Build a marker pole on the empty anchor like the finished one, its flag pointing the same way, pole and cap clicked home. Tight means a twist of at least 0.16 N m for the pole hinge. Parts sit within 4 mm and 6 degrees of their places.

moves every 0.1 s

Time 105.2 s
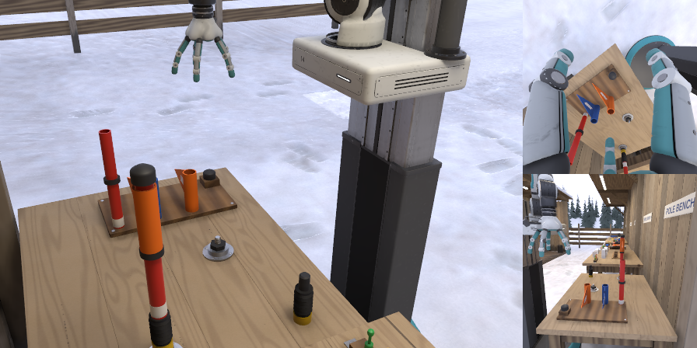C528 R462601613500600500543500410158t500410647i585472647m553573647r447573647l415472647e521464576

R501499500
R502500494t500504500i496501500m498497500r502497500l504501500
R504502484t500507500i493502500m496494500r504494500l507502500
R506504471500497500500t500510500i491503500m494492500r506492500l509503500
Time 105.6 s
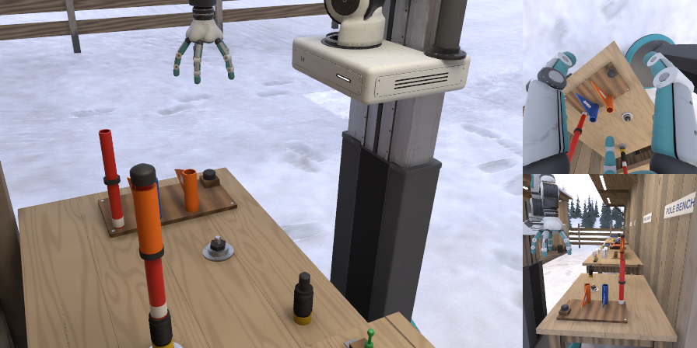C528 R463602608500600500544500410152t500416647i580474647m549568647r451568647l420474647e521463575

R508505459500494500500t500510500i491503500m494492500r506492500l509503500
R509505451500491500500t500508500i491503500m494492500r506492500l509503500
R510506449500489500500t500506500i490503500m494492500r506492500l510503500
R510507449500488500500t500505500i490504500m494491500r506491500l510504500
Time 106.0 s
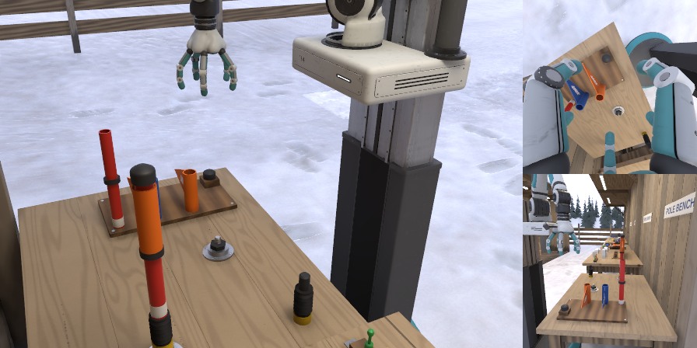C528 R467605587501600501557500418128t500427647i568478647m542558647r458558647l432478647e524461567

R510507449499487500500t500506500i490504500m494491500r506491500l510504500
R510507449499487500500t500507500i490503500m494491500r506491500l510503500
R511507449499487500500t500507500i489503500m493491500r507491500l511503500
R512506450499487500500t500508500i489503500m493491500r507491500l511503500
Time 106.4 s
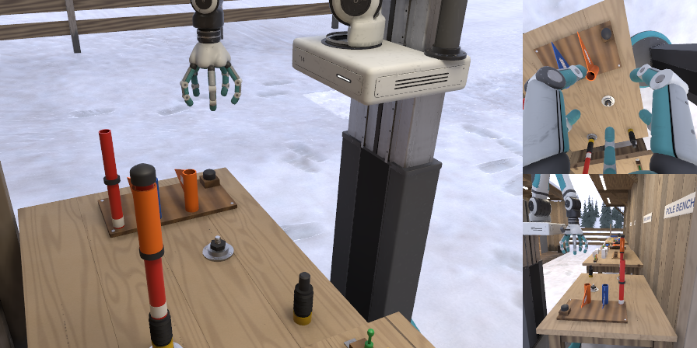C528 R471608564500600501572500431104t500435647i555482647m534547647r466547647l445482647e525459559

R512506450499487501500t500508500i489504500m493491500r507491500l511504500
R513507450499487500500t500509500i489504500m493491500r507491500l511504500
R515507450499487500500t500508500i489504500m493491500r507491500l511504500
R516507451499488500500t500509500i489503500m493491500r507491500l511503500
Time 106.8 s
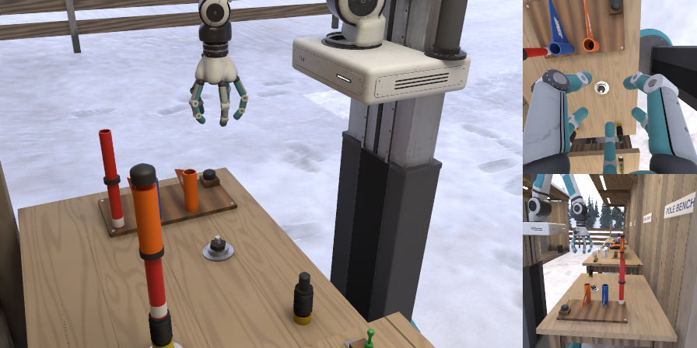C528 R477611542500600501584501446079t500446647i542486647m526536647r474536647l458486647e525459550

R517507452499488500500t500510500i494502500m497495500r503495500l506502500
R518507452499487500500t500511500i494502500m497495500r503495500l506502500
R519507452499487500500t500511500
R520507452499487500500t500506500
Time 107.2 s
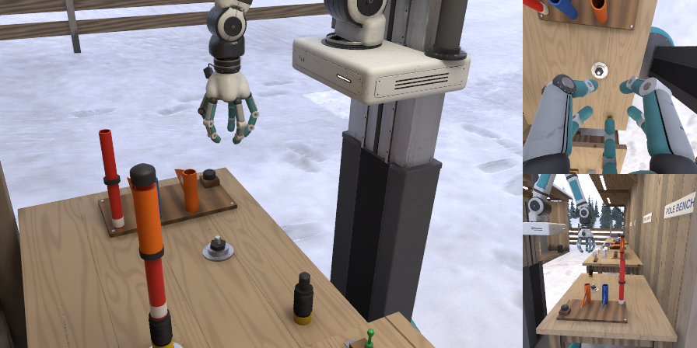C528 R485614521499600501593501464061t500459647i535489647m522530647r478530647l465489647e526460540

R521507453499487499500t500506500
R523507454499487499500t500504499i494502498m496495498r504495498l506502498
R524507455499487500500t500502500i500500499m500500499r500500499l500500499
R525507455499488500500i501500500r500501500l499500500
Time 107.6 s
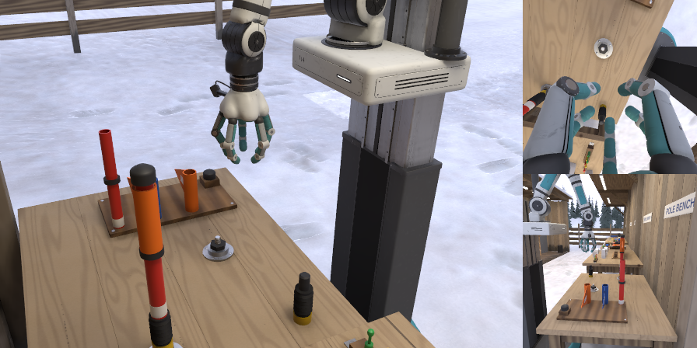C528 R496618500499600501599501483055t500463647i533489646m520528646r479528646l467489646e527462529

R526506456498488499500
R527506457499487499500
R527507457499487500500
R528507456499487500500
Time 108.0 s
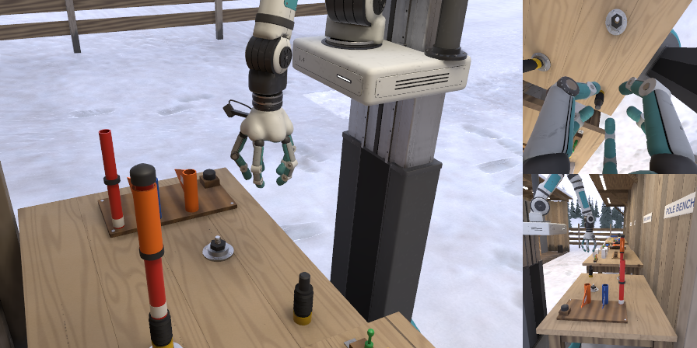C528 R508621481499600501600501502057t500463647i534489647m522530646r479529647l466489647e531465517

R529506457499487499500
R529506457499489499500
R528507458499491499500
R526508461499493500500
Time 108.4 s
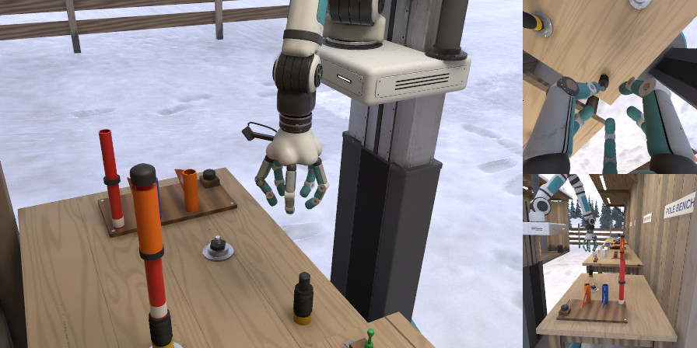C528 R521624461500600501598500518057t500463647i534489647m522530646r479529647l466489647e537470506

R522509467499496500500
R516510476
R509511486
R504508494
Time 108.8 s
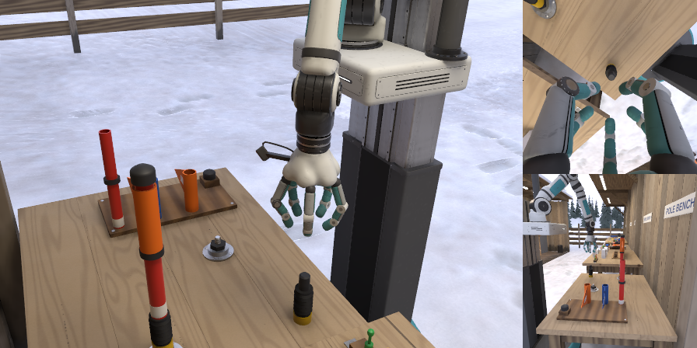C528 R527629452499600500598500521057t500463647i534489647m522530646r479529647l466489647e540475498

R501503500
hold
hold
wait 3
R501499502
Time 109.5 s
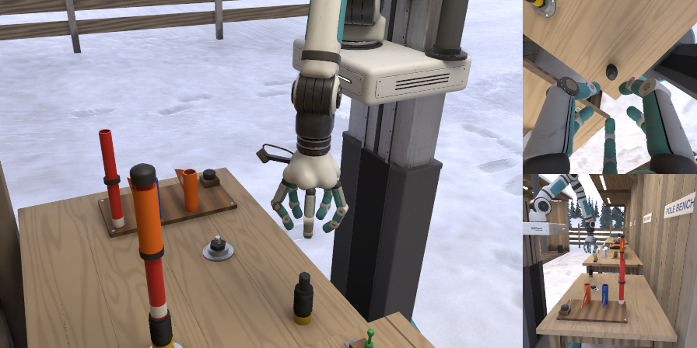C528 R527630452500600500598500520057t500463647i534489647m522530646r479529647l466489647e540476497

hold
hold
hold
R500501502
R500506502e500508500
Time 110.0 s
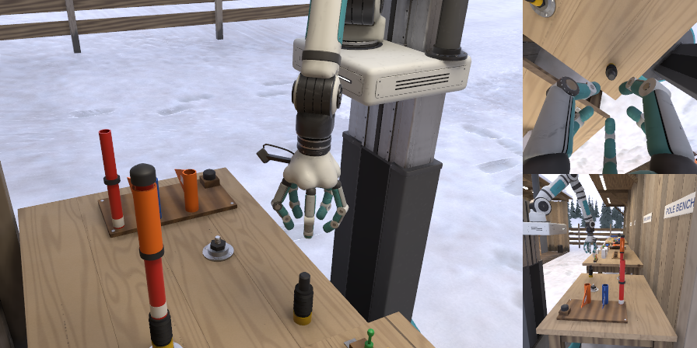C528 R527630452500600500598500520057t500463647i534489647m522530646r479529647l466489647e540476497

R500514501e500516500
R501521501e500522498
R501525501e499525495
R500523501e499523497
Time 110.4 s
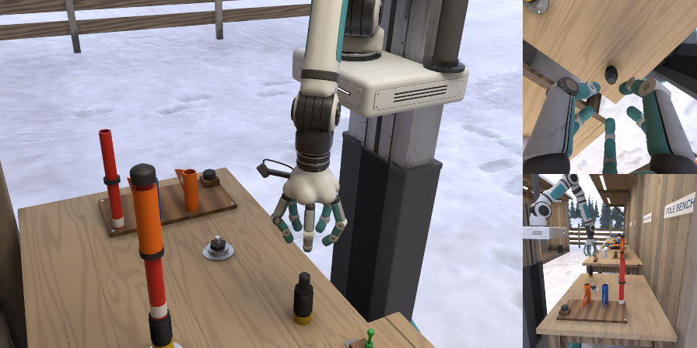C528 R527639452500600500598500520057t500463647i534489647m522530646r479529647l466489647e540485496

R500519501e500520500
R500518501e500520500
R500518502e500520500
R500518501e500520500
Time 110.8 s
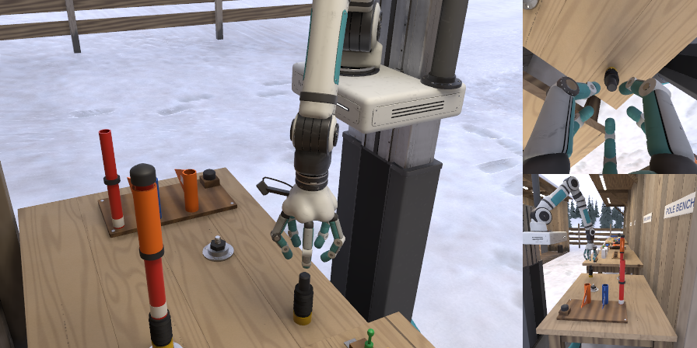C528 R527648452500600500598500520057t500463647i534489647m522530646r479529647l466489647e540494496

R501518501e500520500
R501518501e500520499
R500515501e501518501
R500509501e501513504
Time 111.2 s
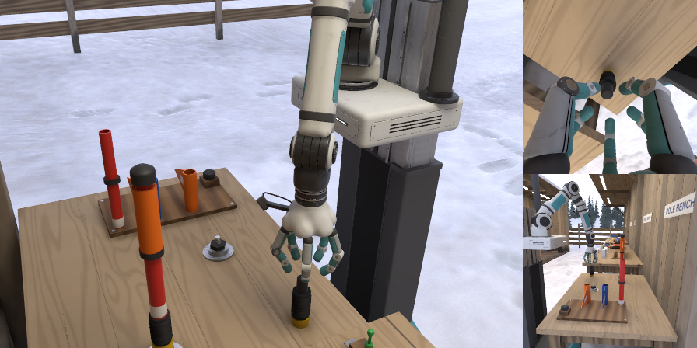C528 R527656452500600500598500520057t500463647i534489647m522530646r479529647l466489647e540502496

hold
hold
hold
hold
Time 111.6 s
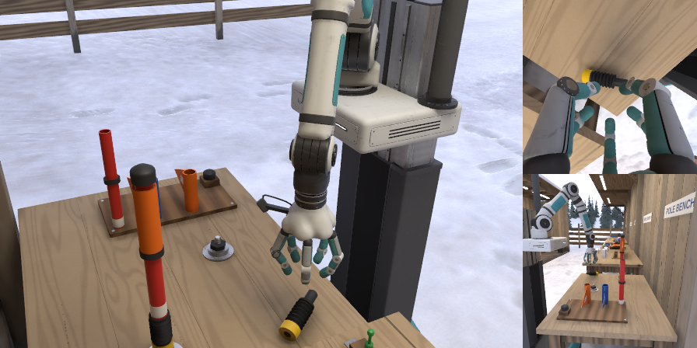C528 R527657452500600500598500520057t500463647i534489647m522530646r479529647l466489647e540503497

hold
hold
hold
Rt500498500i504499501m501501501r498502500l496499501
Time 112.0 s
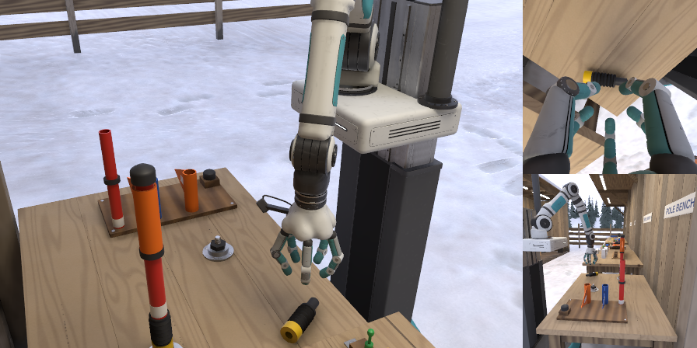C528 R527657452500600500598500520058t500463647i534489647m522530646r479530647l466489647e540503497

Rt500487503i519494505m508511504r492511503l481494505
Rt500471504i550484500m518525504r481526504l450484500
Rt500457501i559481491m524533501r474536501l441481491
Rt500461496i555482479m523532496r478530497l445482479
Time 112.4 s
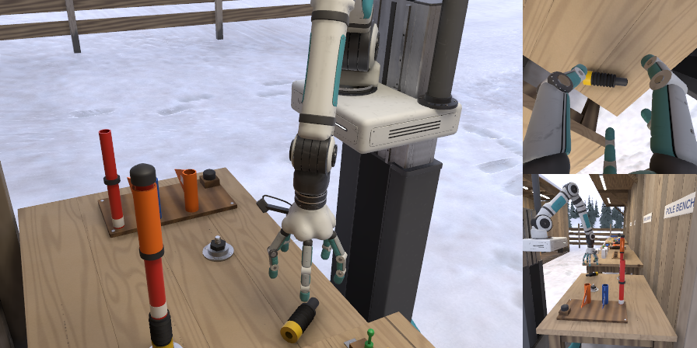C528 R527657452500600500598500520131t500425651i587472646m542558651r457560651l413472646e540503497

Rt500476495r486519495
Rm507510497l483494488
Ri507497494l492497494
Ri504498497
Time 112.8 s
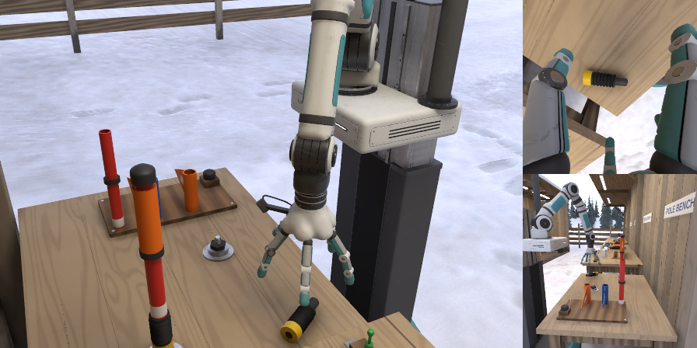C528 R527657452500600500598500520158t500410647i610464631m553572647r448572647l388464630e540503497

R501501502500503500500t500508500m498497500r502497500
R502504504500510500500t500512500m496494500r504494500
R504506506500515500500t500512500m494492500r505492500
R504506506500517500500t500509500m494492500r506492500
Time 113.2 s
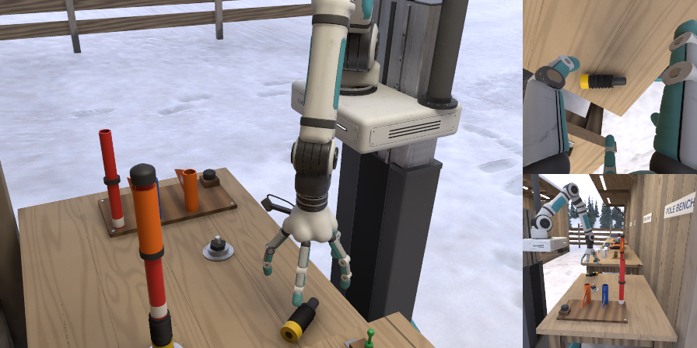C528 R528659453500600500600500504143t500422647i613463629m547565647r453565647l389464631e540504496

R504506505500518500500t500506500m494492500r506492500
R503506505500518500500t500504500m494492500r506492500
R503506505500518500500t500504500m494491500r506491500
R503506505499519500500t500506500m494491500r507491500
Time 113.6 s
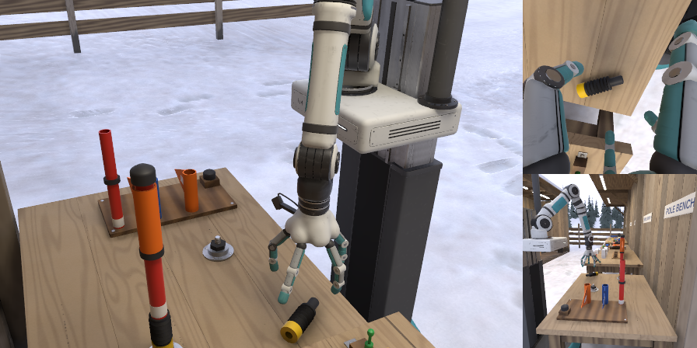C528 R529662455500600501598500480124t500428647i613463629m541556647r459556647l389464631e540506494

R504506505499519500500t500507500m493491500r507491500
R504506505500518500500t500507500m493491500r507491500
R504508506500516500500t500507500m493491500r507491500
R504512507500512500500t500508500m493491500r507491500
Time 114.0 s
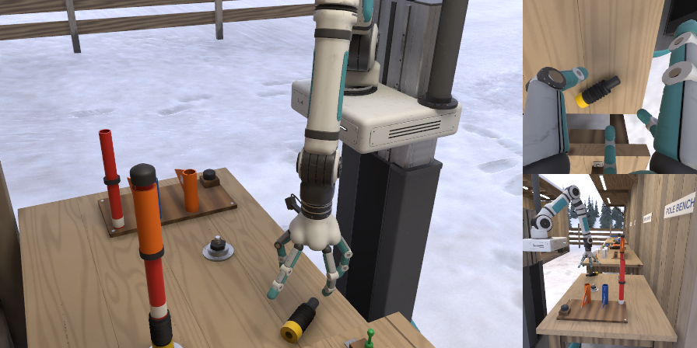C528 R530665457500600500589500454100t500437647i613463629m533545647r468545647l389464631e540507493

R505514507500508500500t500508500m493491500r507490500
R504515506t500508500m493491500r507490500
R502512504t500509500m493490500r507490500
R501506503t500510500m493490500r507491500
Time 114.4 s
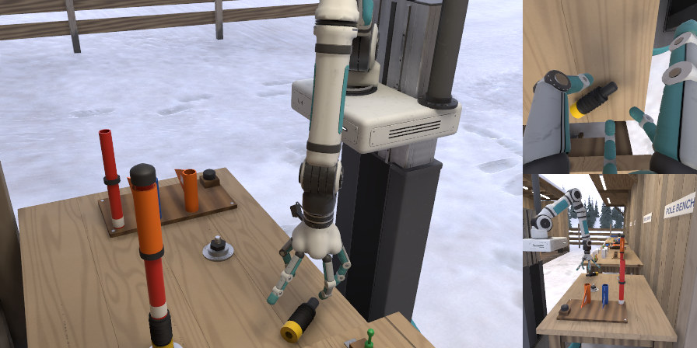C528 R532672459500600500585500447071t500449647i613463629m523533647r477532647l389464631e540512489

Rt500510500m493490500r506491500
Rt500511500m497495500r503495500
Rt500511500m497496500r502496500
Rt500511500
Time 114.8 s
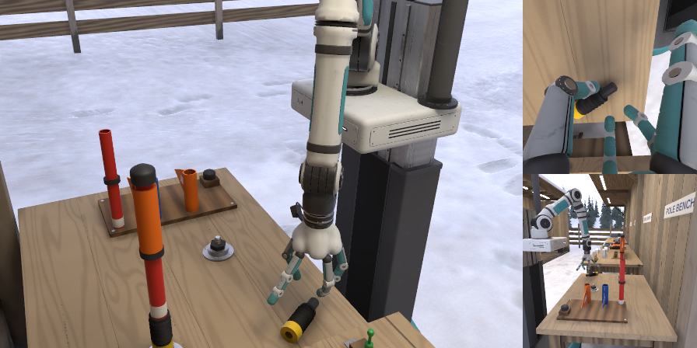C528 R532672459500600500585500448050t500463647i613463629m518525647r481525647l389464631e540512489

Rt500506500
Rm499499499
R500504501t500503500
R500513501
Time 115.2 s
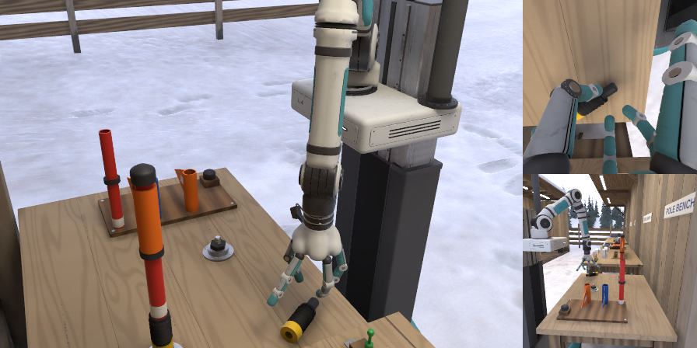C528 R532674459500600500585500448045t500469647i613463629m517524646r482524647l389464631e540513488

R500521501
R500525500
R500525500
R500519501
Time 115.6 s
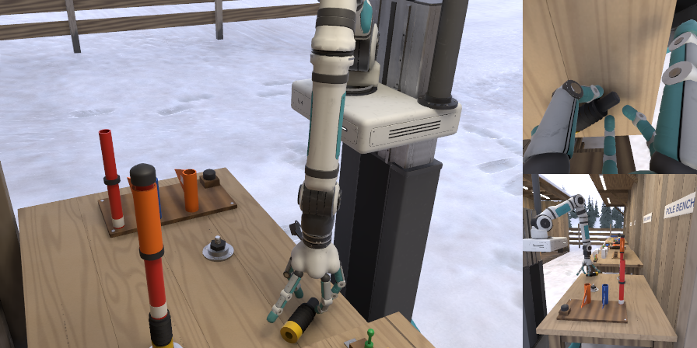C528 R532685459500600500585500448044t500470647i613463629m517524646r482524647l389464631e538521482

R500512502t500504500m499498501r503497500
R500505501t500506500m498496501r501499500
R501501501t500506500m497496500
Rt500506500m496495500
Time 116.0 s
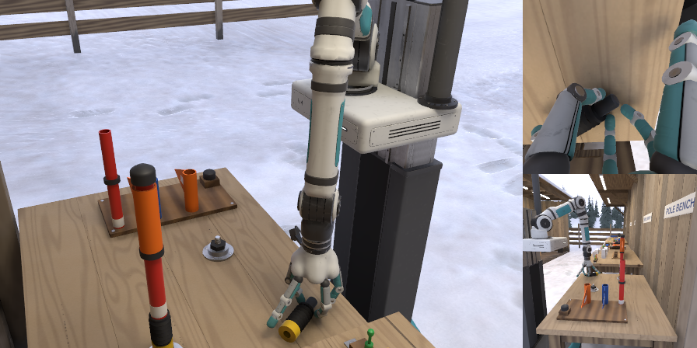C528 R532687459500600500585500448037t500475647i613463629m515521647r483523647l389464631e538525480

Rt500506500m496495500
Rt500506500m497495500
Rt500501499m496495499
Rt500502499m499498499r501498499
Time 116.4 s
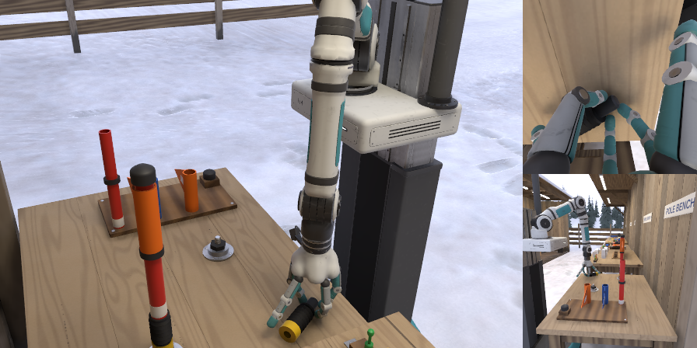C528 R532687459500600500585500448031t500480647i613463629m512517648r483524647l389464631e538525480

Rt500505498i499501501m498497498r503496499l500500499
Rt500506498i497501503l502501502
Ri496502504r501497499l503501502
Rt500504498i495502504m498495498r500499499l502501501
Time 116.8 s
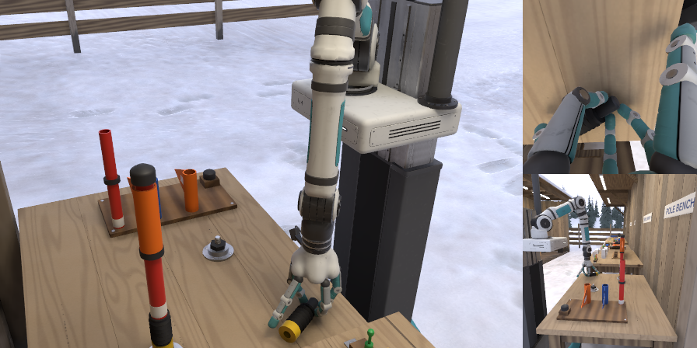C528 R532687459500600500585500448027t500482647i610464632m511517647r485521646l392465634e538525480

Rl501500501
Rr499500500l505502504
Ri496501503m499495498
Ri495501503m500495498l502501502
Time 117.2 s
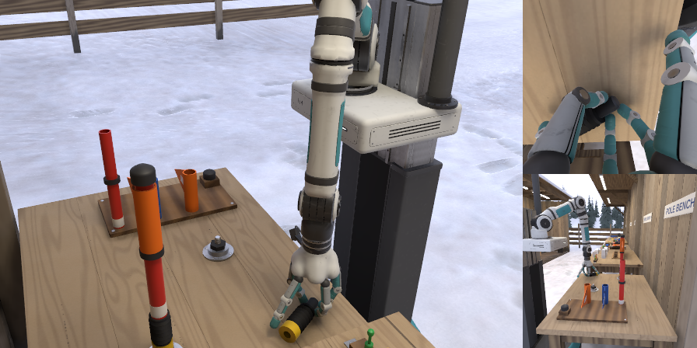C528 R532687459500600500585500448027t500482647i606466635m511517647r485521646l396467637e538525480

Ri496501503l502500501
R500497501l501500500
R500492500l499500499
R499487499l501500500
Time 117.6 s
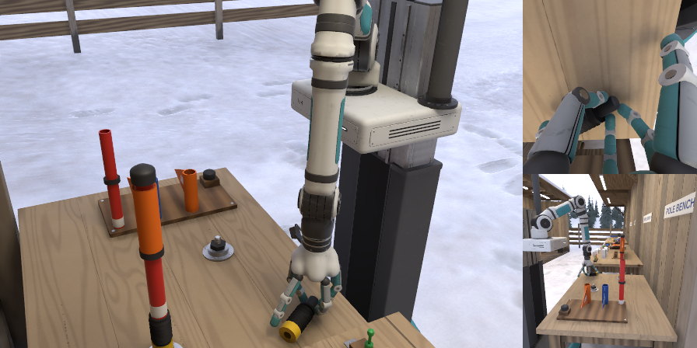C528 R532685459500600500585500448027t500482647i602467638m512517647r485521646l397467637e538523481

R498484499
R498482497
R497481495
R495480493
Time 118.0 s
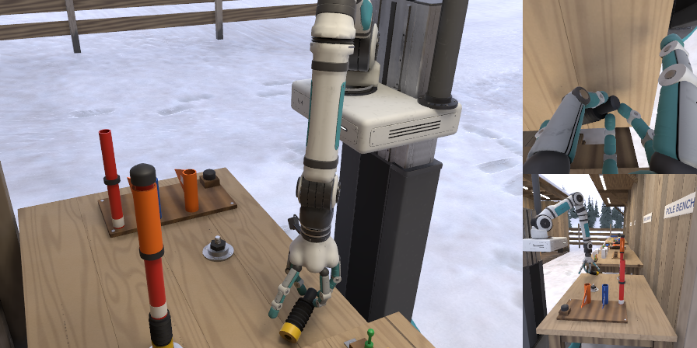C528 R530677457500600500585500448027t500482647i602467638m512516647r485521646l399467638e538518484

R494480491m498495498r500499500
R493480489
R492481487
R490484485
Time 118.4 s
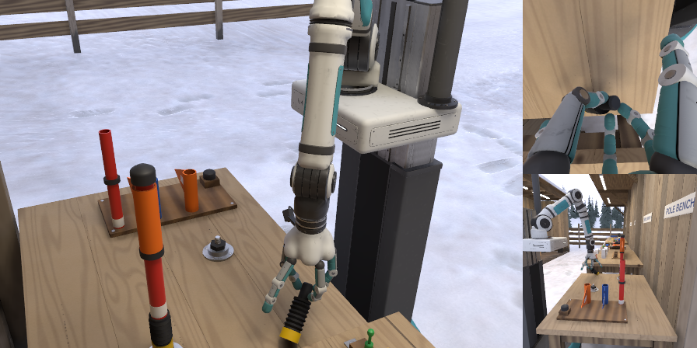C528 R527669451500600500585500448027t500482647i602467638m512516647r485520646l399467638e538513488

R488488482
R487492481
R487495480
R488497480
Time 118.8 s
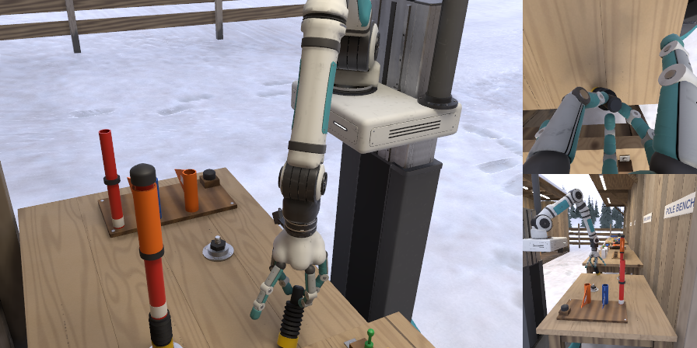C528 R521666442500600500585500448026t500483646i602467638m513515647r485520646l399467638e537513489

R488500481
R489502483t500502499m497497498
R490504485
R491504487
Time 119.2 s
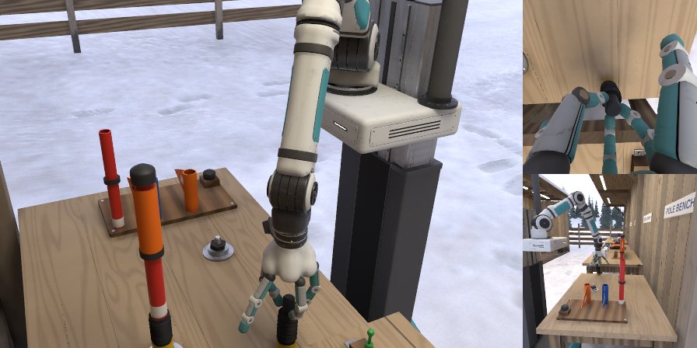C528 R517666434500600500585500448026t500483646i602467638m511516646r485520646l399467638e534517486

R493503490
R496502494
R498502498
R500501501
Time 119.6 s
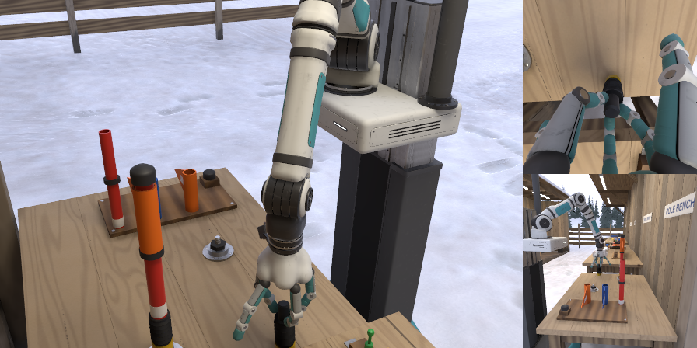C528 R515667431500600500585500448026t500483646i602467638m511516646r485520646l399467638e533519485

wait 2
Rt500501500m499498499
R501500502t500501500m500499500
Rt500499500m501500500r500501500
Rm501501500r499501500
Rt500499500r499502500
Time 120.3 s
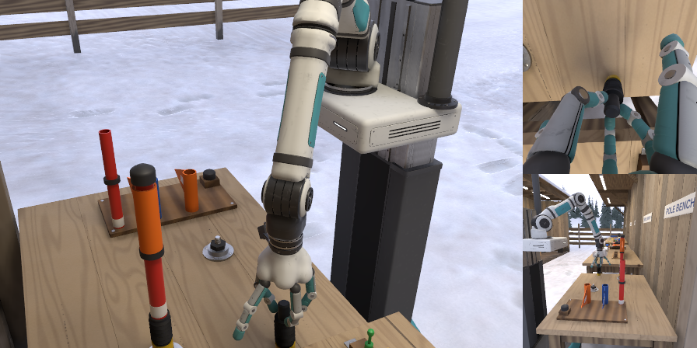C528 R515667431500600500585500448028t500482646i602467638m512517647r485521646l399467638e533519485

R501498501t500498500m501501500r499502500
R501492502t500495500m503504500r497504500
R501485502t500489500i505498496m506507500r495507500l494498496
R501480503t500487500i508498494m507509500r493509500l492498495
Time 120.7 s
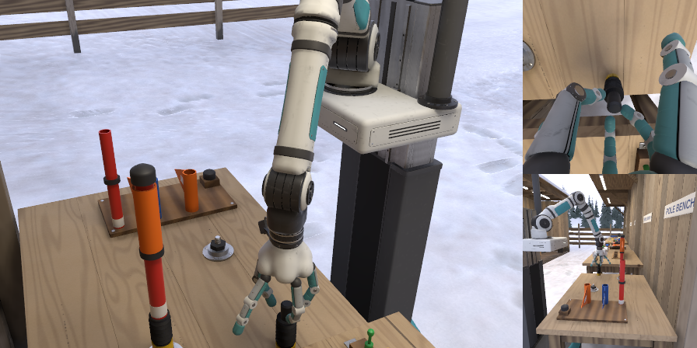C528 R515664431500600500585500448038t500476646i603466637m515521647r482525646l398466637e534517486

R501477503t500488500i509497493m507508500r493509501l492498494
R501480502i506498495r496505501l494498495
R501486502i503499497
R501493501i501500499r501499500
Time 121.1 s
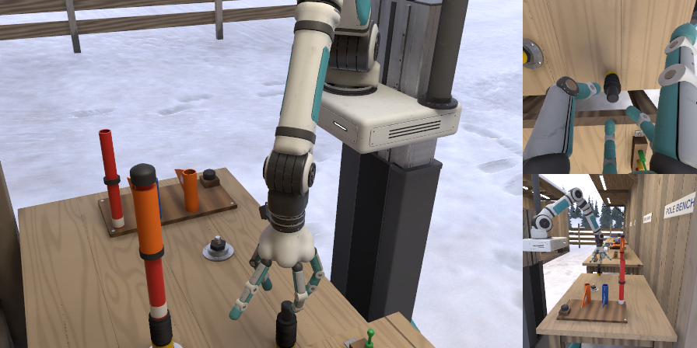C528 R515656432500600500585500448059t500464646i610464632m521529647r476533647l389464631e535512490

Ri503499497m500501500
R500499501r502498500l499500499
Rr502498500
R500498501r501498500l499500499
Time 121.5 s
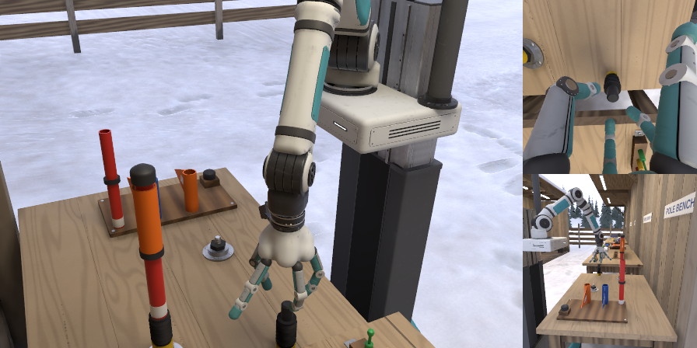C528 R515656432500600500585500448058t500464646i612464630m521529647r478531647l389464631e535511490

R500491501
R500483501
R501473502
R501465502
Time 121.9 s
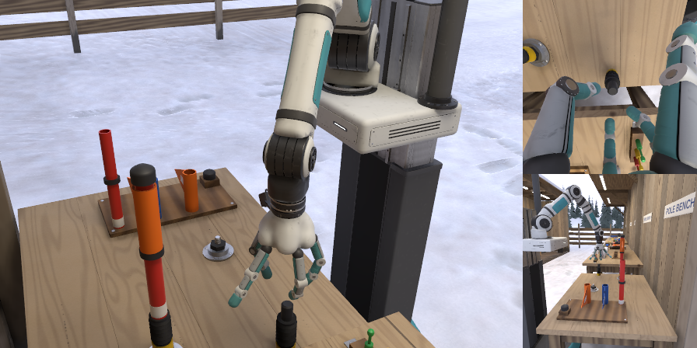C528 R515647432500600500585500448057t500464646i612464630m521530647r478530647l389464631e537507494

R501460501
R500460501
R500464501
R500471501
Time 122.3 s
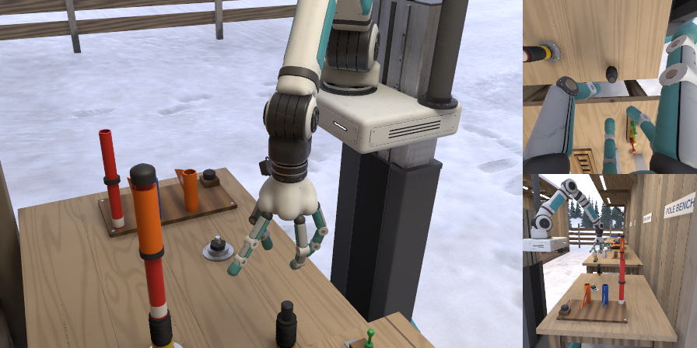C528 R515632432500600500585500448057t500464646i612464630m521530647r478530647l389464631e540499502

R501478501
R501485501
R500492501
R500497501
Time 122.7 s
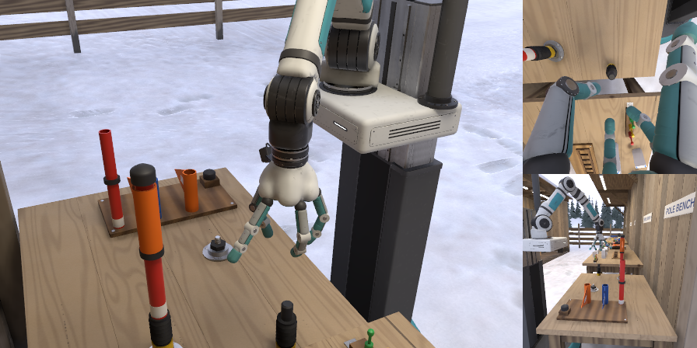C528 R515626432500600500585500448057t500464646i612464630m521530647r478530647l389464631e541497506

hold
hold
Rt500497501i500500499m502502501r499502501l499499499
Rt500484504i494502505m509512504r491512504l505502504
Rt500467505i485505511m520528504r480528504l515505511
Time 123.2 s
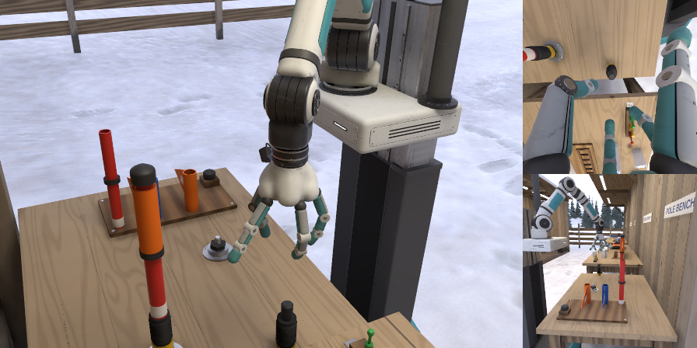C528 R515626432500600500585500448067t500458648i608465633m524533648r476533648l390464632e541497506

Rt500459501i480507513m527536500r474536500l522507514
Rt500466497i483505509m522531496r478531496l520506511
Rt500478495i491503503m513518495r487518495
hold
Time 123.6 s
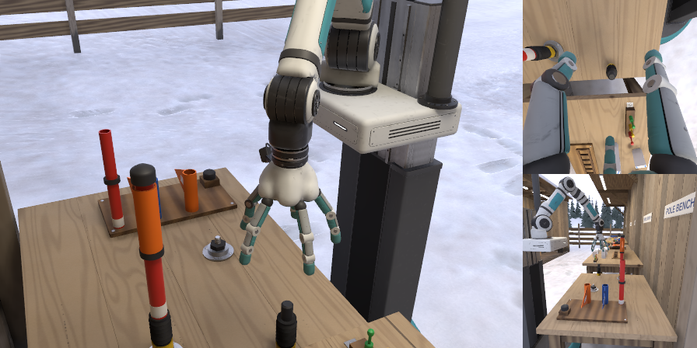C528 R515626432500600500585500448158t500412648i584473649m552571647r448571648l413472646e541497506

hold
hold
hold
R499503509t500507500i498501500m498497500r502497500l503501500
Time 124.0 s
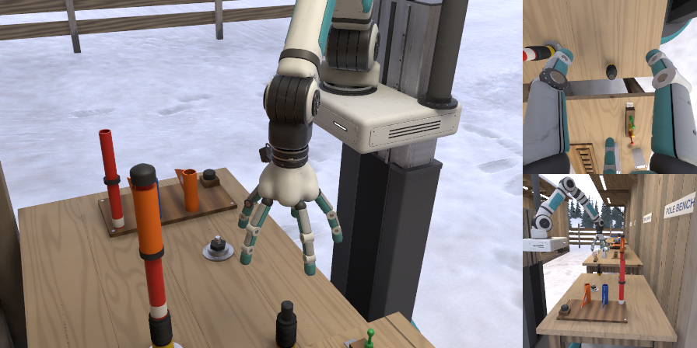C528 R515626432500600500585500448158t500410646i585472647m553573647r447573647l414472647e541497506

R498508518t500510500i494502500m496494500r504494500l507502500
R497514525t500512500i491503500m495492500r506492500l509503500
R497520527t500509500i490503500m494492500r506492500l510503500
R499526518500499500500t500507500i490503500m494492500r506492500l510503500
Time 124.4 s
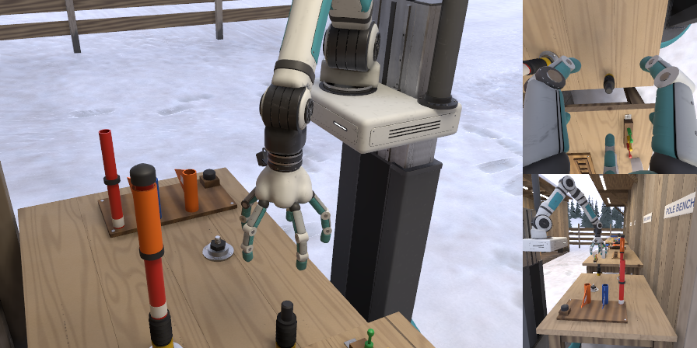C528 R514634442500600500585500448138t500424647i574476647m546563647r454563647l426476647e539496507

R502528506t500505500i490503500m494492500r506492500l510503500
R504530491500499500500t500504500i490503500m494492500r506491500l510504500
R506530480t500505500i490503500m494491500r506491500l510504500
R506529479t500506500i490503500m494491500r506491500l510504500
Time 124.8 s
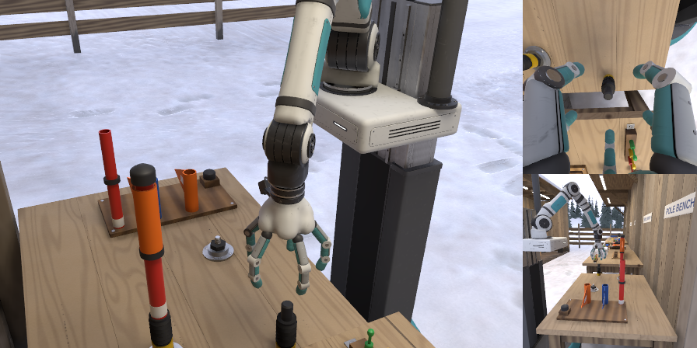C528 R516647436500600501586500449117t500431647i562480647m538552647r462552647l439480647e537503498

R505525483t500507500i490503500m493491500r506491500l511503500
R503519489t500508500i490503500m493491500r507491500l511503500
R502513495t500508500i489504500m493491500r507491500l511503500
R501507500t500509500i489504500m493491500r507491500l511504500
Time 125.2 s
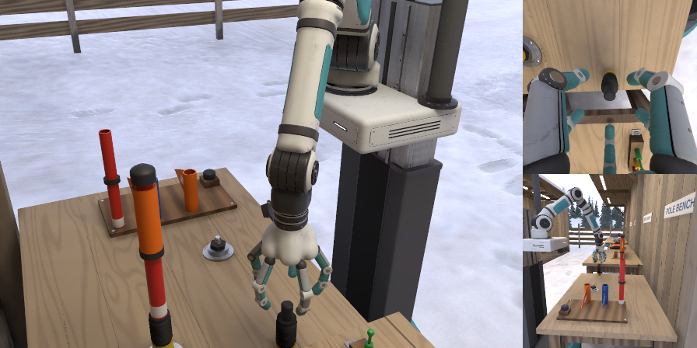C528 R517655432500600501586500449095t500439647i551483647m531543647r469543647l450484647e536511491

Rt500508500i489504500m493491500r507491500l511504500
Rt500509500i489504500m493491500r507491500l511504500
Rt500510500i494502500m497495500r504495500l505502500
Rt500511500i494502500m497495500r503495500l505502500
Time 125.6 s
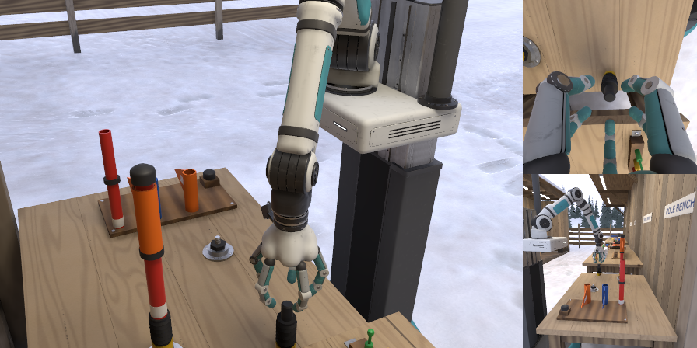C528 R517656432500600500586500449069t500453647i538488647m524533647r477533647l462488647e536511490

Rt500511500
Rt500502499i496501499m498497499r502497499l503501499
Rt500504499i493502498m495494498r505494498l507502498
R500504501t500503500i499500500m499499500r501499500l501500500
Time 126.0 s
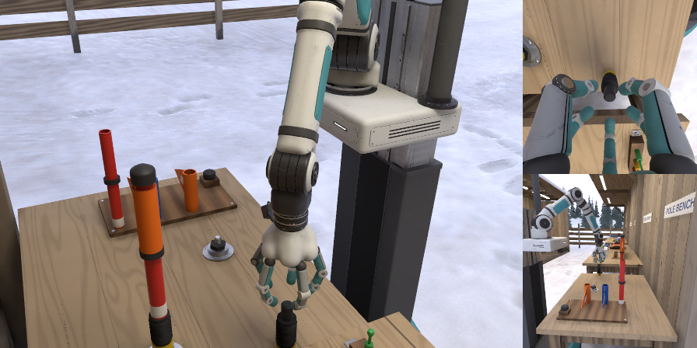C528 R517656432500600500586500449059t500459646i533489646m521529646r479529646l466489646e536511490

R500512501t500503499i497501499m498497499r502497499l503501499
R500521500t500500501i503499501m502502501r498502501l498499501
R500527501t500501500
R501528501t500502501
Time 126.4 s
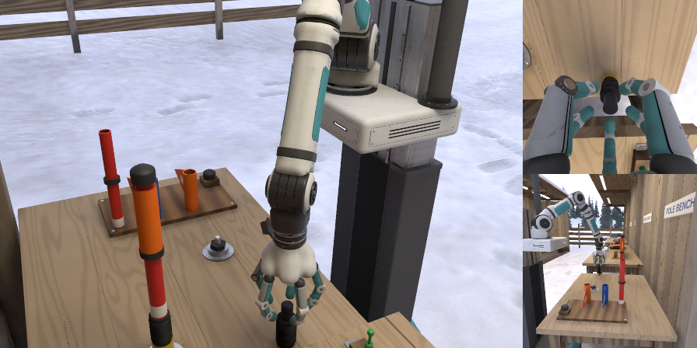C528 R516665432500600500586500449057t500462647i534489647m521528647r479528647l466489646e535517486

R501526501t500502500
R501520502
R500513502t500501500i499500500m499499500r501499500l501500500
R500506501t500505500i495502500m497496500r503496500l504501500
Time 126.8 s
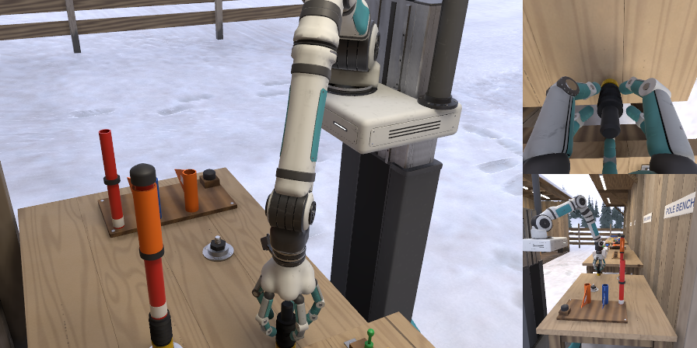C528 R517674432500600500586500449056t500464647i534489647m521529647r479529647l466489647e533524482

R500502501t500505500i494502500r504495500l505502500
R501500501t500505500i494502500m496495500r504495500l505502500
Rt500505500i494502500m496495500r504495500l505502500
Rt500505500i494502500m496495500r504495500l505502500
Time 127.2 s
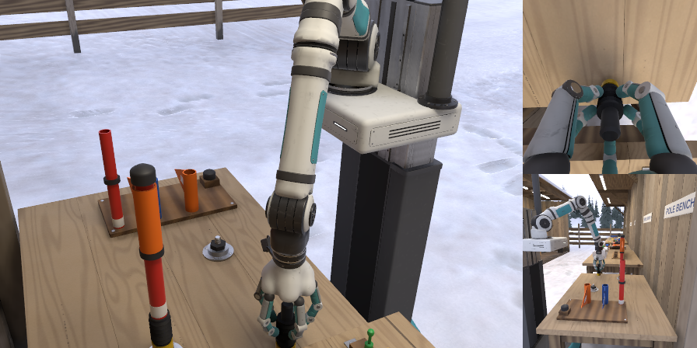C528 R517675432500600500586500449041t500471647i527491647m517523647r484523647l472491647e533524482

R500499501t500505500i494502500m496495500r504495500l505502500
Rt500505500i494502500m496495500r504495500l505502500
Rt500501499i499500499m499499499r501499499l506502499
Rt500505498i492503496m495494496r505493496l507502497
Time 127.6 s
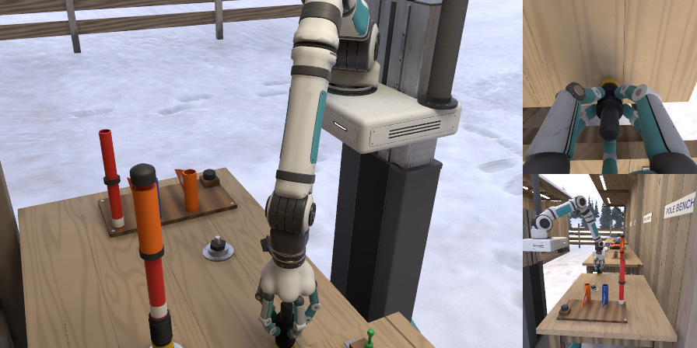C528 R517675432500600500586500449036t500474647i525492648m515521647r485521648l475492648e533524482

Rt500511494i484505491m491487491r510486491l514504492
Rt500513494i481506490m488484490r512484490l517505490
Rt500511495i484505492m491487492r510486492l515505492
Rm491487493r510487492
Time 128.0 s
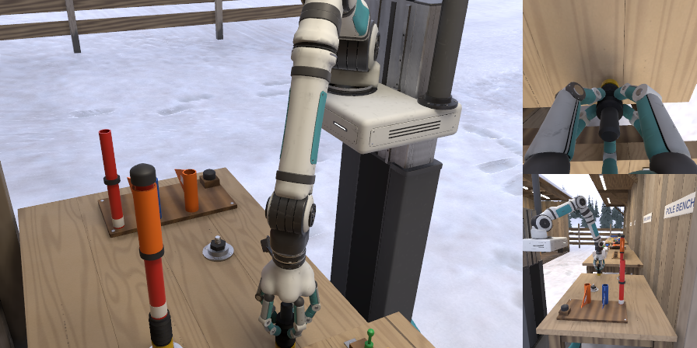C528 R517675432500600500586500449033t500475646i524492647m514519646r486519647l476492646e533524481

R500492503
R498483506
R493478516500497500500
R486478530500492500500i484506492r510486492
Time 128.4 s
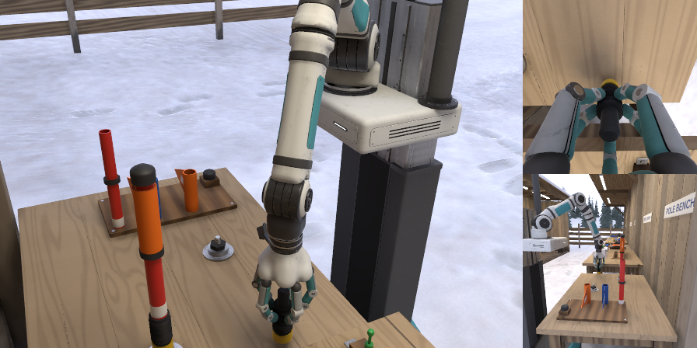C528 R514668437500600500588500452033t500475646i524492647m514519646r486520647l476493646e533519485

R481481540500489500500t500512494i482507490m489485491r511484490l517505491
R479486545500487500500t500514493i479507489m488484490r512483489l519506490
R478489547500486500500t500515493i478507488m487482489r513482488l520506489
R477490547500486500500
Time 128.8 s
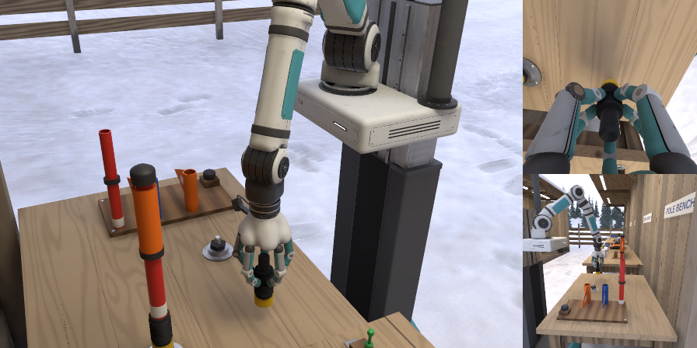C528 R504663456500600500595500470033t500475646i523492646m514519646r486519647l476493646e527510496

R477491547500486500500
R478491548500486500500
R478491548501486501500
R478492548501486501500
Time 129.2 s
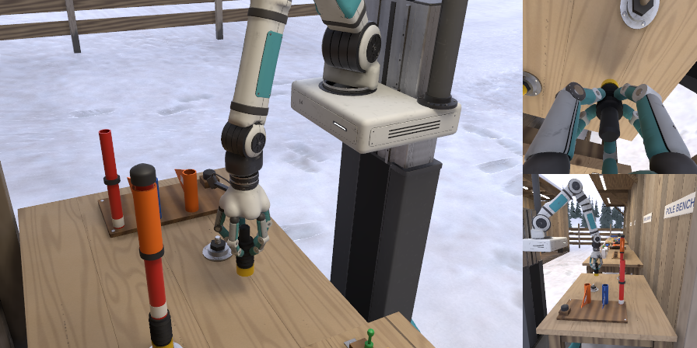C528 R494659477500600500600500491033t500475646i523492646m514519646r486519647l476492646e520504507

R478493548500486500500
R477493548500485500500
R477495547501486501500
R478497547501486501500
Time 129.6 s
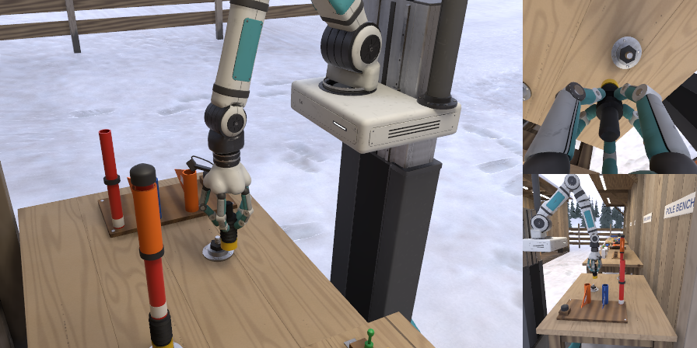C528 R484657497500600500599500512033t500475646i523492646m514519646r486519647l476492646e514500519

R480499543500490500500
R482503538500494500500
R487507528
R492509516
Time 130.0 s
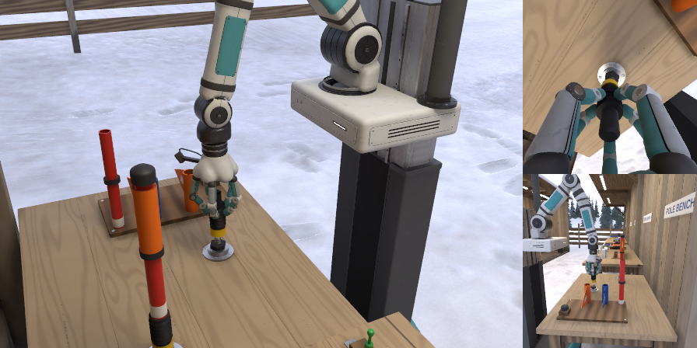C528 R477660512501600499598500520033t500475646i523492646m514519646r486519647l476492646e508500528

R497507508
hold
hold
R501501500
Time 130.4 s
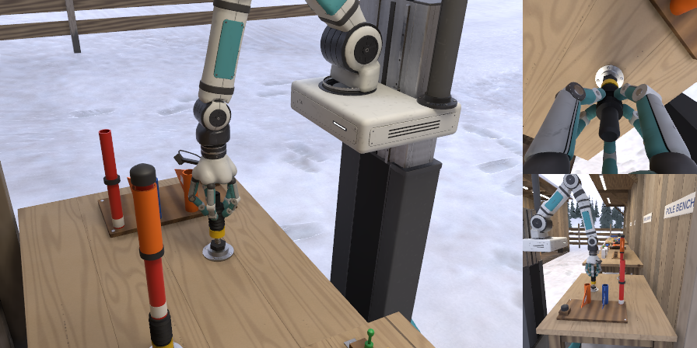C528 R476661513500600500598500521033t500475646i523492646m514519646r486519647l476492646e506502528

R502503500
R502505500
R501506500
R500505501
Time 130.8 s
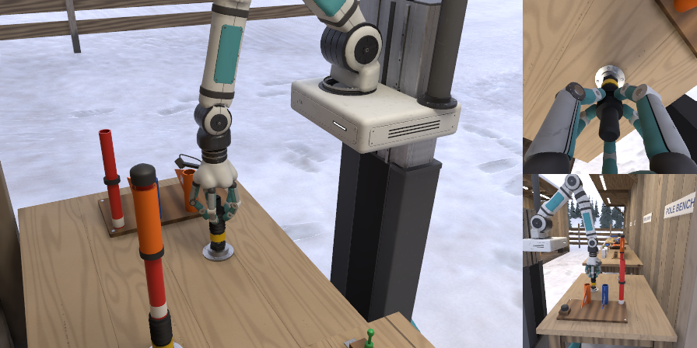C528 R477664512500600500598500520033t500475646i523492646m514519646r486519647l476492646e504504527

R500504501500504500500
R500502501500522500500
R500500501500539500500
R500500501500537500500
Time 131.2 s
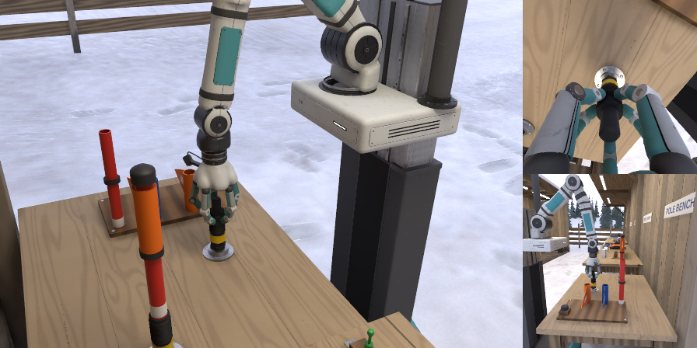C528 R477665512500600500598500482033t500475646i523492646m514519646r486519647l476493646e503505526

R500500501500525500500
R500500501500518500500
R500500501500517500500
R500500501500517500500
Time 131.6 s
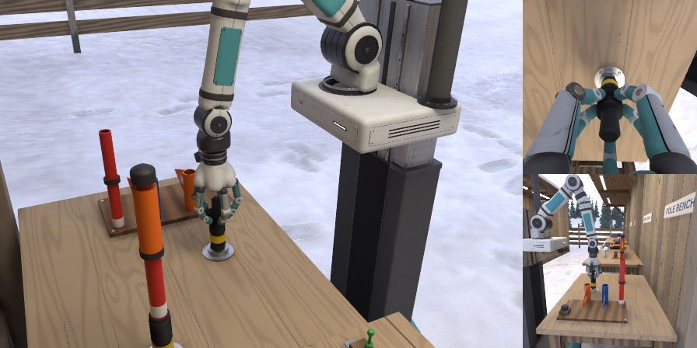C528 R477665512500600500589500455033t500475646i523492646m514519646r486519647l476493646e503505526

R500500501500517500500
R500500501500526500500
R500500501500540500500
R500500501500541500500i479508489l521506489
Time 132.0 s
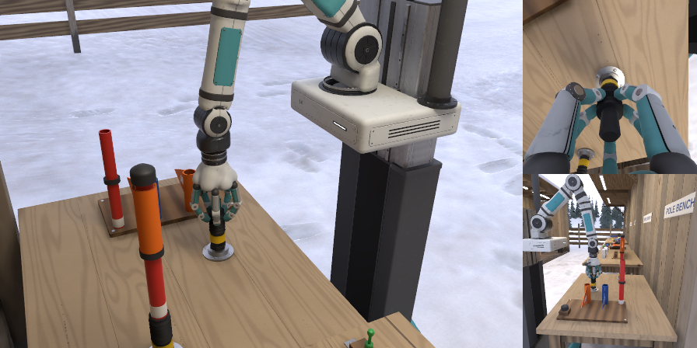C528 R476665512500600500565500424033t500475646i523492646m514519646r486519646l476493646e503505526

R500500501500530501500
R500500501500521501500
R500500501500517500500
R500500501499517500500
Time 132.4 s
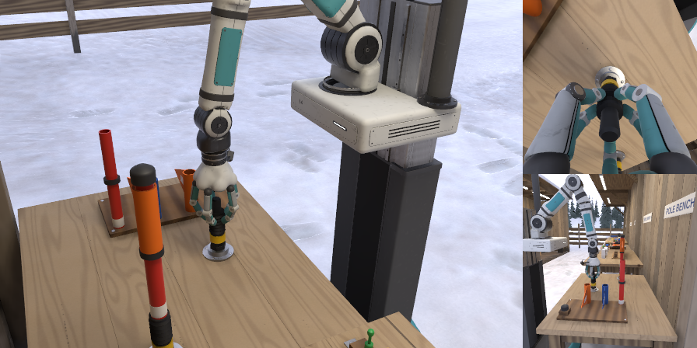C528 R476665512500600500530500405033t500475646i523492647m514519646r486519646l477493646e503505526

R500500501499517500500
R500500501500517500500
R501500501500517500500
R501500501500517500500
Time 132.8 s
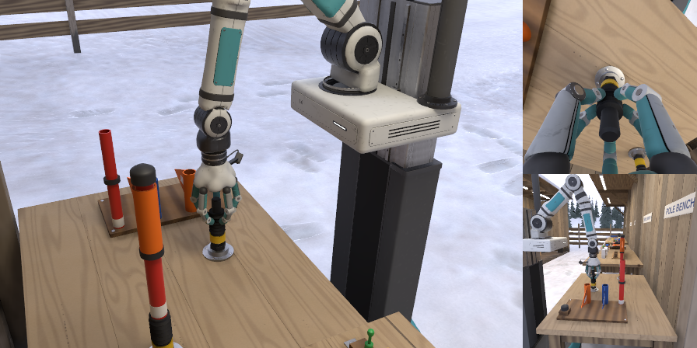C528 R476665512500600500504500400033t500475646i523492647m514519646r486519647l476493646e503505526

R500500501500517500500
R501500501500517500500
R501500501500517500500
R501500501500518500500
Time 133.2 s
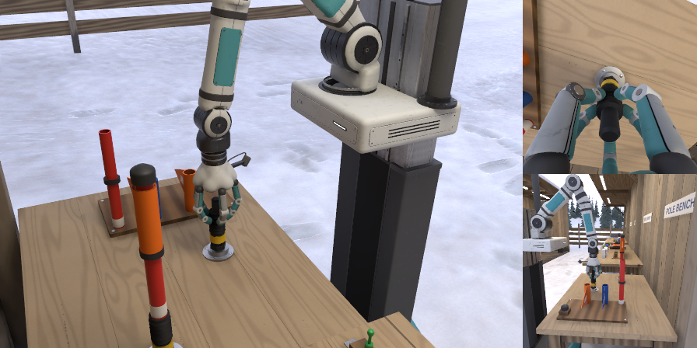C528 R476665512500600500481500402033t500475646i523492647m514519646r486519647l476493646e503505526

R501501501500530500500
R501501501500543500500
R501501501500550500500
R501501501500552500500
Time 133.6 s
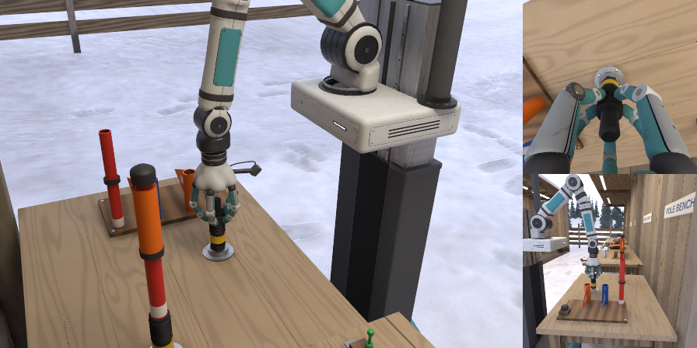C528 R476665512500600500430500429033t500475646i523493647m514519646r486519647l476493646e503505526

R501501501500552500500
R501501501500551500500
R501501501500551500500
R501501501500552500500
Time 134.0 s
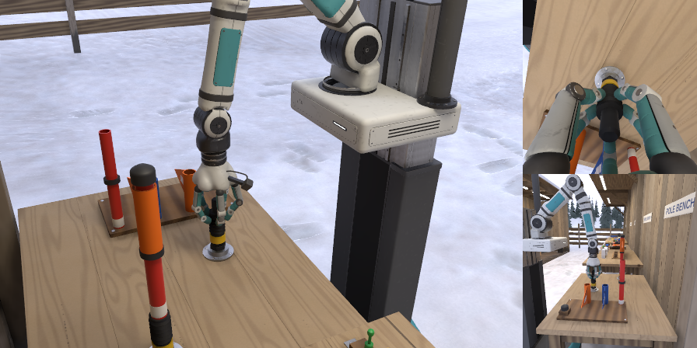C528 R476665512500600500400500509033t500475646i523493647m514519646r486519647l476493646e503505526

R501501501500552500500
R501501501500552500500
R501501501500551500500
R501501501500551500500
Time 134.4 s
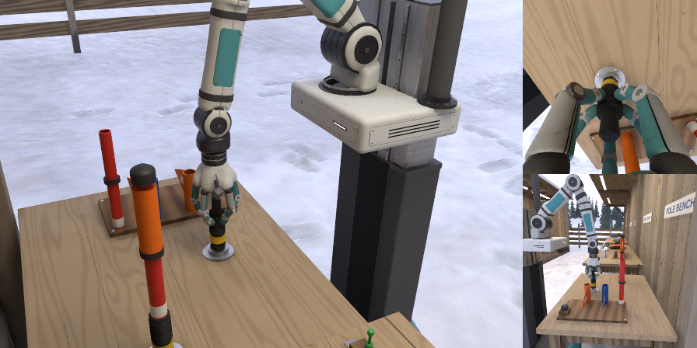C528 R476665512500600500436500577033t500475646i523493647m514519646r486520647l476493646e503505526

R501501501500552500500
R501501501500552500500
R501501501500552500500
R501501501500551500500
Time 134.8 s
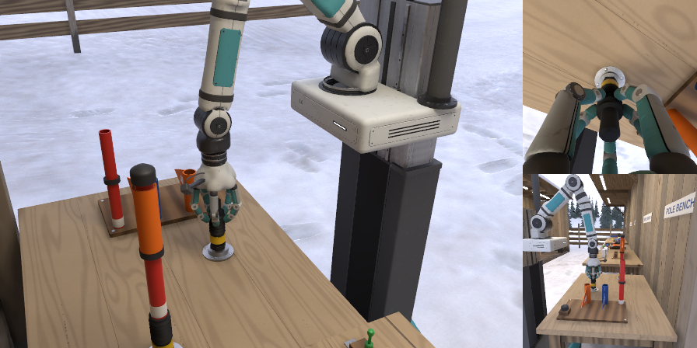C528 R476665512500600500509500600033t500475646i523493647m514519646r486519647l476493646e503505526

R501501500500551500500
R500501500500552500500
R500501501500548500500
R500501501500530500500
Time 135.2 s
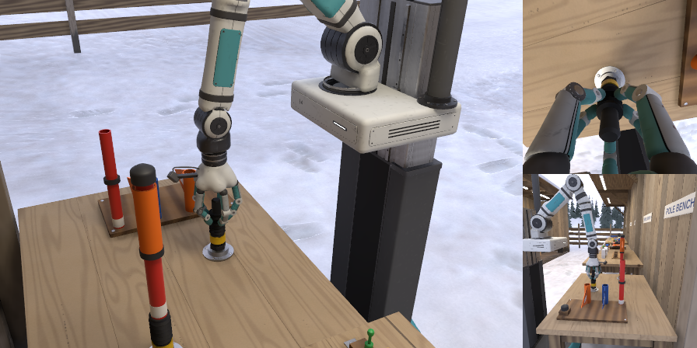C528 R476666512500600500572500569033t500475646i523493647m514519646r486520647l476493646e502505526

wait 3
R500500501t500508497i489504495m493491495r506490495l511503495
Rt500501500i499500500m500499500r500499500l501500500
Rt500499500i501500500m501500500r500501500l499500500
R500500501500496500500m501500500
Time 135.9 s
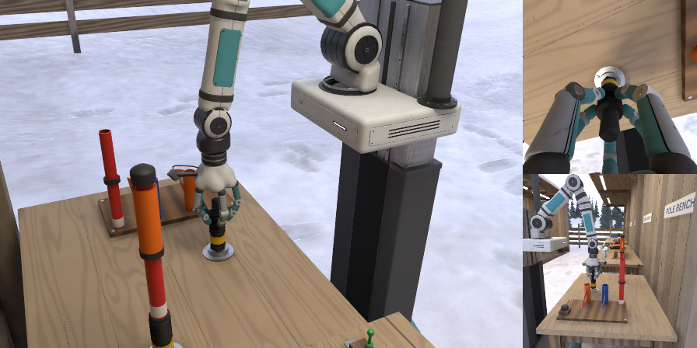C528 R476665512500600500575500566036t500474647i524492647m515521647r485521647l475492647e503505526

R500500501500478500500t500499499i500500499m500500499r500500499l500500499
R501500501500458500500i501500500m500501500r500500499l499500500
R501499501499449500500t500495500i505498500m503504500r497504500l496499500
R500499501499447500500t500493501i508497500m505507500r495507500l494498500
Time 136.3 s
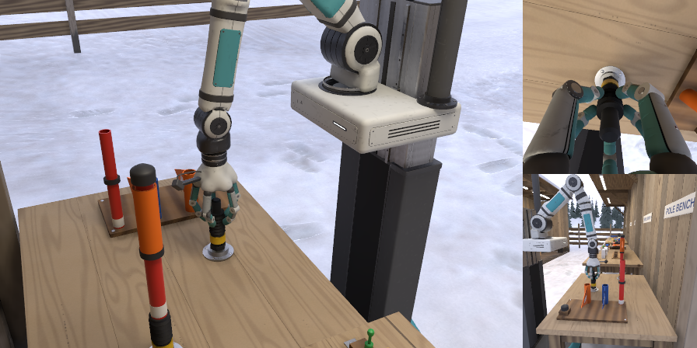C528 R477666512501600500522500598042t500470646i528492647m517523647r483523647l472492647e502505526

R500499501500448501500i506497499m504505499r496505500
R500499501500448501500t500498500i503499500m502502500r498502500
R501499501500448500500l499499500
R501500501500448500500i499500500
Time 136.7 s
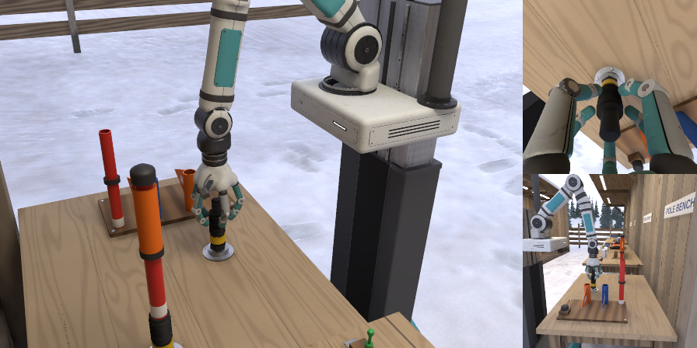C528 R476666512500600500446500584050t500467647i532490647m520527647r480527647l469490646e503505526

R500500501500448500500i499500500
R500499501500447500500
R501499501500447500500
R501499501500448500500
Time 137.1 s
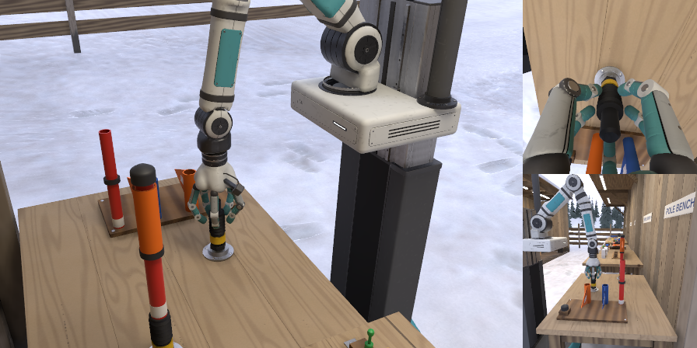C528 R476666512500600500402500519050t500467646i531490647m519527647r480527647l469490646e503505526

R500499501500448500500
R500499501500448500500
R500500501500448500500
R501500501500448500500
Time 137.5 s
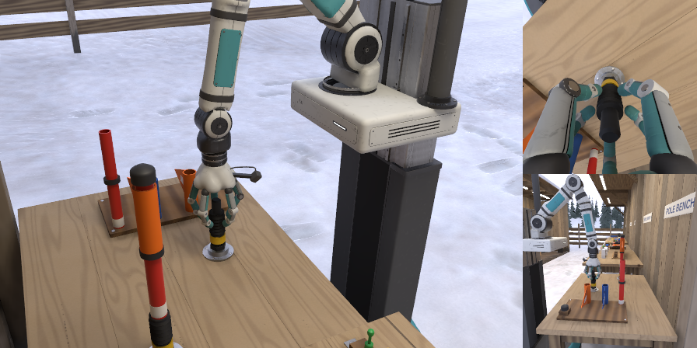C528 R476666512500600500417500444050t500467646i531490647m519527647r480527647l469490646e503505526

R501499501500448500500
R501499501500448500500
R500499501500448500500t500502500i498501500m498498500r502499500l502501500
R500499501500447500500t500505500i495501500m497496500r503496500l504501500
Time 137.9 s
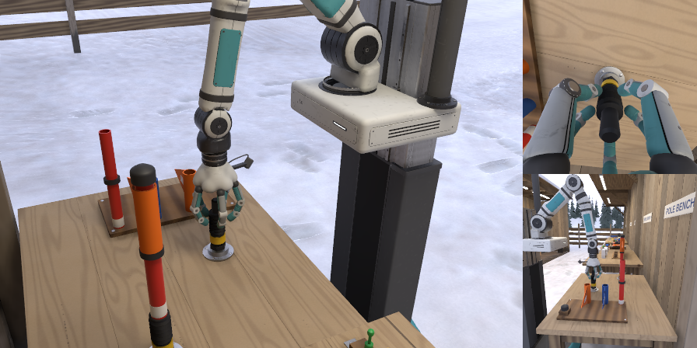C528 R476666512500600500472500404049t500467646i531490647m519526647r480526647l469490646e503505526

R500499501500447500500m497496500r503496500l504501500
R500500501500448500500t500505500i495501500m497495500r503496500l505501500
R500500501500450500500t500505500i495502500m497495500r503496500l505502500
R501499501500468500500t500505500i495502500m497495500r503496500l505502500
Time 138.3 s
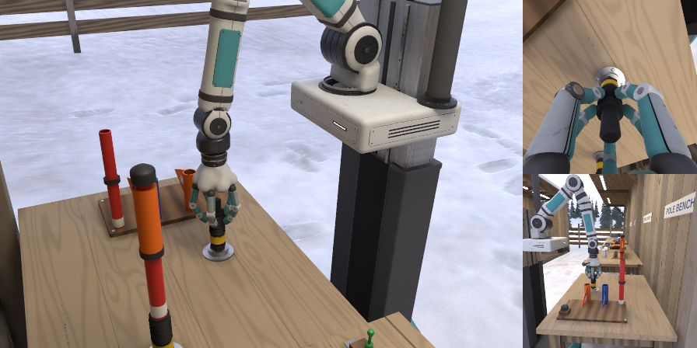C528 R476666512501600500554500416037t500474647i525492647m515521647r484521647l475492647e502505526

R501499501500488501500t500499500i495502500m499499500r503496500l505502500
Rt500503498i496501498m497495497r503496498l504502498
Rt500509496i488503494m492488493r508490494l512504494
Rt500515493i481506489m488483489r512484489l519506489
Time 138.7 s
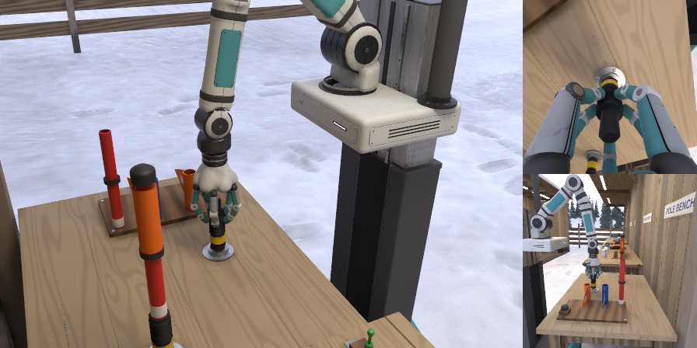C528 R476666512500600500558500418034t500475646i524492647m514520647r485520647l476492647e503505526

Rt500516492i479506488m487481488r513483488l520507488
R500499501500510500500
R500499501500531500500t500515493m488482489
R500499501499547500500
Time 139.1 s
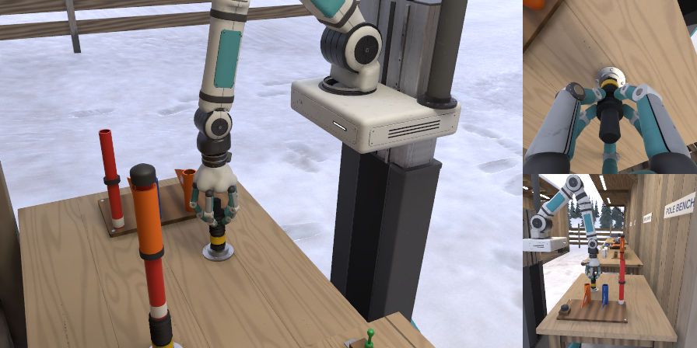C528 R476666512500600500539500408033t500475646i523492646m514519646r486520646l477493646e502505526

R500499501499552500500l519505490
R501499501500552500500
R501499501500552500500
R501499501500552500500
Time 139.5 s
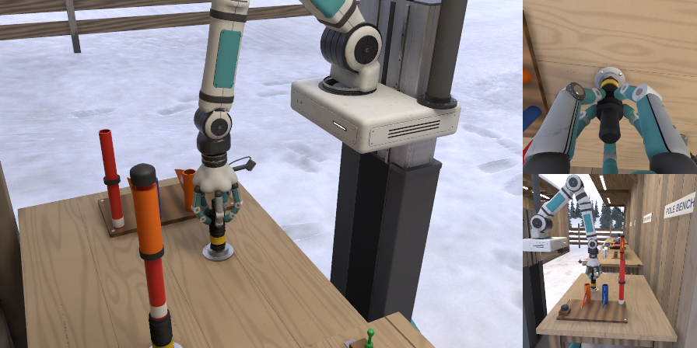C528 R476666512500600500453500412033t500475646i523492646m514519646r486520646l477493646e502506526

R501499501500552500500
R501499501500552500500
R501499501499553500500
R501499501499553500500
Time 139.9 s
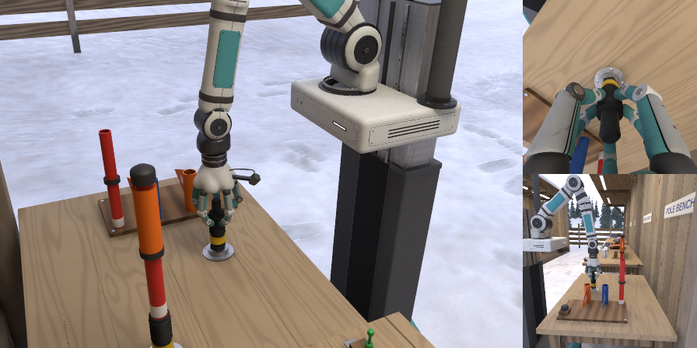C528 R476666512500600500404500472033t500475646i523492646m514519646r486520646l477493646e502506526

R501499501500552500500
R501499501500552500500
R501499501500552500500
R500499501500552500500i480507489r511483489l520504489
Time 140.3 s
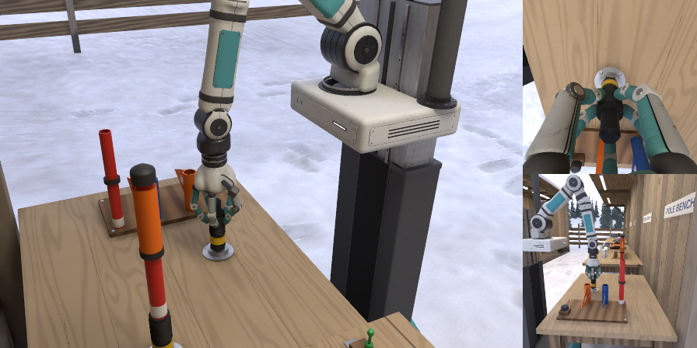C528 R476666512500600500413500549033t500475646i523492646m514519646r486520646l477493646e502506526

R500499501500552500500
R501499501500552500500
R501499501500552500500
R501499501500552500500
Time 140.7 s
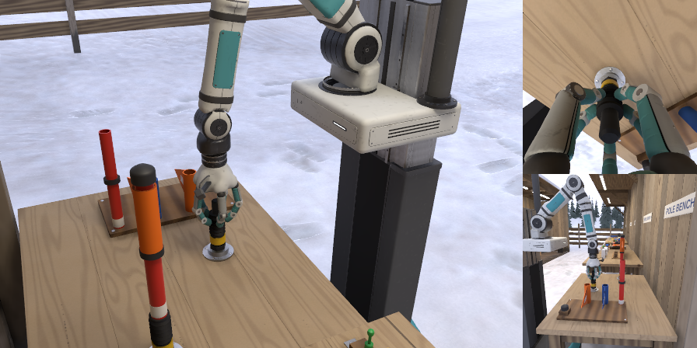C528 R476666512500600500473500596033t500475646i523493646m514520646r486519646l477492646e502506526

R501499501500553500500
R500499501500553500500
R500499501500552500500t500508497i488503495m493490495r507490495l511503495
R500499501500552500500t500501500i499500500m499499500r501499500l501500500
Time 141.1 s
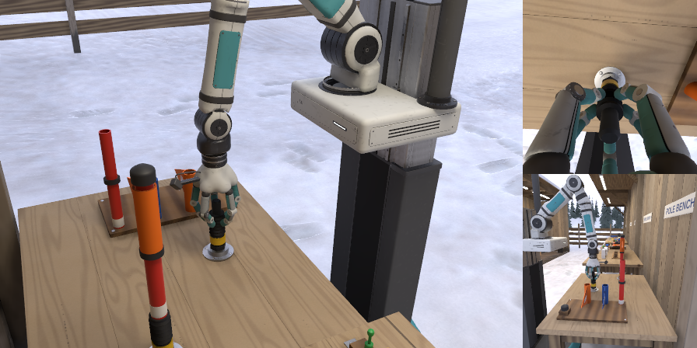C528 R476666512500600500550500586034t500475646i524492647m514520647r485520647l476492646e502506526

R500499501500544500500t500499500i501500500m500501500r500501500l499500500
R500499500500524500500
Rt500500499i501500499m500500499r500500499
Rt500499499m500500499r499500499l500499499
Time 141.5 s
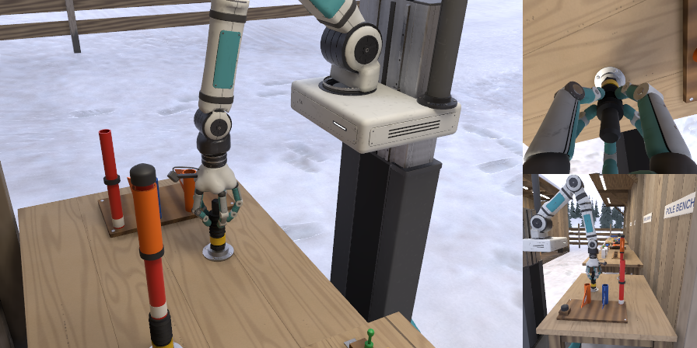C528 R476666512500600500574500567037t500473646i526492647m516521647r485522647l475492646e502506526

Rt500495499i504499499m502503499r497502499l496498499
R501499501t500494500i506498500m504506500r495505500l493497500
R501499501500488500500l494498501
R501499501500468500500t500498501r498503501l497499501
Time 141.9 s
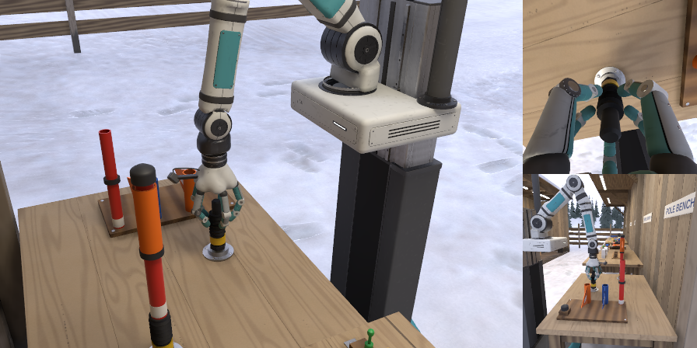C528 R476666512500600500564500577049t500468646i531490646m519527647r481526646l469490646e502506526

R500499501500454500500m501501500r500501500
R500499502500449500500
R501499501500449500500
R501499501500449500500
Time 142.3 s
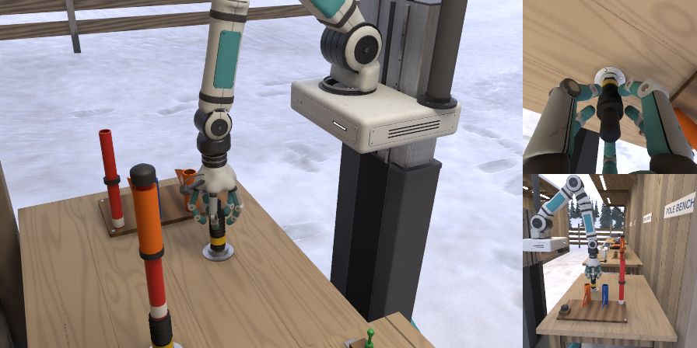C528 R477666512500600500493500600050t500467647i532490646m520527647r481526646l469490647e502506526

R500499501500449500500
R500499501499449500500
R500499501499449500500
R501499501500449500500
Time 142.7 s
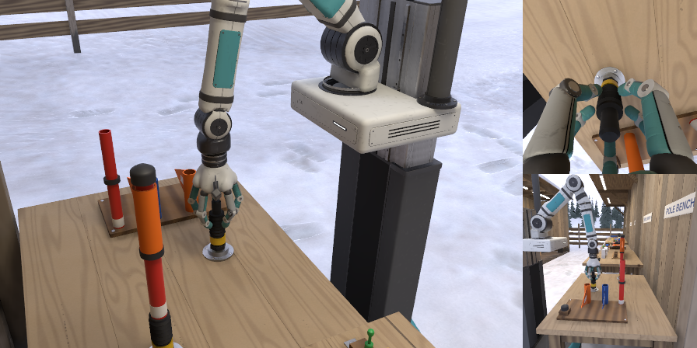C528 R476666512500600500425500566050t500467647i532490646m520527647r481526646l469490647e502506526

R501499501500449500500
R500499501500449500500
R500499501500449500500
R500499501500449500500
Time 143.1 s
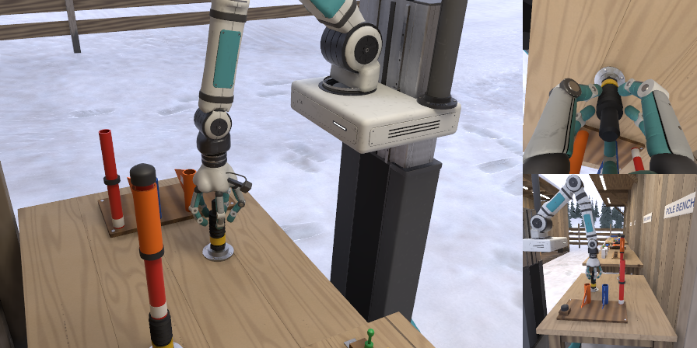C528 R476666512500600500400500504050t500467647i532490646m520527647r481526646l469490647e502506526

R501499501500449500500
R501499501500449500500
R500499501500449500500
R500499501500449500500
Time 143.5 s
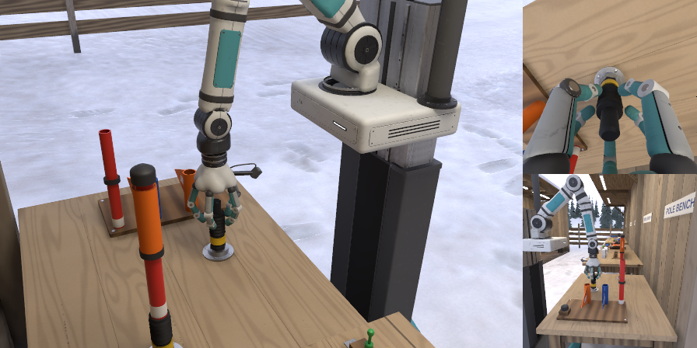C528 R476666512500600500433500426050t500467647i532490646m520527647r481526646l469490647e502506526

R500499501500449500500
R501499501500449500500
R501499501500449500500t500504500i497501500m498497500r502497500l504501500
R500499501500449500500t500505500i496501500m497496500r503496500l505502500
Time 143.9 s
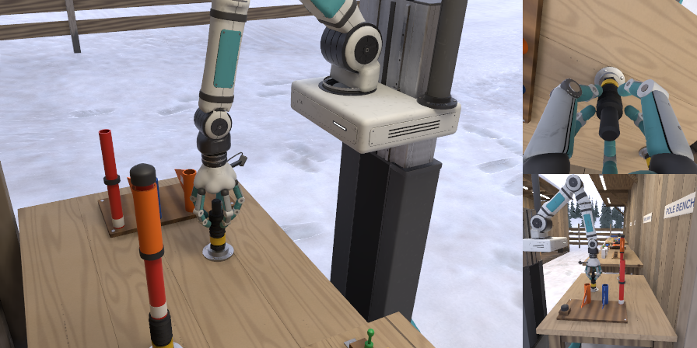C528 R477666512500600500494500400049t500468647i531490646m519526647r481526646l469490647e502505526

R500499501499449500500t500505500i496501500m497496500l505502500
R500499501499449500500t500505500i496501500m497496500r503496500l505502500
R501499501500461500500t500505500i496501500m497496500r503496500l505502500
R501499501500481500500t500505500i496501500m497496500r503496500l505502500
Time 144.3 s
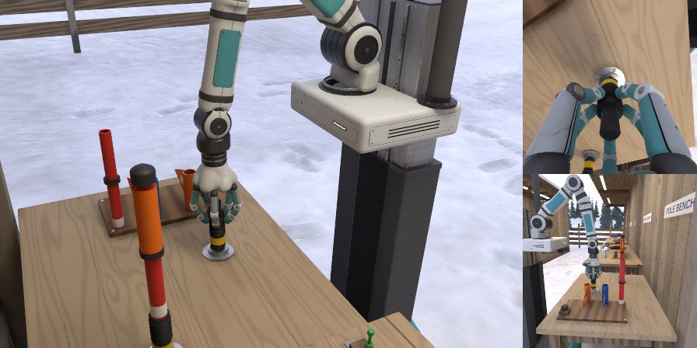C528 R476666512500600500563500422036t500474647i526492647m516521647r485521647l475492647e502505526

Rt500500499i495502500m497496500r500499500l501500500
Rt500502499i499500500m499499499r501499499l502501499
Rt500508496i493502496m494492495r506492495l510504495
R500500501t500514494i486505492m490487492r511486492l518506491
hold
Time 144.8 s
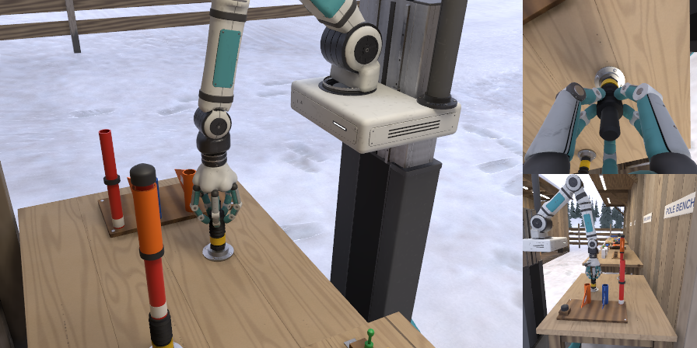C528 R476666512500600500564500423033t500476647i524492646m514520646r486520646l477492647e502506526

R500500501r509487493
Ri487504494
Ri486504493m490486492r509486492
Ri487504494m491487492r509487493
Ri486504493m490486492r509486492l517506491
R501500501500503500500t500515493i483505491m488484490r511483490l520507489
R501500501500521500500t500516492i481506490m487482488r512481489l522508488
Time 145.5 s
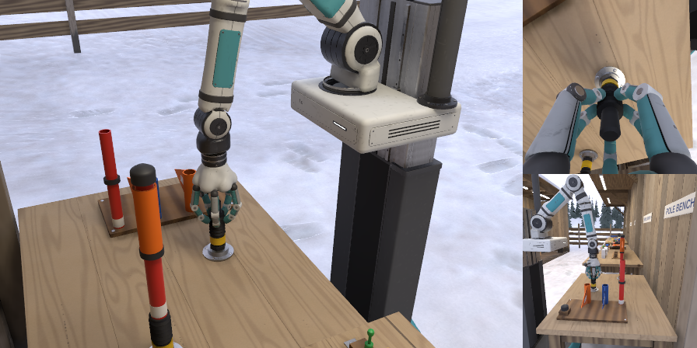C528 R476666512500600500562500422033t500476647i523492646m515520646r486520646l477492647e502506526

R500500501500541500500
R500500501500550500500t500514494i484505492m488485491r510484491l519506490
R501500501500551500500t500515493i482506491m487484490r511482490l520507489
R501500501500551500500t500516492i481507490m486483489r511481489l521507488
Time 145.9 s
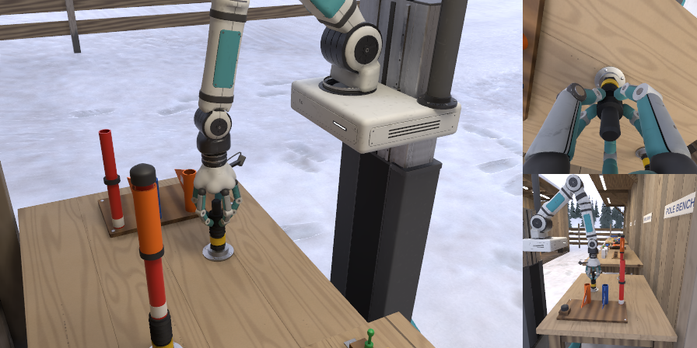C528 R476666512500600500489500401033t500476647i523492646m515520646r486520646l477493647e502506526

R500500501500551500500
R500500501500551500500
R500500501500551500500
R500500501500551500500
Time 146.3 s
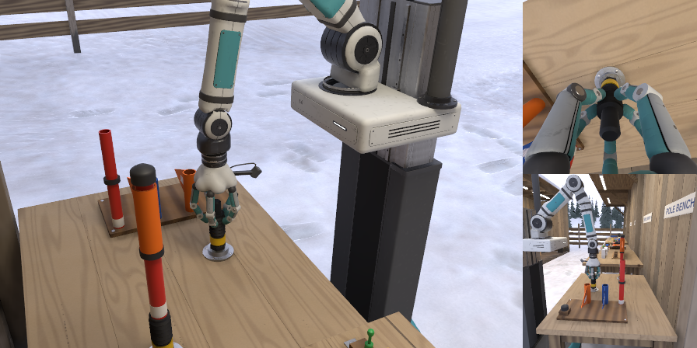C528 R476666512500600500422500437033t500476647i523492646m515520646r486520646l477492647e502506526

R500500500500552500500
R500500501500552500500
R500500501499551500500
R500500501499551500500
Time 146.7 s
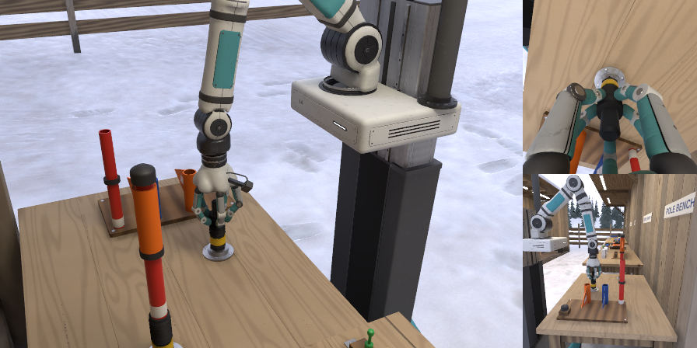C528 R476666512500600500400500500033t500476647i523492646m514520646r486520646l477492647e502506526

R500500501500551500500
R500500501500551500500
R500500501500551500500
R500499501500551500500
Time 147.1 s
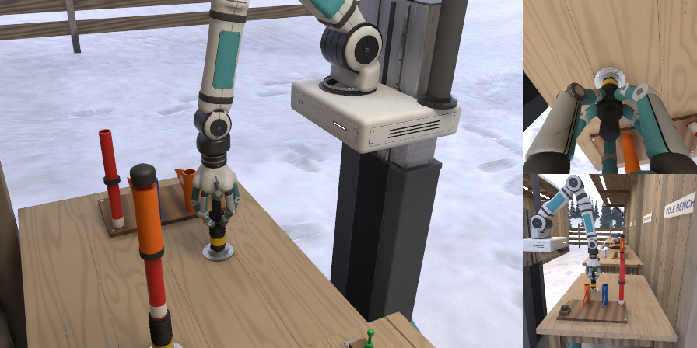C528 R476666512500600500436500577033t500476647i523492646m514520646r486520646l477492647e502506526

R500499501500551500500
R500500501500552501500
R500500501500552501500
R500499501500551500500
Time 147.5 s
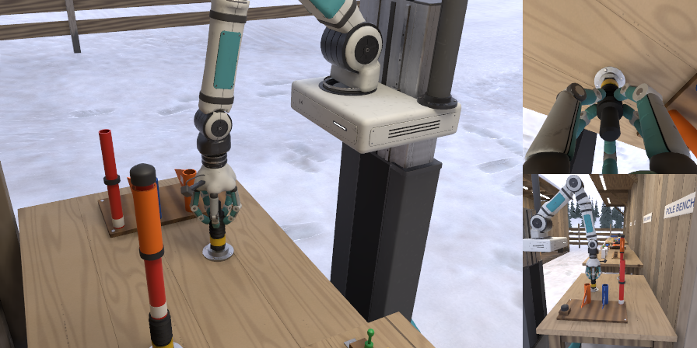C528 R476667512500600500499500600033t500476647i523492646m514520646r486520646l477492647e502506525

R500499501499551500500t500512495i486505493m490487492r508485492l517506492
R500500501500551500500t500504499i495502498m496495498r503495498l506502498
R500499501500547500500t500499500i500499500m501500500r501500500l500499500
R501500501500529501500i501500500r500501500
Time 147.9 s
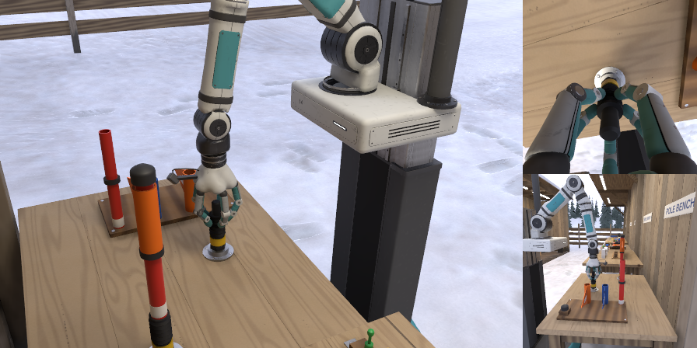C528 R476667512500600500572500570036t500474647i524492646m515521647r485522647l475492647e502506526

R501500501500511501500t500499499m500500499l500500499
R501500501500502500500i501500499m500501499r499500499l500500499
Rt500497500i503499500m501502500r498501500l497499500
Rt500494500i507498500m503506500r495505500l493497500
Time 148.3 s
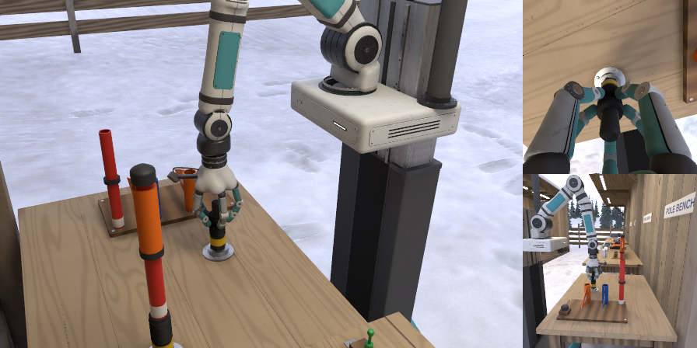C528 R476667512500600500574500567040t500472647i526491646m517522646r484523647l473491647e502506525

Rt500494500m503506500
Rm502504500r497503500l496499500
R501498501i501500501m501501500r499501500
hold
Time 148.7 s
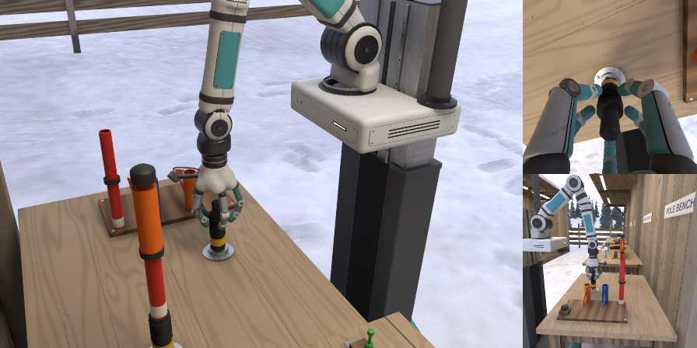C528 R476666512500600500574500567050t500467646i531490647m519527646r480527647l468490647e502506526

hold
hold
R501499501500478500500
R501499501500457500500
R500499501500450500500
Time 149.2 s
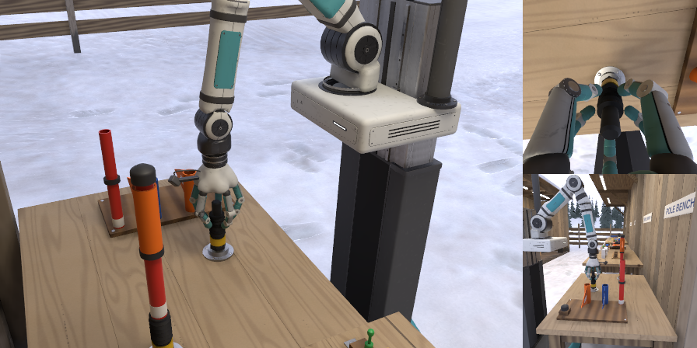C528 R477666512500600500549500587050t500467646i531490647m519527646r480527647l468490647e502506525

R500499501500449500500
R500499501500449500500
R501499501500449500500
R501499501499449500500
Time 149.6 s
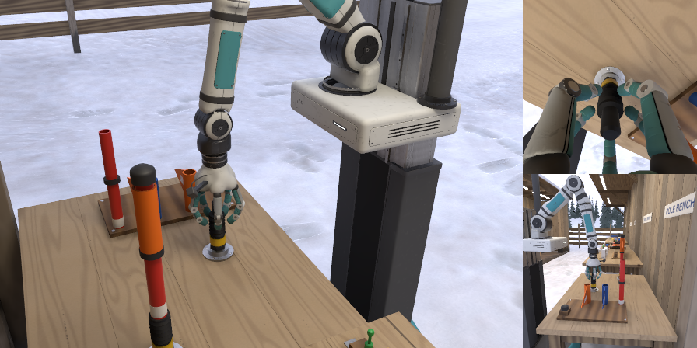C528 R477666512500600500474499597050t500467646i531490647m519527646r480527647l468490647e502506525

R500499501499449500500
R500499501500449500500
R500499501500449500500
R501499501500449500500
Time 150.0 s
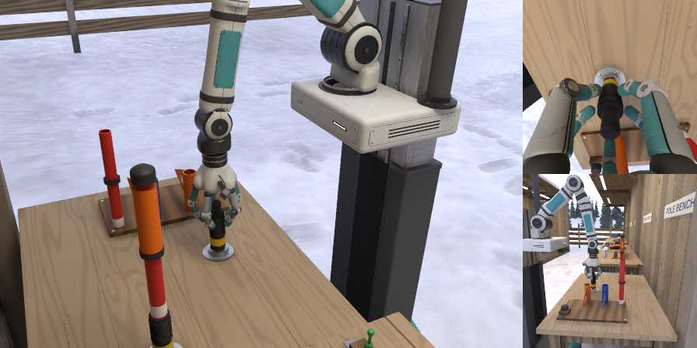C528 R477666512500600500414500551050t500467646i531490647m519527646r480527647l468490647e502506526

R501499501500449500500
R500499501500449500500
R500499501500449500500
R500499501500449500500
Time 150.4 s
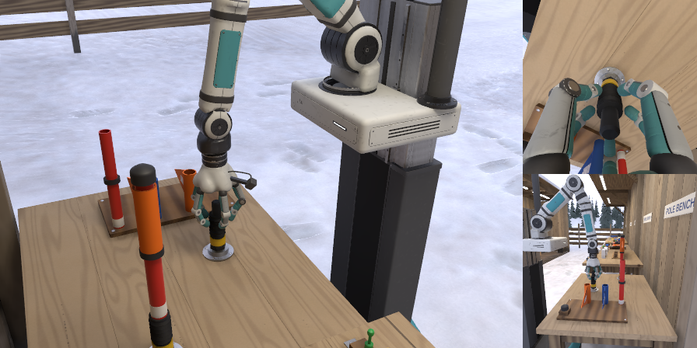C528 R477666512500600500401500485050t500467646i531490647m519527646r480527647l468490647e502506526

R501499501500449500500
R500499501500449500500
R500499501500449500500
R500499501500449500500
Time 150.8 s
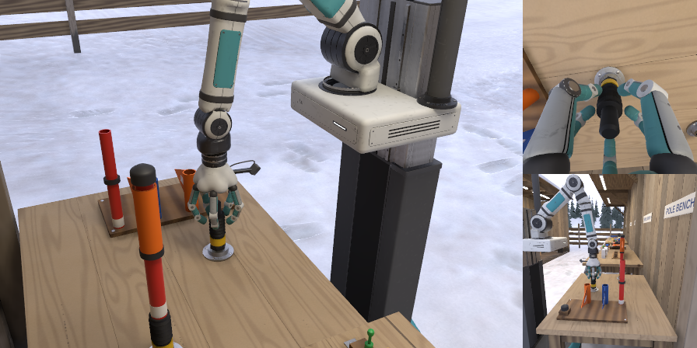C528 R477666512500600500448500415050t500467646i531490647m519527646r480527647l468490647e502506526

R501499501500449500500t500501500i498501500m499499500r501498500l502501500
R501499501500449500500t500505500i494502500m497496500r503496500l505502500
R501499501500449500500r503496500l505502500
R500499501499449500500t500505500i494502500m497496500r503496500l506502500
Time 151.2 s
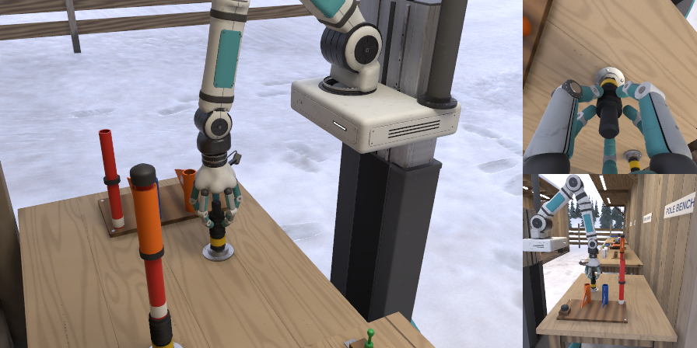C528 R477666512500600500523500403043t500471646i527491647m517524647r483524647l472491647e502505526

R500499501499453500500t500505500i494502500m497496500r503496500l506501500
R500499501500471501500t500505500i494502500m497496500r503496500l506502500
R500499501500490501500t500499500i499500499m497496500r503496500l501501499
R501500501500498500500t500503498i493501497m498497498r503496498l506502497
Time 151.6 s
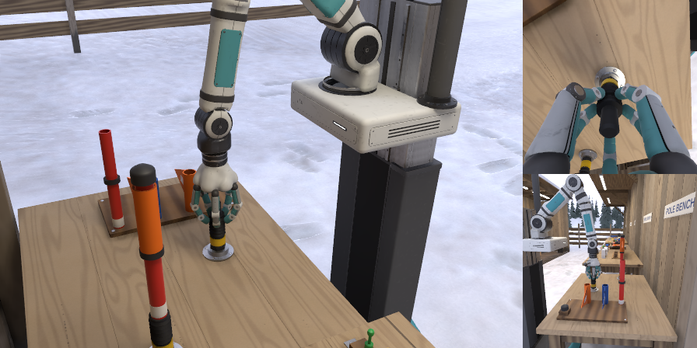C528 R477666512500600500563500423036t500474647i525493648m515521647r485521648l475492648e503505526

Rt500509496i485503493m494491494r507490494l514505493
R500500501500504500500t500516493i478506488m489484490r512484489l522508489
R500499501500521500500t500522488i469509480m484477483r518477482l530511481
R501499501500539500500t500522488i467509479m482476482r518475481l531510480
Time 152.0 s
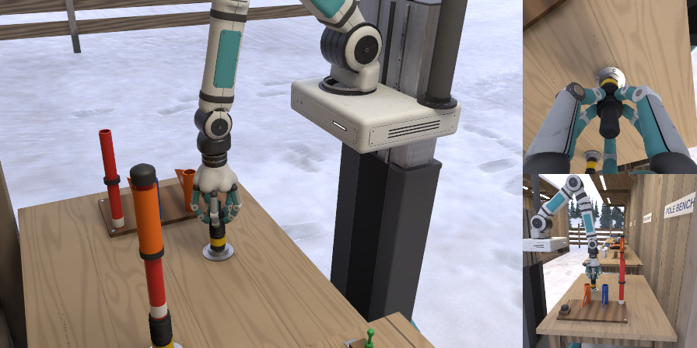C528 R477666512500600500558500419033t500475646i523494647m514519646r486520646l477493647e502506526

R501499501500547500500r517474481l531509480
R501499501500549500500t500522488i467509479
R501499501500549500500
R501499501499549500500
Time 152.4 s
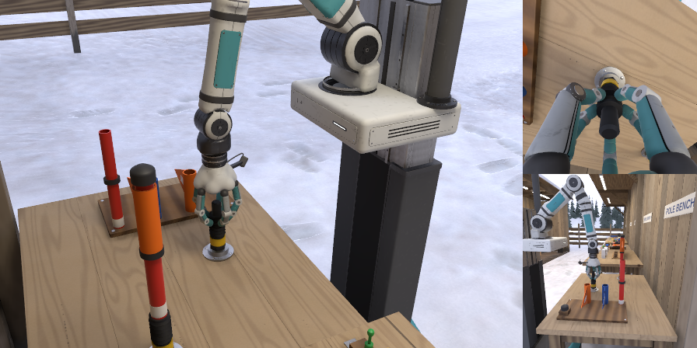C528 R477666512500600500482500402032t500476646i523494647m514519646r486520646l477493647e502506526

R501499501499549500500
R501499501500549500500
R501499501500549500500
R501499501500549500500
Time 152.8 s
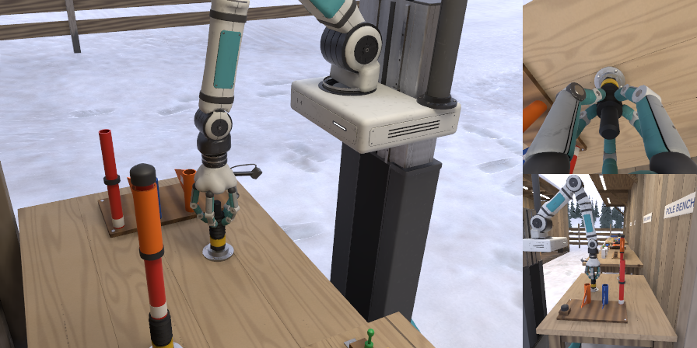C528 R476666512500600500420500440032t500476646i523494647m514519646r486520646l477493647e502506526

R501499501500549500500
R501499501500549500500
R501499501500550500500
R501499501499550500500
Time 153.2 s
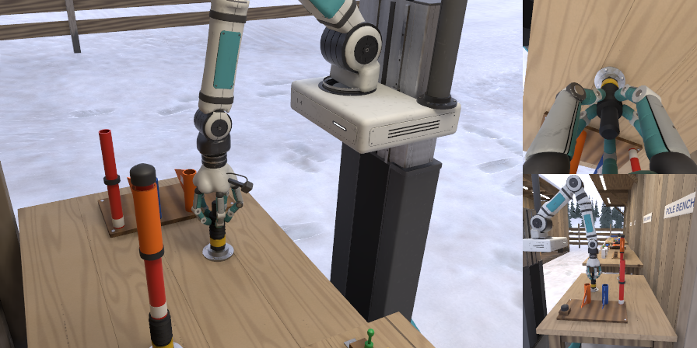C528 R476666512500600500401500510032t500476646i523494647m514520646r486520646l477493647e502506525

R501499501499549500500i468508479l532508480
R501499501500549500500
R501498501500549500500
R501498501500547500500
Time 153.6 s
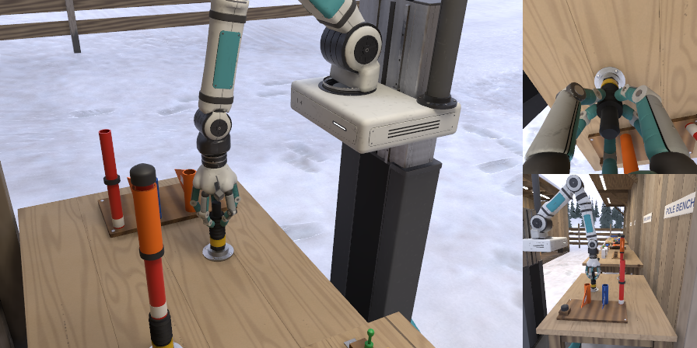C528 R476667512500600500427500569032t500476646i523494647m514520646r486520646l477492647e502506526

R501499501500537500500
R501498501500527500500
R501498501500522500500
R501498501500521500500
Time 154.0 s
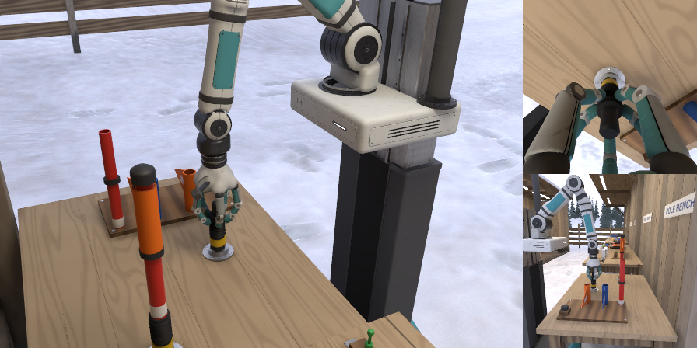C528 R476667512500600500471500596032t500476646i523494647m514519646r486520646l477492647e502506526

R501498501500521500500
R501498501500521500500
R501498501500521500500
R501498501500521500500
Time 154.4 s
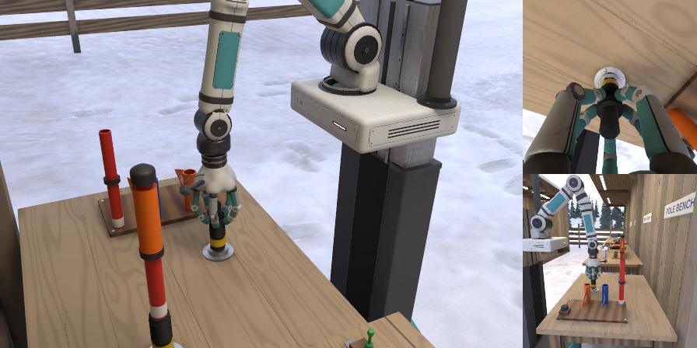C528 R476667512500600500507500600032t500476646i523494647m514519646r486520646l477493647e502506526

R501498501500522500500
R501498501500521500500
R501498500500515500500l531506480
R501498501500510500500
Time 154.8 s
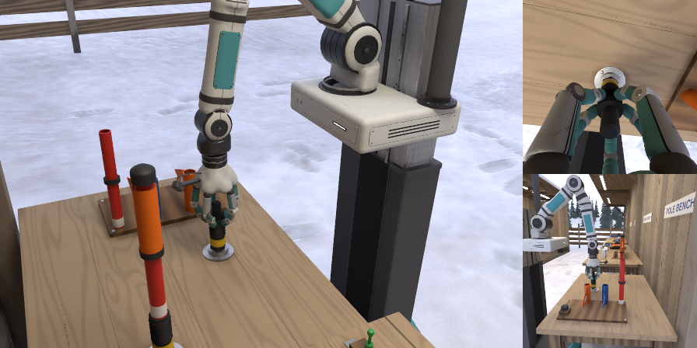C528 R477667512500600500535500594032t500476646i523493647m516518646r488520646l477494646e502506526

R501498501500508500500r514473481
R501499501500498500500m480478482l532504481
hold
hold
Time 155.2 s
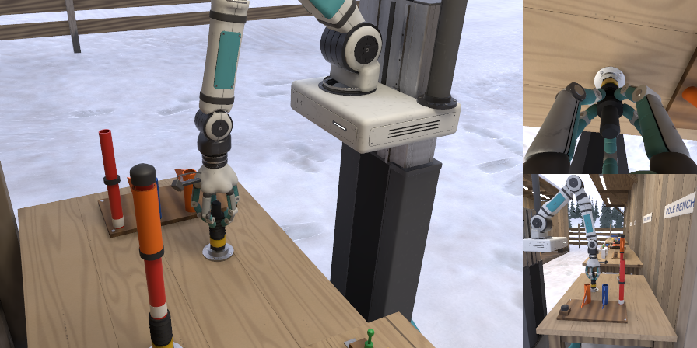C528 R477667512500600500536500593032t500476646i523493647m515519646r487520646l477493647e502506526

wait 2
R501500501t500515493i477507488m487484490r510482489l522504489
Rt500504499i494502498m497496498r502495498l506501498
R501501501t500499500i501500500m500501500r499500500l500499500
Rl499500500
Rt500500499m500500499r500500499
R500500501t500499499i500500499m500500499r500500499l499500499
R500491501t500497500i503499500m502503500r498503500l497499500
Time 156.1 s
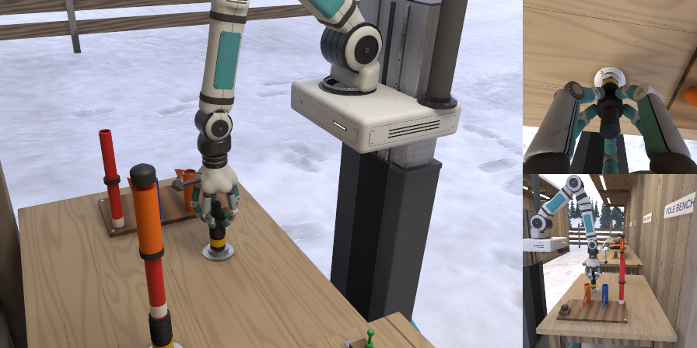C528 R477667512500600500536500593037t500473646i526492647m517520646r486521646l475492647e502506526

R500479501t500494500i506497499m503505500r495505500l494497499
R501466501t500496500i505498499
R500460501i502499499m501503500r497502500l497499499
R492459504l499500500
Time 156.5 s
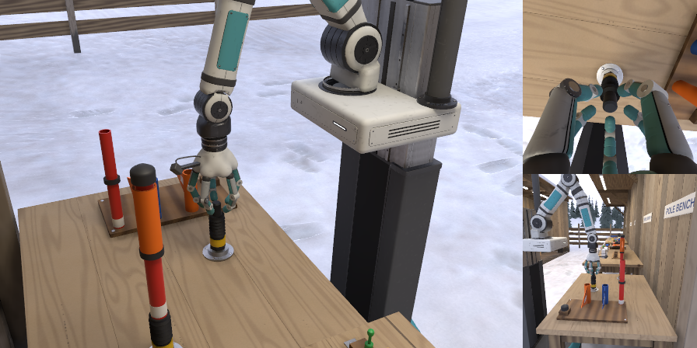C528 R476654512500600500536500593048t500468646i531490646m519525646r482526646l470490646e511497530

R483461508
R472463511m500500501
R465465513
R461467515
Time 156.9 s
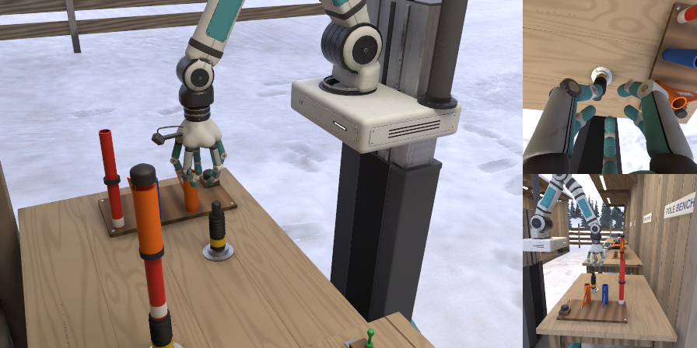C528 R465638516500600500536500593048t500468646i530490646m519526647r481526646l470490646e519491538

R460469516
R460470516
R460470516
R459470516
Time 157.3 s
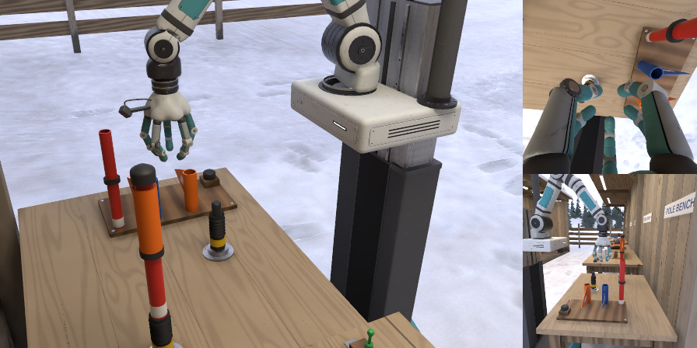C528 R447624523500600500536500593048t500468646i530490646m519525647r481526646l470490646e517491543

R459471516
R458474516
R457477517
R455481517
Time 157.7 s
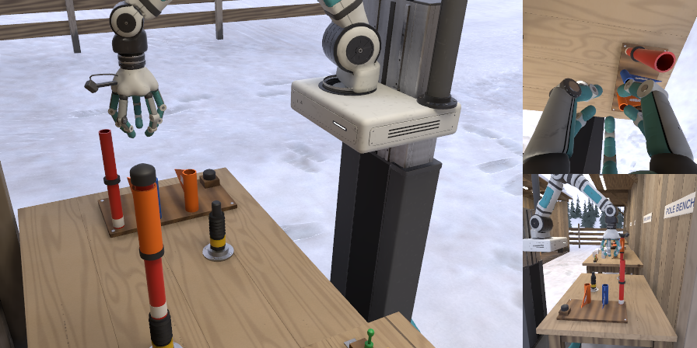C528 R428613530500600500536500593048t500468646i530490646m519525647r481526646l470490646e511494546

R455487517
R459495516
R465502514
R477508509
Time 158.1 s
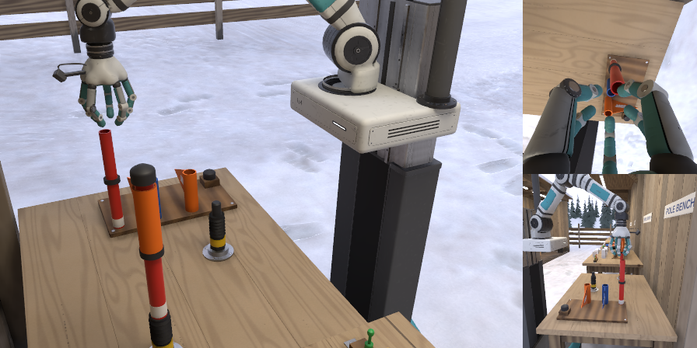C528 R410610536501600500536500593048t500468646i530490646m519525647r481526646l470490646e500502547

R488510505
R496506502
hold
hold
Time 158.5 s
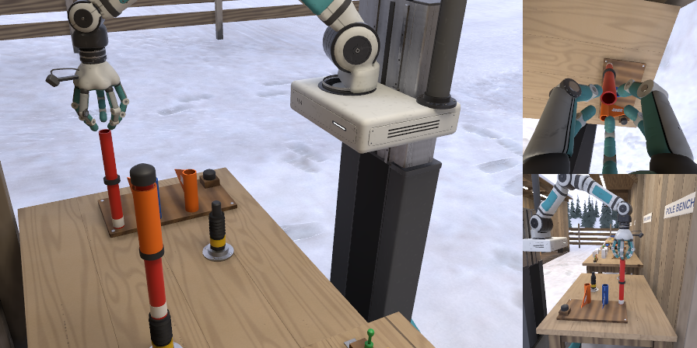C528 R406613537500600500536500593048t500468646i530490646m519525647r481526646l470490646e497505547

hold
hold
hold
R501507500
R501516500
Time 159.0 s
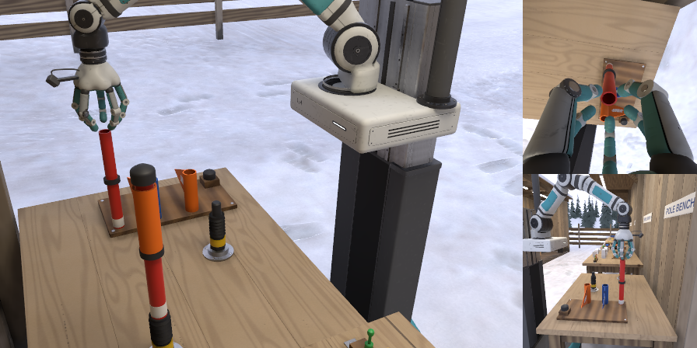C528 R406614537500600500536500593048t500468646i530490646m519525647r481526646l470490646e496505547

R501524500
R501528500
R502529500
R501526501
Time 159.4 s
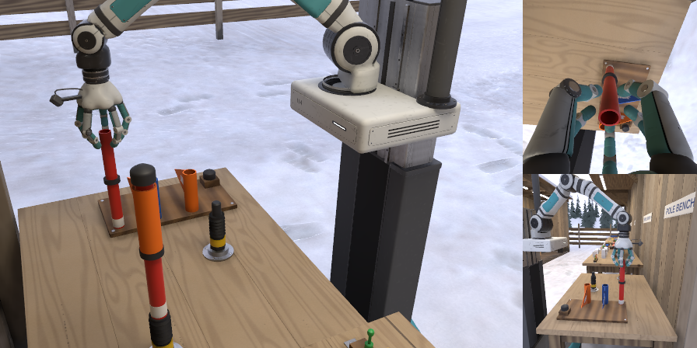C528 R406627537500600500536500593048t500468646i530490646m519525647r481526646l470490646e492509547

R501519501
R501512501t500501500i499500500m498498499l501500500
R501505500t500504500i496501500m496496499r502497500l504501500
R501502500m497496500
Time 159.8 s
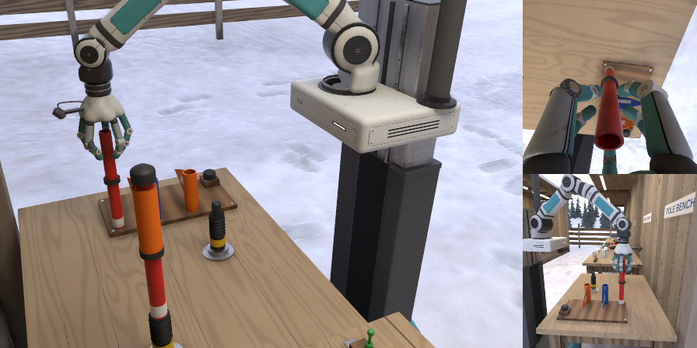C528 R406633537500600500536500593045t500470646i529491646m517524646r482525646l471490646e490512547

Rt500504500i496501500m498497500r502497500l504501500
Rt500504500i496501500m498497500r502497500l504502500
Rt500504500i496501500m497496500r502497500l504502500
Rt500504500i496501500r502497500l504502500
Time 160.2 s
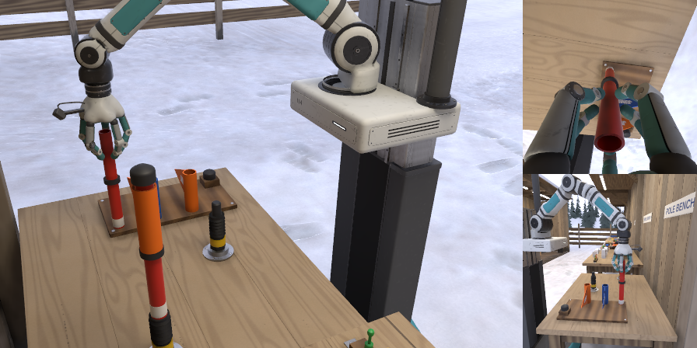C528 R406633537500600500536500593036t500474646i525492646m515521646r484522646l475492646e490512546

Rt500504500i496501500m497496500r503497500l504501500
Rt500504500i496501500m497496500r503497500l504501500
Rt500504500i496502500m497496500r503497500l504501500
Rt500499500i496502500m500500499r502496500l501500500
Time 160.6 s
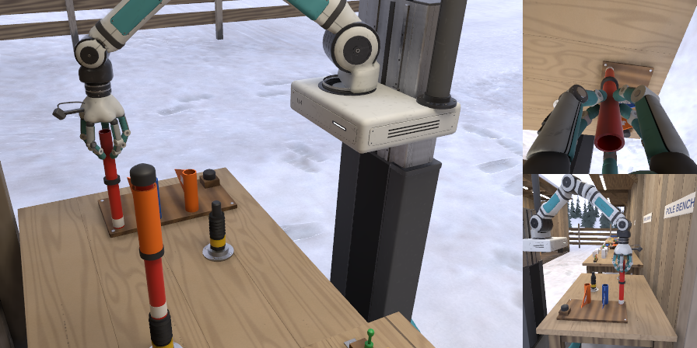C528 R406633537500600500536500593027t500479647i521493647m512517647r487518646l479493647e490512546

Ri500501500m500500499r501498500
Rt500511494i486504492m490486491r508488492l516505491
R501498501t500522488i472509481m481474481r517477481l529510481
R501489501t500528482i463512470m477468470r522470471l537513470
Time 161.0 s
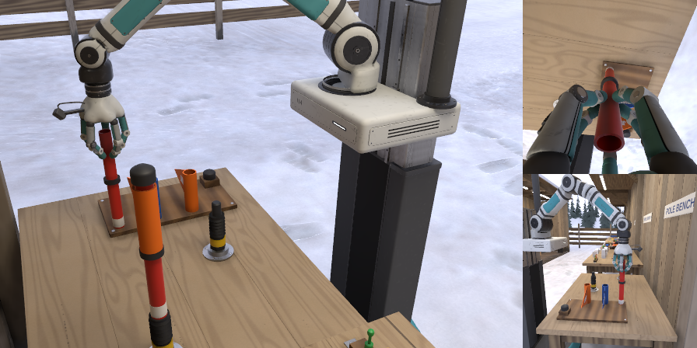C528 R406633537500600500536500593023t500480646i519494646m511515646r489516646l481493646e490512547

R501479501
R501468500i465512471
R501462500m478468470
R505462499
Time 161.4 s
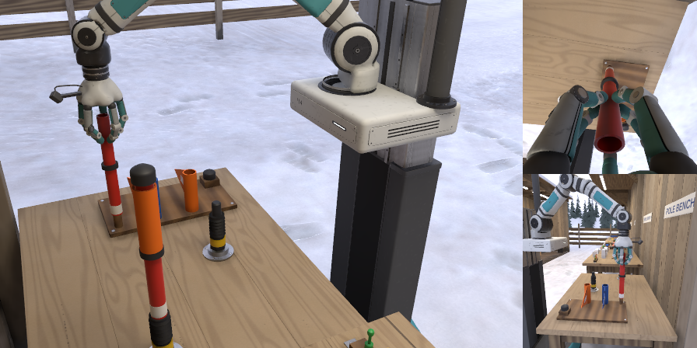C528 R406623537500600500536500593022t500481645i518494646m510516646r489516645l481493646e494507547

R511467497
R524471492
R535474488
R542477486
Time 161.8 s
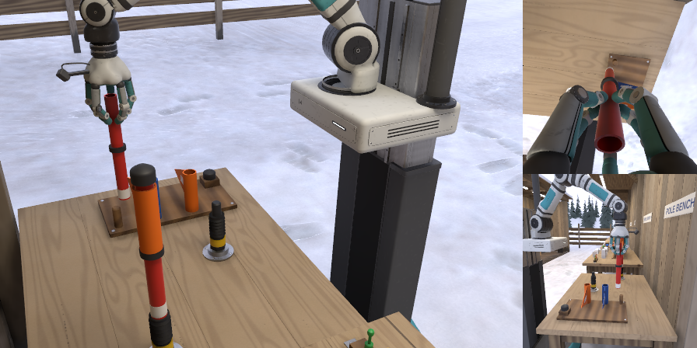C528 R414609535500600500536500593022t500481645i518494646m510516646r489516645l481493646e506497547

R545481485
R545483485i466512472r520470473
R545483485
R546483484
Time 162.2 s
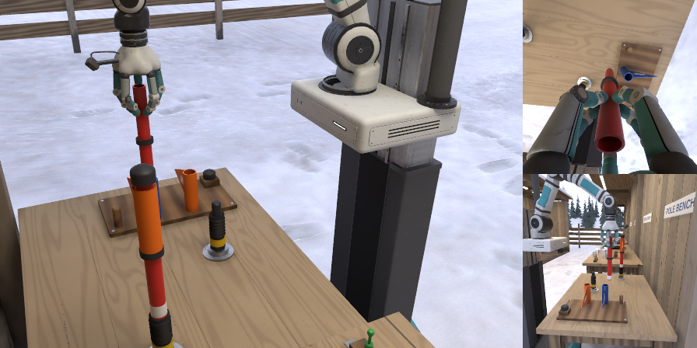C528 R433601528499600500536500593022t500481645i518494646m510516646r489516645l481493646e523488546

R546484484
R546486485m478468469l535514471
R546488485
R546491485
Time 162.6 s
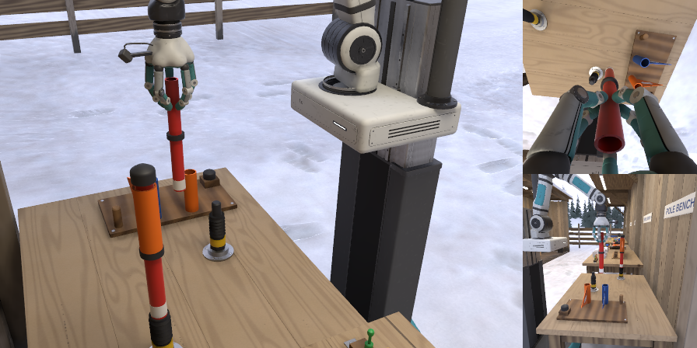C528 R456594520499600500536500593022t500481645i518494646m510516646r489516645l481494646e540482548

R545494485
R541499487
R533504489
R522508493
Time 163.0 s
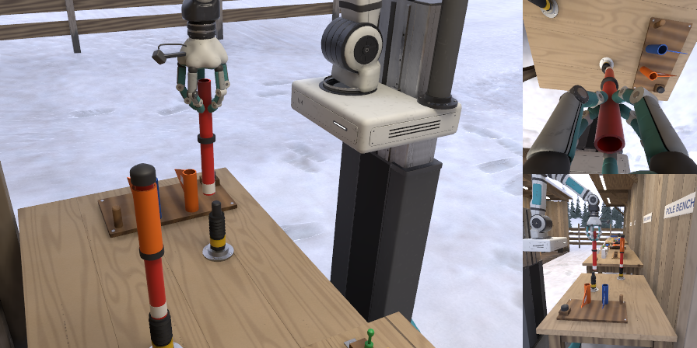C528 R473594514499600500536500593022t500481645i518494646m510516646r489516645l481494646e553480552

R512509497
R504506500
hold
R500499501
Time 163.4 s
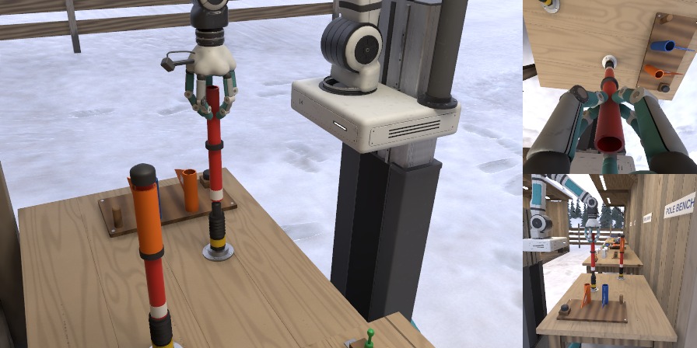C528 R477597513500600500536500593022t500481645i518495646m510516646r489516645l481494646e553480552

hold
hold
R500501501m479467468r519470473l535515471
R500503500
R500504501
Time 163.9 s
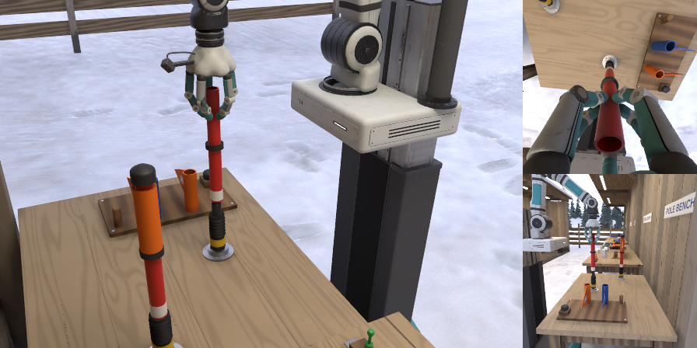C528 R477598512500600500536500593022t500481645i518494646m511515646r489516645l481494646e553480552

R500505501
R500505501
R500505501
R500505501
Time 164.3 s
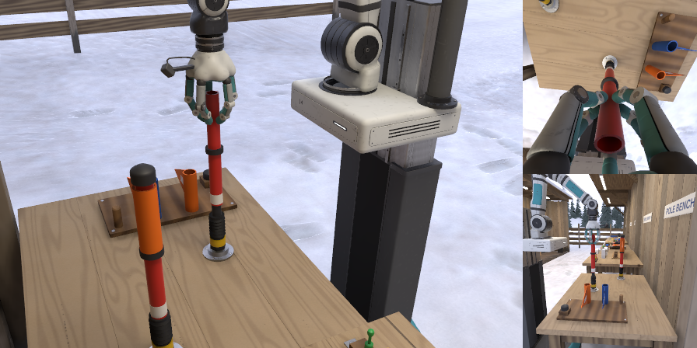C528 R476600512500600500536500593022t500481645i518494646m511515646r489516645l481494646e551480551

R501504501
R501504502
R501505502
R500505501
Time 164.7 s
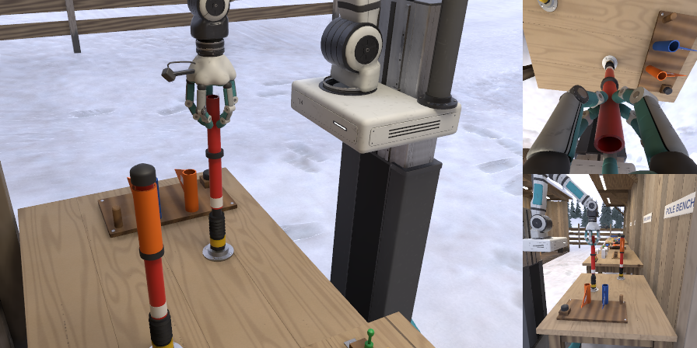C528 R477603512500600500536500593022t500481645i518494646m511515646r489516645l481494646e550481550

R500505501
R500505501
R500504501
R500504501
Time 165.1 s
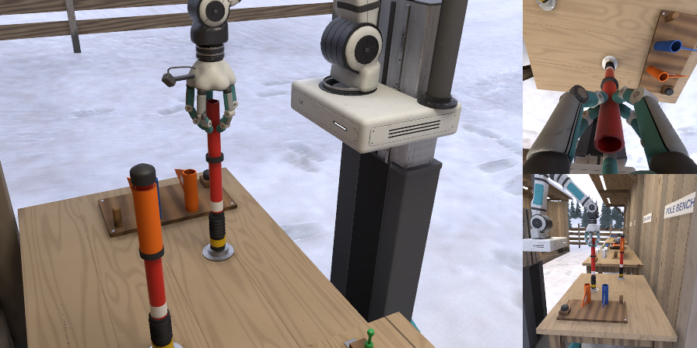C528 R476605512500600500536500593022t500481645i518494646m511515646r489516645l481494646e549481550

R500504501
R501505501
R501505501
R500505501
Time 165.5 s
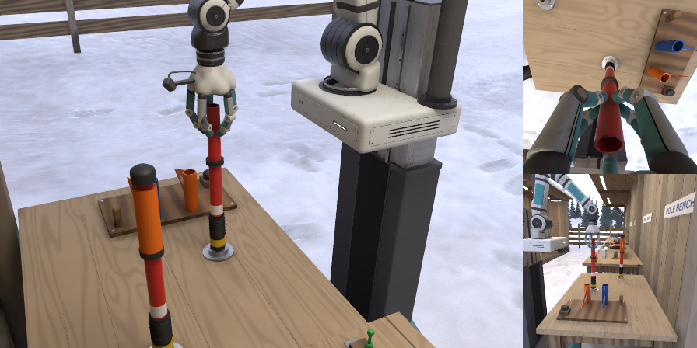C528 R477608512500600500536500593022t500481645i518494646m511515646r489516645l481494646e547481549

R500504501
R501506502i466512473m478467468r518470474
R501508502
R501510502
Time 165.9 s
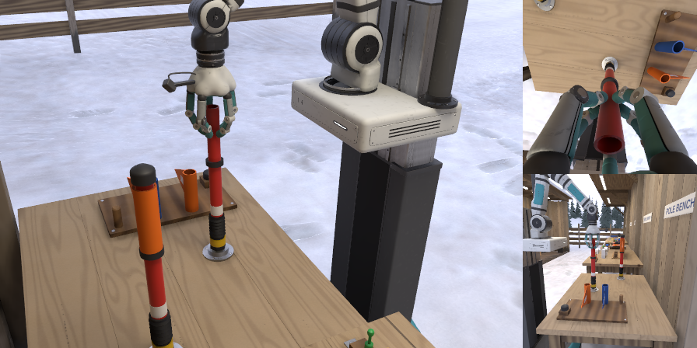C528 R476608512499600500536500593022t500481645i518495645m511515646r489516645l481494646e546481548

R501512501i465510472m478469471r521471473l536512472
R501514501
R500500501500500500500
hold
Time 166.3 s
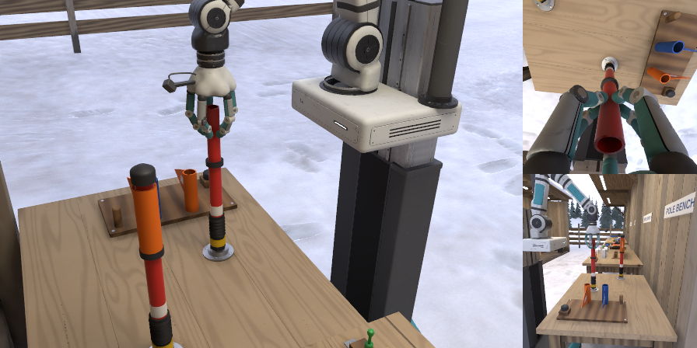C528 R476608512499600500536500593022t500481645i518494645m511516646r489516645l481494646e547481549

hold
hold
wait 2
R501498501500500499500
R501495501
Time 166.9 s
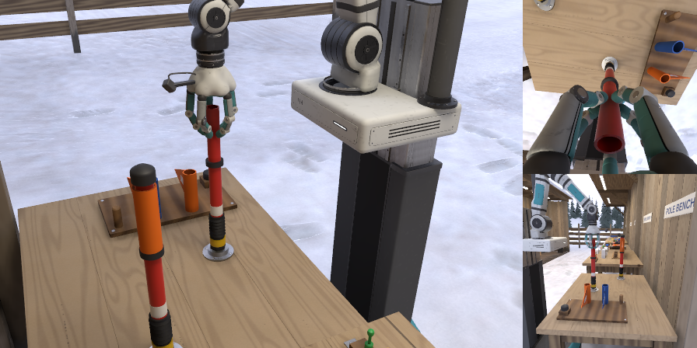C528 R476608512500600500536500593022t500481645i518493645m511516646r489516645l481494646e547481549

hold
R501495501
Ri466513472m478468470l536512471
hold
Rt500520488i473510480m482475479r516476481l528510480
R501496501t500507497i489503495m493490495r506491495l511504495
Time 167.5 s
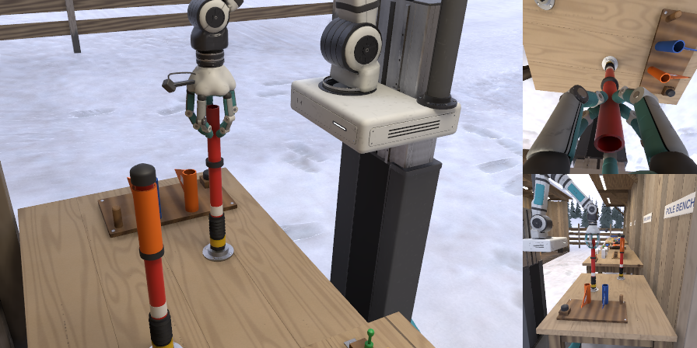C528 R476608512500600500536500593023t500481645i519494646m511516646r489516645l481493646e547481549

R501497501t500499500i500499500m500500501r501500500l500500501
Rm500500499r500501500l500500499
R500499501t500500499i500499499m500500499r500500499l500500499
Rt500500499m500500499r500500499l500500499
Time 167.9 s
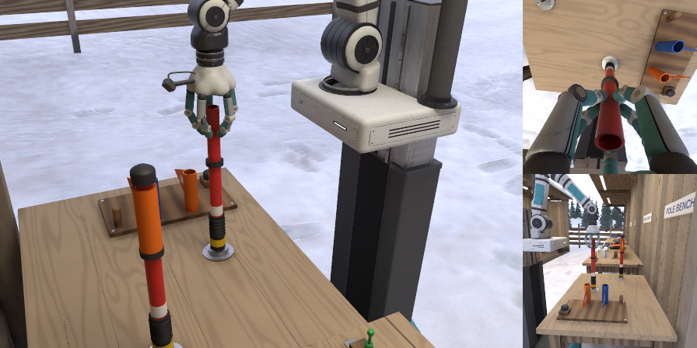C528 R476608512500600500536500593027t500479646i521493647m512518647r488518646l479493647e547481549

R501498501t500498499i501499499m501502499r499501499l498499499
R501489502t500493500i506498500m505507499r495505500l493498500
R501478502t500489501i511497500m507510499r492509500l490497500
R501466502t500488501i512497500m507510500r492510501l489497500
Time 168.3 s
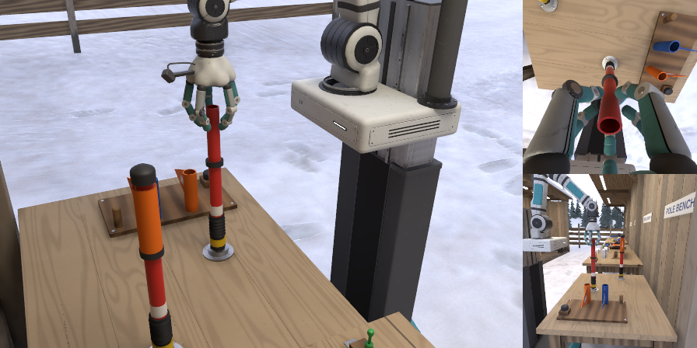C528 R476601512500600500536500593045t500470646i528491646m518525646r483524646l472491646e550481550

R500459502t500493501m505506501r495506501
R498461506i504499501
R495469511500498499500t500499500
R490482520500494499500l499500501
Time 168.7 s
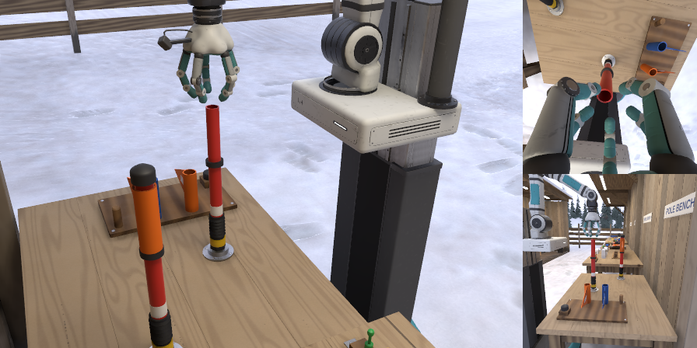C528 R475586516500600500534500594055t500465647i534489647m521529647r479528647l466489646e558480555

R486496529500491500500
R484512534500489500500
R484525535501487500500
R485535534501485500500
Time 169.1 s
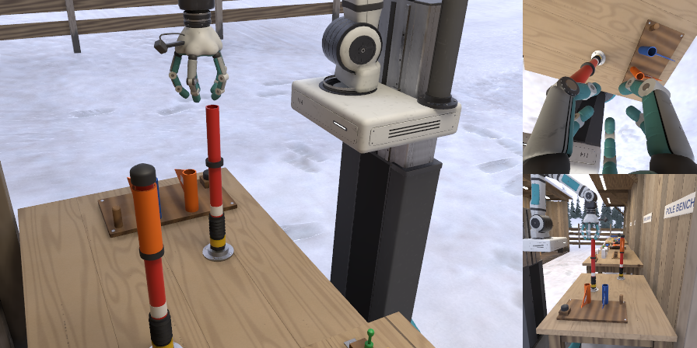C528 R469591528501600500519500598055t500464646i534489647m521529647r479528647l466489647e555480553

R486539532500484500500
R487542530500484501500
R488543528500484501500
R489543527500484501500
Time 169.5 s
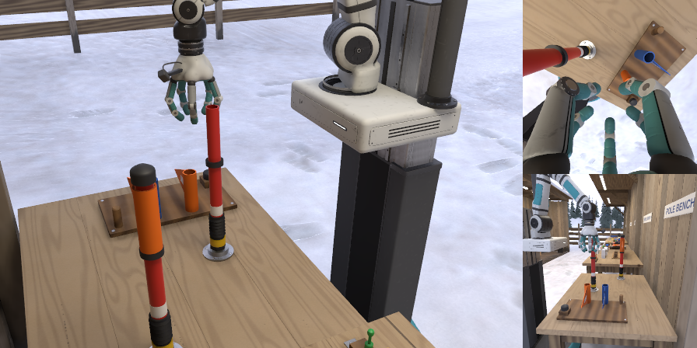C528 R462612542501600499491501600055t500464646i534489647m521529647r479528647l466489647e540482552

R489544527501485501500
R489544526501485500500
R489545524500484500500
R490545523500484501500
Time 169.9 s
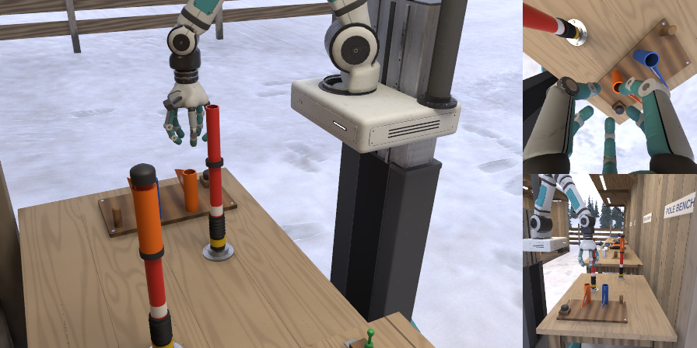C528 R457632553501600500468501595055t500464646i534489647m521529647r479528647l466489647e521488554

R492545521500486501500
R494541516500491501500
R495536512500495501500
R498527507
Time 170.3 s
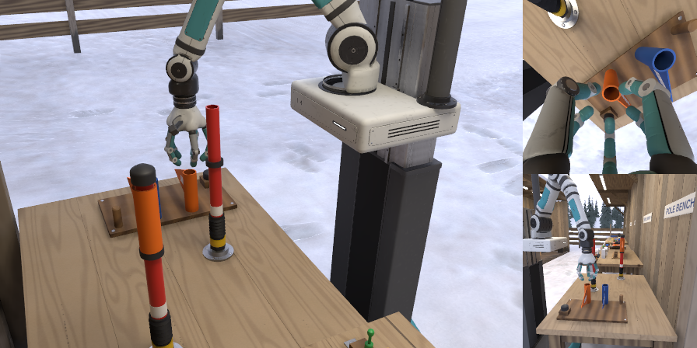C528 R454649560501600499457501590055t500464646i534489647m521529647r479528647l466489647e505497557

R500518503
R501508501
hold
hold
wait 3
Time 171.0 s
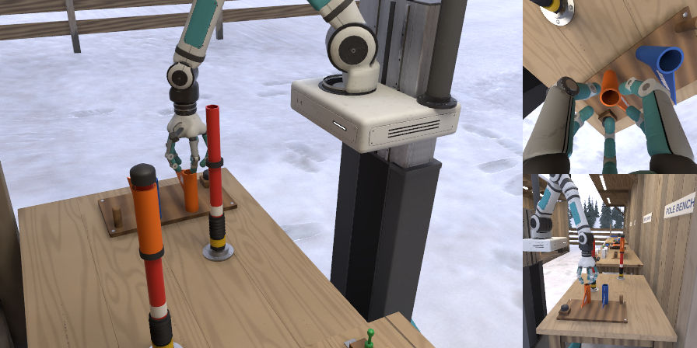C528 R454653560500600500457501590055t500464646i534489647m521529647r479528647l466489647e502500558

R501499500
hold
R501499500
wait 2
R501509500
R500519500
R500525501
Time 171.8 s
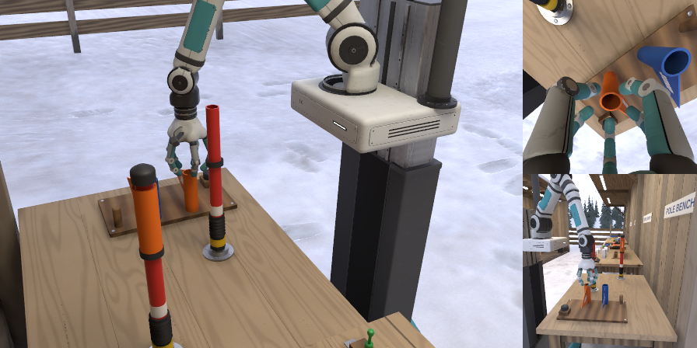C528 R454656560501600500457501590055t500464646i534489647m521529647r479528647l466489647e498503558

R500527501
R501522501501500501500
R501514500t500501500i498501500m499499500r501499500l502501500
R501507500t500505500i495502500m497496500r503496500l505502500
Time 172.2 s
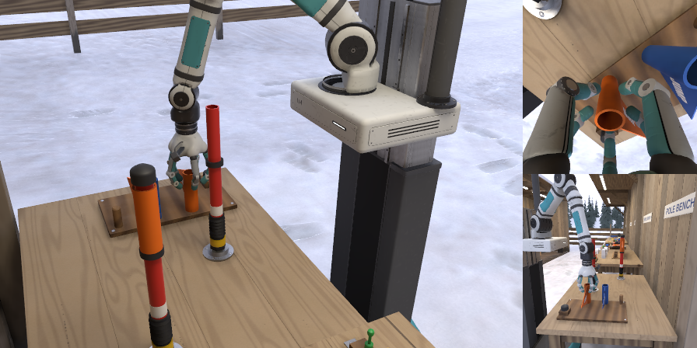C528 R454667560500600500457500590055t500465646i533489647m521529647r479528647l466489647e492509558

Ri495502500l505502500
R501500500t500505500i494502500m497496500r503496500l506501500
Rt500505500i494502500m497496500r503496500l506501500
Rt500504500i494502500m497496500r503496500l506502500
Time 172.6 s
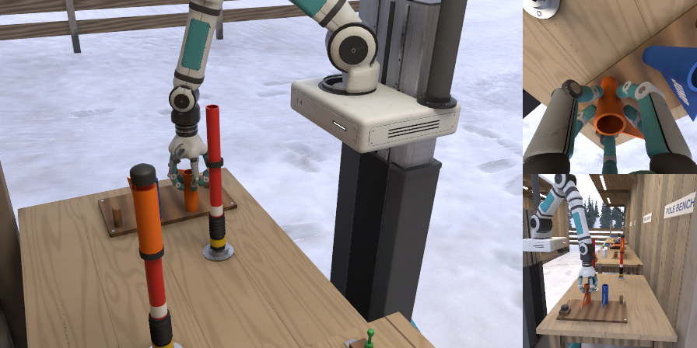C528 R453668560500600500457500590043t500471646i527492647m517524647r483524647l473491647e491510558

Rt500505500i494502500m497496500r503496500l506502500
Rt500505500i494502499m497496500r503496500l506502499
Rt500499500i499500499m497496500r501498500l501500499
Rt500504498i492502496m496495497r504494497l508503496
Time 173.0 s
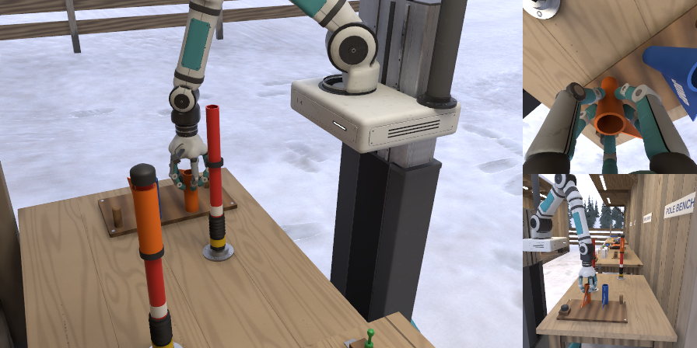C528 R454667560500600500457500590036t500474647i524492648m515521648r485521647l476492648e491510558

Rt500512494i482506490m490487491r510486491l518506490
Rt500519490i474509484m485480485r515479485l526509484
Rt500519490i472509483m485479484r516478484l528509483
R501498501i473508484m485479485
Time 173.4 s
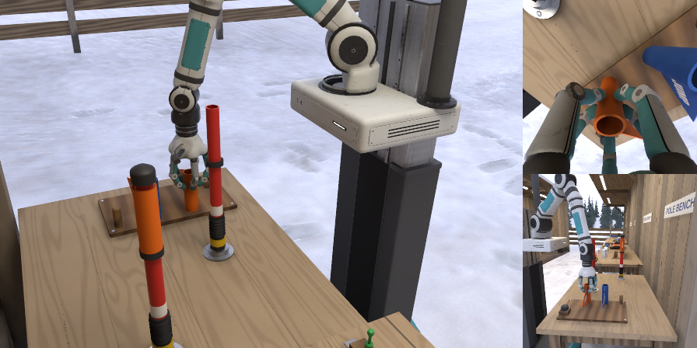C528 R454668560500600500457500590033t500476646i522493646m514519646r485519646l477493646e491510558

R501490501
R501479500
R501466500l527508484
R501457500
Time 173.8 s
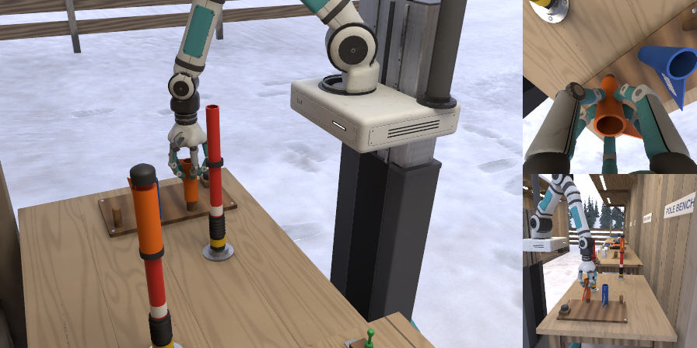C528 R454657560500600500457500590032t500476646i522493646m514519646r485519646l477493646e497504558

R501451498
R503450495499500499500
R505451492498500499500
R506452489498500498500
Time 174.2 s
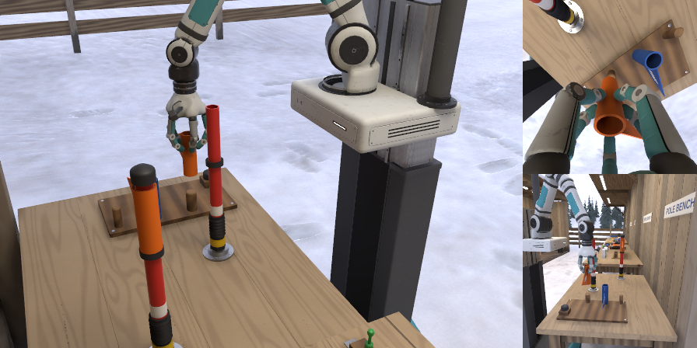C528 R455635557500600499457501590032t500476646i522493646m514519646r485519646l477493646e514492556

R507452486498500498500
R508452485497500499500
R509453484497500499500
R509453483497500498500m484480486r517479485l528507484
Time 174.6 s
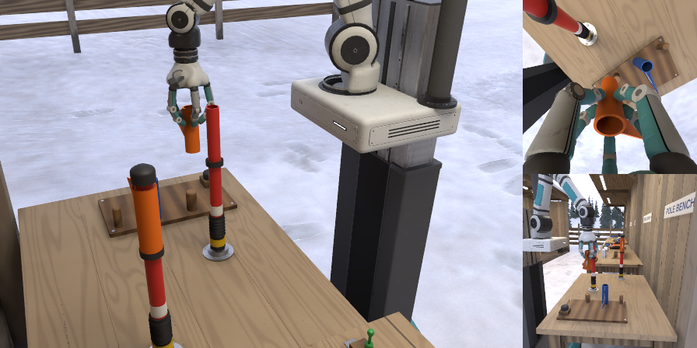C528 R458614550502600495457505590032t500476646i522493646m514519646r485519646l477493646e531484554

R509454482
R509454482498500498500
R509455481497500498500
R509455480497500499500
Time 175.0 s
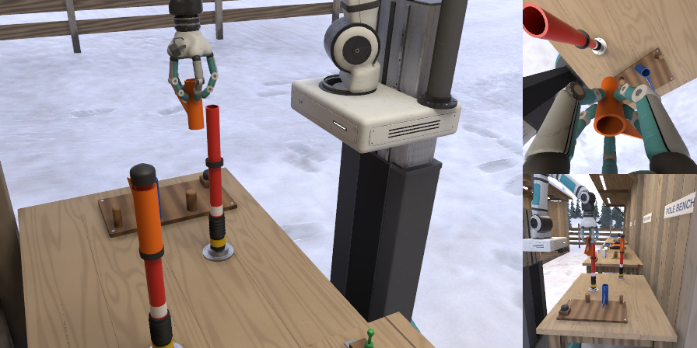C528 R462597542504600492457509590032t500476646i522493646m514519646r486519646l477493646e546481553

R510455480497500499500
R511456479497500498500
R511458477497500498500
R511460476
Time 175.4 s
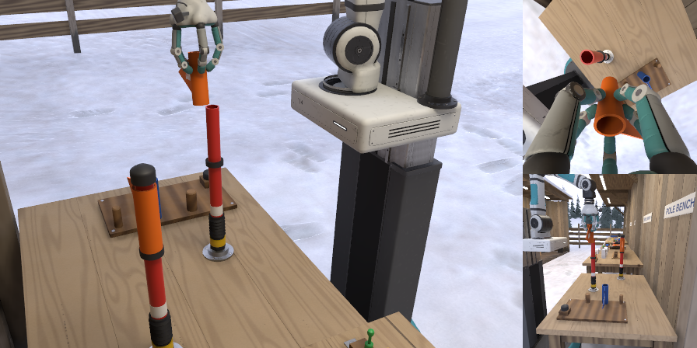C528 R467575531506599488457513589032t500476646i522493646m514519646r486519646l477493646e558480554

R512466476498500498500
R512475476
R511489476
R511500476499500500500
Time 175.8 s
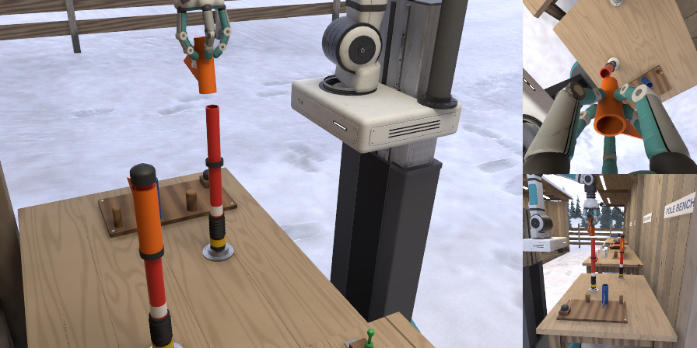C528 R473567520507599487457515589032t500476646i522493646m514519646r486519646l477493646e563480556

R508508483
R505510491
R502507497
hold
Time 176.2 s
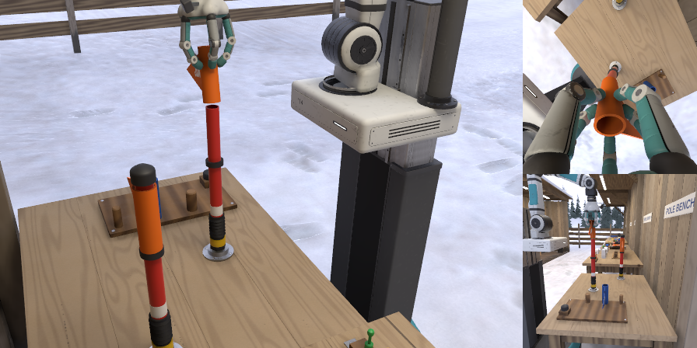C528 R475570516507599486457515589032t500476646i522493646m514519646r486519646l477493646e563480556

hold
Ri474507485m483480485r517479484l528506484
hold
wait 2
R500500502
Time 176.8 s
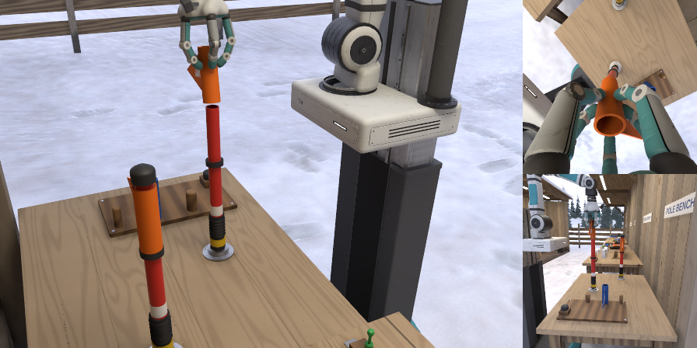C528 R475570516507599486457516589032t500476646i522493646m514519646r486519646l477492646e563480556

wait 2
R500499501
hold
R500500501
R500503501501500500500
R500505501502500500500
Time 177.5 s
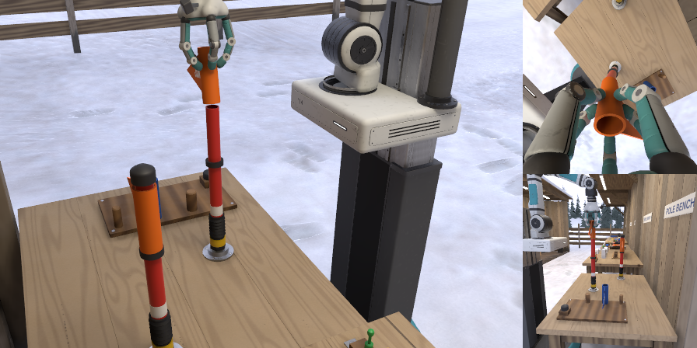C528 R474571516507599487457515589032t500476646i522493646m514519646r486519646l477492646e562480556

R500505500
R500503500
R501501499
R502501497
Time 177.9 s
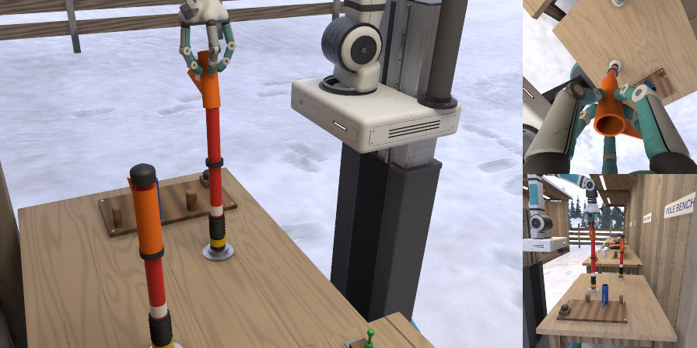C528 R475573515507599488457514589032t500476646i522493646m514519646r486519646l477492646e562480556

R502502497502500501500
R502503497504500502500
R503503497505500502500
R503503497506500503500
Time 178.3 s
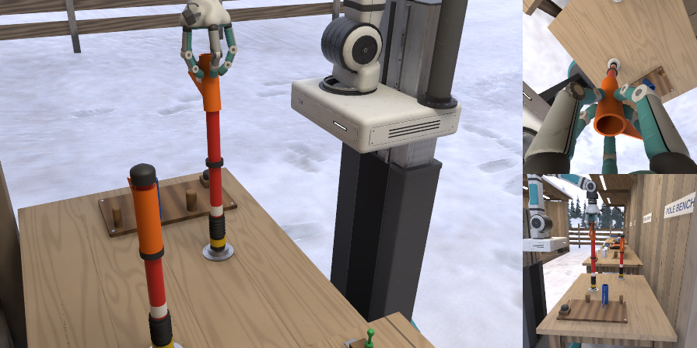C528 R475574514505600493457508590032t500475646i522493646m514519646r486519646l477492646e562480556

R502503496506500504500
R502502496506500504500
R502501498504500502500
hold
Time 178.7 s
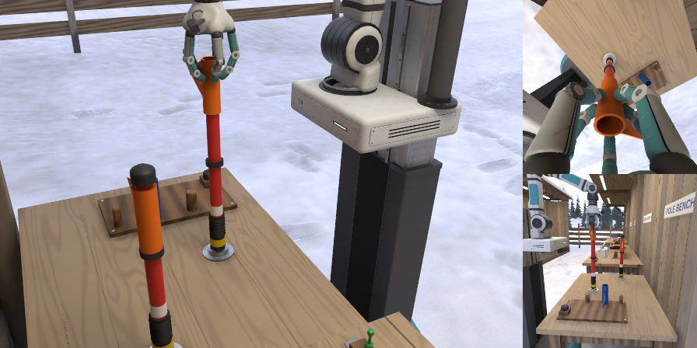C528 R476576512500600502457499590032t500475646i522493646m514519646r486519646l477492646e561480556

hold
R500508502
R500518502
R500527501
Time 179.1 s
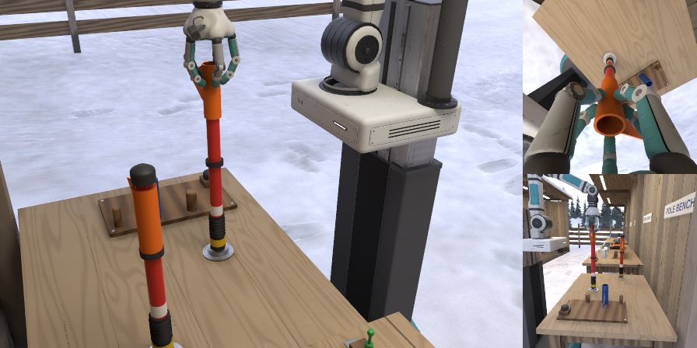C528 R476580512500600502457499590032t500475646i522493646m514519646r486519646l477492646e560480556

R500533501
R500535501
R500534501
R500532502
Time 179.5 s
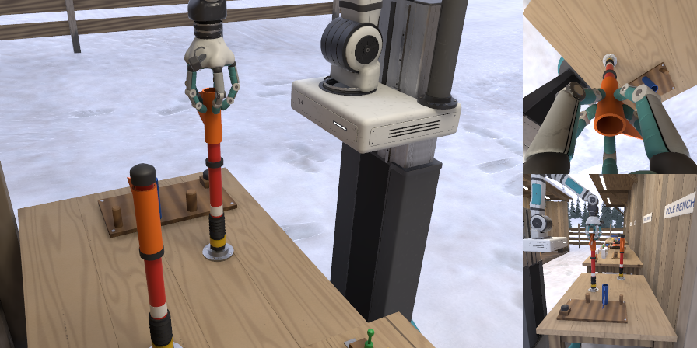C528 R476595512501600502457499590032t500475646i522493646m514519646r486519646l477492646e553480552

R500528502t500514493i480505490m487485490r513484489l521505489
R501521501t500505498i493502497m495495497r505494497l508502497
R501513501t500499500i500500499m500501500r500501500l500500501
R501505501i501500500l499500500
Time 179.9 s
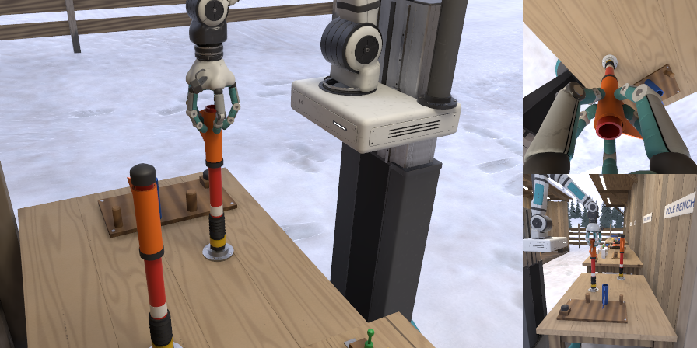C528 R476605512500600502457499590035t500474646i524493647m515520646r485520647l476492647e548481549

Rm500500499r500500499
Rt500499500r500500499l500500499
Rt500497500i502499500m501502500r499502500l498499500
Rt500493499i508497499m504506500r496506500l492497499
Rt500491500i512496499m507510500r494508500l489496499
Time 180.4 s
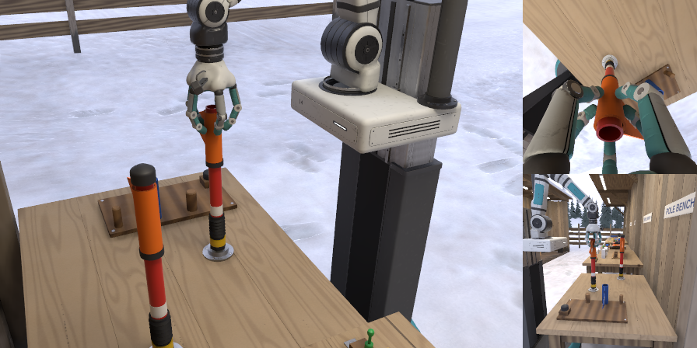C528 R476605512500600502457499590040t500471646i526492647m516522646r484522646l474491647e548481549

Ri508497500m505507501l492498500
hold
R500493501
R500483501
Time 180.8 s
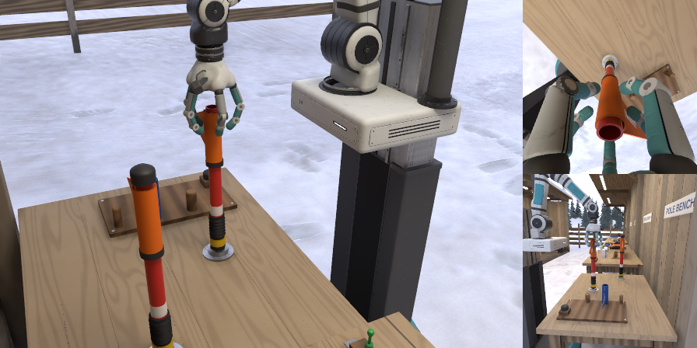C528 R476604512500600502457499590057t500463646i535489646m522530647r478529646l465489647e549481550

R500472502
R500464502
R499465507
R498472515
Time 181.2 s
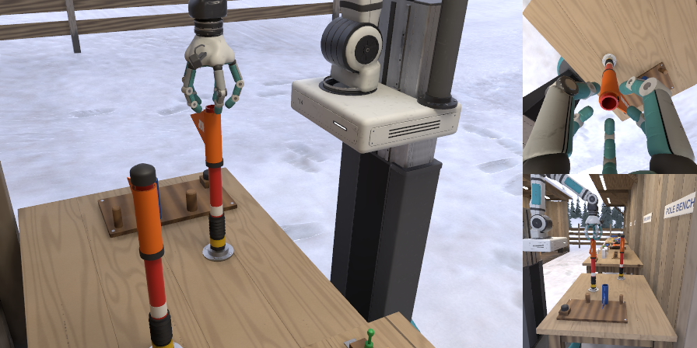C528 R476590513500600501457499590058t500463646i535489646m522530647r478530646l465489647e556480554

R496481528
R494488543
R493495552
R492500554
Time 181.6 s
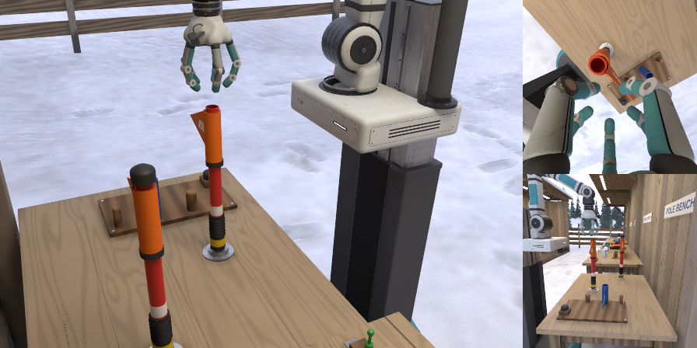C528 R474585527500600501457499590058t500463646i535489646m522530647r478530646l465489647e562480556

R492507553
R492516551
R493525547
R493531544
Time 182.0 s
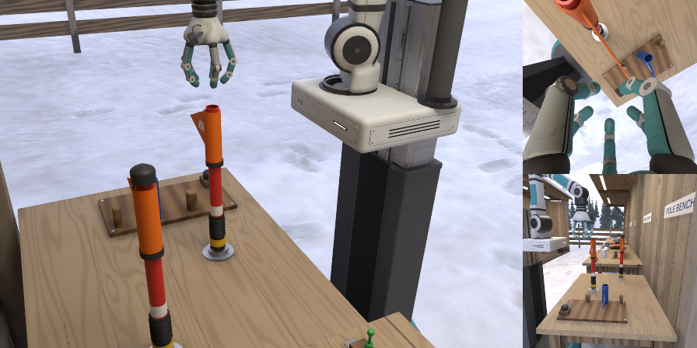C528 R470591552500600501457500590058t500463646i535489646m522530647r478530646l465489647e559480554

R494536541
R495540537
R495543534
R495545532500500501500
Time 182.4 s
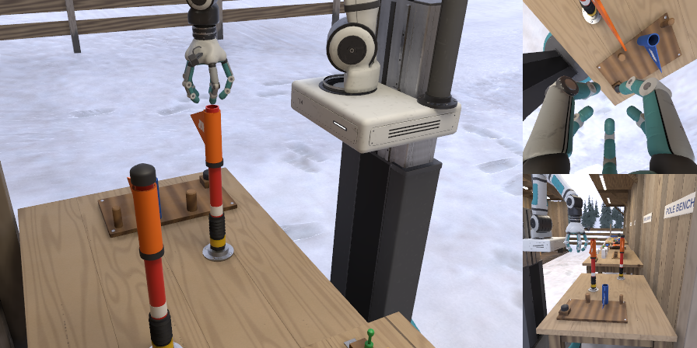C528 R467608568501600501457500590058t500463646i535489646m522530647r478530646l465489647e545481556

R495546530
R496546529
R496547528
R496547527
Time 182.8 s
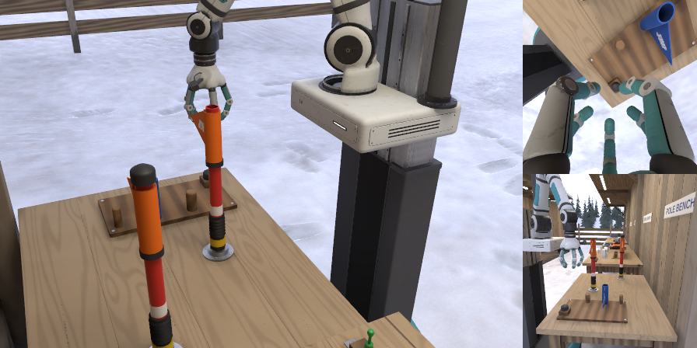C528 R465628581500600500457500590058t500463646i535489646m522530647r478530646l465489647e527486563

R497547526
R497548525
R497549523500500500500
R497548522
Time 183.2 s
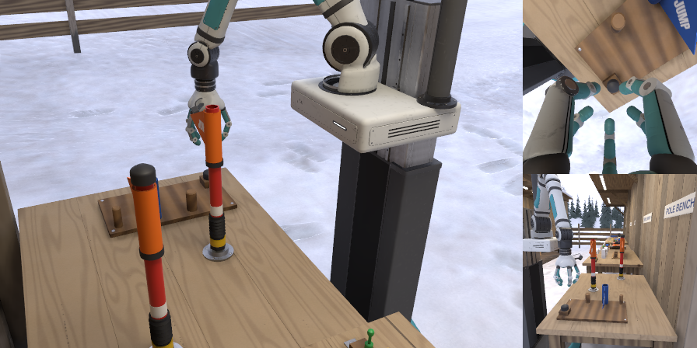C528 R464649592501600500457500590058t500463646i535489646m522530647r478530646l465489647e509497574

R498545519
R499541514
R499532509
R500523504
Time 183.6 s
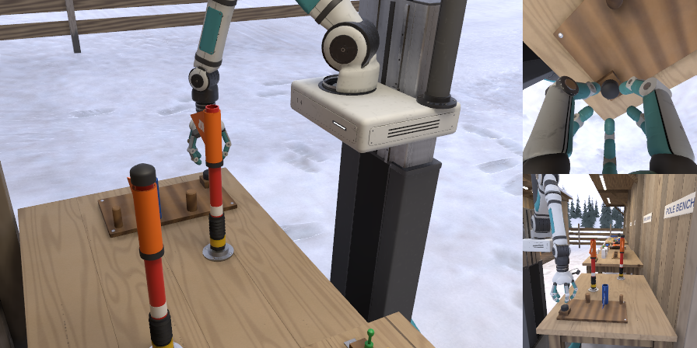C528 R462668599501600500457501590058t500463646i535489646m522530647r478530646l465489647e497510583

R501513501
hold
hold
hold
hold
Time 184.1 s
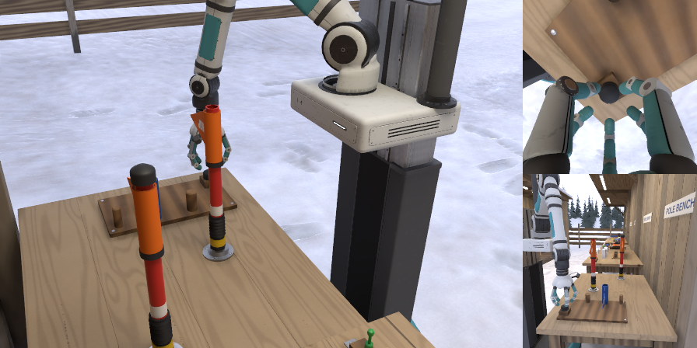C528 R462671599500600500457500590058t500463646i535489646m522530647r478530646l465489647e495513584

hold
R501499499
hold
R501499499
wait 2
R501505500
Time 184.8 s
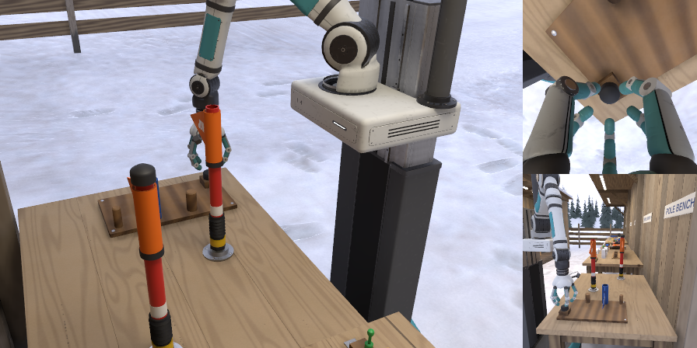C528 R463671599500600500457500590058t500463646i535489646m522530647r478530646l465489647e495513583

R501511500
R501515500
R501516499
R501513499
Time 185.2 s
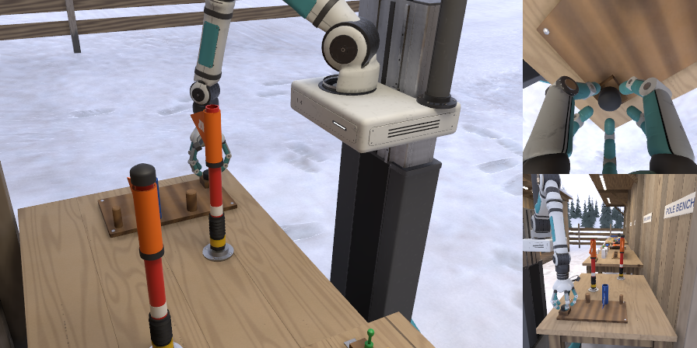C528 R463677599501600500457500590058t500463646i535489646m522530647r478530646l465489647e492518585

R501509500t500501500i499501500m498498500r501500501l502500500
R501504500t500504500i496502500m497495500r502497501l505501500
R501501500t500504500m497495500r503497500
R501500500t500504500i495501500m497495500r503495500l505502500
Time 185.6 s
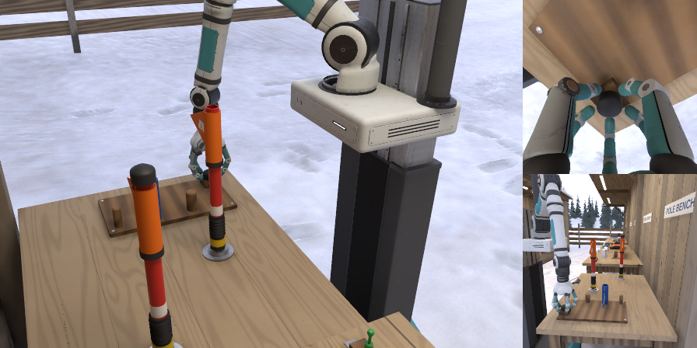C528 R463680599500600500457500590053t500466646i533490647m520527647r479528647l468489647e490520586

Rt500504500i495501500m496495500r503495500l505502500
Rt500504500i495501500m496495500r503496500l505502500
Rt500504500i495501500m496495499r504496500l505502500
Rt500504500i495502500m496495499r504496500l505502500
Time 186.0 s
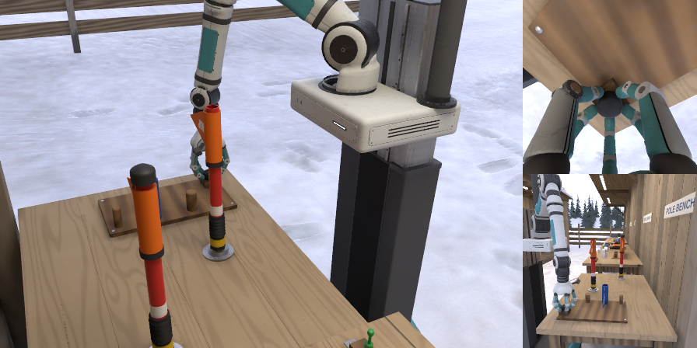C528 R463680599500600500457500590039t500471646i527491647m515521647r483523647l474492647e490520586

Rt500504500i495502500m496495500r503495500l506502500
Rt500499500i500501500m500499500r503495500l501500499
Rt500505498i492503497m495493496r505493497l509503496
Rt500518491i476508486m485479485r514481486l525508485
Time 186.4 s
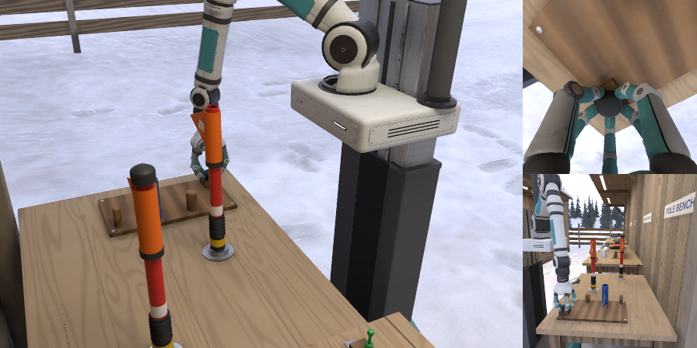C528 R463680599500600500457500590035t500472647i525492647m514519647r486519648l475492647e490520586

Rt500528483i463512473m477469472r521471473l537512473
R501497499t500530481i460513468m476466468r523468469l540513468
R501489499r522469470
R501478500r522469471
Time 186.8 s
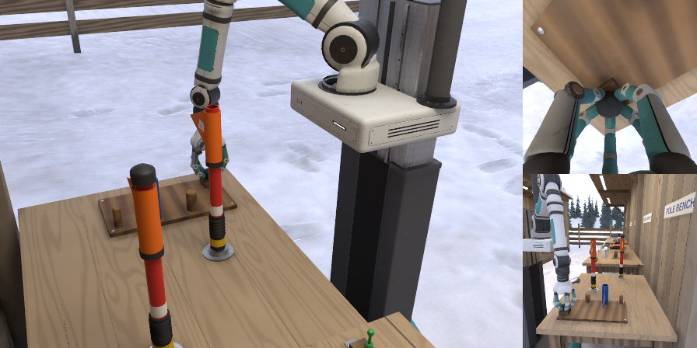C528 R463678599500600500457500590031t500474646i524493646m513518646r488518646l477493646e491519585

R501464498i460512469l539512470
R502453495
R503448491
R503448487
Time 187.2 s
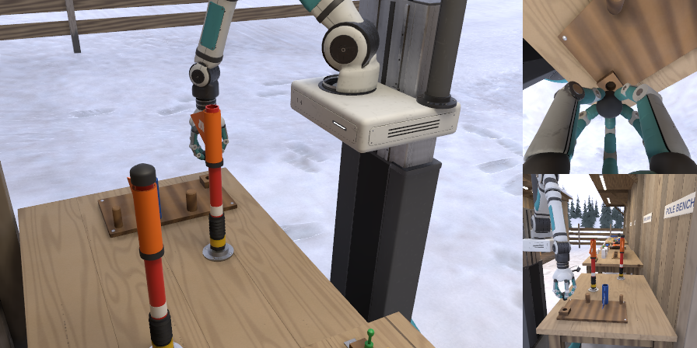C528 R463660597500600500457500590031t500474646i524493646m513518646r488518646l477493646e502504579

R503449483
R504451480
R505453476
R505454473
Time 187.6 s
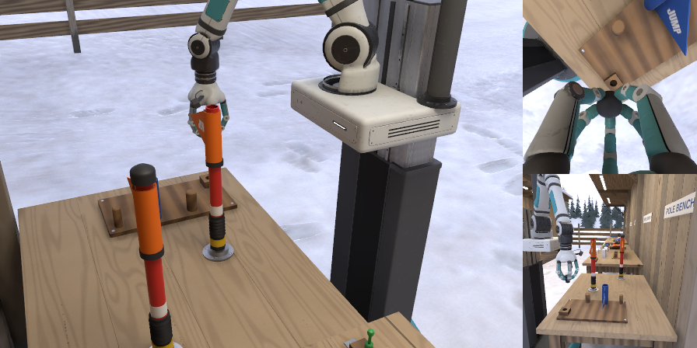C528 R465638588500600501457500590031t500474646i524493646m513518646r488518646l477493646e518491568

R504455471
R505456470i460511469
R506458468
R505459466
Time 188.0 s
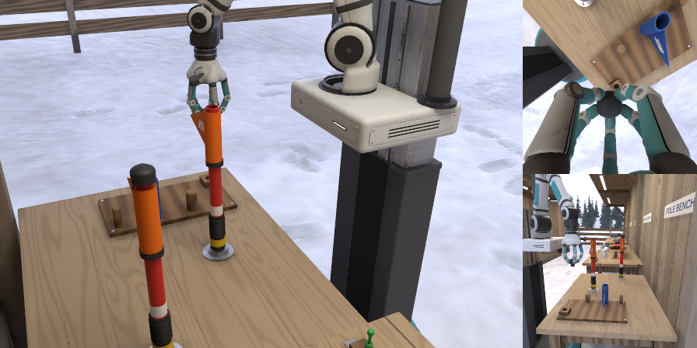C528 R467619574500600501457499590031t500474646i524493646m513518646r488518646l477493646e536483559

R505461465499500500500
R506462464
R506462463
R505462462
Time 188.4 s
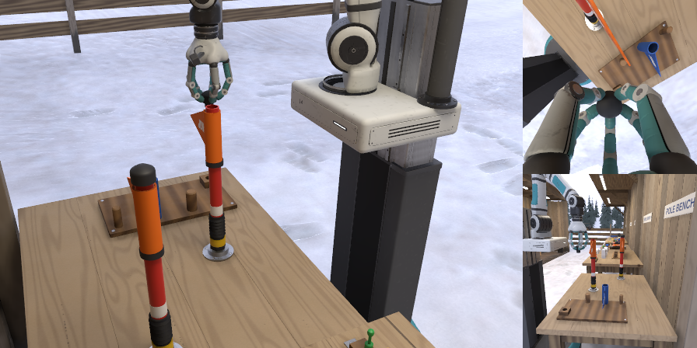C528 R470601558500600501457499590031t500474646i524493646m513518646r488518646l477493646e553480554

R505464461
R505466460
R505468459
R506471457
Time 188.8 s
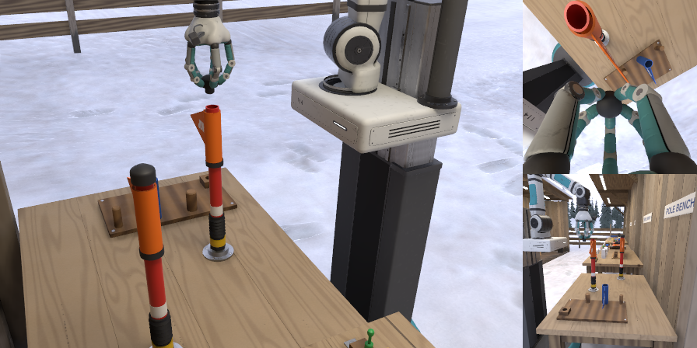C528 R472586541500600501457499590031t500474646i524493646m513518646r488518646l477493646e563480555

R506478454
R506486452
R505495456i460510468m478466469r521469471
R505503462
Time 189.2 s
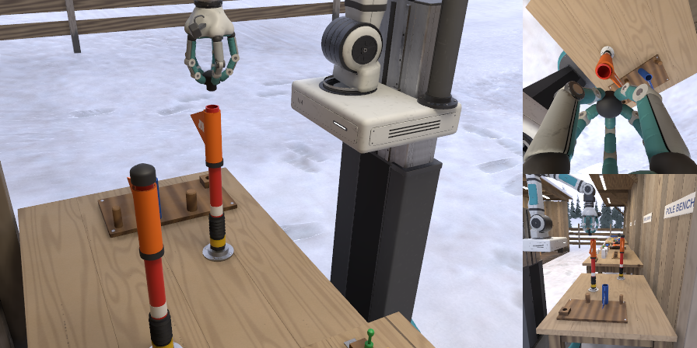C528 R476580520500600501457499590031t500474646i523493646m513518646r488518646l477493646e563480557

R503508474
R501511486
R500507495
R500502499
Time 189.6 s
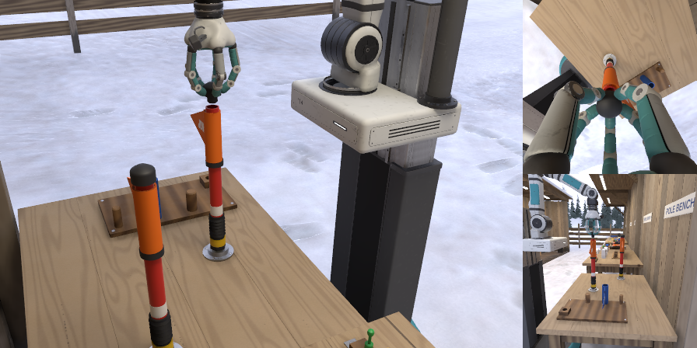C528 R476583512500600501457500590031t500474646i523492646m513518646r488518646l477493646e560480555

hold
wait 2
Rr521469472l539511470
R500500502
hold
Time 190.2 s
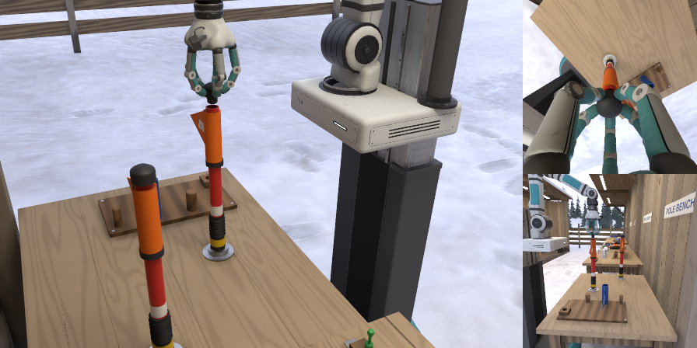C528 R477584512500600500457500590031t500474646i523492646m513518646r488518646l477493646e560480555

R500500502
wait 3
R500501502
R499503503
R499505502
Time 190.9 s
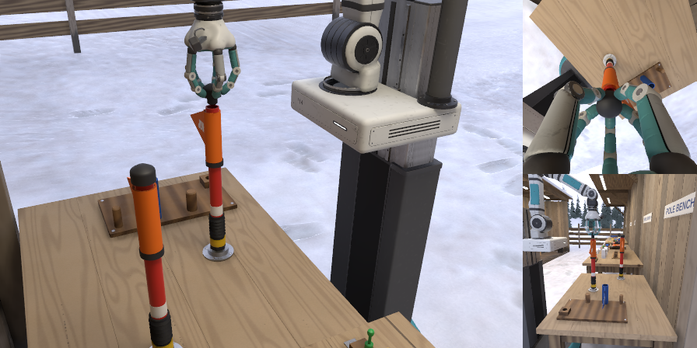C528 R476585513500600500457500590031t500474646i523492646m513518646r488518646l477493646e559480555

R500505501
R500504501t501530481i459510468r520469473l539510471
R500504501
R500505501
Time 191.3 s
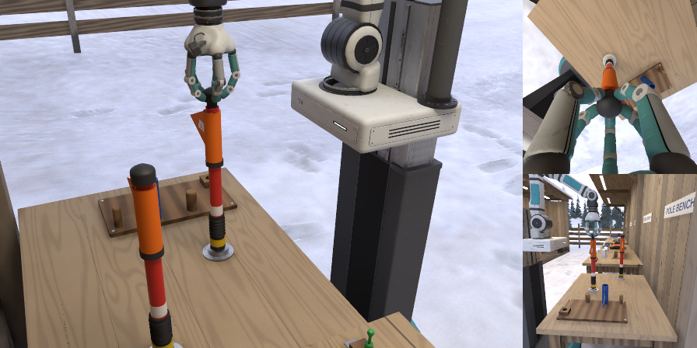C528 R476587513500600500457500590031t500474646i523492646m513518646r488518646l477493646e558480554

R500505501
R500505502
R501505502
R501505501
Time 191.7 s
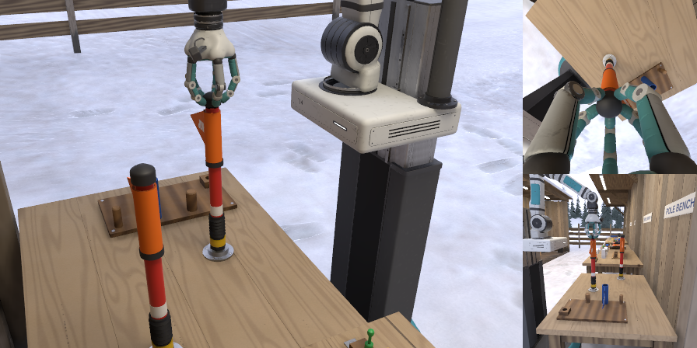C528 R476589513500600500457500590031t500474646i523492646m513518646r488518646l477493646e557480554

R500505501
R500505501
R500506501
R500509501
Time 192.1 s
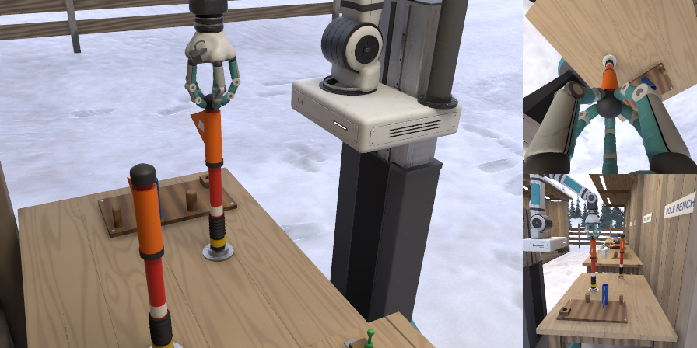C528 R476590513500600500457500590031t500474646i523492646m513518646r488518646l477493646e556480554

R500511501
R500512502t500529482i461513470m476468469r522468470l539513469
R500515502
R499500501
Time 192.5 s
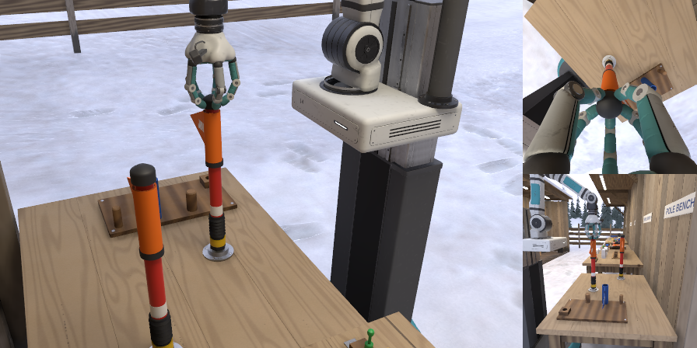C528 R476591513499600499457500590031t500474645i523493646m513518646r488518645l477493646e556480553

R500500501
hold
hold
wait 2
R500498502
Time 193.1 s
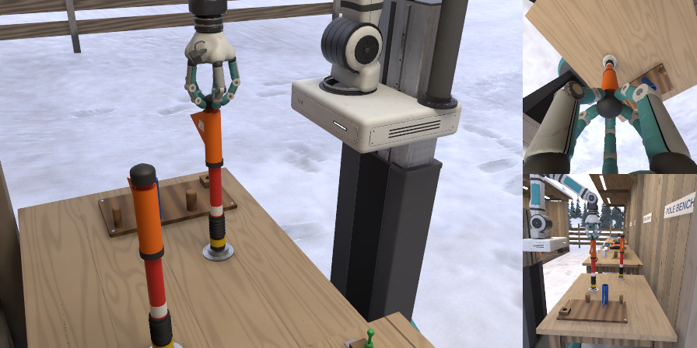C528 R476591513500600500457500590031t500475645i523493646m513518646r488518646l477493646e556480554

R500495502
hold
R500495501
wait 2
R500496502t500523487i469510479m481473478r518474479l532510478
R500497502t500508497i488504495m493490495r507490495l512504495
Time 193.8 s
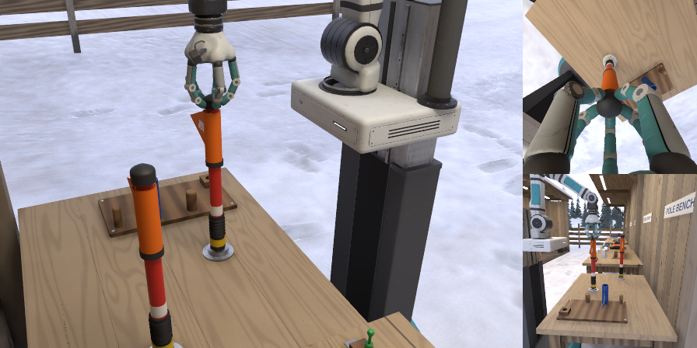C528 R476590513500600500457500590031t500474645i524493646m513518646r488518646l477493646e557480554

Rt500499500i500500501m499500500r500499500l500500501
Ri500500499m500500499r500500499l500500499
Rt500500499i500500499m500500499r500500499l500500499
R501498501t500500499i500500499m500500499r500500499l500500499
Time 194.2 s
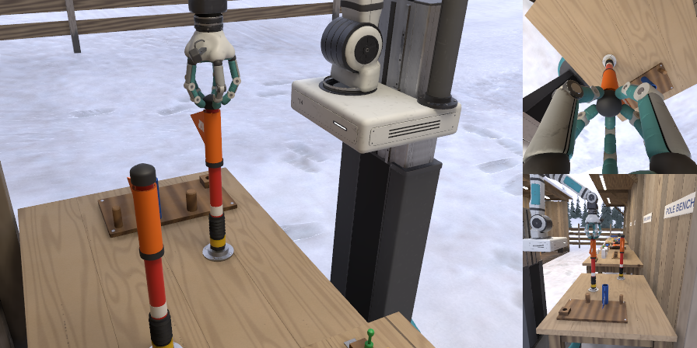C528 R476590513500600500457500590036t500471646i526492647m514520647r486520646l475492647e557480554

R501491501t500498499i502500499m501502499r499502499l499500499
R500482501t500493499i507498499m505507499r495507499l493498499
R501472501t500489501i510497500m508510500r492510500l489496500
R501465502t500488501i511496501m509511501r491511501l488496501
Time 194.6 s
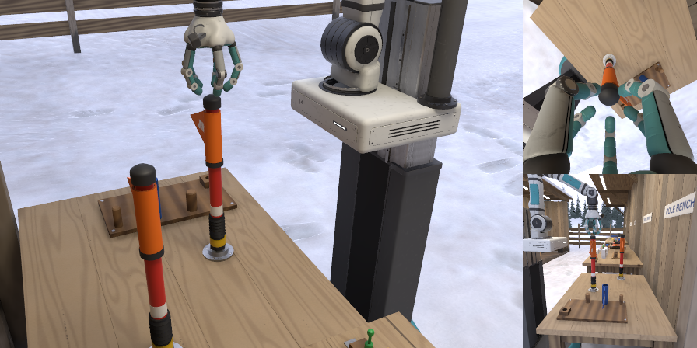C528 R476583513500600500457500590049t500465646i531490646m518526646r482526646l469490646e560480555

R500465502t500490501i510496501m508510501r492510501l489496501
R500469501i507497500
R500477501t500498500
R500484501
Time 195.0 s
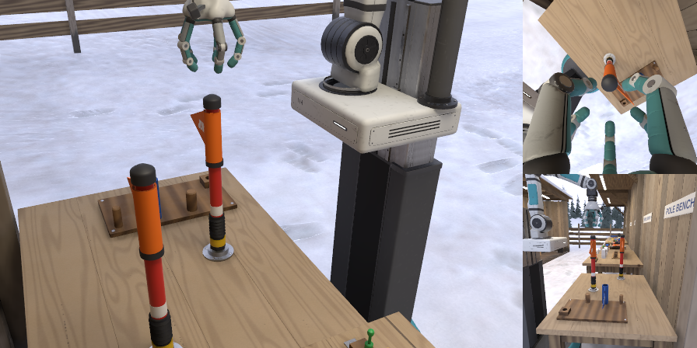C528 R476568513500600500457500590072t500455646i541487646m526535647r475535647l459487647e564480558

R500491501t500501500
hold
hold
hold
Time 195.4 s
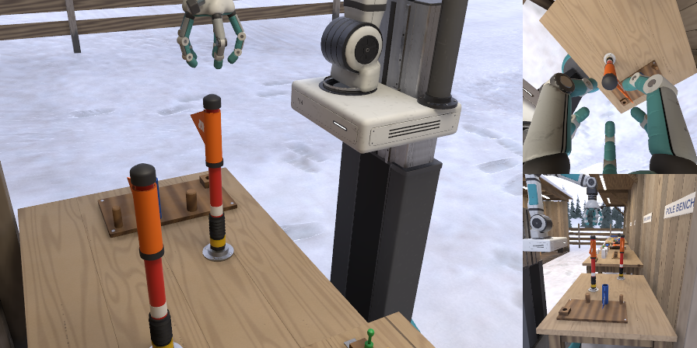C528 R476567513500600500457500590072t500456646i542486646m526535647r474535647l458487647e565481558

hold
hold
hold
hold
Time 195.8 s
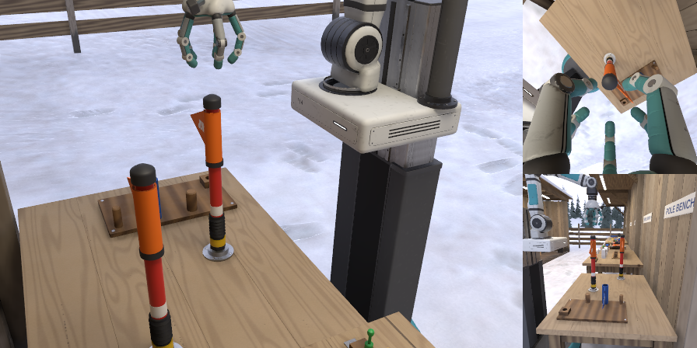C528 R476567513500600500457500590072t500456646i542486646m526535647r474535647l458487647e565481558

done
